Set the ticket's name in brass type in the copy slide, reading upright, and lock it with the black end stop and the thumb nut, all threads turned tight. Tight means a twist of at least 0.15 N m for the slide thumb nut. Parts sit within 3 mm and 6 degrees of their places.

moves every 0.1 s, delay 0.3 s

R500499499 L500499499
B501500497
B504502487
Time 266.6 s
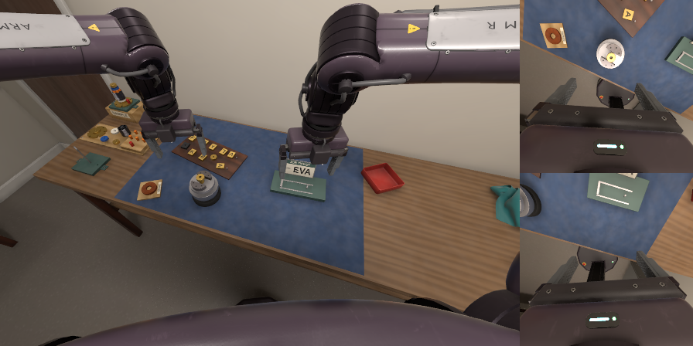C552 R528597324500600500600500509110e594515292 L446602345500600500600500509110e407513283 E495552

B509504475
B514505462
B517506452
B520507443
B523507436
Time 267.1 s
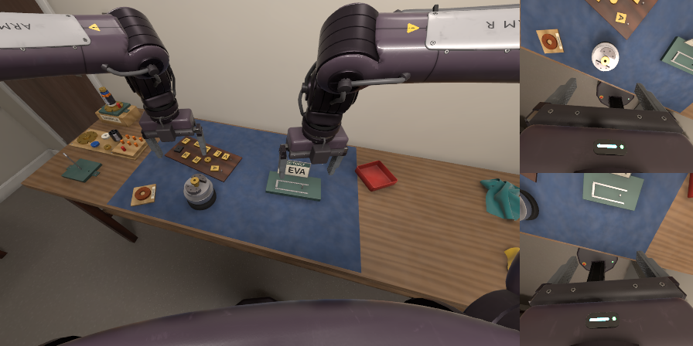C552 R528597325500600500600500509110e594515294 L446602346500600500600500509110e407513284 E495552

B525508430
L501499498 B526508427
B526508426
B526508428
B525508431
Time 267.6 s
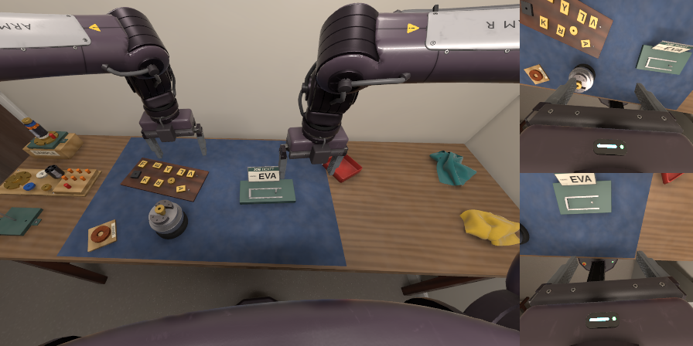C552 R528597324500600500600500509110e592515294 L446603345500600500600500509110e406513279 E495552

B523508436
B520507443
B516506452
B513504463
B509503474
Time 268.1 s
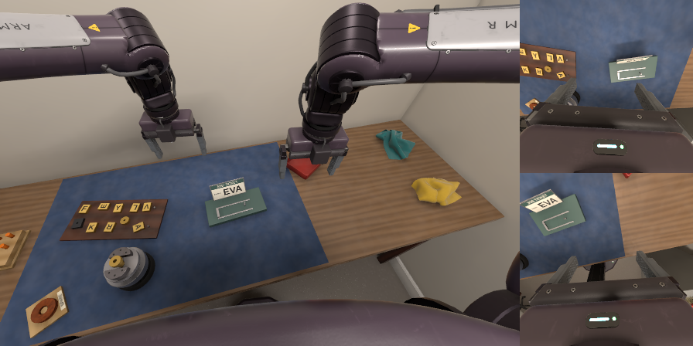C552 R528597324500600500600500509110e594515292 L446603345500600500600500509110e407513282 E495552

B505502486
hold
hold
hold
R500500499
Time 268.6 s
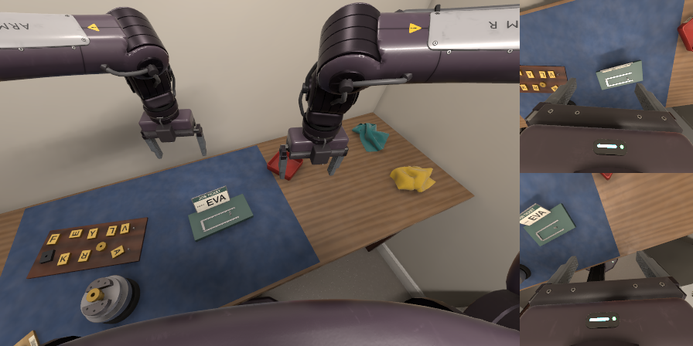C552 R528597324500600500600500509110e594515292 L446602345500600500600500509110e407513283 E495552

hold
hold
hold
hold
E502500
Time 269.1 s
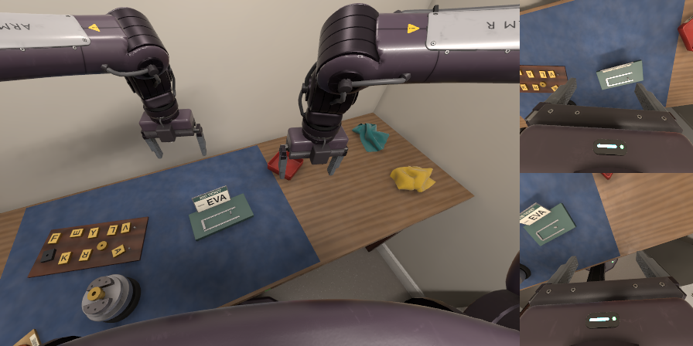C552 R528597324500600500600500509110e594515292 L446603345500600500600500509110e407513283 E495552

E517500
E546501
E580502
E608502
E623502
E622502
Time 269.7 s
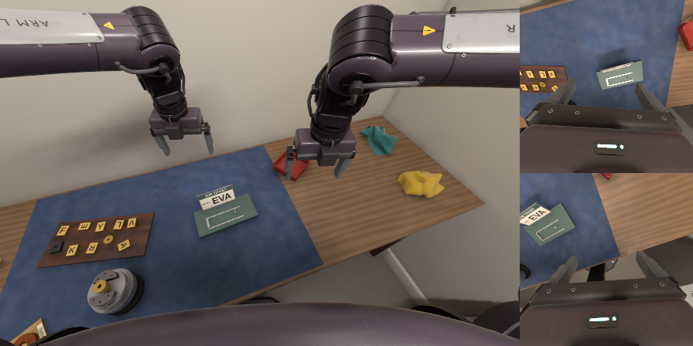C553 R543597318500600500600500492110e603515276 L465602352500600500600500492110e417513298 E504552

E606502
E576502
hold
hold
hold
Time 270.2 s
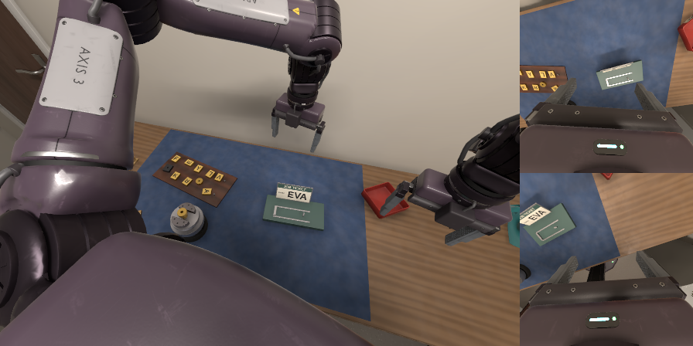C553 R583597281500600500580500440110e611515213 L536602352500600500580500440110e466513332 E537553

hold
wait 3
L499500500
L498501503500500499500
L496504510499501498500e496510506
L492509519497502496500e490517511
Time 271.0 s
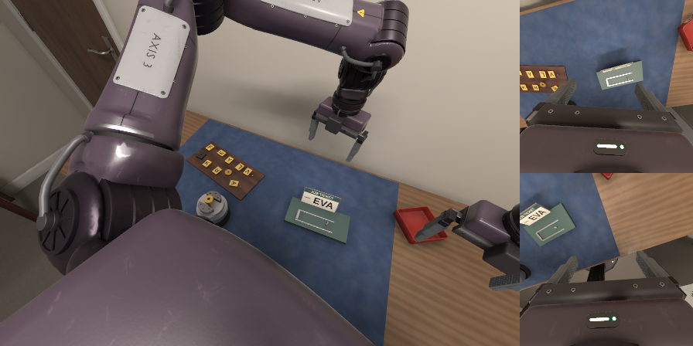C553 R588597273500600500574500432110e609514202 L548602348500600500573500432110e476513335 E543553

L487514528497502495500e484522514
L480519537498501494500e478528516
L470524544498501494500e473531515
L458530548499501495500e468532512
L446535550501500496500e464535509
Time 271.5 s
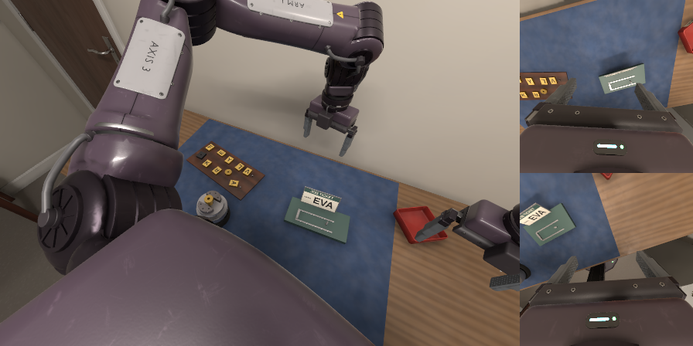C553 R588597273500600500574500432110e609514203 L543609361507600496571492431110e468523341 E543553

L433538549502498498500e461535505
L420539545502498501500e460531500
L412538538502498503500e462528496
L410535529503498505500e464524493
L413530520503498506500e467518491
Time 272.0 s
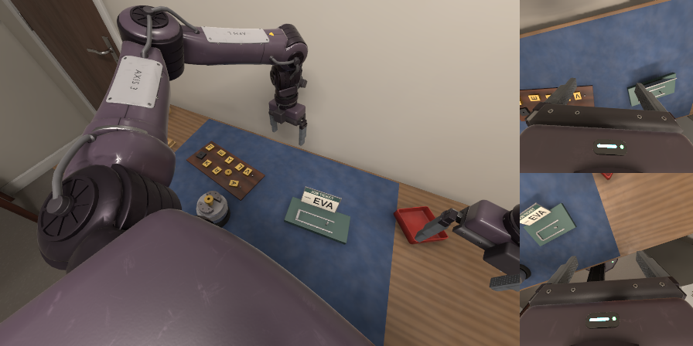C553 R588597272500600500574500432110e609514202 L515626385513599496571488431110e446541344 E543553

L420523512502498506500e474513490
L434516506501498506500e481511493
L453509502501499505500
L473505500
L491501499
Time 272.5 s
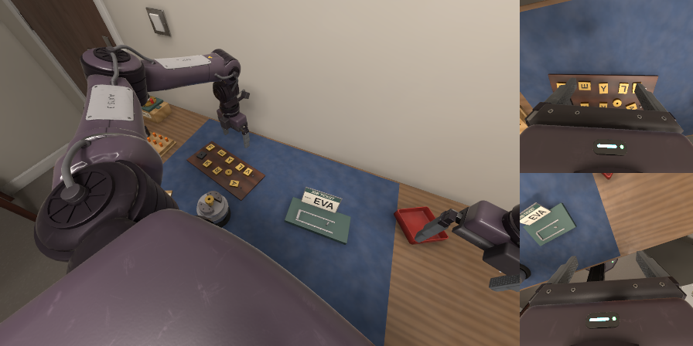C553 R588597272500600500574500432110e610515202 L465644399503600499575498434110e428550338 E543553

hold
hold
hold
hold
hold
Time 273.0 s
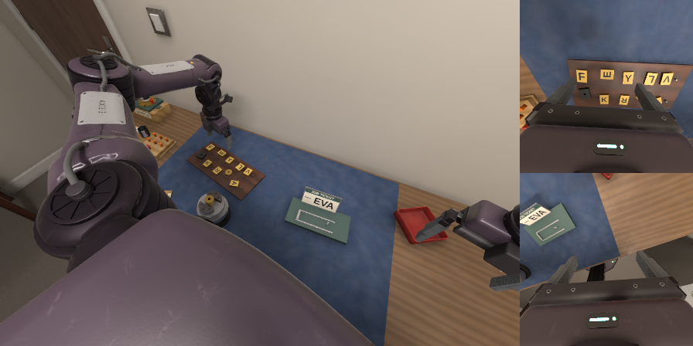C553 R589597272500600500573500432110e609515202 L458646399500600500575500434110e425551337 E543553

L500498497
L500497497
hold
hold
hold
L500499498500499500460
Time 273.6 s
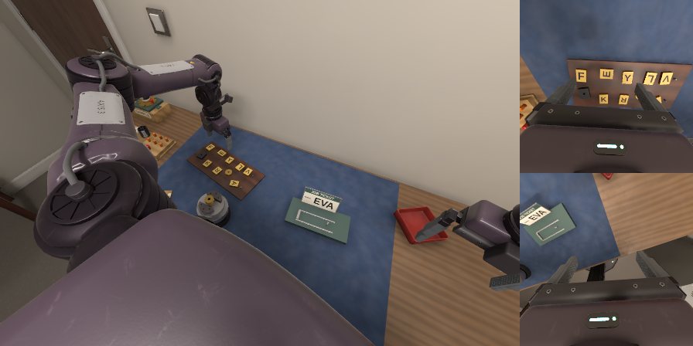C553 R588597272500600500574500432110e610515202 L458646399500600500575500434110e425551337 E543553

L500500497500499500460
L500503497500498500460
L499506497
L500510497
L500513497500499500460
L500513498500499500460
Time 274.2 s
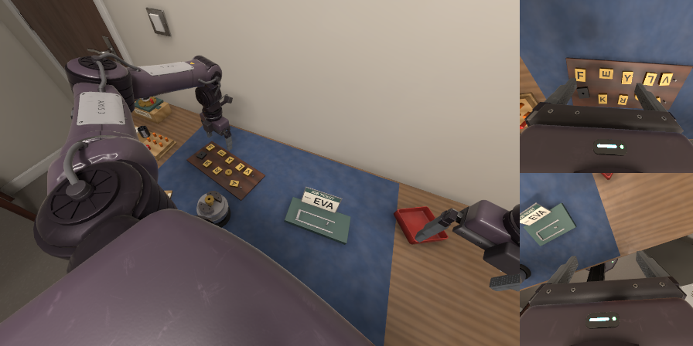C553 R588597272500600500574500432110e610515202 L458648398500600500577500436093e425551337 E543553

L500513499500500500471
L500510499
L500507498
L500504498
hold
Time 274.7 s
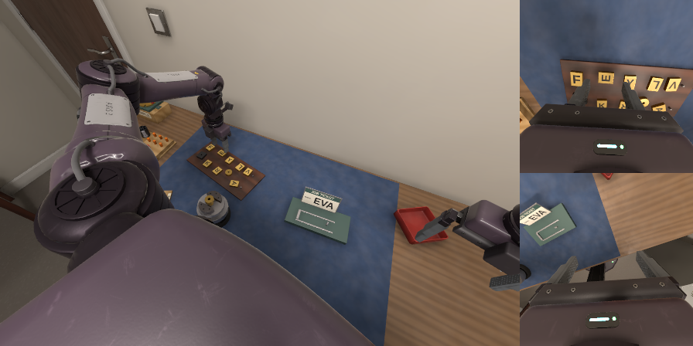C553 R588597272500600500574500432110e609515202 L457655398500600499577499436043e427553338 E543553

L500499499
hold
hold
L500499498
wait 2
L500500499
L500501499
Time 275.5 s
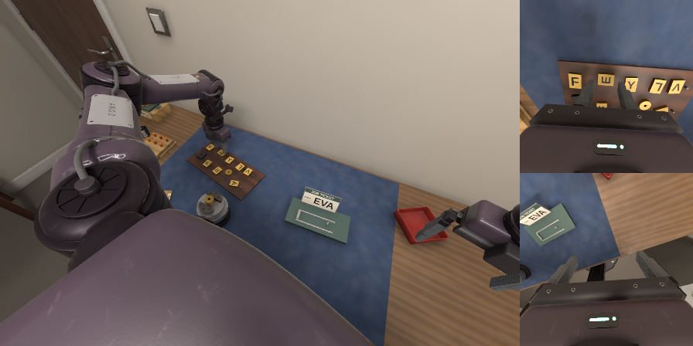C553 R588597272500600500574500432110e610515202 L458657398500600500577499436043e427554338 E543553

L500505498
L500509498
L500510498
L500510498
L500506499
L500502499
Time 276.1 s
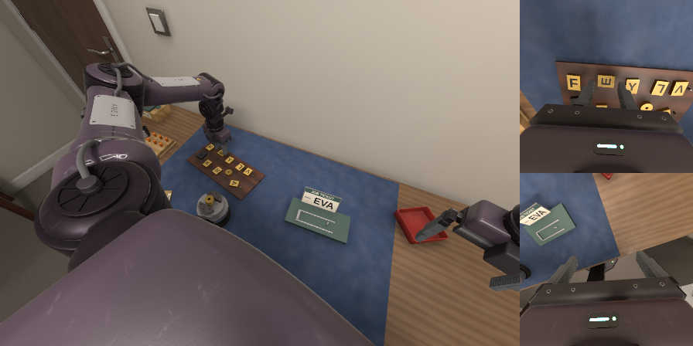C553 R588597272500600500574500432110e610515202 L458661398500600499577499436043e429555339 E543553

L500500499
hold
hold
L500499498501500500478
hold
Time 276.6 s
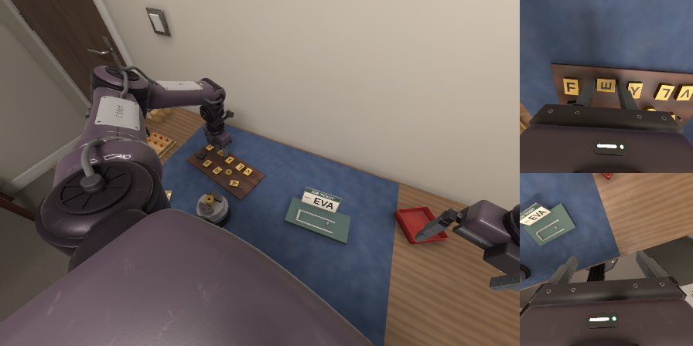C553 R588597272500600500574500432110e610515202 L457663398500600499577499436043e430556339 E543553

hold
L500498499
hold
hold
hold
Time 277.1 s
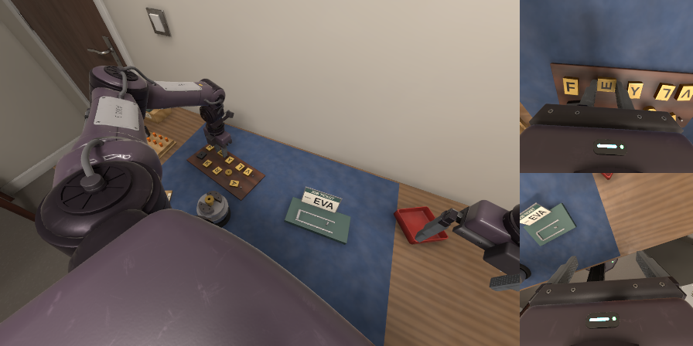C553 R588597272500600500574500432110e610515202 L457663398500600500577500436033e429556339 E543553

hold
L500496498
L500493498
L500485499
L500476498
L503470495500502501500
L508469490500504500500
L518475482500508500500
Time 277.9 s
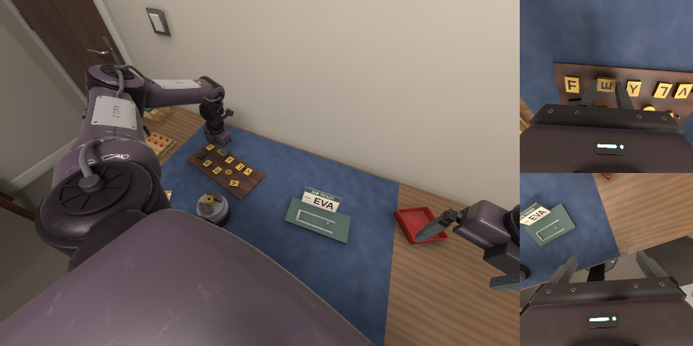C553 R588597272500600500574500432110e610514202 L457658398500600500577500436033e427554338 E543553

L526483474499512500500
L535491466499516500500e501496501
Re499498503 L541497460500518500500e505496503
L544499458500520500500
L545499457500520500500
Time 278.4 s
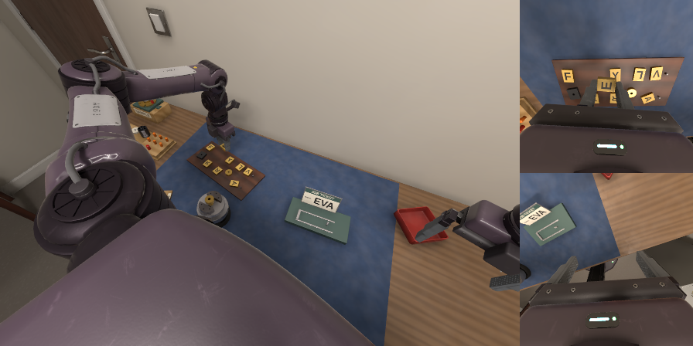C553 R589597272500600500574500432110e610515202 L469646387500600500564500423033e423551336 E543553

L545498456500520500500
L544499456500520500500
L545499457499520500500e528497513
L545499457499520500500e535497514
L545498457500521500500e539499513
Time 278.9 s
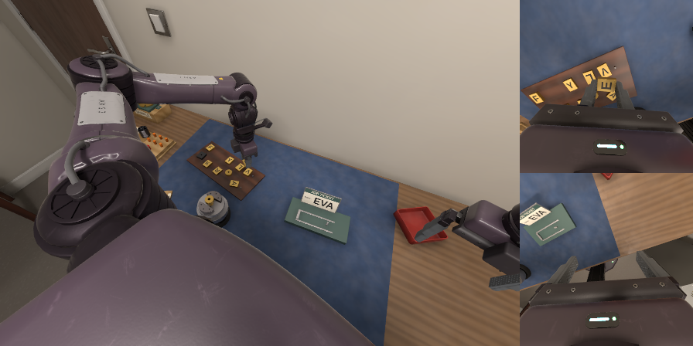C553 R588597273500600500574500432110e609514202 L494646364500600501530501404033e429551339 E543553

L544499456500521499500e541500510
L544499457500520499500e545501509
L543500458500519500500e550501507
L541500460500518500500
L537501465500517500500
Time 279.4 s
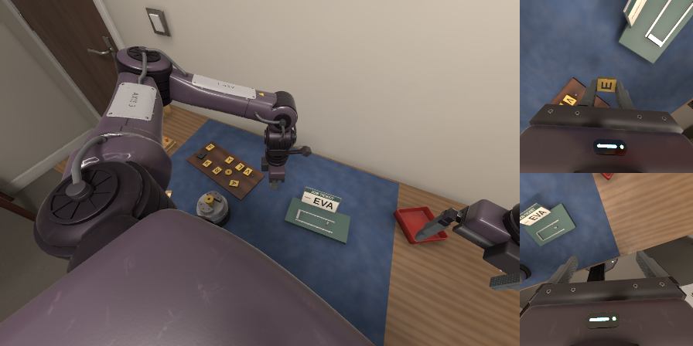C553 R588597273500600500574500432110e609514203 L516646343500600500494500400033e450550346 E543553

L527504473500513500500
L517505482500508499500
L508505491499504499500
L502506496
L500505499
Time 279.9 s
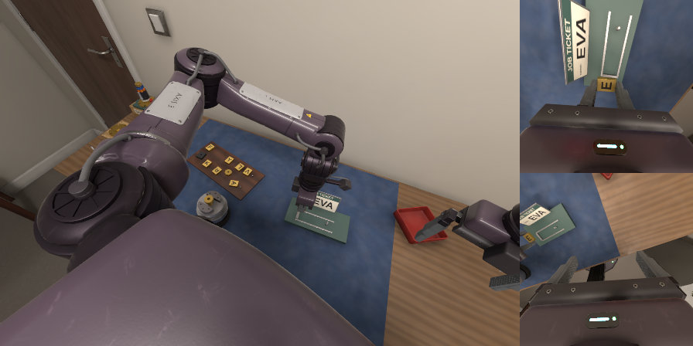C553 R588597273500600500574500432110e608514203 L535647324499600500464500407033e471552346 E543553

L499503500
L499502500
hold
hold
hold
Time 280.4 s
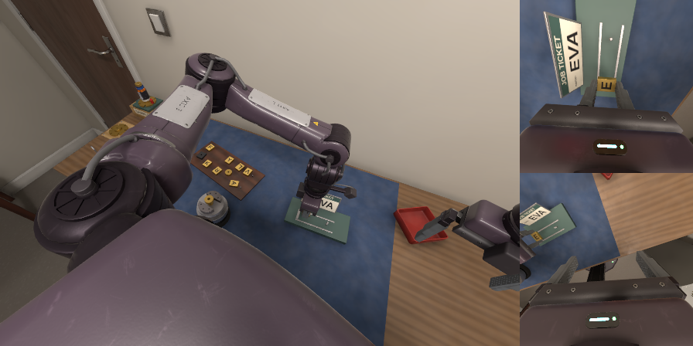C553 R588597273500600500574500432110e609514202 L537650323500600499462500407033e473553345 E543553

L499500499
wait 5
L499499500
hold
hold
hold
hold
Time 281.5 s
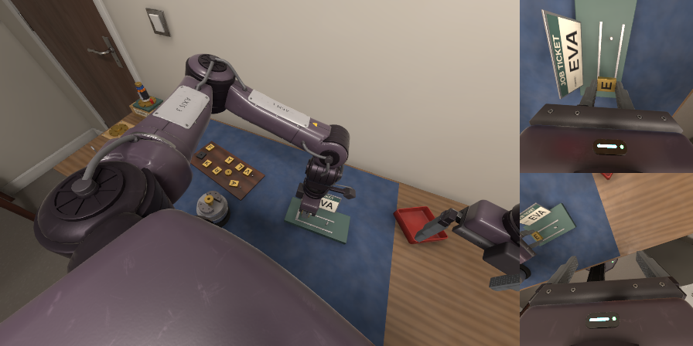C553 R588597273500600500574500432110e609514202 L537651323500600500462500407033e473554345 E543553

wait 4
L499500499
L499502499
L498505499
L498507499
L499509499
L499510498501501500500
L499510498
L499508499e504503499
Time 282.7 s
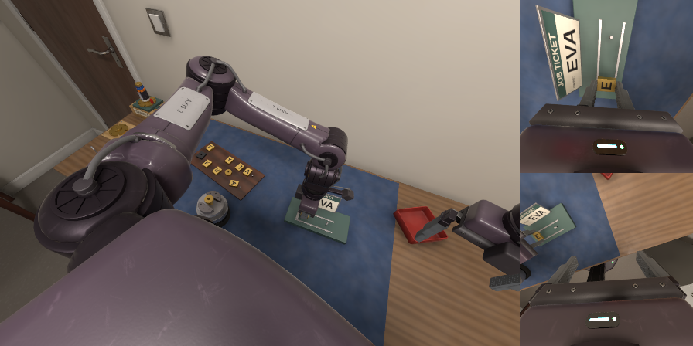C553 R588597273500600500574500432110e609514202 L537654323500600500462500407033e473555345 E543553

L499506500e504501499
L499504499e501501500
L499503499e501501500
L499503499
hold
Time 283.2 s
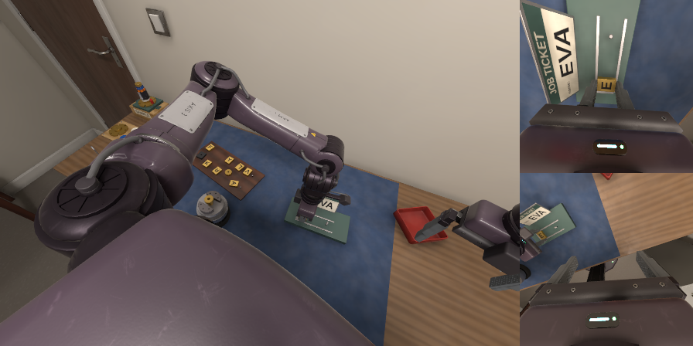C553 R588597273500600500574500432110e609514203 L537659323500600500461500408033e474557345 E543553

L498501500
L497500500
L496500500
L497500500
L497500500
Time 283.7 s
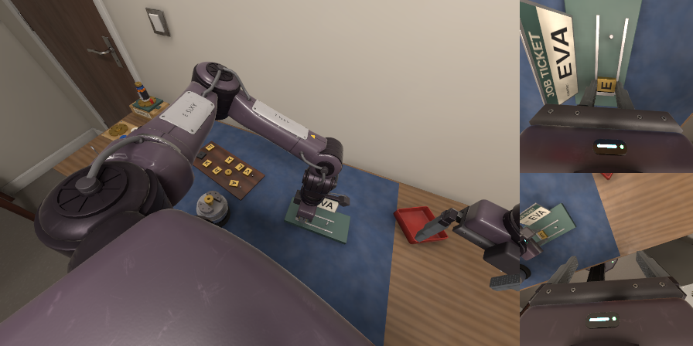C553 R588597273500600500574500432110e609514203 L536660323500600500462500408033e474557345 E543553

hold
hold
hold
L498500500500500500510
hold
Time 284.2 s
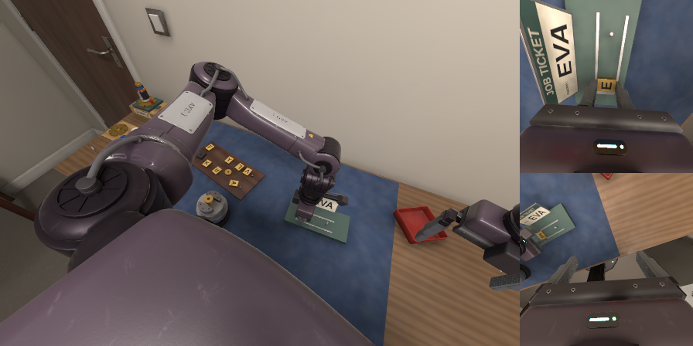C553 R588597273500600500574500432110e608514203 L536660323500600500462500408033e473557345 E543553

hold
hold
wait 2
L499497499
L499495499
L500489499
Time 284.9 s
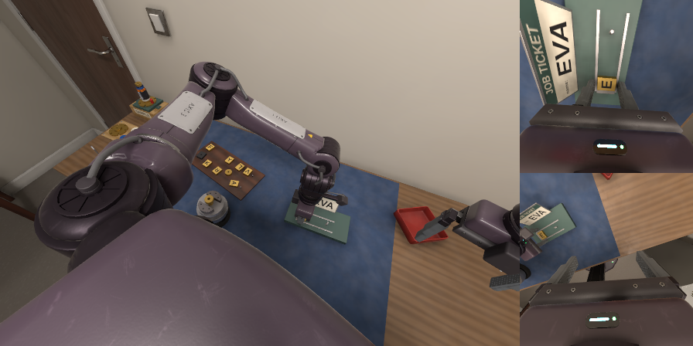C553 R588597273500600500574500432110e609514202 L535660323500600500462500408043e473557345 E543553

L499480499
L498476501
L495477504
L488483510500501500500
L480491519500502500500
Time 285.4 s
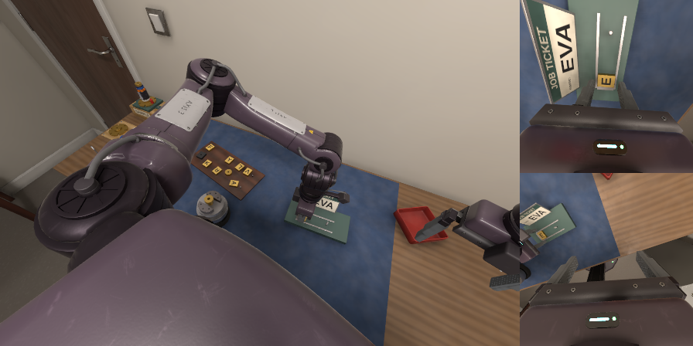C553 R588597273500600500574500432110e609514202 L535654323500600500462500408043e471554346 E543553

L471496529500503500500e468493502
L462499537500504500500e459493500
L457499541500505500500e457495496
L455500543500505501500
L455499544500505500500
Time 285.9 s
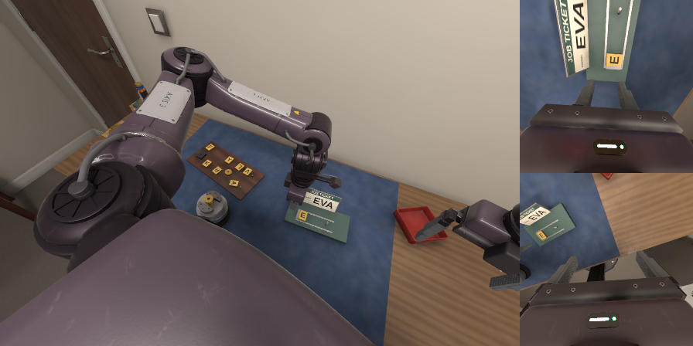C553 R588597273500600500574500432110e609514203 L525648334500600500458500409043e455550346 E543553

L455500543500505500500
L458501541500504500500
L461502539501504500500
L467505532501504500500e488499494
L476509522501503501500
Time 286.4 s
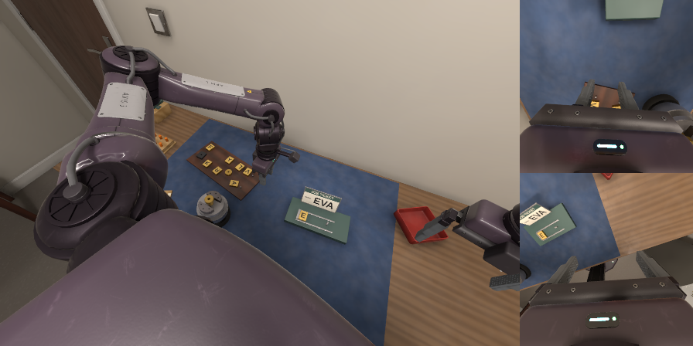C553 R588597273500600500574500432110e609514202 L500648359500600499450500413043e433549341 E543553

L486511513
L494512505
L498510501500500500500
L499508499
L500505498
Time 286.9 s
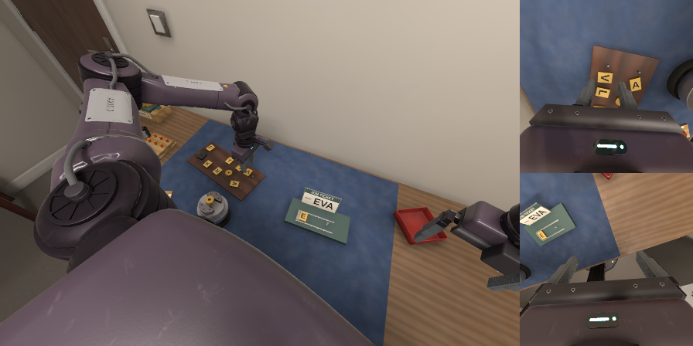C553 R588598273500600500574500432110e609514202 L487654372500600500446500416043e429551339 E543553

L501502499
hold
L500499498
hold
hold
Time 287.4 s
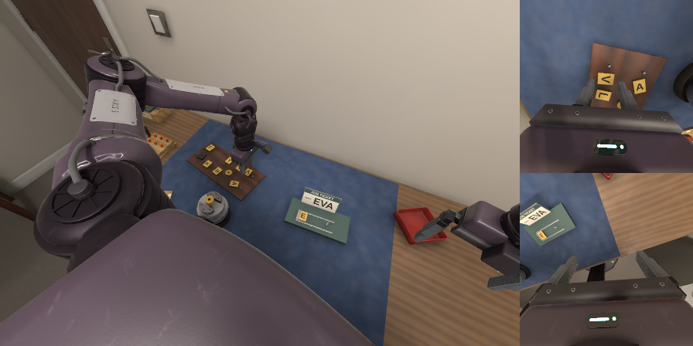C553 R588598273500600500574500432110e609514202 L486657373500600500446500416043e430552340 E543553

L500499499
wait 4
L500499498
hold
hold
L500500499
L500502499
L501505498
L501508498
L500510499
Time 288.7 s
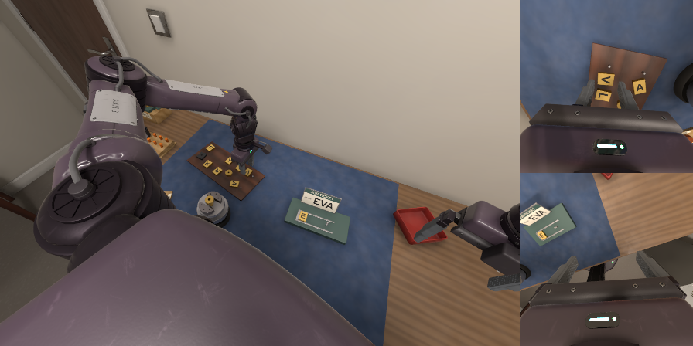C553 R588598273500600500574500432110e609514203 L487658373500600500446500416043e431552340 E543553

L500510499500501500500
L501507498
L501503498
hold
hold
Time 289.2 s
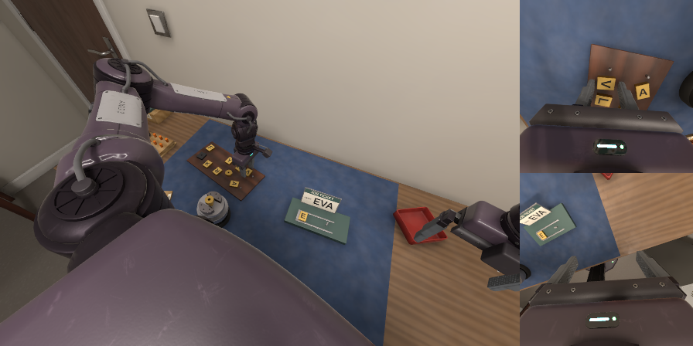C553 R588598273500600500574500432110e609514202 L487663372500600499445499417043e433554341 E543553

L500498499501500500478
hold
L500499499
hold
hold
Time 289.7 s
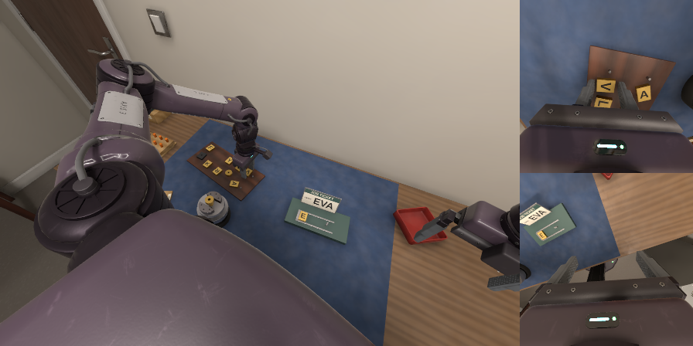C553 R588598273500600500574500432110e609514202 L487664372500600500445500417039e433554341 E543553

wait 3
L500497499
L500493499
L500485499
L500477498
L502472496500503500500
L506471494500508500500
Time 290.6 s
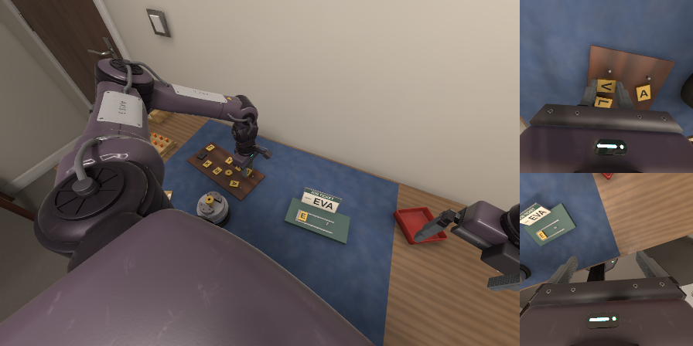C553 R588598273500600500574500432110e609514202 L487662372500600500445500417033e431553340 E543553

Re499500502 L511478488500517500500e504491502
L517486483500525500500
L522493479500533500500
L525497475500539500500
L527499473500541500500
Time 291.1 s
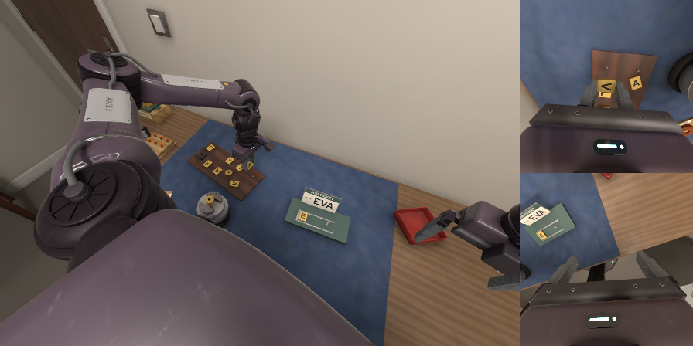C553 R588597273500600500574500432110e609514202 L491649369500600500430501429033e430549340 E543553

L528499472500542500500e524495508
L528499472500542500500e528494508
L528498473500542500500e528495507
L528499472500542500500e530495506
L527499473500542500500e532495505
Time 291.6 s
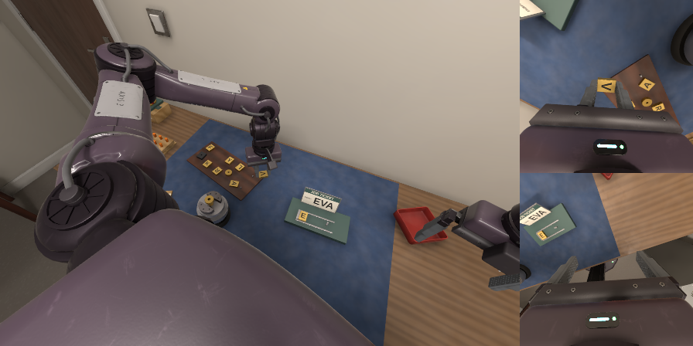C553 R588597273500600500574500432110e609514202 L505647355500600500400500497033e441546343 E543553

L528498473500542500500
L528499472500542499500
L527500473500542499500
L527499473500542500500
L528499473500542500500e539492497
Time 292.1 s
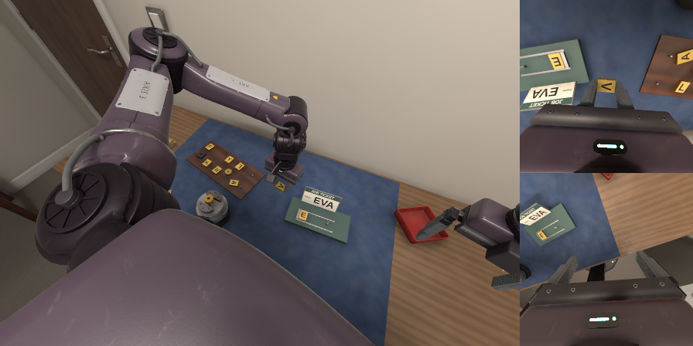C553 R588596273500600500574500432110e609513202 L521646341500600500430500571033e457543346 E543553

L527499474500541500500
L524500476500538500500
L521503478500534500500
L516504484500525500500
L509505490500516500500
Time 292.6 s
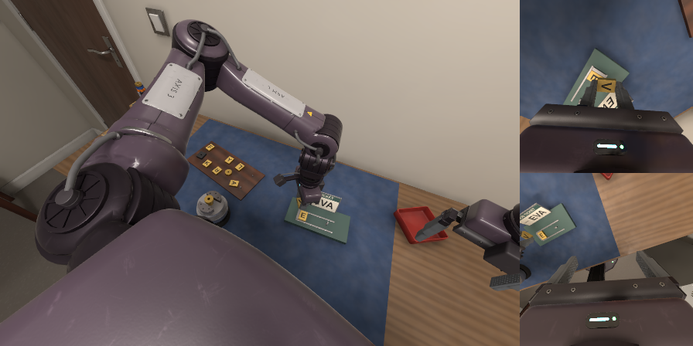C553 R588597273500600500574500432110e609514202 L536647326500600500503500600033e476540344 E543553

L504506495499508499500
L501506498500503499500
L499504499
L499503499500500500500
hold
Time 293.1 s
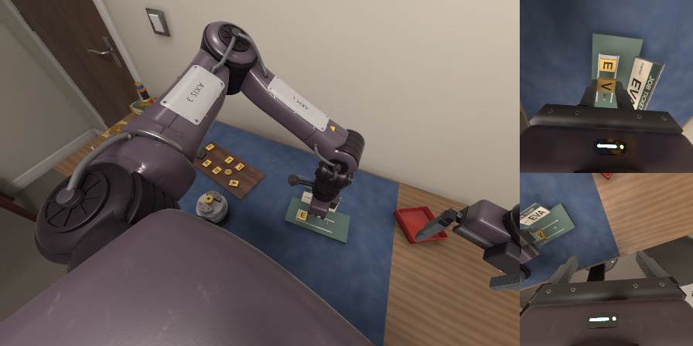C553 R588597273500600500574500432110e608514203 L543650320500600500538500593033e484541342 E543553

hold
hold
L499500500
hold
hold
hold
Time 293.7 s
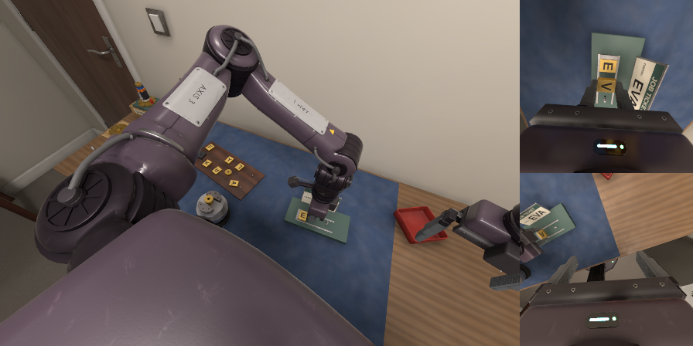C553 R588597273500600500574500432110e608514202 L543652320500600500538500592033e484542342 E543553

hold
hold
hold
L499500500
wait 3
L499500499
L499501499
L499505499
L499508499
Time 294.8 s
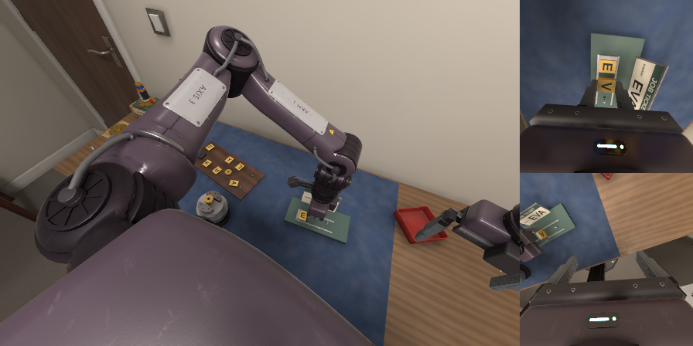C553 R588597273500600500574500432110e608514202 L542652320500600500538500593033e484542342 E543553

L499509500
L499509500
L499507499
L499505499
L499504500
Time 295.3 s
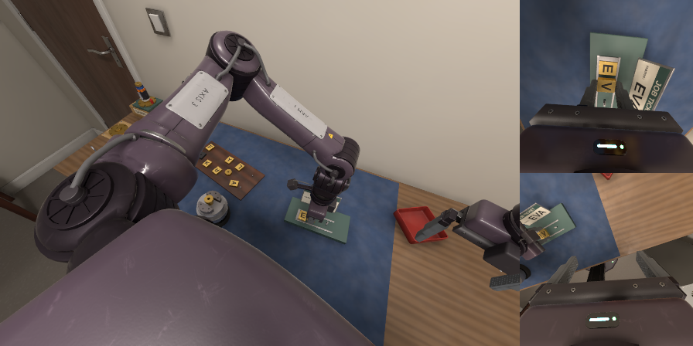C553 R588597273500600500574500432110e608514202 L542656320500600500538500593033e485545342 E543553

L499503500
L499502499
L499501499
L498500500
L497499500
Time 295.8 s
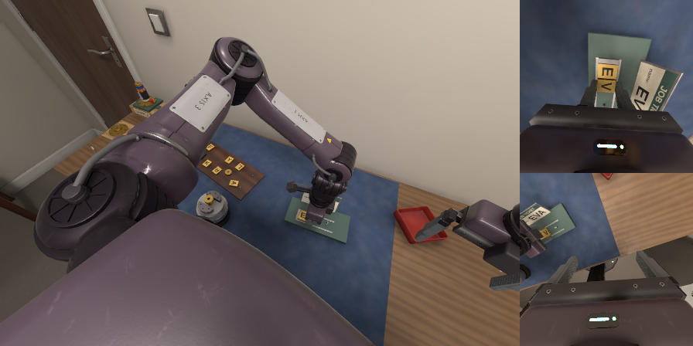C553 R588597273500600500574500432110e608514202 L542659320500600500538500593033e486546342 E543553

L496499500
L497499500
hold
hold
L497500500500500501510
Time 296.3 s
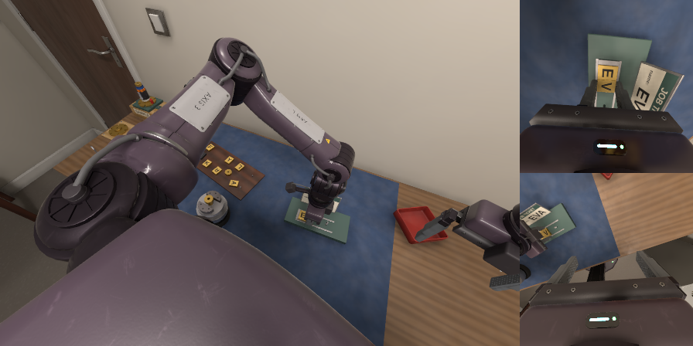C553 R588597273500600500574500432110e608514202 L542659321501600500538500592033e485546342 E543553

hold
hold
hold
hold
hold
L499498500
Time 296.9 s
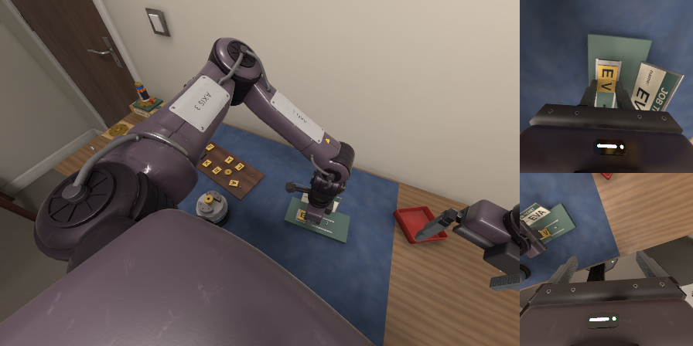C553 R588597273500600500574500432110e608514202 L541660321500600500538500592043e485546342 E543553

L500495499
L500489499
L499482499
L497478501500499500500
L495477502500497500500e492485501
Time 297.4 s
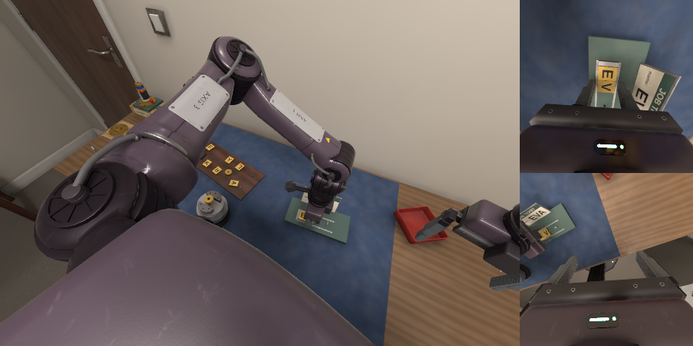C553 R588597273500600500574500432110e608514202 L541656321500600500538500592043e485545342 E543553

L488482506500492500500
L478490511500485500500
L467496517500476500500
L457499524500468500500
L450500527500464500500e443511504
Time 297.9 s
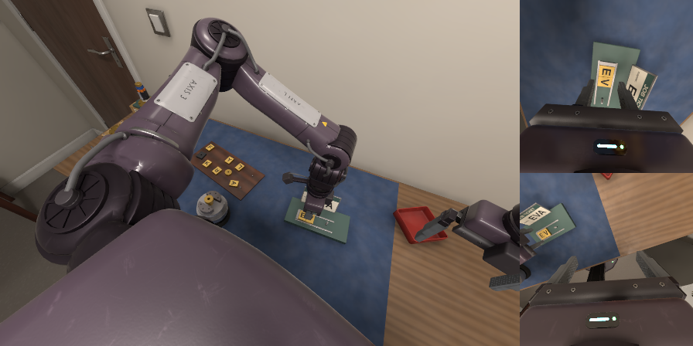C553 R588597273500600500574500432110e608514203 L536648324500600500526500597043e476539344 E543553

L447500528500462500500e438514499
L446499528500461500500
L446499528500461500500
L447500528500461501500
L448500528500461501500
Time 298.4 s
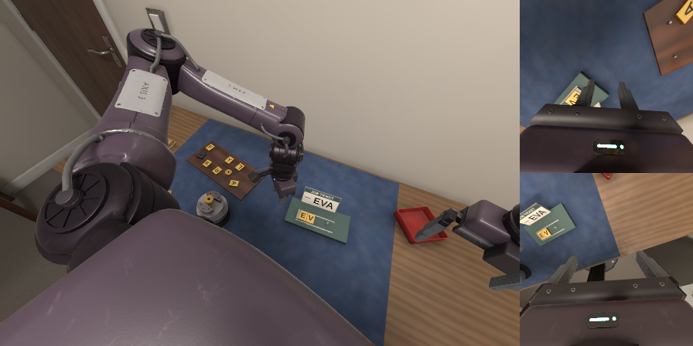C553 R588597273500600500574500432110e609514202 L507648340501600499451501587043e444545344 E543553

L450501527501463501500
L455504525501466501500
L464507519500473500500
L475509513500482500500
L485510507501489501500
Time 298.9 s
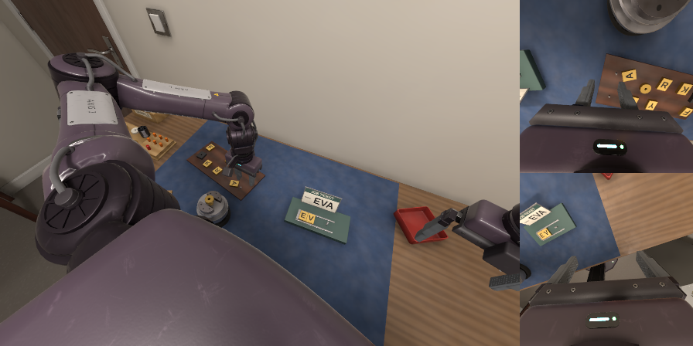C553 R588597273500600500574500432110e609514202 L482649354500600500408500540043e418550333 E543553

L494511502501495501500
L499510500
L500507499500500500500
L500504499
L500502498
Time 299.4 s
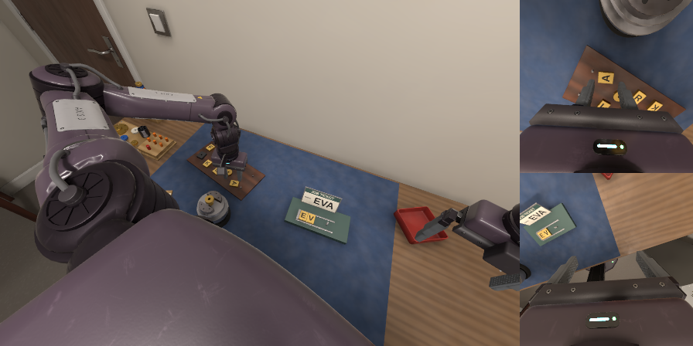C553 R589597273500600500574500432110e609514202 L474655358500600500402500521043e415551331 E543553

hold
hold
L500499499
hold
hold
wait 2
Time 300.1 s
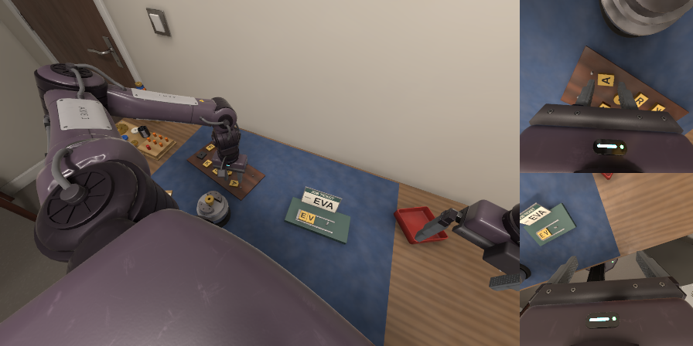C553 R588597273500600500574500432110e609514202 L474657358500600500402500521043e415551331 E543553

hold
L501499498
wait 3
L500500499
L500502499
L500505499
L501509500
L501511500
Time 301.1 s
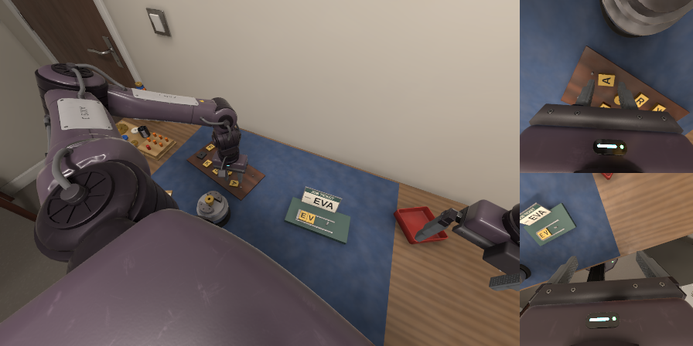C553 R588597273500600500574500432110e609514202 L474657358500600500402500521043e416551331 E543553

L500510500
L500506499
L500503498
hold
hold
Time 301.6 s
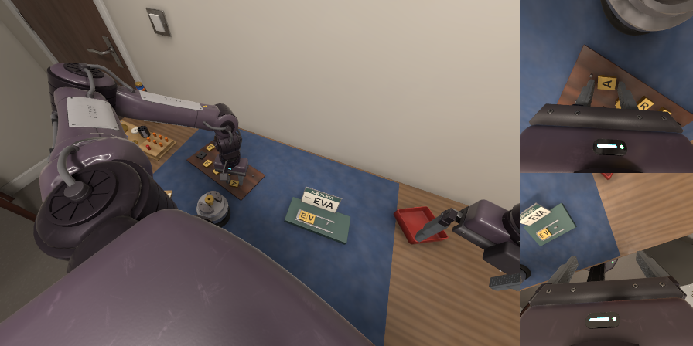C553 R588597273500600500574500432110e609514202 L475662359500600500402500521043e418552333 E543553

L500499499500500500478
hold
hold
hold
hold
hold
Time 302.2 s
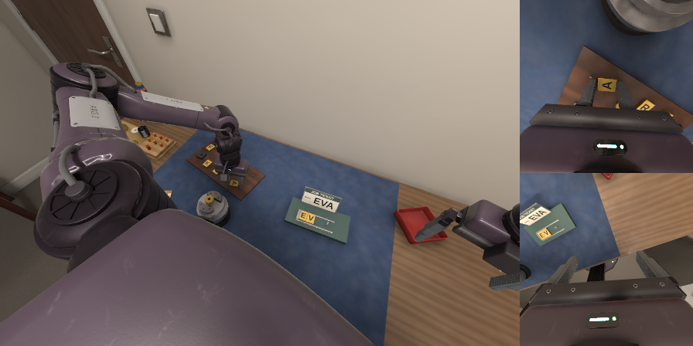C553 R588597273500600500574500432110e609514202 L475663359500600500402500521033e418552333 E543553

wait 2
L500496499
L500492499
L500484499
L501477498
L506472495500497500500
L512472492500494500500
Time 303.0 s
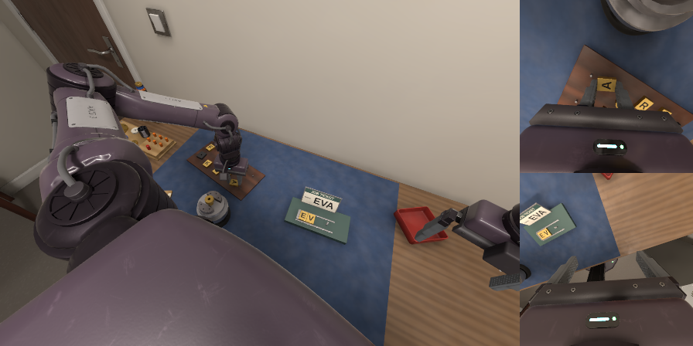C553 R588597273500600500574500432110e609514202 L475660359500600500402500521033e417552332 E543553

L523478487500488500500
L534487480500482500500
L544494474500477500500
L551498471500473500500
L554499469500471500500
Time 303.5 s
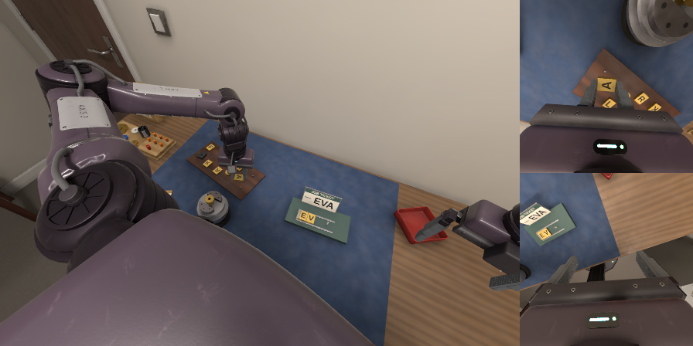C553 R589597273500600500574500432110e609514203 L485648354500600500400500503033e420550334 E543553

L554499468500470500500
L553499468500470500500
L554498469500470500500
L554499469500470499500
L553500469500471499500e562501500
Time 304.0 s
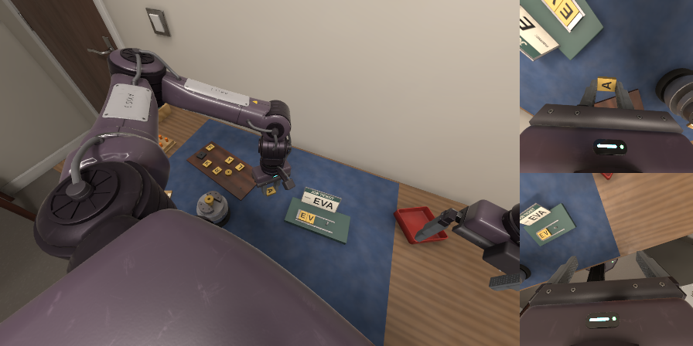C553 R588597273500600500574500432110e609514202 L517647335499600500416500445033e446551345 E543553

L550500471500473500500e561496495
Re501503502 L544501474500475500500e551501492
L533503480500481499500e538507491
L522505487500487499500e524507493
L511505493500493499500
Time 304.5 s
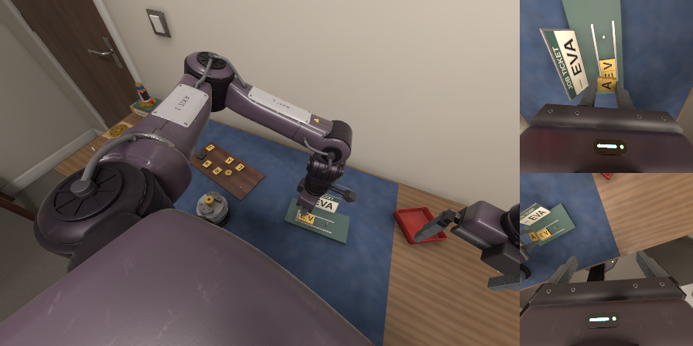C553 R588598272500600500574500432110e609514203 L544649320499600500453500411033e478552344 E543553

L502506497
L499504500
L499504500500500500500
hold
hold
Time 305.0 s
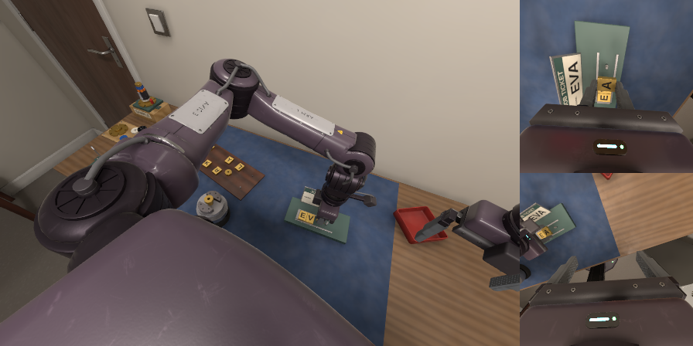C553 R588597273500600500574500432110e609514202 L548651318500600500462500408033e485555342 E543553

L499500499
hold
hold
hold
hold
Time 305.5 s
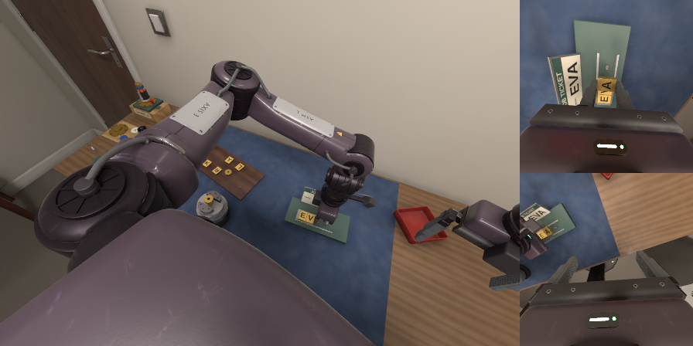C553 R588597273500600500574500432110e609514203 L548652318500600500462500408033e485555342 E543553

hold
hold
L499500500
hold
L498499500
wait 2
L500500499
L500502499
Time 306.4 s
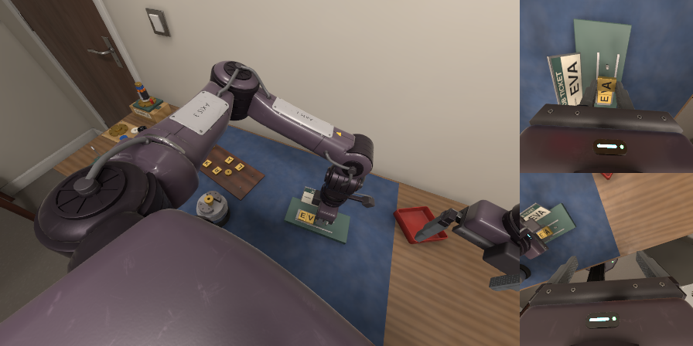C553 R588597273500600500574500432110e609514203 L548652318500600500462500408033e485556342 E543553

L499505500
L499508500
L499510499
L499509500
L499507500
L499506499
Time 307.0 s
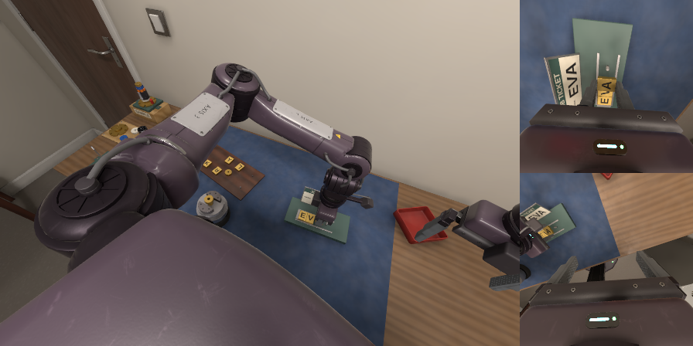C553 R588597273500600500574500432110e609514203 L548656318500600500462500408033e485558342 E543553

L499505499
L499503500
L499501500
L498501500500499500500
L497500500
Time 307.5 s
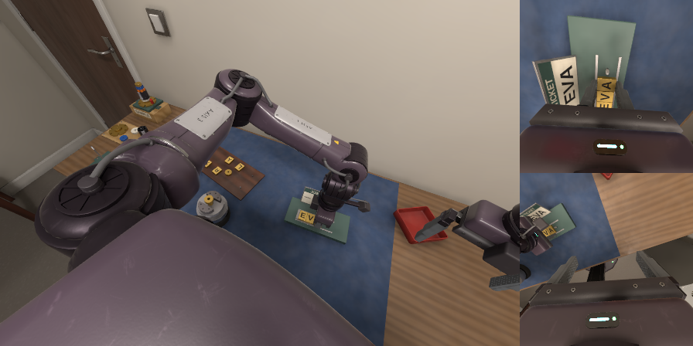C553 R588597273500600500574500432110e609514203 L548659318500600500462500408033e486559341 E543553

L497499500
L497499500
L497499500
hold
hold
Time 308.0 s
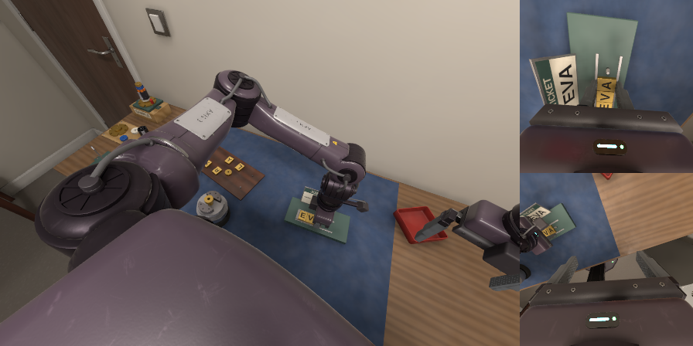C553 R588597273500600500574500432110e609514203 L548660318500600500462500407033e485560342 E543553

hold
L498500500500500500510
hold
hold
hold
hold
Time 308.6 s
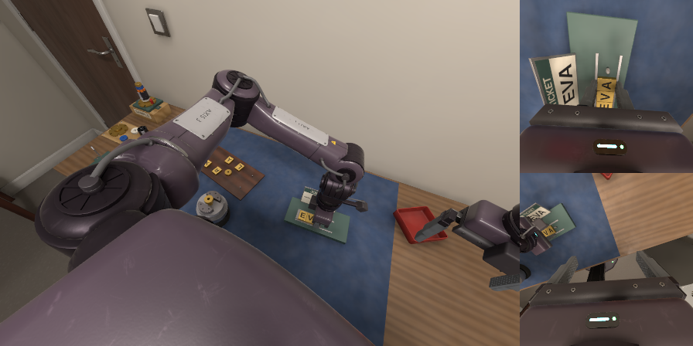C553 R588597273500600500574500432110e609514203 L548660318501600500462500407033e484560342 E543553

hold
L499498500
L499495499
L499489499
L499481499
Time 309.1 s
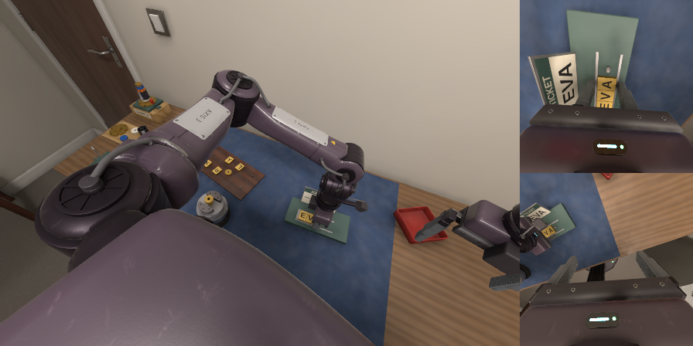C553 R588597273500600500574500432110e609514203 L547660318500600500462500407043e484560342 E543553

L498474501
L494471503e495481503
L487475508e489475505
Re499500503 L477482515500501500500e478479506
L466490522500502500500e465488507
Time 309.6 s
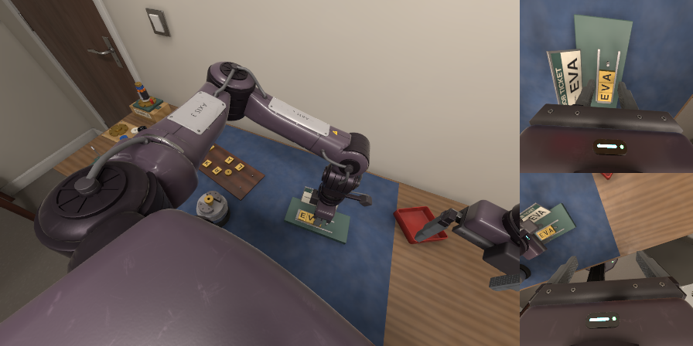C553 R588597273500600500574500432110e609514203 L546649319500600500462500407043e482554343 E543553

L457496528
L451499532500501500500
L449499534500502500500
L449499535500502501500
L449500534500502501500e452499491
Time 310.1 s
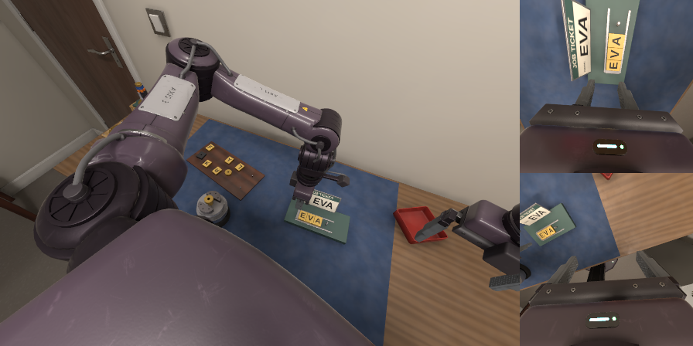C553 R588597273500600500574500432110e609514202 L524644334501600500460500408043e460547346 E543553

L449500533500502500500e453499487
L450499534e455501485
L449499534501502501500
L449500534501502501500
L449500534500502500500
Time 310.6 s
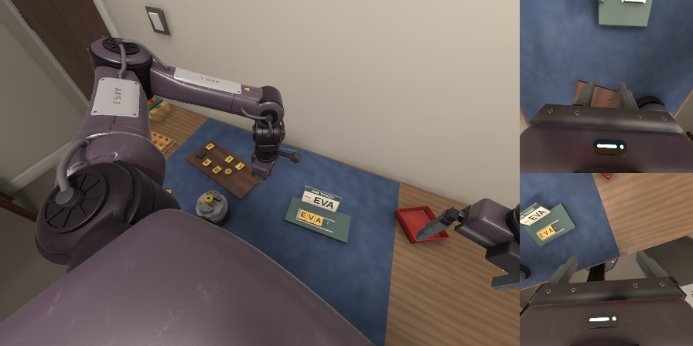C553 R588596273500600500574500432110e609514202 L499643352501600499457500410043e431546340 E543553

L450498534500502500500
L450498533
L450499533501502501500
L449500533501502501500
L450500533501502500500
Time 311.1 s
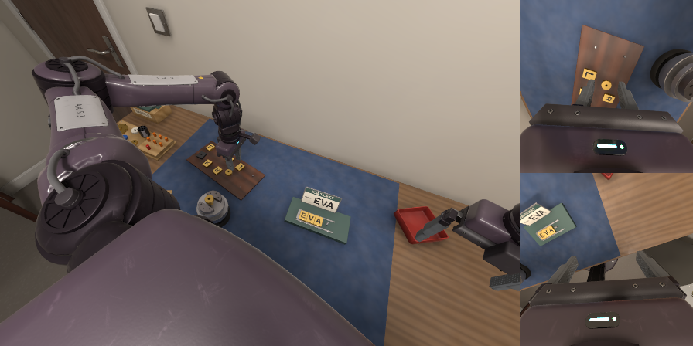C553 R588597273500600500574500432110e609514202 L471644372501600499454500411043e415550330 E543553

L453501532500502500500
L456504530
L464508524501501501500
L475512517
L485515509501501500500
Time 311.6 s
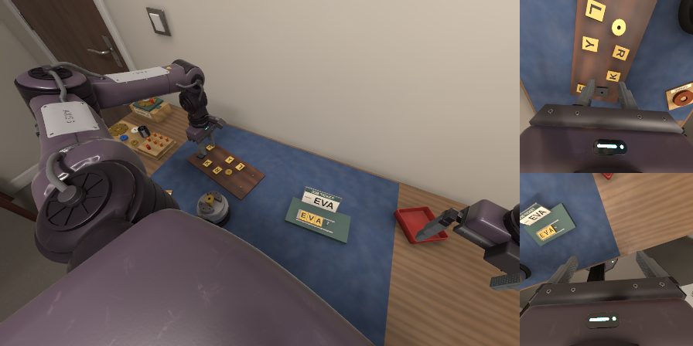C553 R589597273500600500574500432110e610514202 L444645390501600499451499413043e413551328 E543553

L493516503
L498514500
L500512499
L501508498e506498505
L501503498
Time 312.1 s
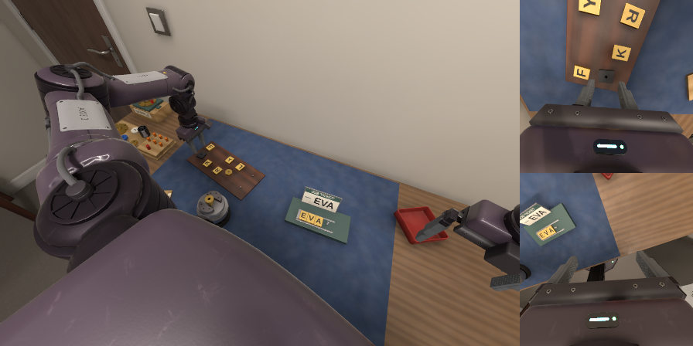C553 R589597272500600500574500432110e609514202 L436654396500600500450500413043e416552331 E543553

L500500499
hold
hold
hold
hold
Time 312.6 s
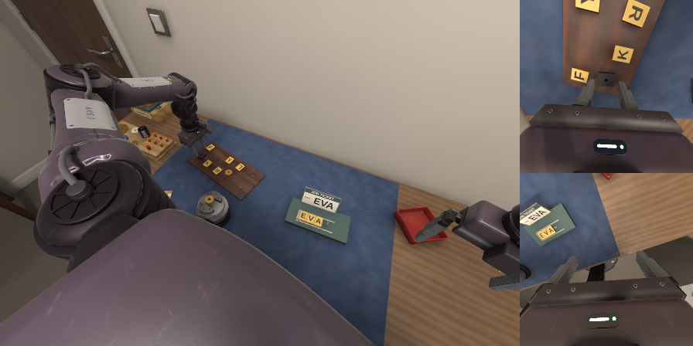C553 R589597272500600500574500432110e610514202 L436657396500600500450500413043e417552332 E543553

hold
L501498498
hold
L501498498
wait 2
L500500498
L500502498
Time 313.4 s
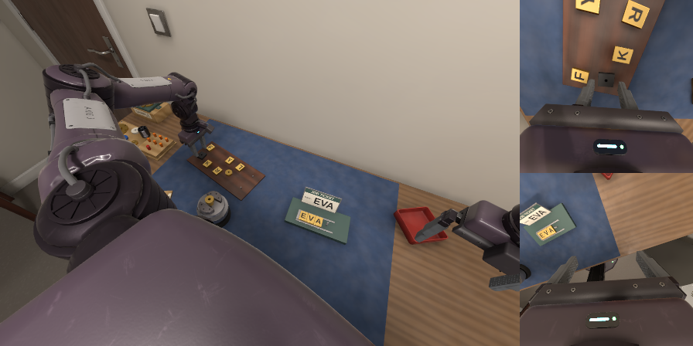C553 R589597272500600500574500432110e610514202 L436657395500600500450500413043e417552332 E543553

L500506499
L500509499
L500510499
L500510499500499500500
L500506499
L500502498
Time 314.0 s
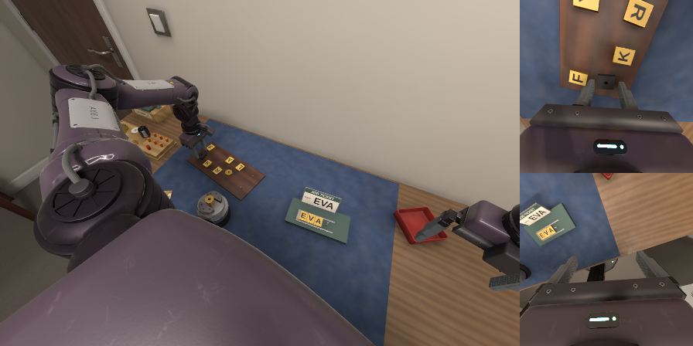C553 R589597273500600500574500432110e610514202 L436661396500600500450500413043e419553333 E543553

L500500498
hold
hold
L500499499500500500478
hold
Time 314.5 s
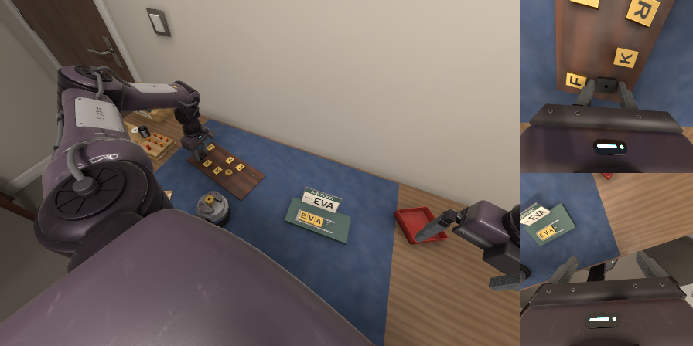C553 R589597272500600500574500432110e610514202 L436663396500600500451500413043e420554334 E543553

hold
hold
hold
hold
hold
hold
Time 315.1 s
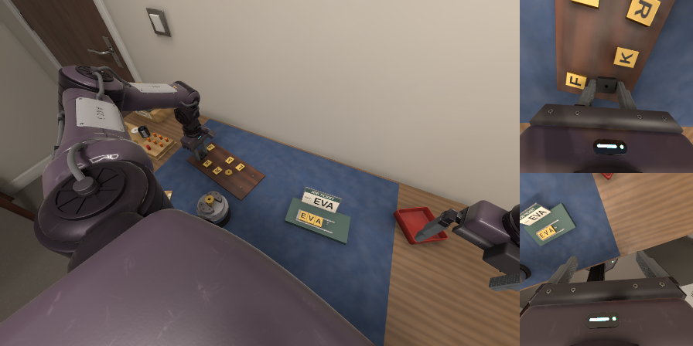C553 R589597272500600500574500432110e610514202 L436663396500600500451500413034e420554334 E543553

L500496498
L500492498
L500483499
L501475498
L506468495
L512466490
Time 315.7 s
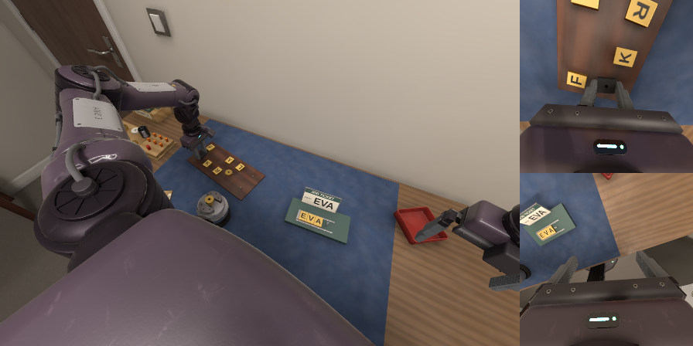C553 R589597272500600500574500432110e610514202 L436660396500600500451500413034e418553333 E543553

L523471483
L533479476500499500500
L543488470500498500500
L550495466
L552499464499499500500
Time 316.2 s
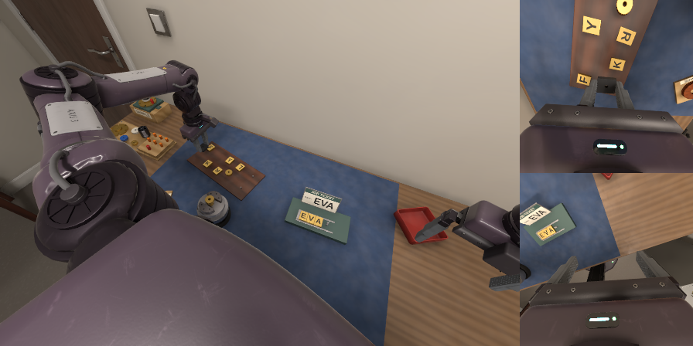C553 R589597272500600500574500432110e610514202 L448644387500600500452500412034e412551328 E543553

L552499463500498500500
L552499463500498500500
L552499463
L552499463500498499500
Re499500502 L553499464e534496520
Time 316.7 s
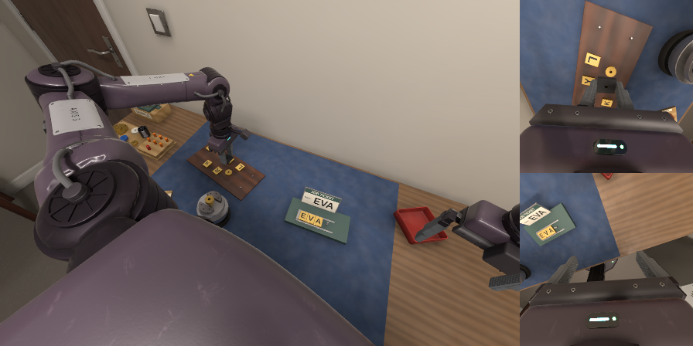C553 R589597273500600500574500432110e609514202 L474644370500600500454500411034e416551331 E543553

L552499464499498500500e541495521
L552498464e544498520
L552499463500499500500e549499517
L552499464500498500500e551500515
L552499463e555502511
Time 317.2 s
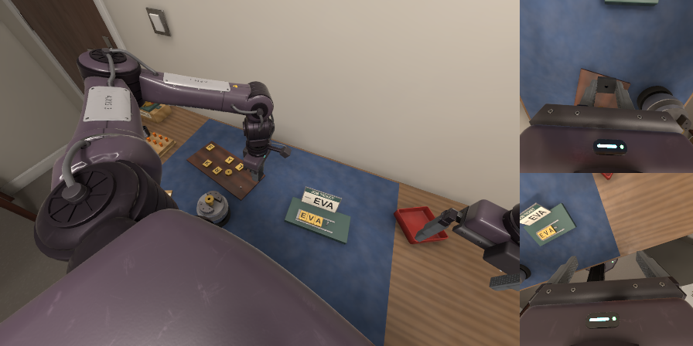C553 R588597273500600500574500432110e609514202 L503644350500600500457500410034e435549342 E543553

L552499463500498499500e557500505
L553498464e561494500
L551499465500499500500e562495495
L548501466500499500500e557501491
L543504469500498500500e551506487
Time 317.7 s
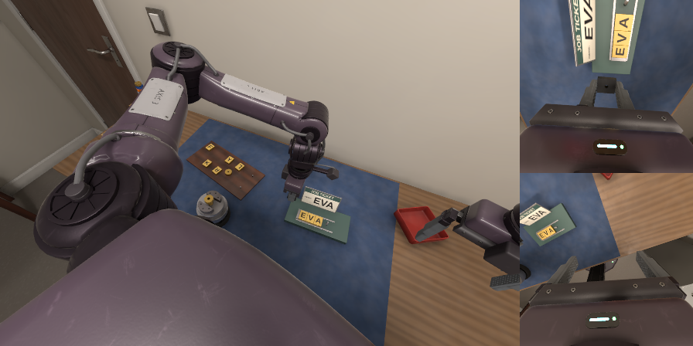C553 R588597273500600500574500432110e609514202 L536643328500600500460500408034e466548346 E543553

L534506476
L522509484
L511511492500500499500
L503511497
L499510499
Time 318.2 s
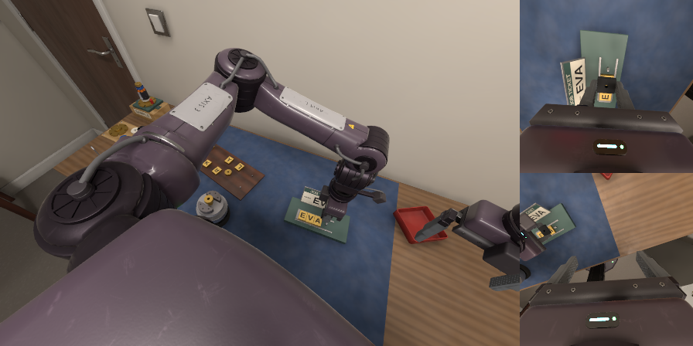C553 R588597273500600500574500432110e608514203 L554647315499600500462500408034e490551340 E543553

L499507500
L499504500
hold
L499500499
hold
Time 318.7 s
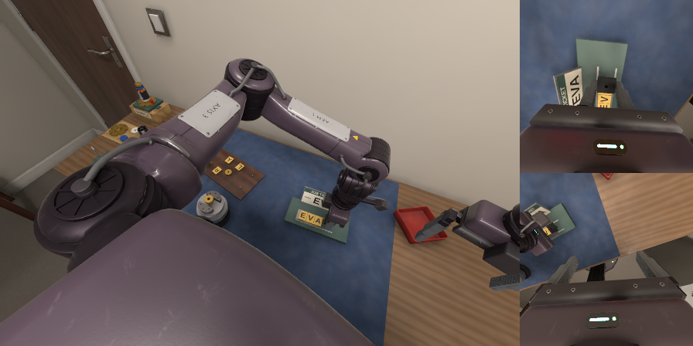C553 R588597273500600500574500432110e608514202 L555652315500600500462500408034e492554339 E543553

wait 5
L498500501
hold
hold
hold
hold
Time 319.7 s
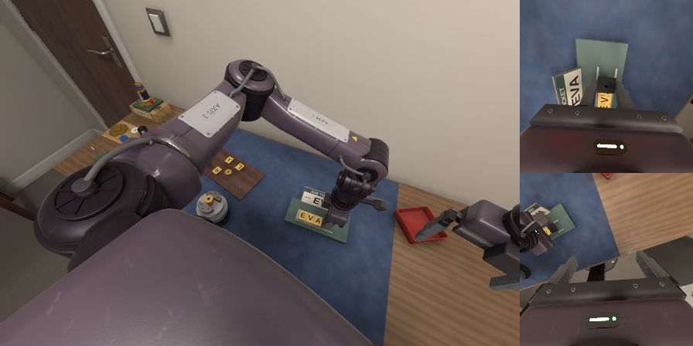C553 R588597273500600500574500432110e608514202 L555652315500600500462500408034e492554340 E543553

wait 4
L499500499
L499501499
L499502499
L500502499
L499502499
L499503500
L499503500
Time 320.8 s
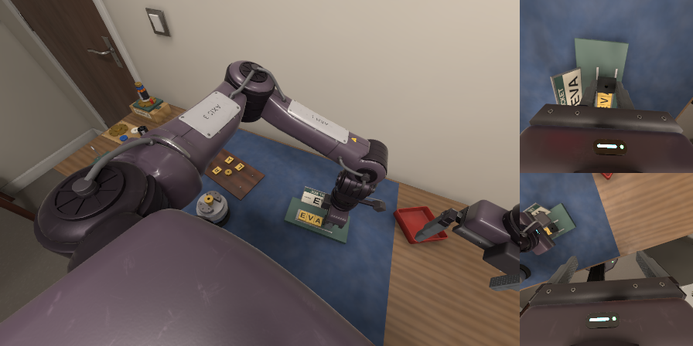C553 R588597273500600500574500432110e608514202 L555654315500600500462500408034e492555339 E543553

L499502499
L499502499
L499503499501500502500
L500503499501500503500
L500503499501500503500
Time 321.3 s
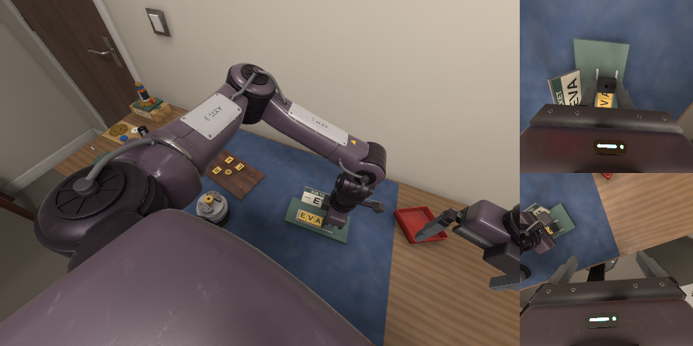C553 R588597273500600500574500432110e609514202 L555656315499600500462500408034e492556339 E543553

L500503499501500502500
L500504499
L500504499500500499500
L500503499499500497500
L500502499499500497500
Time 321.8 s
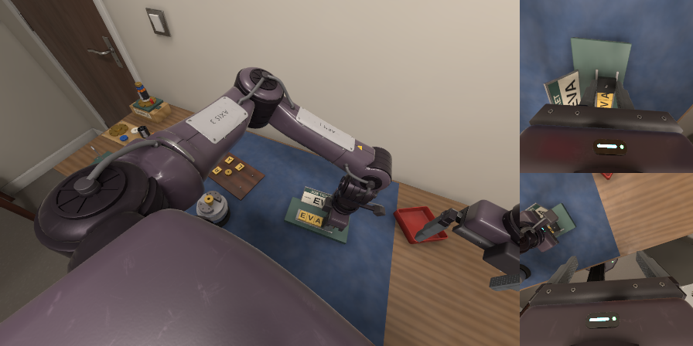C553 R588597273500600500574500432110e609514203 L555658315495600502462500408034e496557337 E543553

L500501499499500497500
L500501499499500497500
L499502499
hold
hold
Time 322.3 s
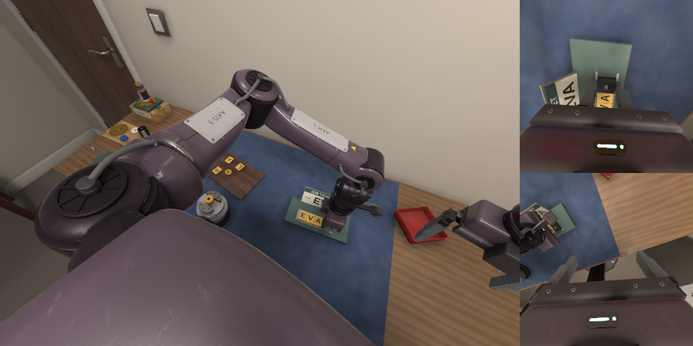C553 R588597273500600500574500432110e609514202 L555659315500600500462500408034e493558339 E543553

L499500499
hold
hold
L499500499500500500510
hold
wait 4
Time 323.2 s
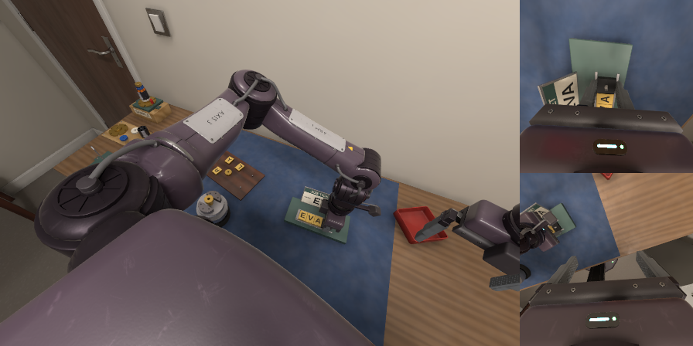C553 R588597273500600500574500432110e609514202 L555660315500600500462500408034e493558339 E543553

L499498500
L499496500
L499491500500500500493
L499482500
L498475501e498486502
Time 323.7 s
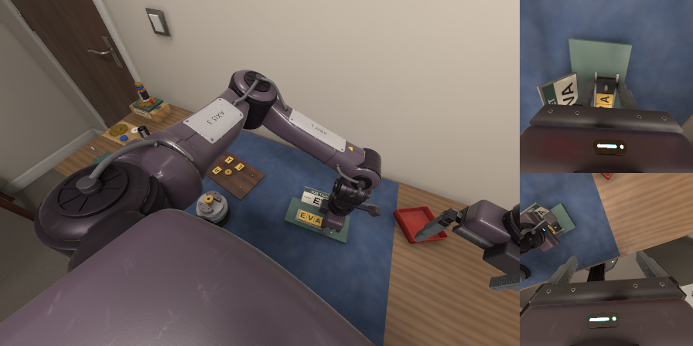C553 R588597273500600500574500432110e608514203 L555660315500600500462500408044e493558339 E543553

Re501503503 L495471502e494482504
L489474505500499500500
L479481512
L469487519500498500500
L459494526500497500500
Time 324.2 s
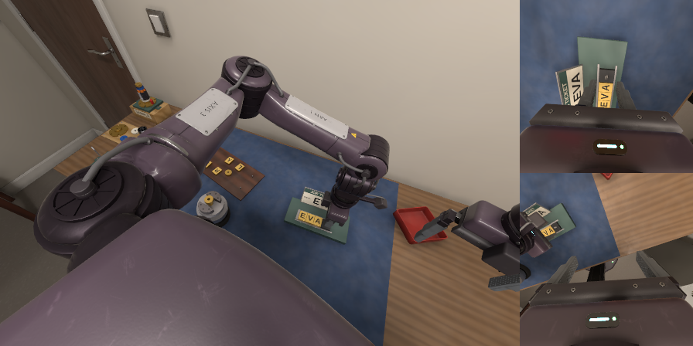C553 R588597272500600500574500432110e609514203 L553647317500600500462500407037e489551341 E543553

L452499530500497500500e450497510
L449500531500497500500e448495506
L449499531500497500500
L449500531500497500500
L449500532500498500500
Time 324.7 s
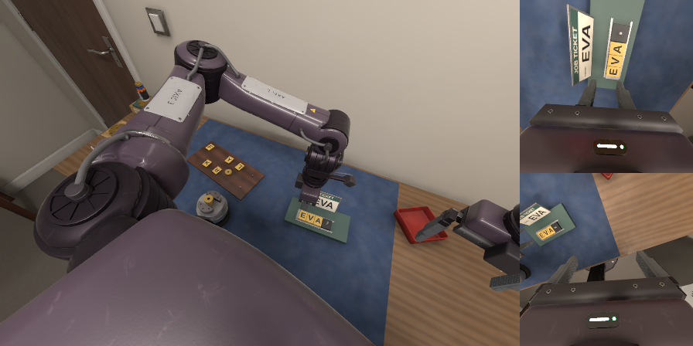C553 R588597273500600500574500432110e609515202 L528644333500600500467500405037e464548346 E543553

L449499532500498501500
L450499531500497501500
L449499531500497500500
L449500531500497500500
L449500532501497501500
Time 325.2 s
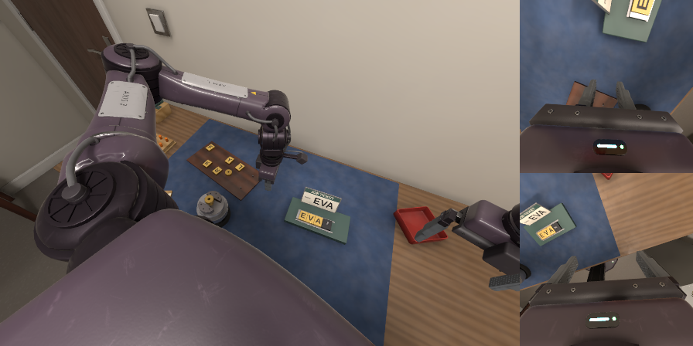C553 R588597273500600500574500432110e609514202 L502644349500600500472500404037e434549341 E543553

L452501530501497501500
L457504526500497500500
L465508521500498500500
L475512515
L485514509501499500500
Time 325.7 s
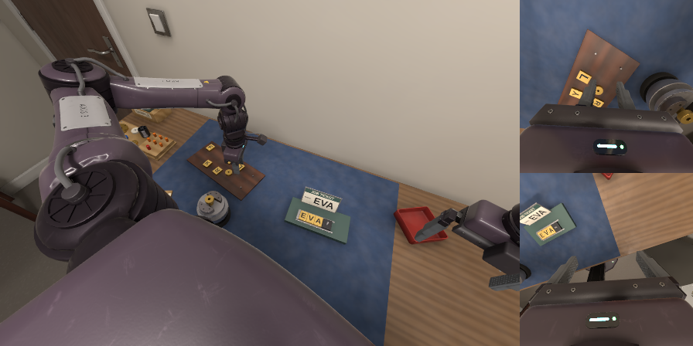C553 R588597273500600500574500432110e610515203 L473646368500600499478499403037e416551331 E543553

L494514503
L499512500
L500510499
L500507499
L500503498
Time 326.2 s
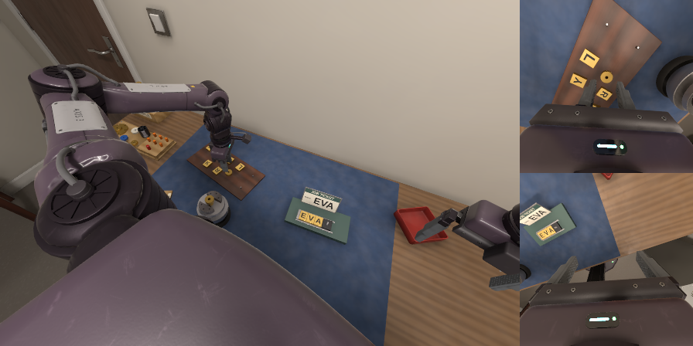C553 R589597273500600500574500432110e610515202 L468654371500600500478500402037e415552330 E543553

L500501498
hold
hold
hold
hold
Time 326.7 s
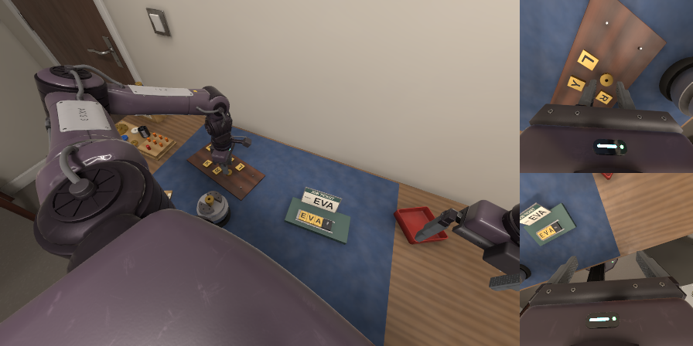C553 R588597273500600500574500432110e610515202 L468655371500600500479500402037e415552331 E543553

hold
L501498498
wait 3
L500501499
L500503499
Re500500501 L500507498e507497505
L500510498e508498506
L500511499
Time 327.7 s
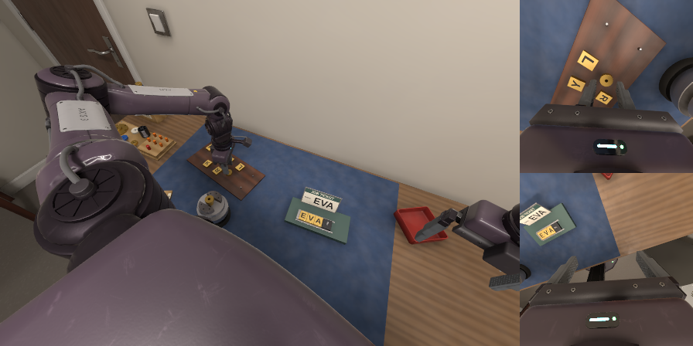C553 R588597273500600500574500432110e610515203 L468656371500600500479500402037e415552331 E543553

L499512498
L500508499
L500504499
hold
hold
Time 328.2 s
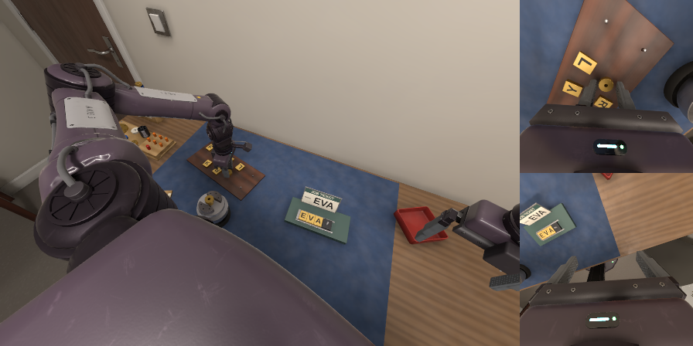C553 R588597273500600500574500432110e609514202 L468662371500600500479500402037e418552333 E543553

L501499498500500500478
hold
hold
hold
hold
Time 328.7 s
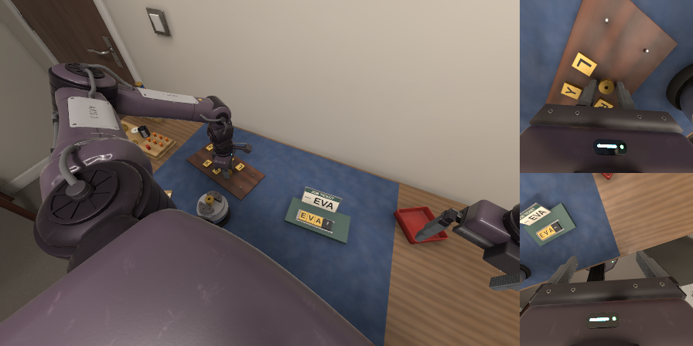C553 R588597273500600500574500432110e609514202 L468663371500600500479500402037e418552333 E543553

hold
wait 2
L499496499
L499493499
L500486499
L501478498
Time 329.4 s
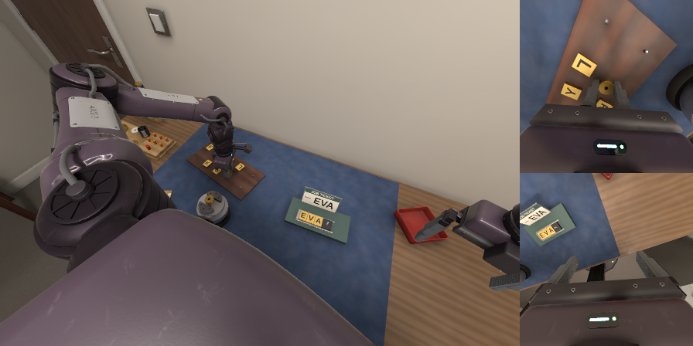C553 R588597273500600500574500432110e609514202 L468662371500600500479500402026e418552333 E543553

L504473496
L509472493
L519477487500501501500
L529485481500502501500
L539492474500502500500
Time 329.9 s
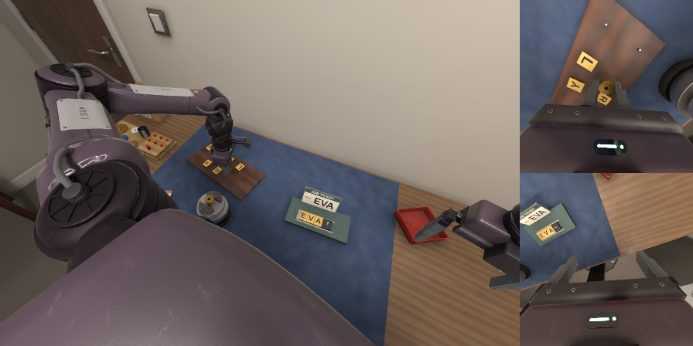C553 R588597273500600500574500432110e610514202 L469653370501600500479500402026e415551330 E543553

L545497469500503500500
L549499468500503500500e534495520
L550499467500503500500e540494520
L550499466500503500500e543496519
L550499467500503499500e546498516
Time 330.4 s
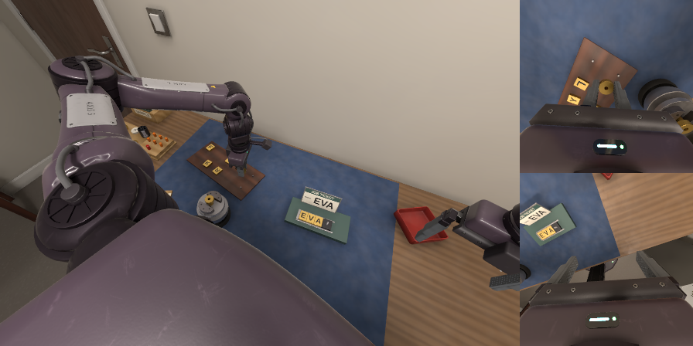C553 R588597273500600500574500432110e609514202 L492647356500600500474500403026e426550338 E543553

L550499467499503499500e550499513
L549499467499503500500e553500510
L549499467500503500500
L550499467500503500500
L550499467500503500500
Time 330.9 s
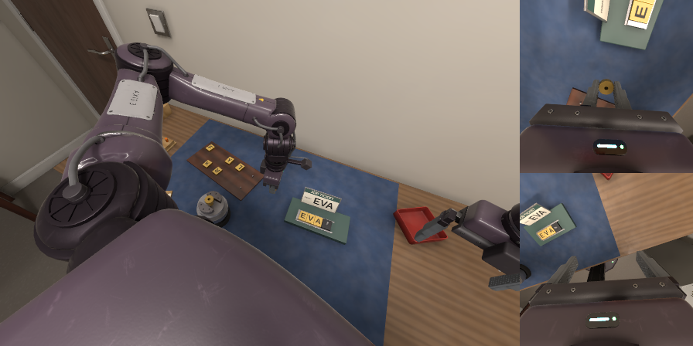C553 R588597273500600500574500432110e609514203 L517648340500600500469500405026e453548346 E543553

L548499467500503499500e554503493
L543501470500502499500e549502489
L537502475501502500500
L527503482500502500500
L517505489
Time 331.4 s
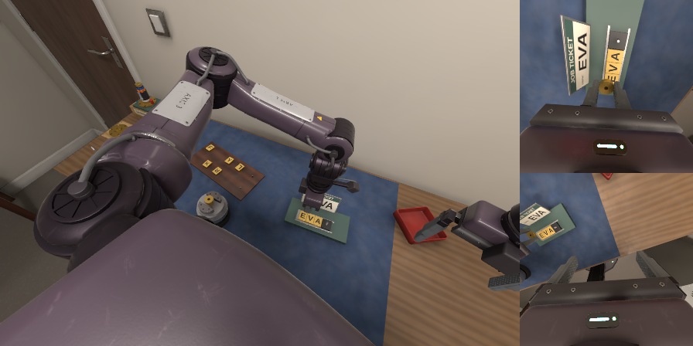C553 R588597273500600500574500432110e609514203 L546648321500600500464500407026e482550343 E543553

L508506494
L502505498
L499504500
L498503500
L498502500
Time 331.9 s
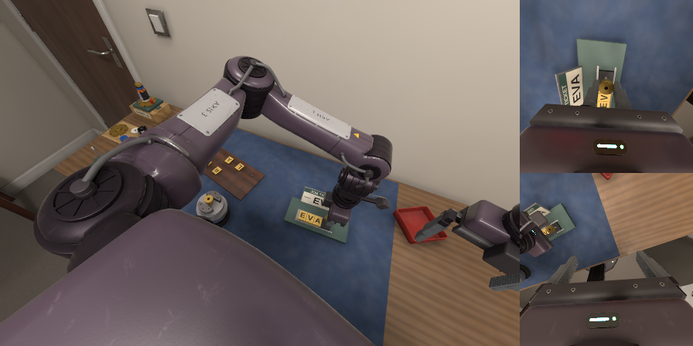C553 R588597273500600500574500432110e609514203 L555650315500600500462499407026e492553339 E543553

hold
hold
hold
L499500499
hold
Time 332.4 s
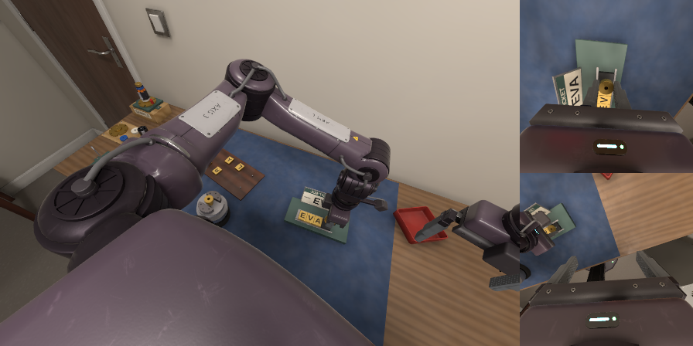C553 R588597273500600500574500432110e609514203 L555652315500600500462500407026e492554339 E543553

hold
hold
hold
L499499500
L498499500
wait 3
L499500500
L500502500
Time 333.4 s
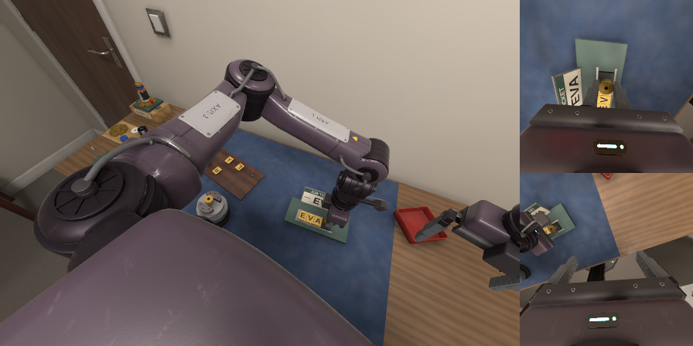C553 R588597273500600500574500432110e609514203 L555652315500600500462500407026e492554339 E543553

L500503500
L499503499
L499502499
L499502500
L499502500
L499503499
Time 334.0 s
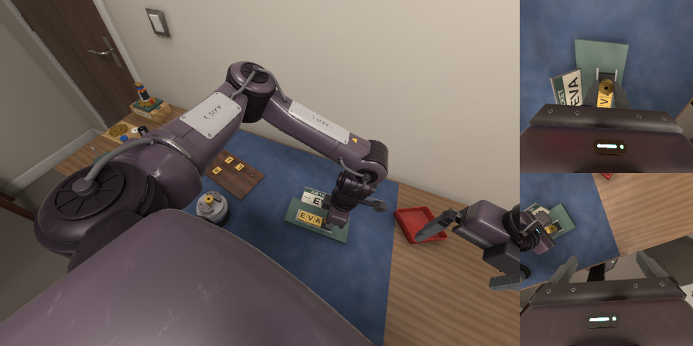C553 R588597273500600500574500432110e609514203 L555654315500600500462500407026e492555339 E543553

L499503499
L499502500
L498502500
L498502499
L499501499
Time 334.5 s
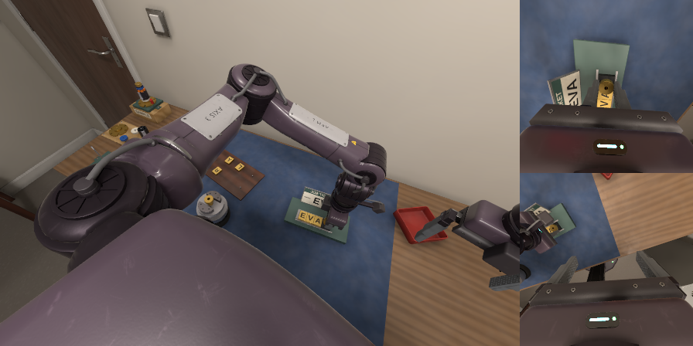C553 R588597273500600500574500432110e609514203 L555656315500600500462500407026e493556339 E543553

L499501499
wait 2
L499501499500511500500
L499501499500524500500
L499501500500537500500e505491498
L499501500500547500500
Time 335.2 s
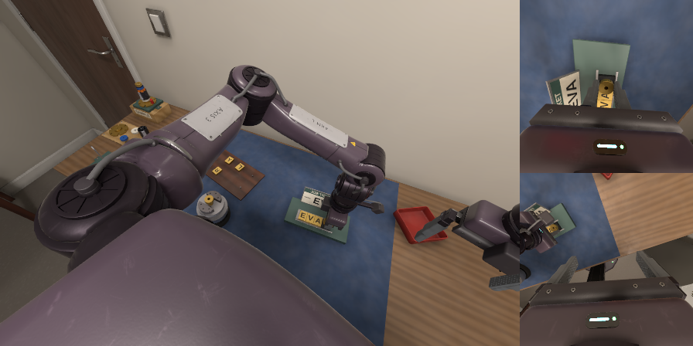C553 R588597273500600500574500432110e609514203 L555656315500600500460500408026e493556339 E543553

L499501500500551500500e508487496
L499501500500552499500
L500501500500552499500e507485496
L500501500500552500500
L500501500500552500500
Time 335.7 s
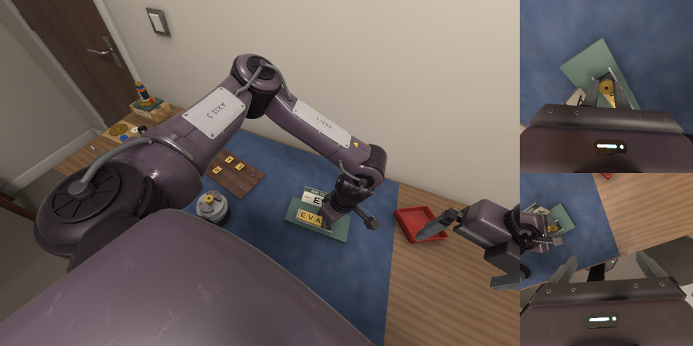C553 R588597273500600500574500432110e609514203 L555656315500600500406500465026e496549338 E543553

L501501500500552499500e508486494
L501501500500552499500
L501501500500552499500e507494495
L501501500500552499500e502501499
L502501500500552499500e502501499
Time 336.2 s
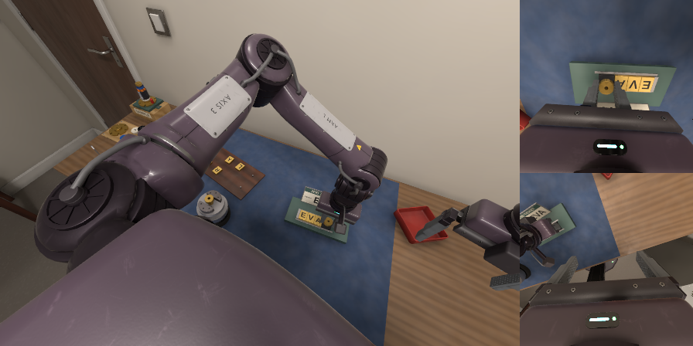C553 R588597273500600500574500432110e609514203 L555656315499600500419500559026e500540335 E543553

L502501500500552499500e502503499
L502501499500552499500e502502499
L502501499500552499500e502502499
L502501499499552499500e502502499
L502501498499553499500e502503499
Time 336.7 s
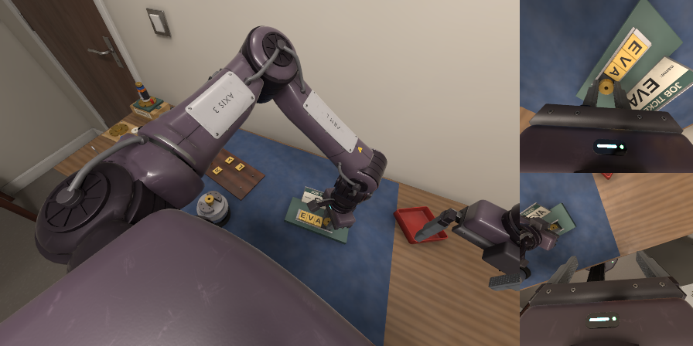C553 R588597273500600500574500432110e609514203 L555656316499600500515500599026e500540335 E543553

L502501498500552499500e502503499
L502501498499552499500e502504499
L501501497499552500500e502501499
L501501497500552499500
L501501497499550500510
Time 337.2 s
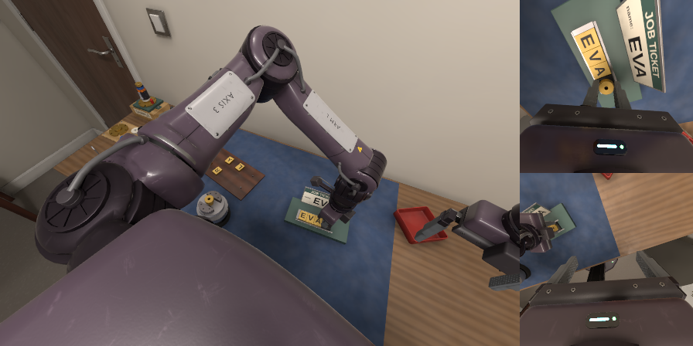C553 R588597273500600500574500432110e609514203 L555656316500600500586500550026e500540334 E543553

L501501497500538500500
L500501497500524499500
L500501497499512500500
L500501499500504500500
L499499500
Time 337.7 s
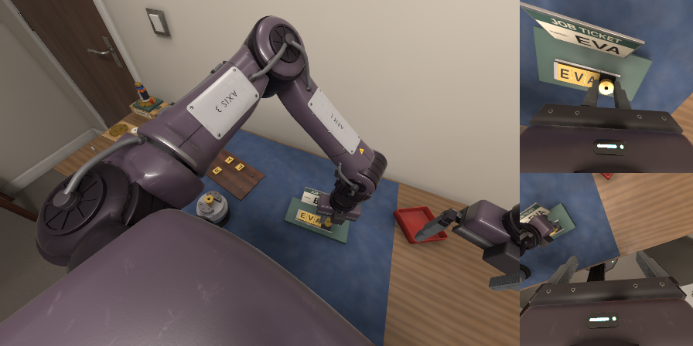C553 R588597273500600500574500432110e609514203 L555657315500600500594500466032e503535332 E543553

hold
hold
hold
hold
L499500499500489500500
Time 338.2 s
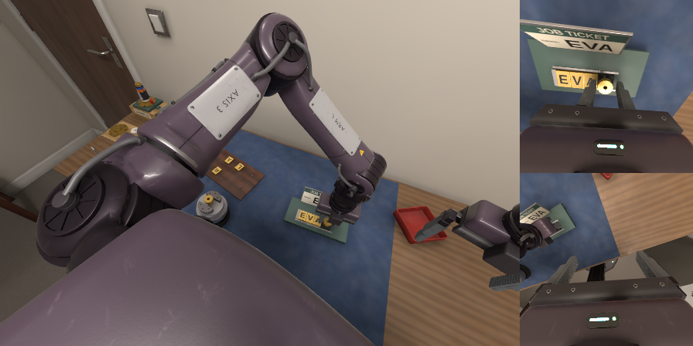C553 R588597273500600500574500432110e609514203 L555657315500600500593500463036e503535332 E543553

L499500499500476500500
L499499500500463500500
L499499500500453500500
L499500500500448500500
L499500499500448499500
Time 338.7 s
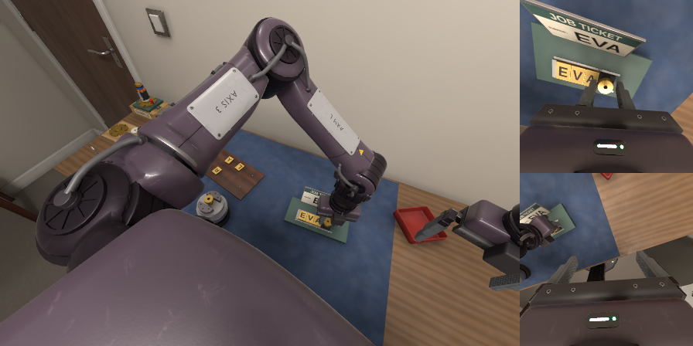C553 R588597273500600500574500432110e609514203 L555657315500600500600500506036e501538333 E543553

L499499500500448499500
L498499499500448500500
L499500499500448500500
L499500500500447500500
L499499500500447500500e496512502
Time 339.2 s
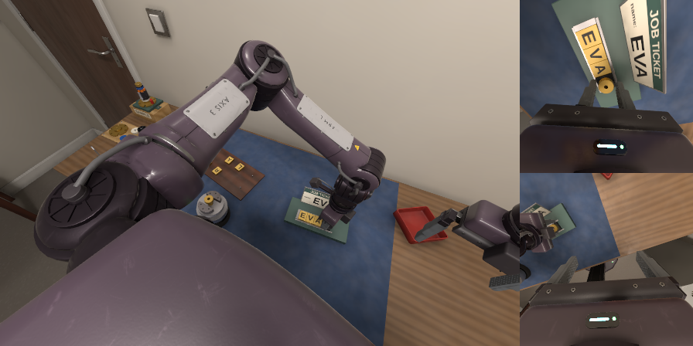C553 R588597273500600500574500432110e609514203 L555657315500600500548500588036e496547337 E543553

L499499500500448500500
L499500499500448500500
L499500499500448500500
L499499500500448500500
L499499500500447500500
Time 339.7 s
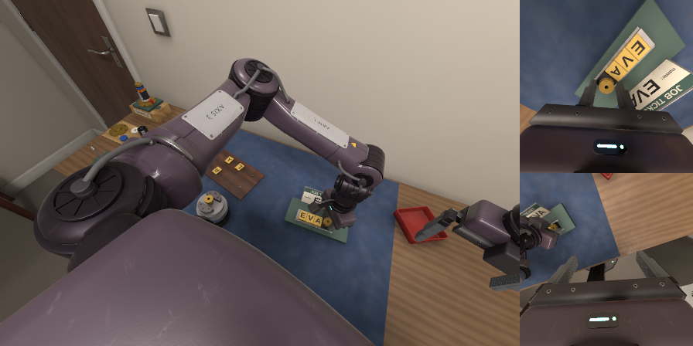C553 R588597273500600500574500432110e609514203 L555657315500600500460500592036e493555339 E543553

L499500499500448500500
L499500499500448500500e499509499
L499499500500447500500e502500499
L499499500500448500500
L499499499500448500500e503499499
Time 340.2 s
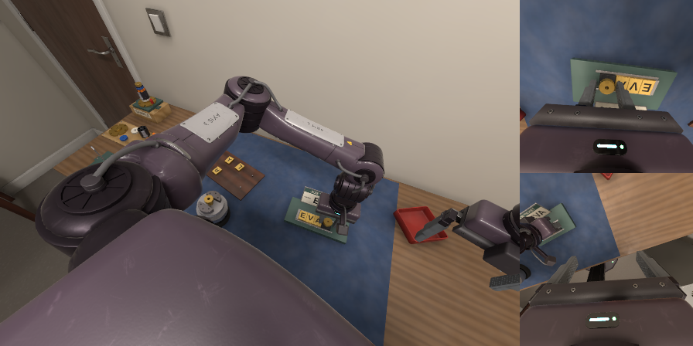C553 R588597273500600500574500432110e609514203 L555657315500600500400500505036e490562339 E543553

L498500499500448501500
L499499500500448500500e503499499
L499500499500447500500e503498499
L499499499500447500500e503498499
L499499499500448500500e502501499
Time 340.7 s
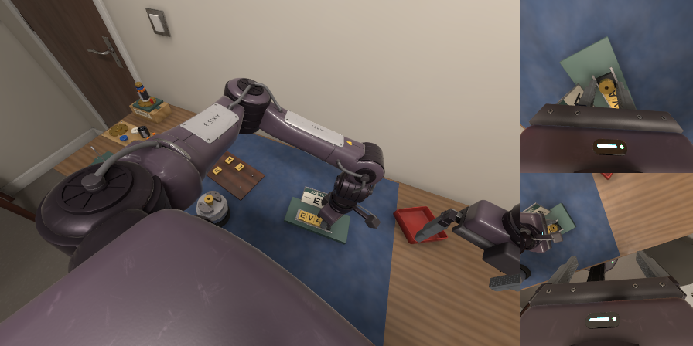C553 R588597273500600500574500432110e609514203 L555657315500600500435500424036e490562339 E543553

L499499500500448500500e501504499
L499500500500448500500e502501499
L499500500500448500500
L499499499500450500481e499508499
L498499499500462500500
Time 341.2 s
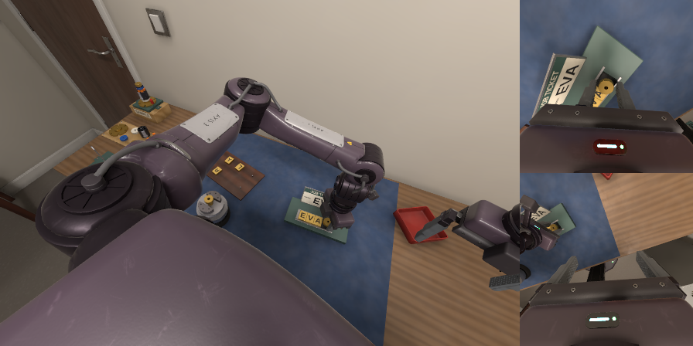C553 R588597273500600500574500432110e609514203 L555657315500600500538500408036e491562339 E543553

L499499500500476500500
L499500500500489500500
L499500500500497500500
hold
hold
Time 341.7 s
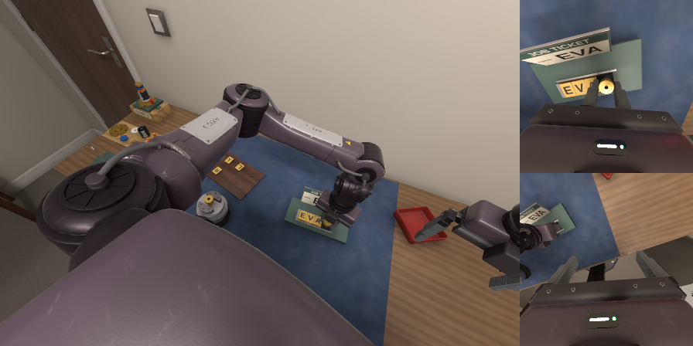C553 R588597273500600500574500432110e609514203 L555657315500600500579500438027e490565339 E543553

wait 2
L499500500500511500500
L499500500500524500500
L499500500500537499500
L499500500500548499500e505489500
L499500500500552500500
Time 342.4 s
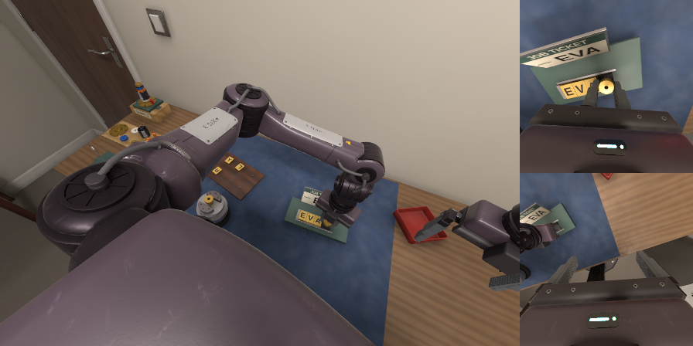C553 R588597273500600500574500432110e609514203 L555657315500600500567500425027e490564339 E543553

L499500499500552500500
L499500499500552500500e508486498
L499500499500552500500
L499500499500553500500
L499500499500553500500
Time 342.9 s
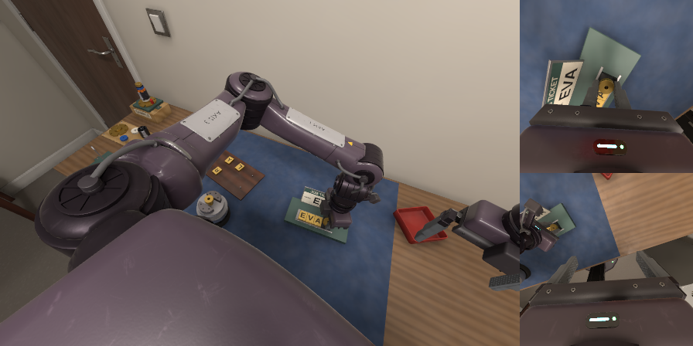C553 R588597273500600500574500432110e609514203 L555657315500600500477500403027e492557339 E543553

L499500499500552500500e509487497
L499500499500552500500
L499500499500553500500
L499500499500553500500e507485496
L499500499500552500500
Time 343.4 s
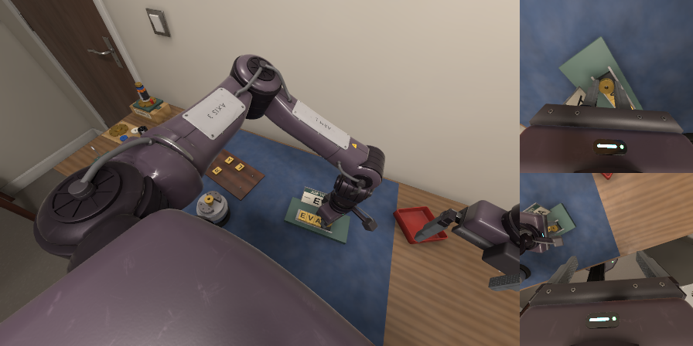C553 R588597273500600500574500432110e609514203 L555657315500600500402500478027e495550338 E543553

L499500499500552500500
L499500499500553500500e508485494
L499500499500552500500e507492495
L499500499500552500500e503497498
L499500499500552500500e502501499
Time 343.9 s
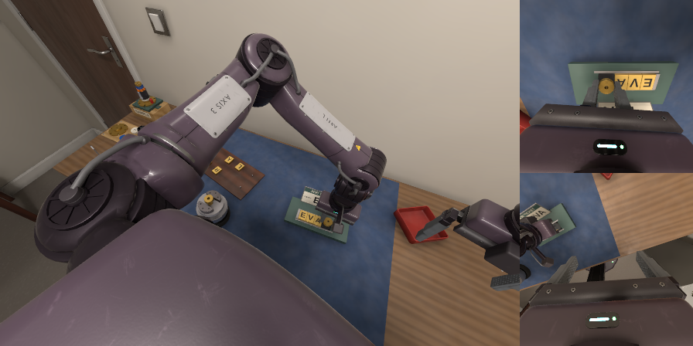C553 R588597273500600500574500432110e609514203 L555657315500600500430500571027e499541335 E543553

L499500499500553500500e502502499
L499500499500552500500e502502499
L499500499500552500500e502502499
L499500499500553500500e499503501
L499500499500553500500
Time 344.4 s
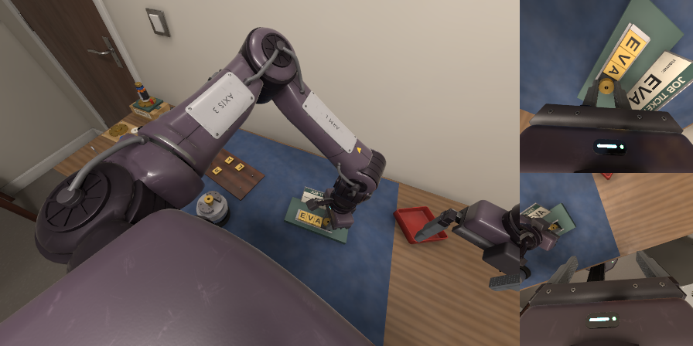C553 R588597273500600500574500432110e609514203 L555657315500600500513500599027e500540334 E543553

L499500500500552500500e502501499
L499500500500552500500e501503500
L499500500500552500500e502501499
L499500500500552500500
L499500500500550500510
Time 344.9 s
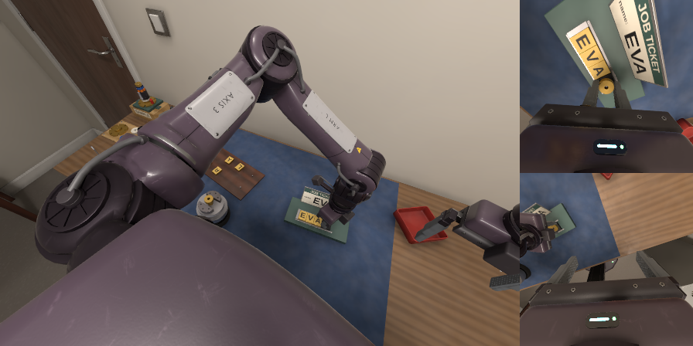C553 R588597273500600500574500432110e609514203 L555657315500600500591500542027e500540335 E543553

L499500500500538500500
L499500500500524500500
L499499499500511500500
L499499500500503500500
hold
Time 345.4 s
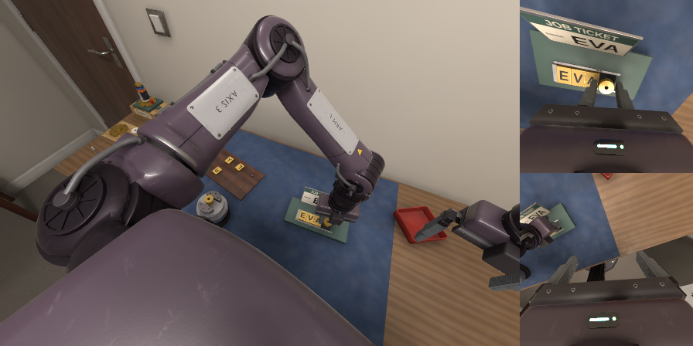C553 R588597273500600500574500432110e609514203 L555657315500600500594500465037e502536332 E543553

hold
hold
hold
L499499500500489500500
L499499500500477500500
L499500499500465500500
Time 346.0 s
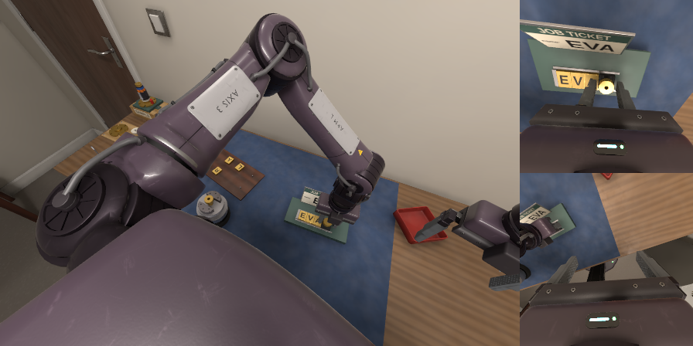C553 R588597273500600500574500432110e609514203 L555657315500600500593500463037e503536332 E543553

L499500499500455500500
L499499500501451500500
L499499500500450500500
L499500500500450500500
L499500499500450500500
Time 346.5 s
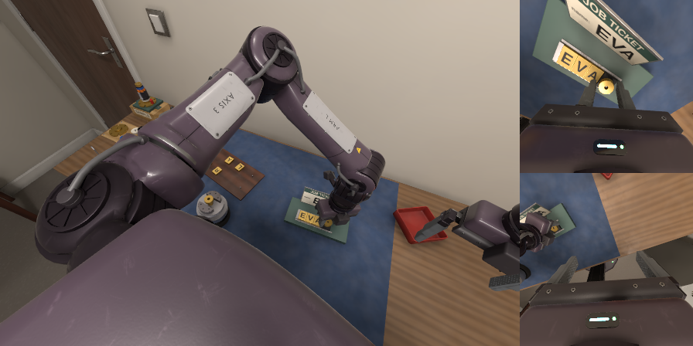C553 R588597273500600500574500432110e609514203 L555657315500600500591500541037e499542335 E543553

L499499499500451500500
L499499500500450500500
L499500500500450500500
L499500499501451500500
L499499499501450500500
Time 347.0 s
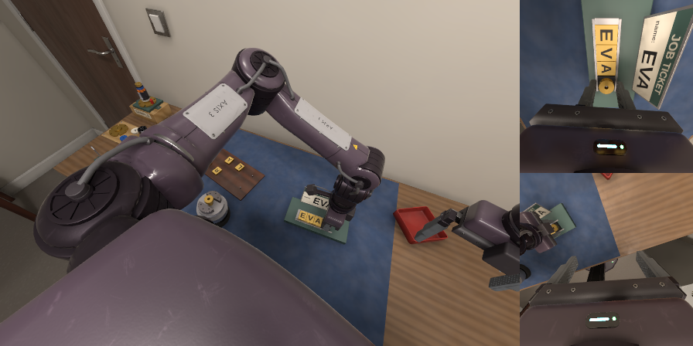C553 R588597273500600500574500432110e609514203 L555657315500600500528501596037e495550338 E543553

L499499499500450500500e496512501
L499499500500450500500
L499500500500451500500
L499500500500450500500
L499499499500450500500e499510499
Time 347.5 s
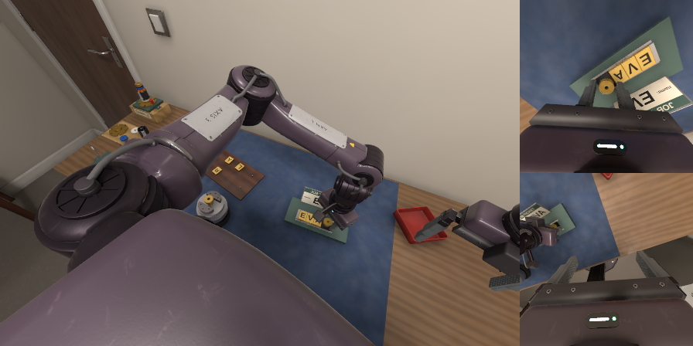C553 R588597273500600500574500432110e609514203 L555657315500600500437500578037e492558339 E543553

L499499499500451500500
L499499499500451500500e502501499
L499500499500450500500
L499499500500450500500e503499499
L498500500500450500500e503499499
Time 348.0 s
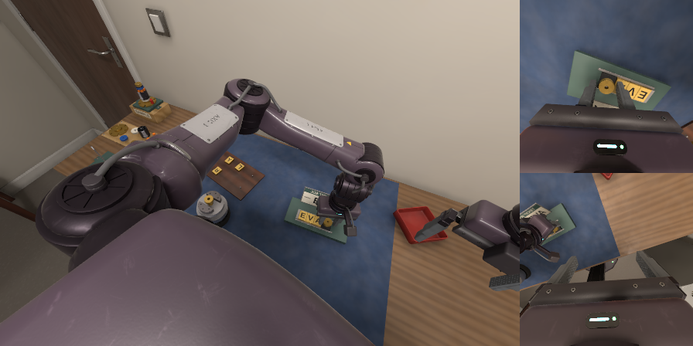C553 R588597273500600500574500432110e609514203 L555657315500600500400500493037e490562339 E543553

L500499500501450500500e502500499
L499500499500450500500e502501499
L499499499500450500500e502501499
L499499499500450500500e503499499
L499499499500450500500
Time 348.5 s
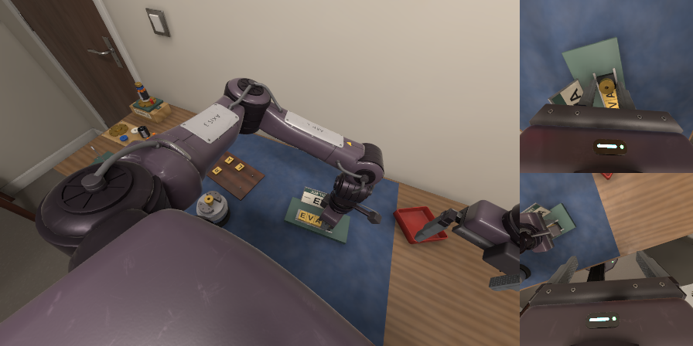C553 R588597273500600500574500432110e609514203 L555657315500600500449500414037e490562339 E543553

L499499499500451500500e500499500
L499500500500451500500
L499499500500450500500e499507499
L498500499500452500481
L499499500500464500500
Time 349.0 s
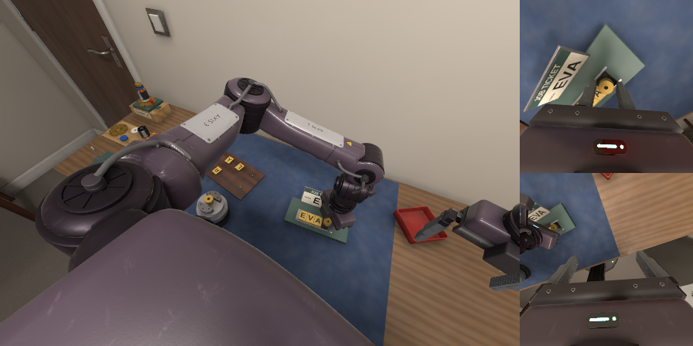C553 R588597273500600500574500432110e609514203 L555657315500600500540500409037e490563339 E543553

L499500500500477500500
L499499500500489500500
hold
hold
hold
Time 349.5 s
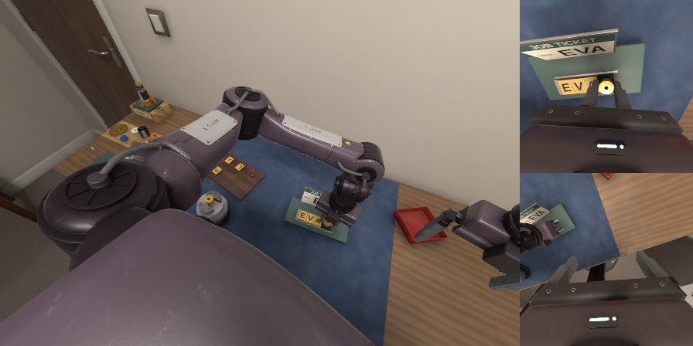C553 R588597273500600500574500432110e609514203 L555657315500600500584500446027e489566339 E543553

hold
L499500499500511500500
L499500499500523500500e504492500
L499500499500536499500
L499500499500546500500
L499500499500550500500
L499500499500550500500e504488500
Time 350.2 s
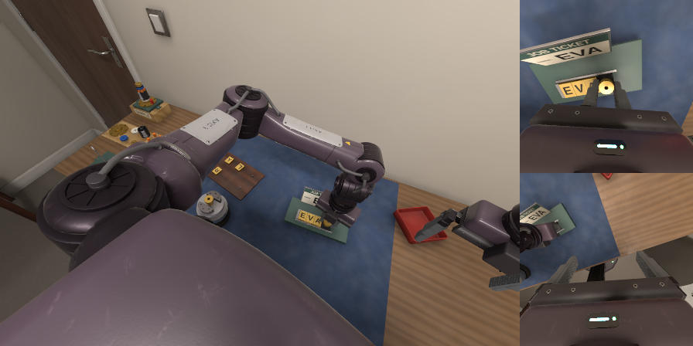C553 R588597273500600500574500432110e609514203 L555657315500600500562500422027e490564339 E543553

L499500499500550500500
L499500499500551500500
L499500499500551500500e507487498
L499500499500551500500
L499500499500551500500
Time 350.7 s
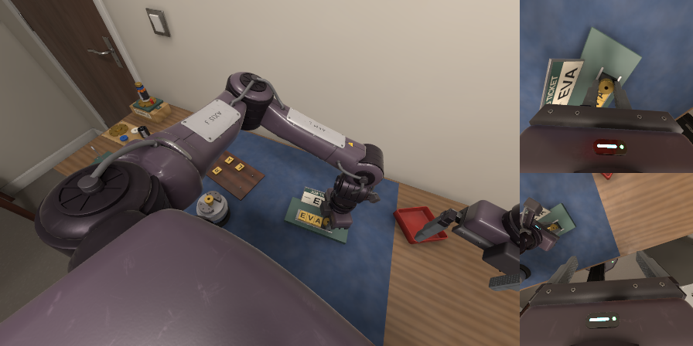C553 R588597273500600500574500432110e609514203 L555657315500600500471500404027e492558339 E543553

L499500500500551500500e508487497
L499500500500550500500
L499500500500550500500
L499500500500551500500
L499500499500551500500e508485495
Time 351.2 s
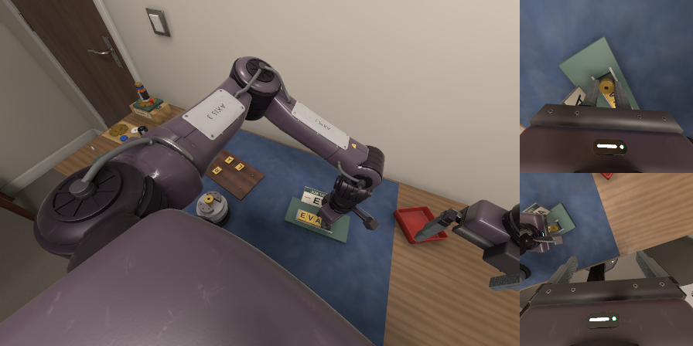C553 R588597273500600500574500432110e609514203 L555657315500600500404500471027e495550338 E543553

L499500499500550500500
L499500499500551500500
L499500500500551500500
L499500500500551500500e505494496
L499500500500550500500e502502499
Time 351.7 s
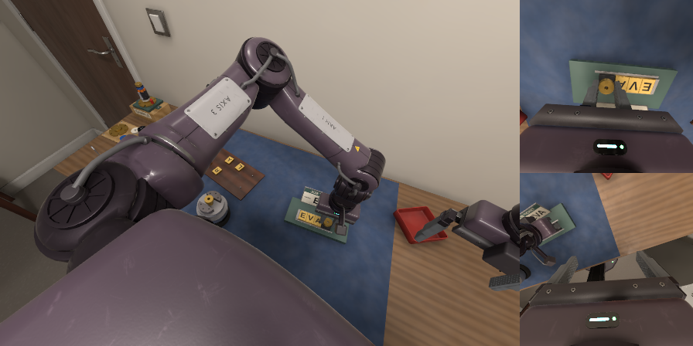C553 R588597273500600500574500432110e609514203 L555657315500600500422500563027e499542335 E543553

L499500499500550500500e501503500
L499500499500551500500e502501499
L499500499500551500500e501503500
L499500499500551500500e502502499
L499500499500551500500e502503499
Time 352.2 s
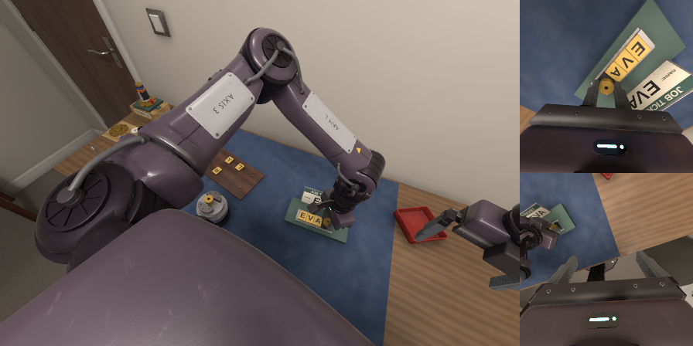C553 R588597273500600500574500432110e609514203 L555657315500600500499500600027e500540334 E543553

L499500499500551500500e499503501
L499500499500550500500
L499500499500550500500e502501499
L499500499500551500500
L499500499500551500500
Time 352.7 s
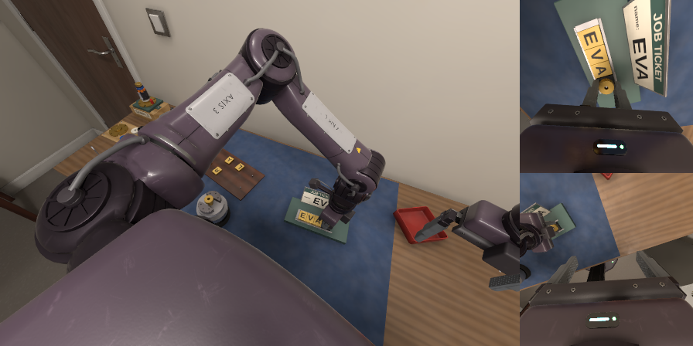C553 R588597272500600500574500432110e609514202 L555657315500600500587500549027e500540334 E543553

L499500499500549500510
L499500499500537500509
L499500499500523500500
L499499499500511500500
hold
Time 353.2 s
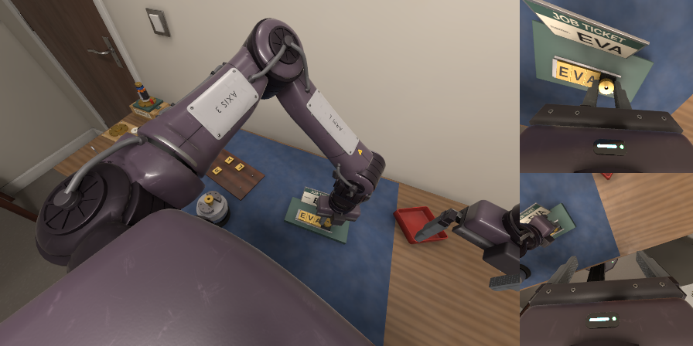C553 R588597273500600500574500432110e609514203 L555657315500600500595500467027e503536332 E543553

hold
L499500500
hold
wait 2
L499499500500489500500
L499499500500477500500
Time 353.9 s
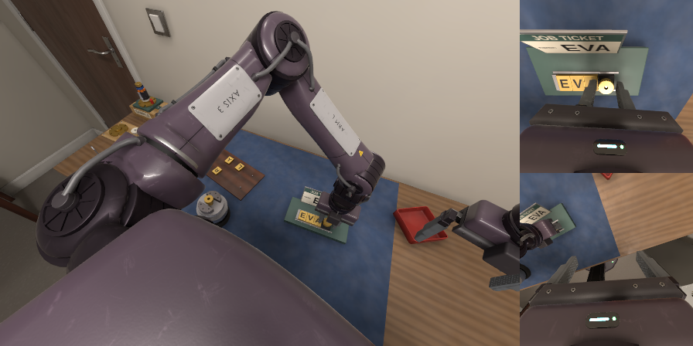C553 R588597273500600500574500432110e609514203 L555657315500600500589500454036e503535331 E543553

L499499500500464500500
L499499500500454500500
L498500499500450500500
L499500500500450500500
L499499500500450500500
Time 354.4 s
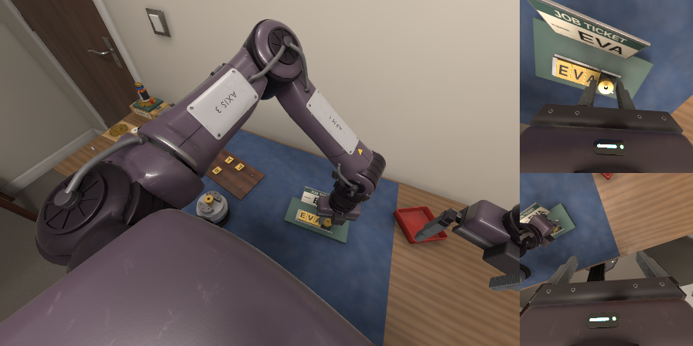C553 R588597273500600500574500432110e609514203 L555657315500600500599500514036e501539334 E543553

L499499500501449500500
L499500500501449500500
L499500499500450500500
L499499499500450500500
L499499499500449500500
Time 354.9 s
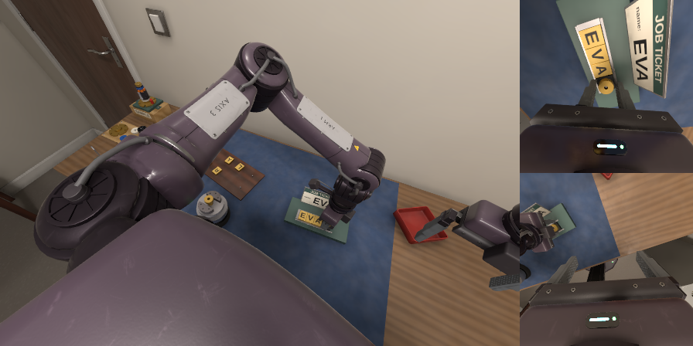C553 R588597273500600500574500432110e609514203 L555657315500600500544500590036e496548337 E543553

L499500500500449500500
L499500500501450500500
L499499499501450500500e498510500
L499499499500449499500
L499499500500449499500
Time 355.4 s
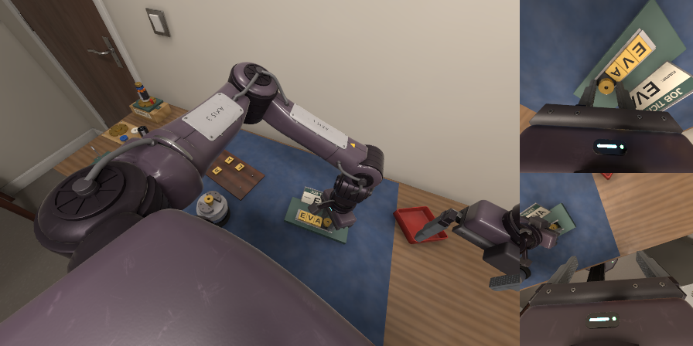C553 R588597273500600500574500432110e609514202 L555657315500600500450500587036e493556339 E543553

L498500499500450500500
L499500500500450500500
L499500500500449500500e502501499
L499499499500449500500
L500498499500450500500e502501499
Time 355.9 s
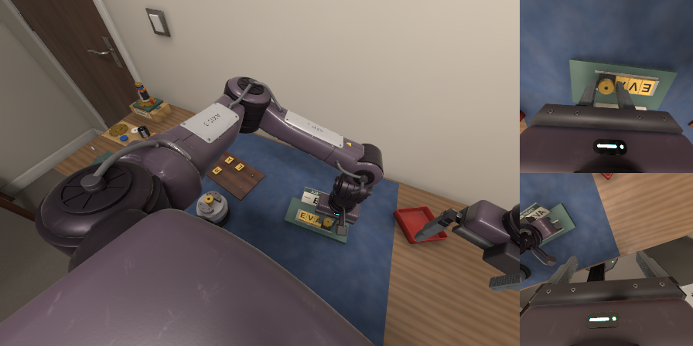C553 R588597273500600500574500432110e609514203 L555658315500600500400500507036e490563339 E543553

L499500499500449500500e503499499
L499499500500449500500e504496499
L499499499500450500500e503498499
L499499499500450500500
L499500499500449500500e502501499
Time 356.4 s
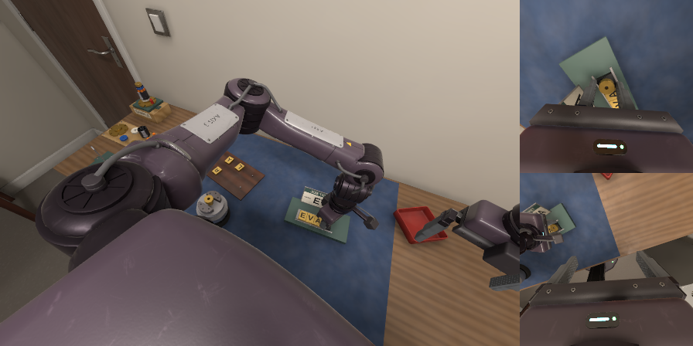C553 R588597273500600500574500432110e609514203 L555657315500600500439500421036e491562339 E543553

L499500500500449500500
L499499500500449500500e500499500
L498500499500449500500e500499500
L500499499500450500500
L499499499500452500482
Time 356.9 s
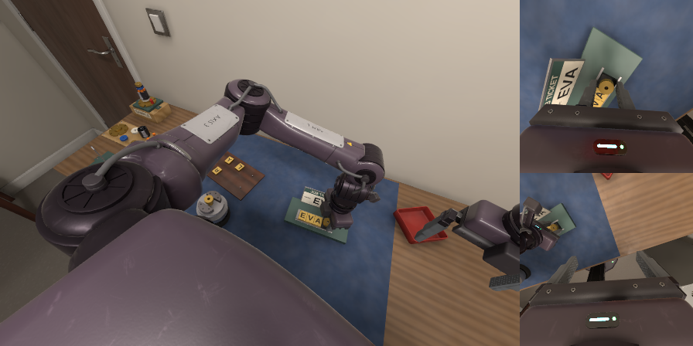C553 R588597273500600500574500432110e609514203 L555657315500600500531500405036e490563339 E543553

L499499500500463500500
L499500500500477499500
L498500500500489500500
hold
hold
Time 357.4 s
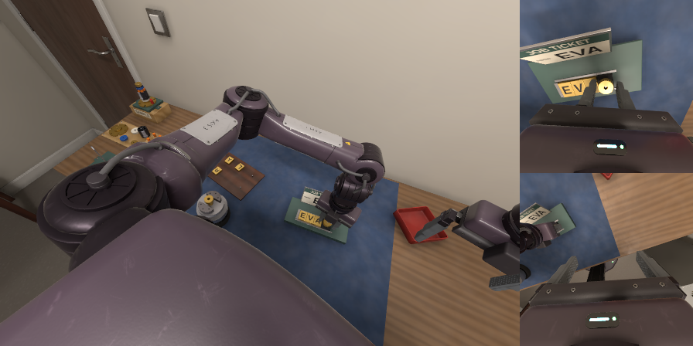C553 R588597273500600500574500432110e609514203 L555657315500600500583500444027e489567339 E543553

L499499499500500500500
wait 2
L499499499500511500500
L499499499500524500500e504492500
L499499499500536500500
L499499499500545500500
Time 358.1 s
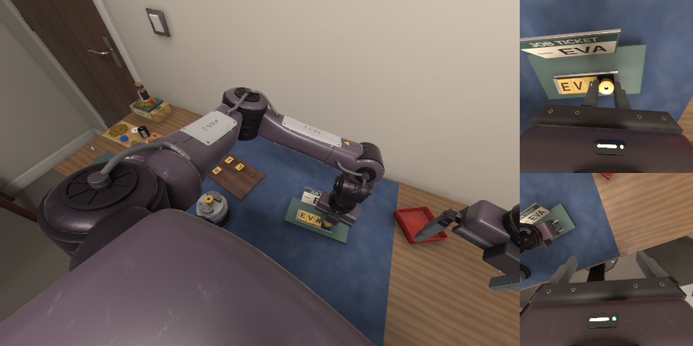C553 R588597272500600500574500432110e609514202 L555657315500600500578500437026e489567339 E543553

L499499499500550500500
L499499499500551500500e505486500
L499499499500550500500
L499499499500551500500
L499499499500551500500
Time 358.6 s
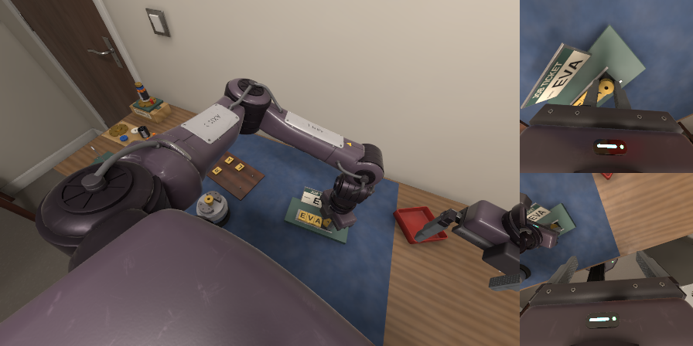C553 R588597272500600500574500432110e609514203 L555658315500600500509500400026e491560339 E543553

L499499499500550500500e506485498
L499499499500550500500
L499499499500551500500
L499499499500551500500
L499499499500551500500e508485496
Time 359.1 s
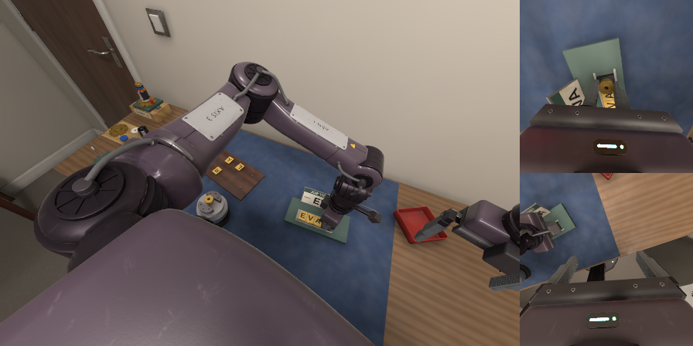C553 R588597273500600500574500432110e609514203 L555658315500600500417500444026e494553339 E543553

L499499499500551500500
L499499499500550500500
L499499499500550500500
L499499499500551500500e509484493
L499499499500551500500e508490494
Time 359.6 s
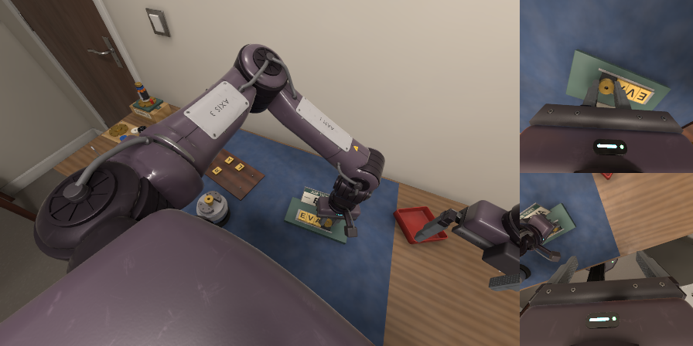C553 R588597273500600500574500432110e609514203 L555658315500600500404500528026e497546337 E543553

L499499499500551500500
L499499499500551500500e502501499
L499499499500550500500e502503499
L499499499500550500500e502503499
L499499499500551500500e499504501
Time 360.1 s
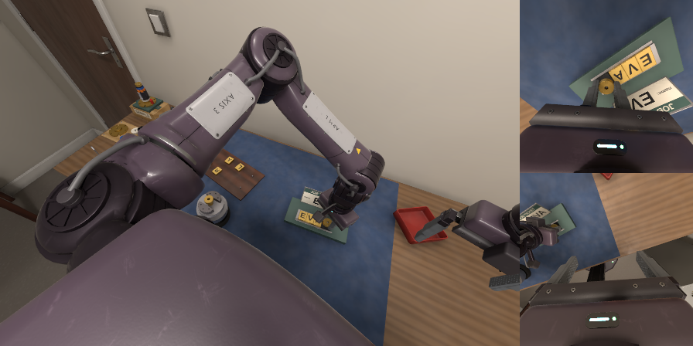C553 R588597273500600500574500432110e609514203 L555658315500600500471500596026e500541335 E543553

L499499499500551500500e502502499
L499499499500551500500e502501499
L499499499500550500500e502502499
L499499499500550500500e503500498
L499499499500551500500e502503499
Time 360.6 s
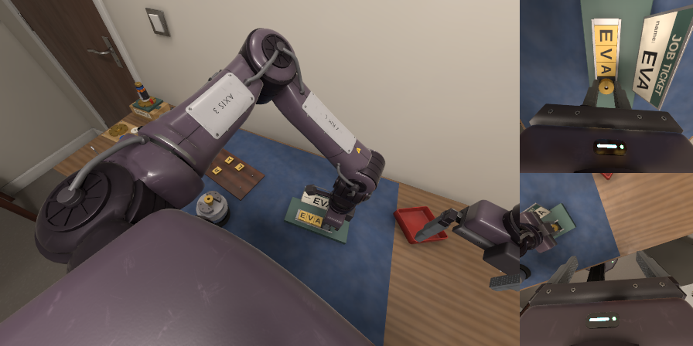C553 R588597272500600500574500432110e609514202 L555658315500600500563500578026e500541335 E543553

L499499499500551500500
L499499499500551500500
L499500499500548500510
L499499499500536500500
L499499499500523500500
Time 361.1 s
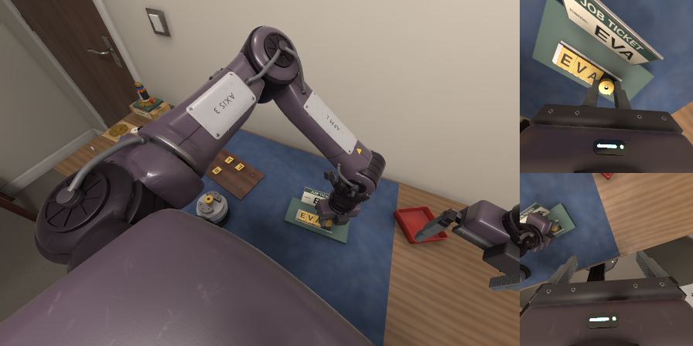C553 R588597272500600500574500432110e609514202 L555658315500600500600500492026e501538333 E543553

L499499499500511500500
L499499501500503500500
hold
hold
hold
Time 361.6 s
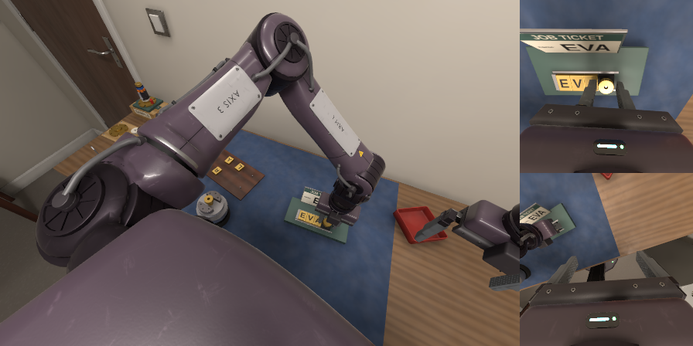C553 R588597273500600500574500432110e609514203 L555658315500600500589500454036e503535331 E543553

hold
L499499499500489500500
L499499499500477500500
L499500500500464500500
L499500500501454500500
L499500500501450500500
L499499500500450499500
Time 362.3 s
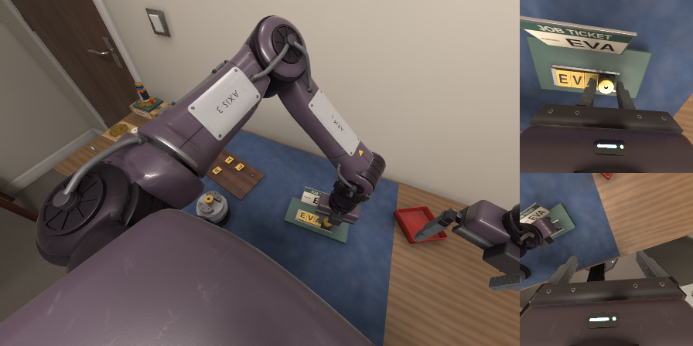C553 R588597273500600500574500432110e609514203 L555658315500600500599500486036e501538333 E543553

L498499500500450499500
L498499499500449500500
L499500499500449500500
L499500500500450500500
L499500500500450500500
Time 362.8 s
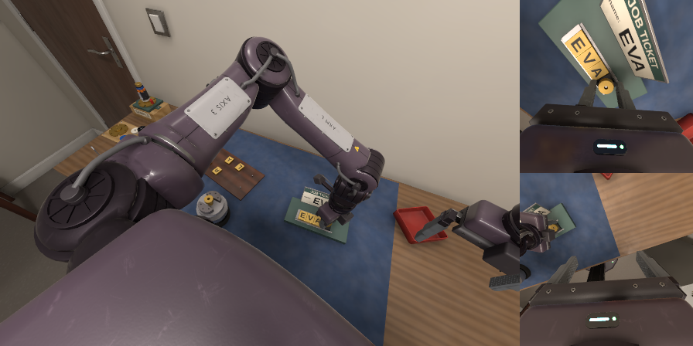C553 R588597273500600500574500432110e609514203 L555658315500600500575500566036e497547337 E543553

L499499499500449500500
L499499499500449500500e497512501
L499499500500450500500
L499500500500450500500
L499500499500449500500
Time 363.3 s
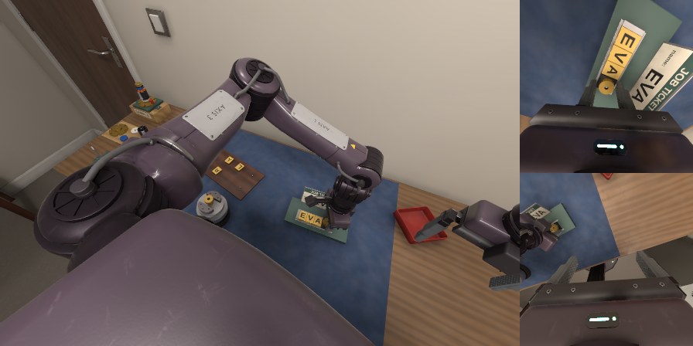C553 R588597273500600500574500432110e609514203 L555658315500600500486500599036e493555339 E543553

L499499500500449500500
L499499500500450500500
L499500499500450500500e499509499
L499500499500449500500e502501499
L499499499500449500500
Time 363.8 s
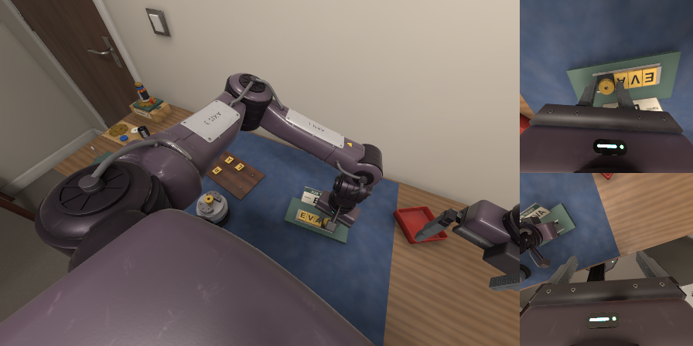C553 R588597273500600500574500432110e609514203 L555657315500600500407500536036e490562339 E543553

L499499499500450500500e502500499
L499500500500450501500e503497499
L500499500500452500481e503499499
L499499499500463500500
L499499499500477500500
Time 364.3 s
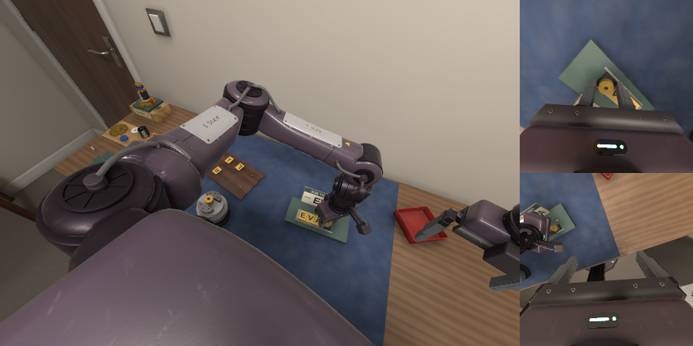C553 R588597273500600500574500432110e609514203 L555658315500600500418500443036e490563339 E543553

L499499500500489500500
L499499500
hold
L499499500500500500500
hold
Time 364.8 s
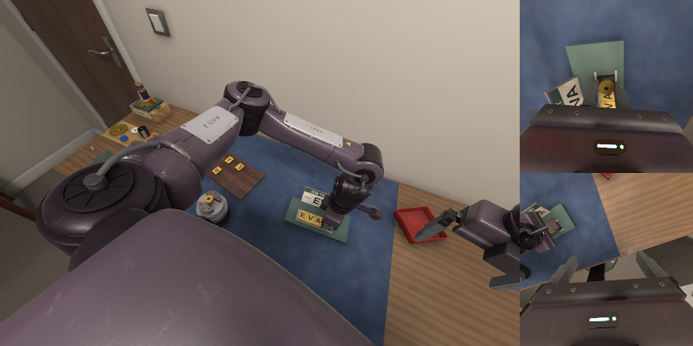C553 R588597273500600500574500432110e609514203 L555658315500600500447500415027e490564339 E543553

hold
L499499500500510500500
L499499500500521500500
L499499500500533500500e506491499
L499499500500542500500
L499499500500545500500
L499499500500546500500e505488499
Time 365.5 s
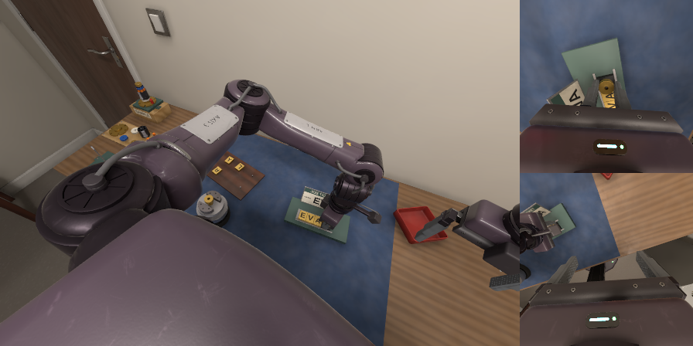C553 R588597273500600500574500432110e609514203 L555658315500600500424500435027e491562339 E543553

L499499500500547500500
L499499500500547500500
L499499500500546500500
L499499500500546500500e508486497
L499499500500546500500
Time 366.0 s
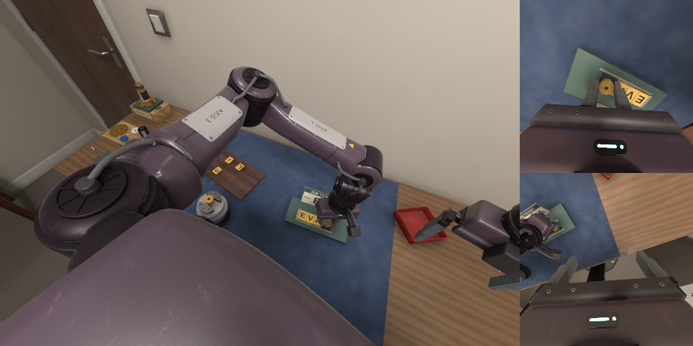C553 R588597273500600500574500432110e609514203 L555658315500600500404500527027e493556339 E543553

L499499500500546499500
L499499500500546499500
L500499500500546500500
L500499500500545500500e508486495
L500499500500543499500
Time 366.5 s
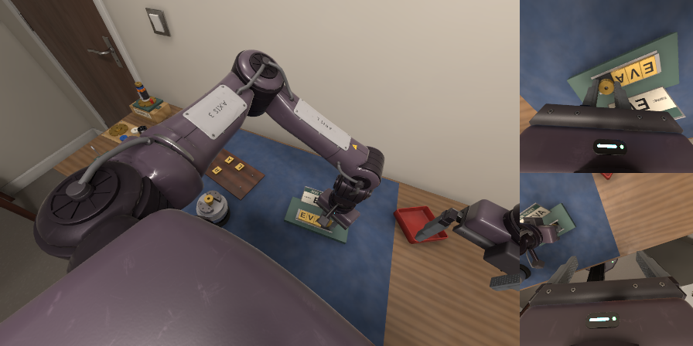C553 R588597273500600500574500432110e609514203 L555657315500600500452500588027e496548338 E543553

L500499499500541499500
L500499499500540499500
L500499499500537500500
L499499499500535500500e503498498
L498499500500532500500
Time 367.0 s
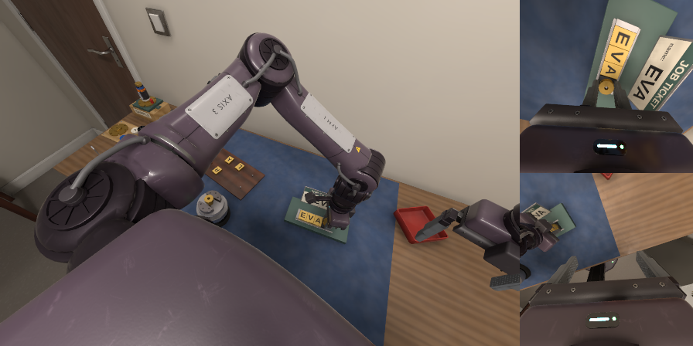C553 R588597273500600500574500432110e609514203 L555657315500600500537500593027e500541335 E543553

L498499500500529500500e498504502
L499499500500527500500
L499499500500525500500
L499499499500522500500e502501499
L499499499500518500500e497506503
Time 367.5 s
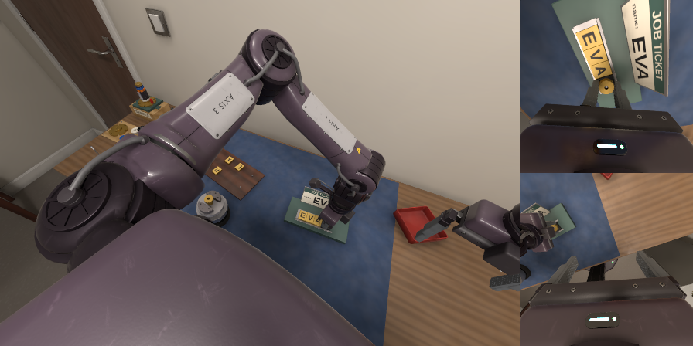C553 R588597273500600500574500432110e609514203 L555658315500600500578500563027e500541335 E543553

L499499499500510500500
hold
hold
hold
L499500500500504500500
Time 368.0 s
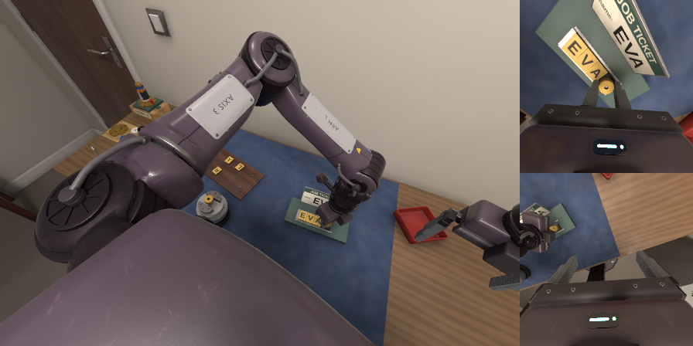C553 R588597272500600500574500432110e609514203 L555658315500600500591500541027e500542335 E543553

L499500500500509500500
L499499500500513499500
L499499500500516500500
L499499500500518500500
L499500499500519500500
L499500499500518500500
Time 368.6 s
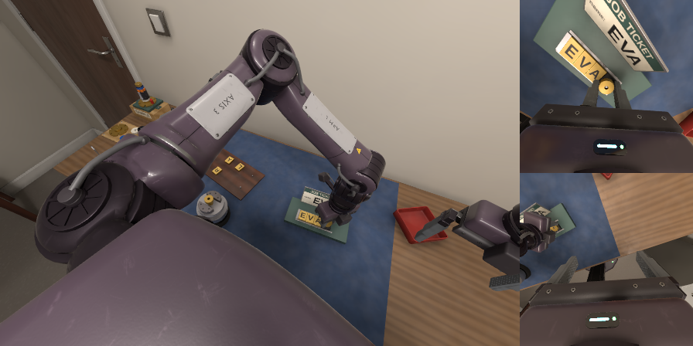C553 R588597273500600500574500432110e609514203 L555658315500600500596500527027e500540334 E543553

L499499499500514500500
L499499499500508500500
hold
L499499500
hold
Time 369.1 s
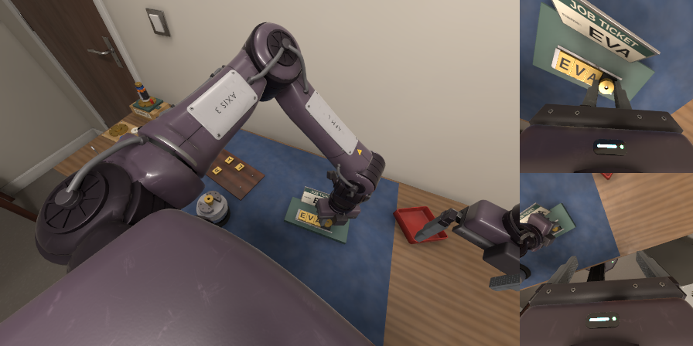C553 R588597273500600500574500432110e609514203 L555658315500600500600500499027e501538333 E543553

L499499500500501500510
hold
hold
hold
hold
L499497500
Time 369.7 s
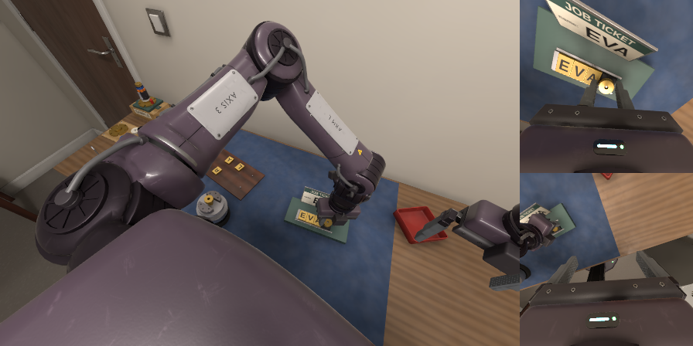C553 R588597273500600500574500432110e609514203 L555658315500600500600500497037e502538333 E543553

L499493500
L498484500
L497474500500500500540
L494465501500500500540
L489460502500500500540
L485461504500500500540
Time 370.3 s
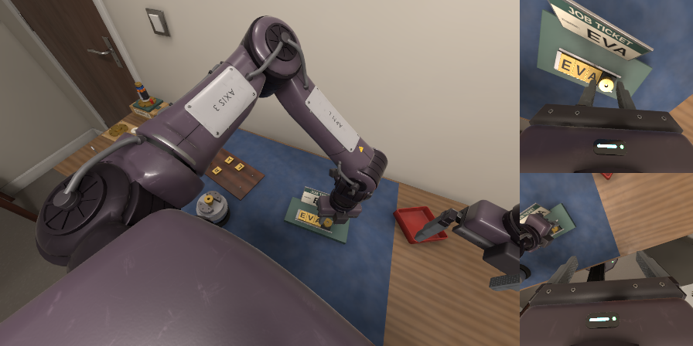C553 R588597273500600500574500432110e609514203 L554651316500600500600500497037e499534333 E543553

L483465506500500500540
L484472505499500500540
L486479504500500500530
L491488503
L495494502
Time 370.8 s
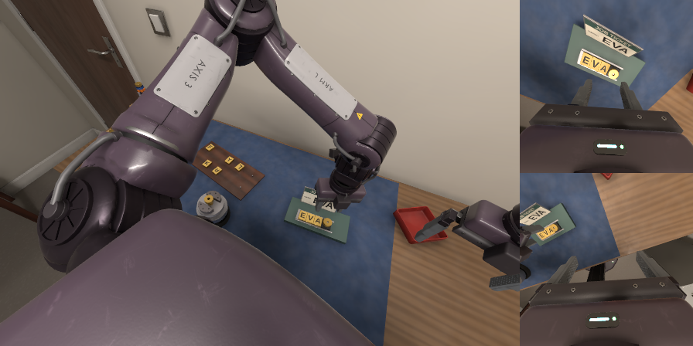C553 R588597273500600500574500432110e609514203 L548632318500600500600500497067e486521336 E543553

hold
L499499499
hold
hold
hold
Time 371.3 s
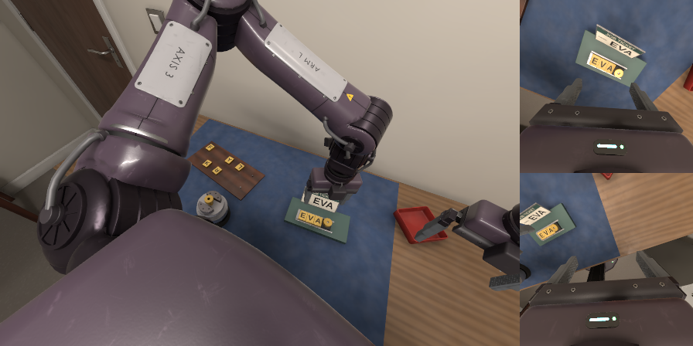C553 R588597273500600500574500432110e609514203 L545628319500600500600500497090e483519336 E543553

hold
L499500500500498500460
L500500500500495500460
L501499499500489500460
L501499498500481500500
L502499498500472500500
L503499498500464500461e504507502
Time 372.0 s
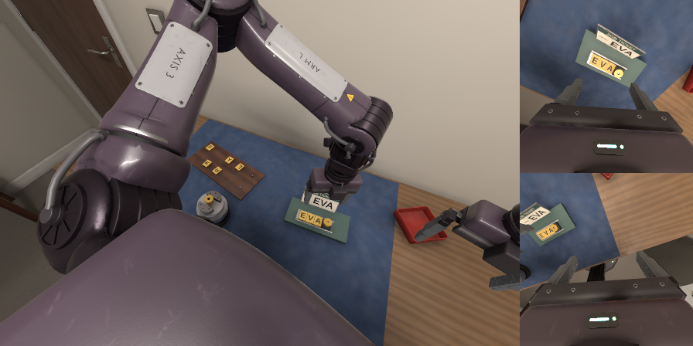C553 R588597273500600500574500432110e609514203 L545628319500600500600500506090e483520336 E543553

L504500498500460500500
L505499497500458499500
L504499497500457500500
L504499498500457500500
L504500498500456500500
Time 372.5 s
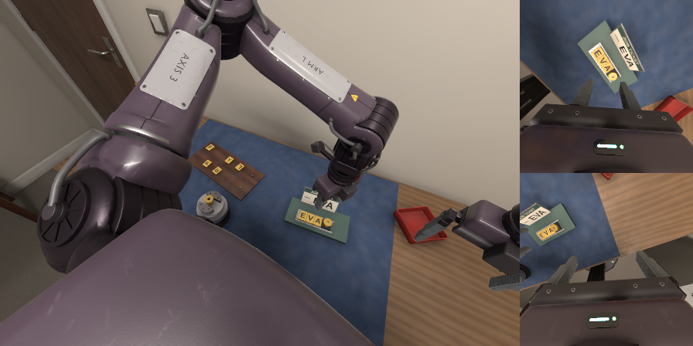C553 R588597273500600500574500432110e609514203 L547628318500600500579500561048e484524338 E543553

L504500497500456500500e505508501
L504499497500457500500
L504499497500457500500
L504501497500457500500
L504503498501457500500e506508500
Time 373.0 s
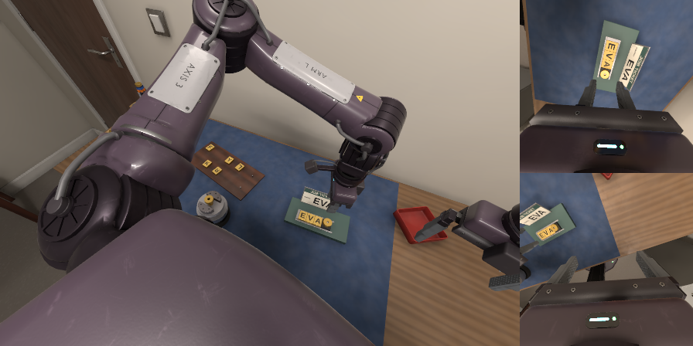C553 R588597273500600500574500432110e609514203 L550628317500600500507500600037e486530339 E543553

L504506498501457500500e508501497
L504510497500457500500e508505498
L504516497500460500500e508514500
L503521498500465500500
L502524499500474500500
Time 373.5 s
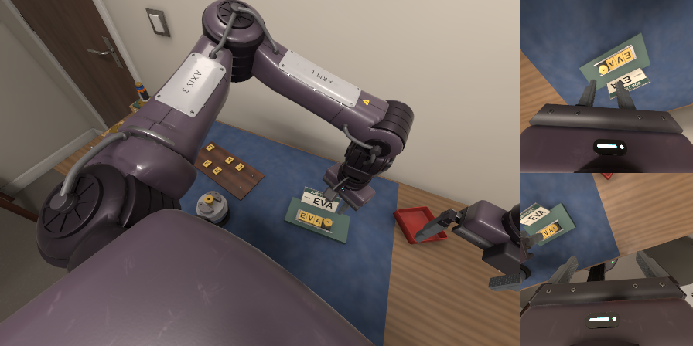C553 R588597273500600500574500432110e609514203 L553631316500600500425500566037e489533339 E543553

L501525499500482500500
L499524499500490500500
L499521499
L499517499
L499512500501500499500
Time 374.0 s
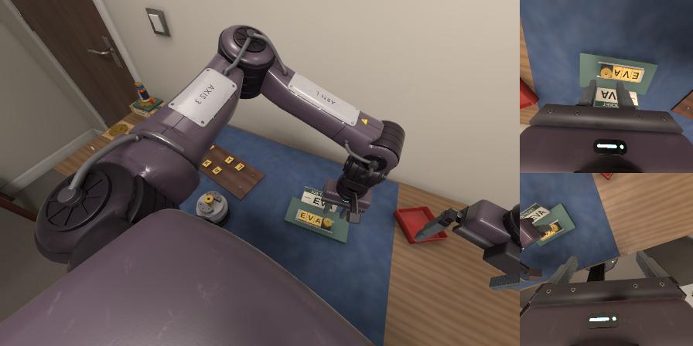C553 R588597273500600500574500432110e609514202 L555643315499600499404499528037e492543339 E543553

L499506500
L499502499
L499501499
hold
hold
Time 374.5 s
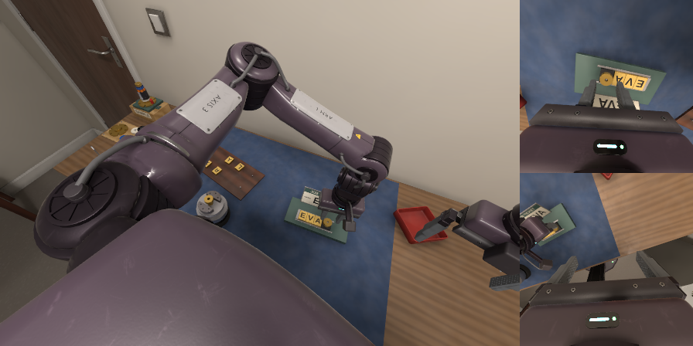C553 R588597273500600500574500432110e609514203 L555650315500600500404500527037e493547339 E543553

L499501499
L499503499
L499507500
L499511500
L499513500
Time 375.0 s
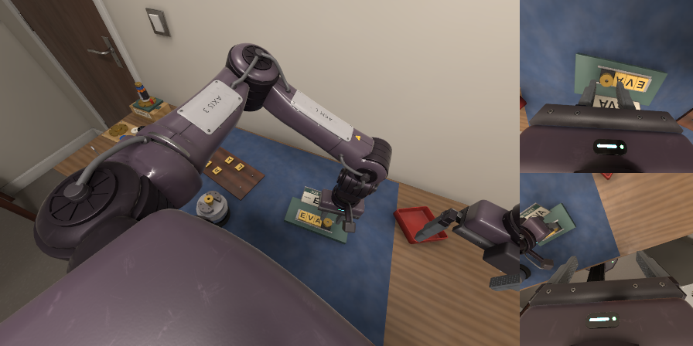C553 R588597273500600500574500432110e609514203 L555651315500600500404500527037e494547339 E543553

L499512500
L499508499
L499503499
L499501500
hold
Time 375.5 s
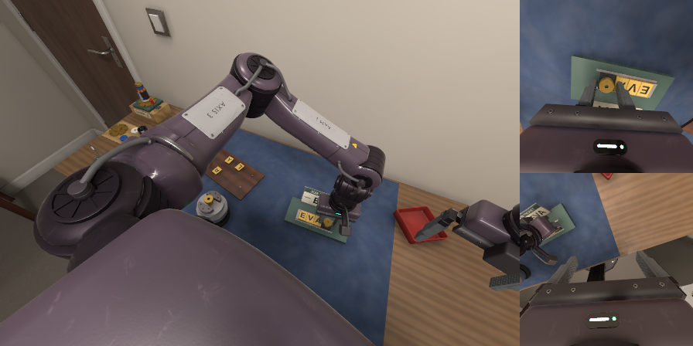C553 R588597273500600500574500432110e609514203 L555657315500600500404500527037e495551338 E543553

L499499499500500500478
L499499499
hold
hold
hold
hold
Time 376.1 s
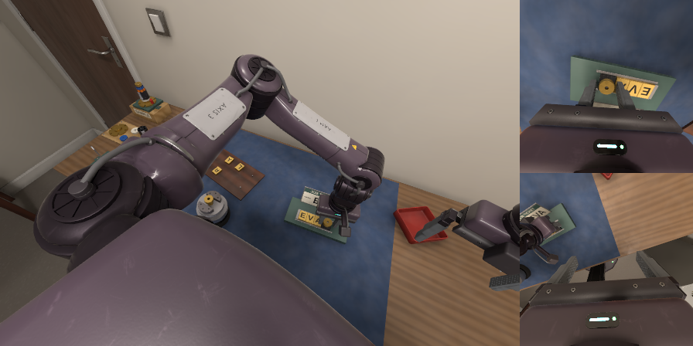C553 R588597273500600500574500432110e609514203 L555658315500600500404500527035e495551338 E543553

hold
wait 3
L499499500500509500500
L499499500500520500500e505491498
L499499499500532500500
L499499499500540500500
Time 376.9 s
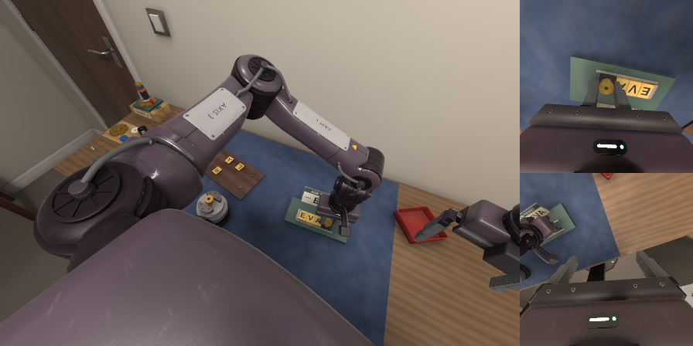C553 R588597273500600500574500432110e609514203 L555658315500600500405500531027e495551338 E543553

L499499499500543500500
L499499499500543500500
L499499499500544500500
L499499499500545500500e509486493
L500499500500544500500e504493497
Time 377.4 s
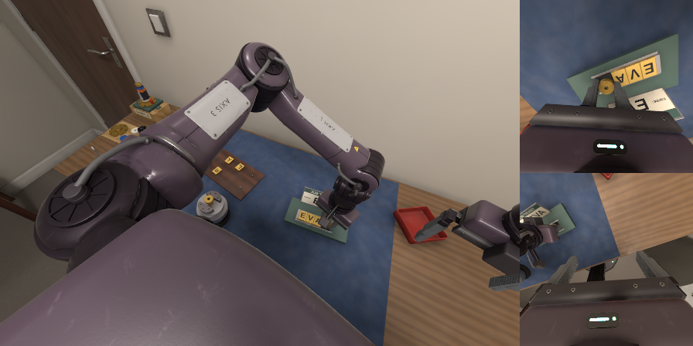C553 R588597273500600500574500432110e609514203 L555658315500600500456500590028e498545336 E543553

L499499499500543500500
L499499499500544500500e502500499
L499499499500543500500
L498499500500541500500e500502500
L499499500500541500500
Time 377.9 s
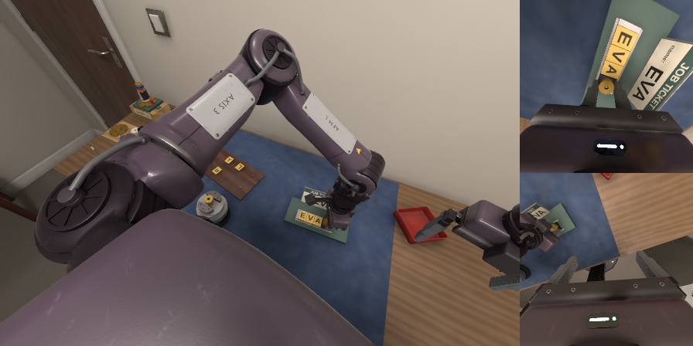C553 R588597273500600500574500432110e609514203 L555658315500600500536500593027e500541335 E543553

L499499500500538500500e502502499
L499499499500535500500e501504500
L499500500500533500500
L499500500500530500500e499503501
L499499500500527500500
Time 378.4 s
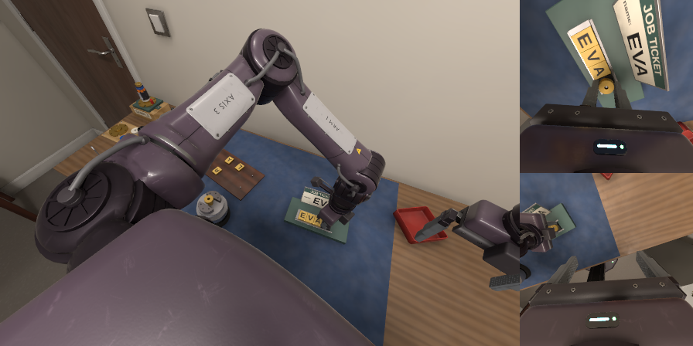C553 R588597273500600500574500432110e609514203 L555658315500600500585500552028e500541335 E543553

L499499500500524500500
L499499500500521500500
L499499499500518500500
L499499499500510500500
L499499499500504500500
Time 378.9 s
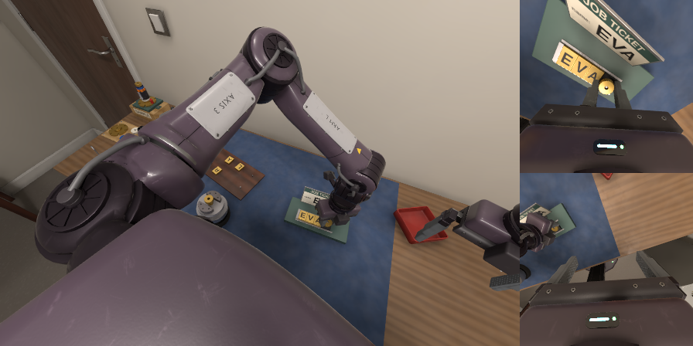C553 R588597273500600500574500432110e609514203 L555658315500600500600500503027e501540334 E543553

hold
hold
L499499500500500500510
hold
hold
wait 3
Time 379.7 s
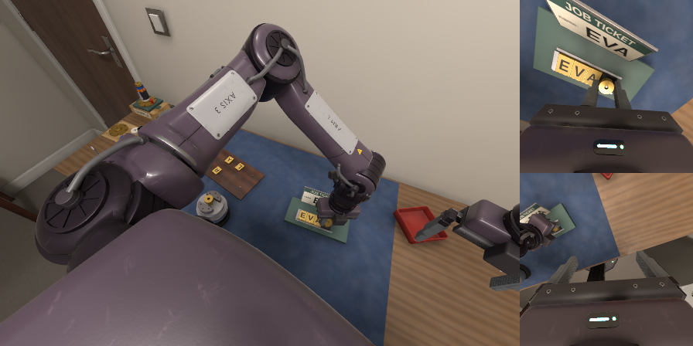C553 R588597273500600500574500432110e609514203 L555658315500600500600500497027e501539334 E543553

hold
hold
L499497499
L499493499
L498484500
L497474501500500500540
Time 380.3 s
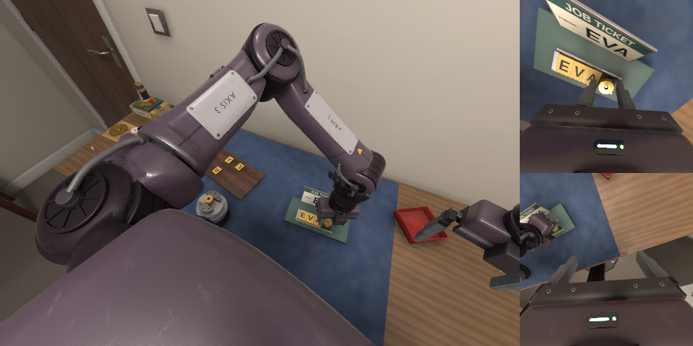C553 R588597273500600500574500432110e609514203 L555657315500600500600500497037e501539334 E543553

L494465501500500500540
L490460502500500500540
L485461504500500500540
L483465506500500500533
L483472506
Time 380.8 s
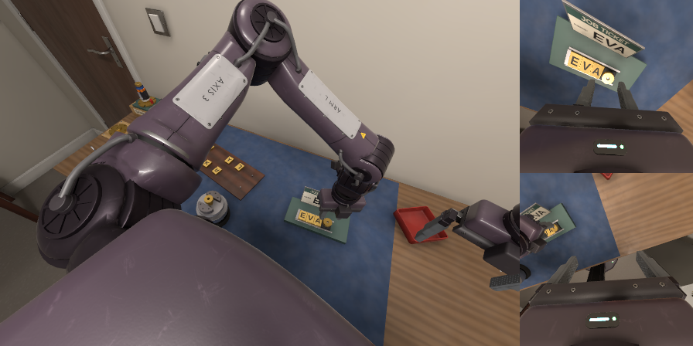C553 R588597273500600500574500432110e609514203 L552640316500600500600500497064e494529335 E543553

L486479504
L491487502
L496493501
L498498500
hold
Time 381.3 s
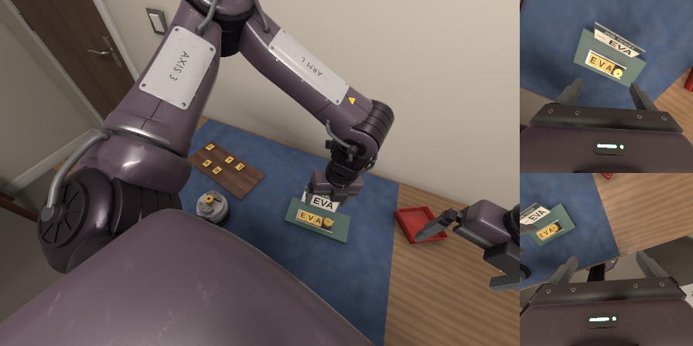C553 R588597273500600500574500432110e609514203 L545628319500600500600500497090e483520336 E543553

hold
hold
hold
hold
hold
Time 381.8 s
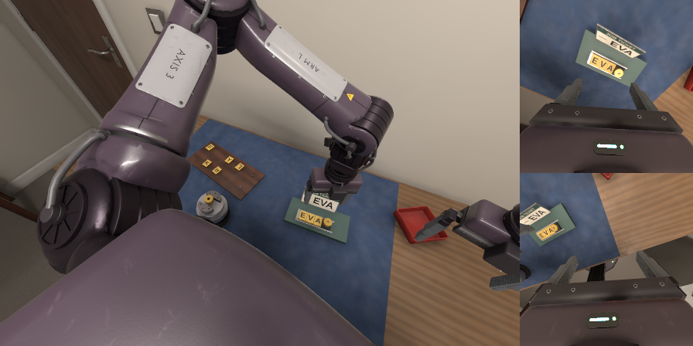C553 R588597273500600500574500432110e609514203 L545628319500600500600500497090e483520336 E543553

hold
hold
hold
hold
hold
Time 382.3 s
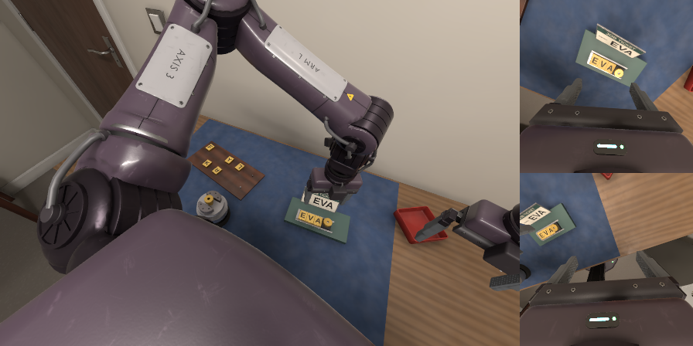C553 R588597273500600500574500432110e609514203 L545628319500600500600500497090e483520336 E543553

done
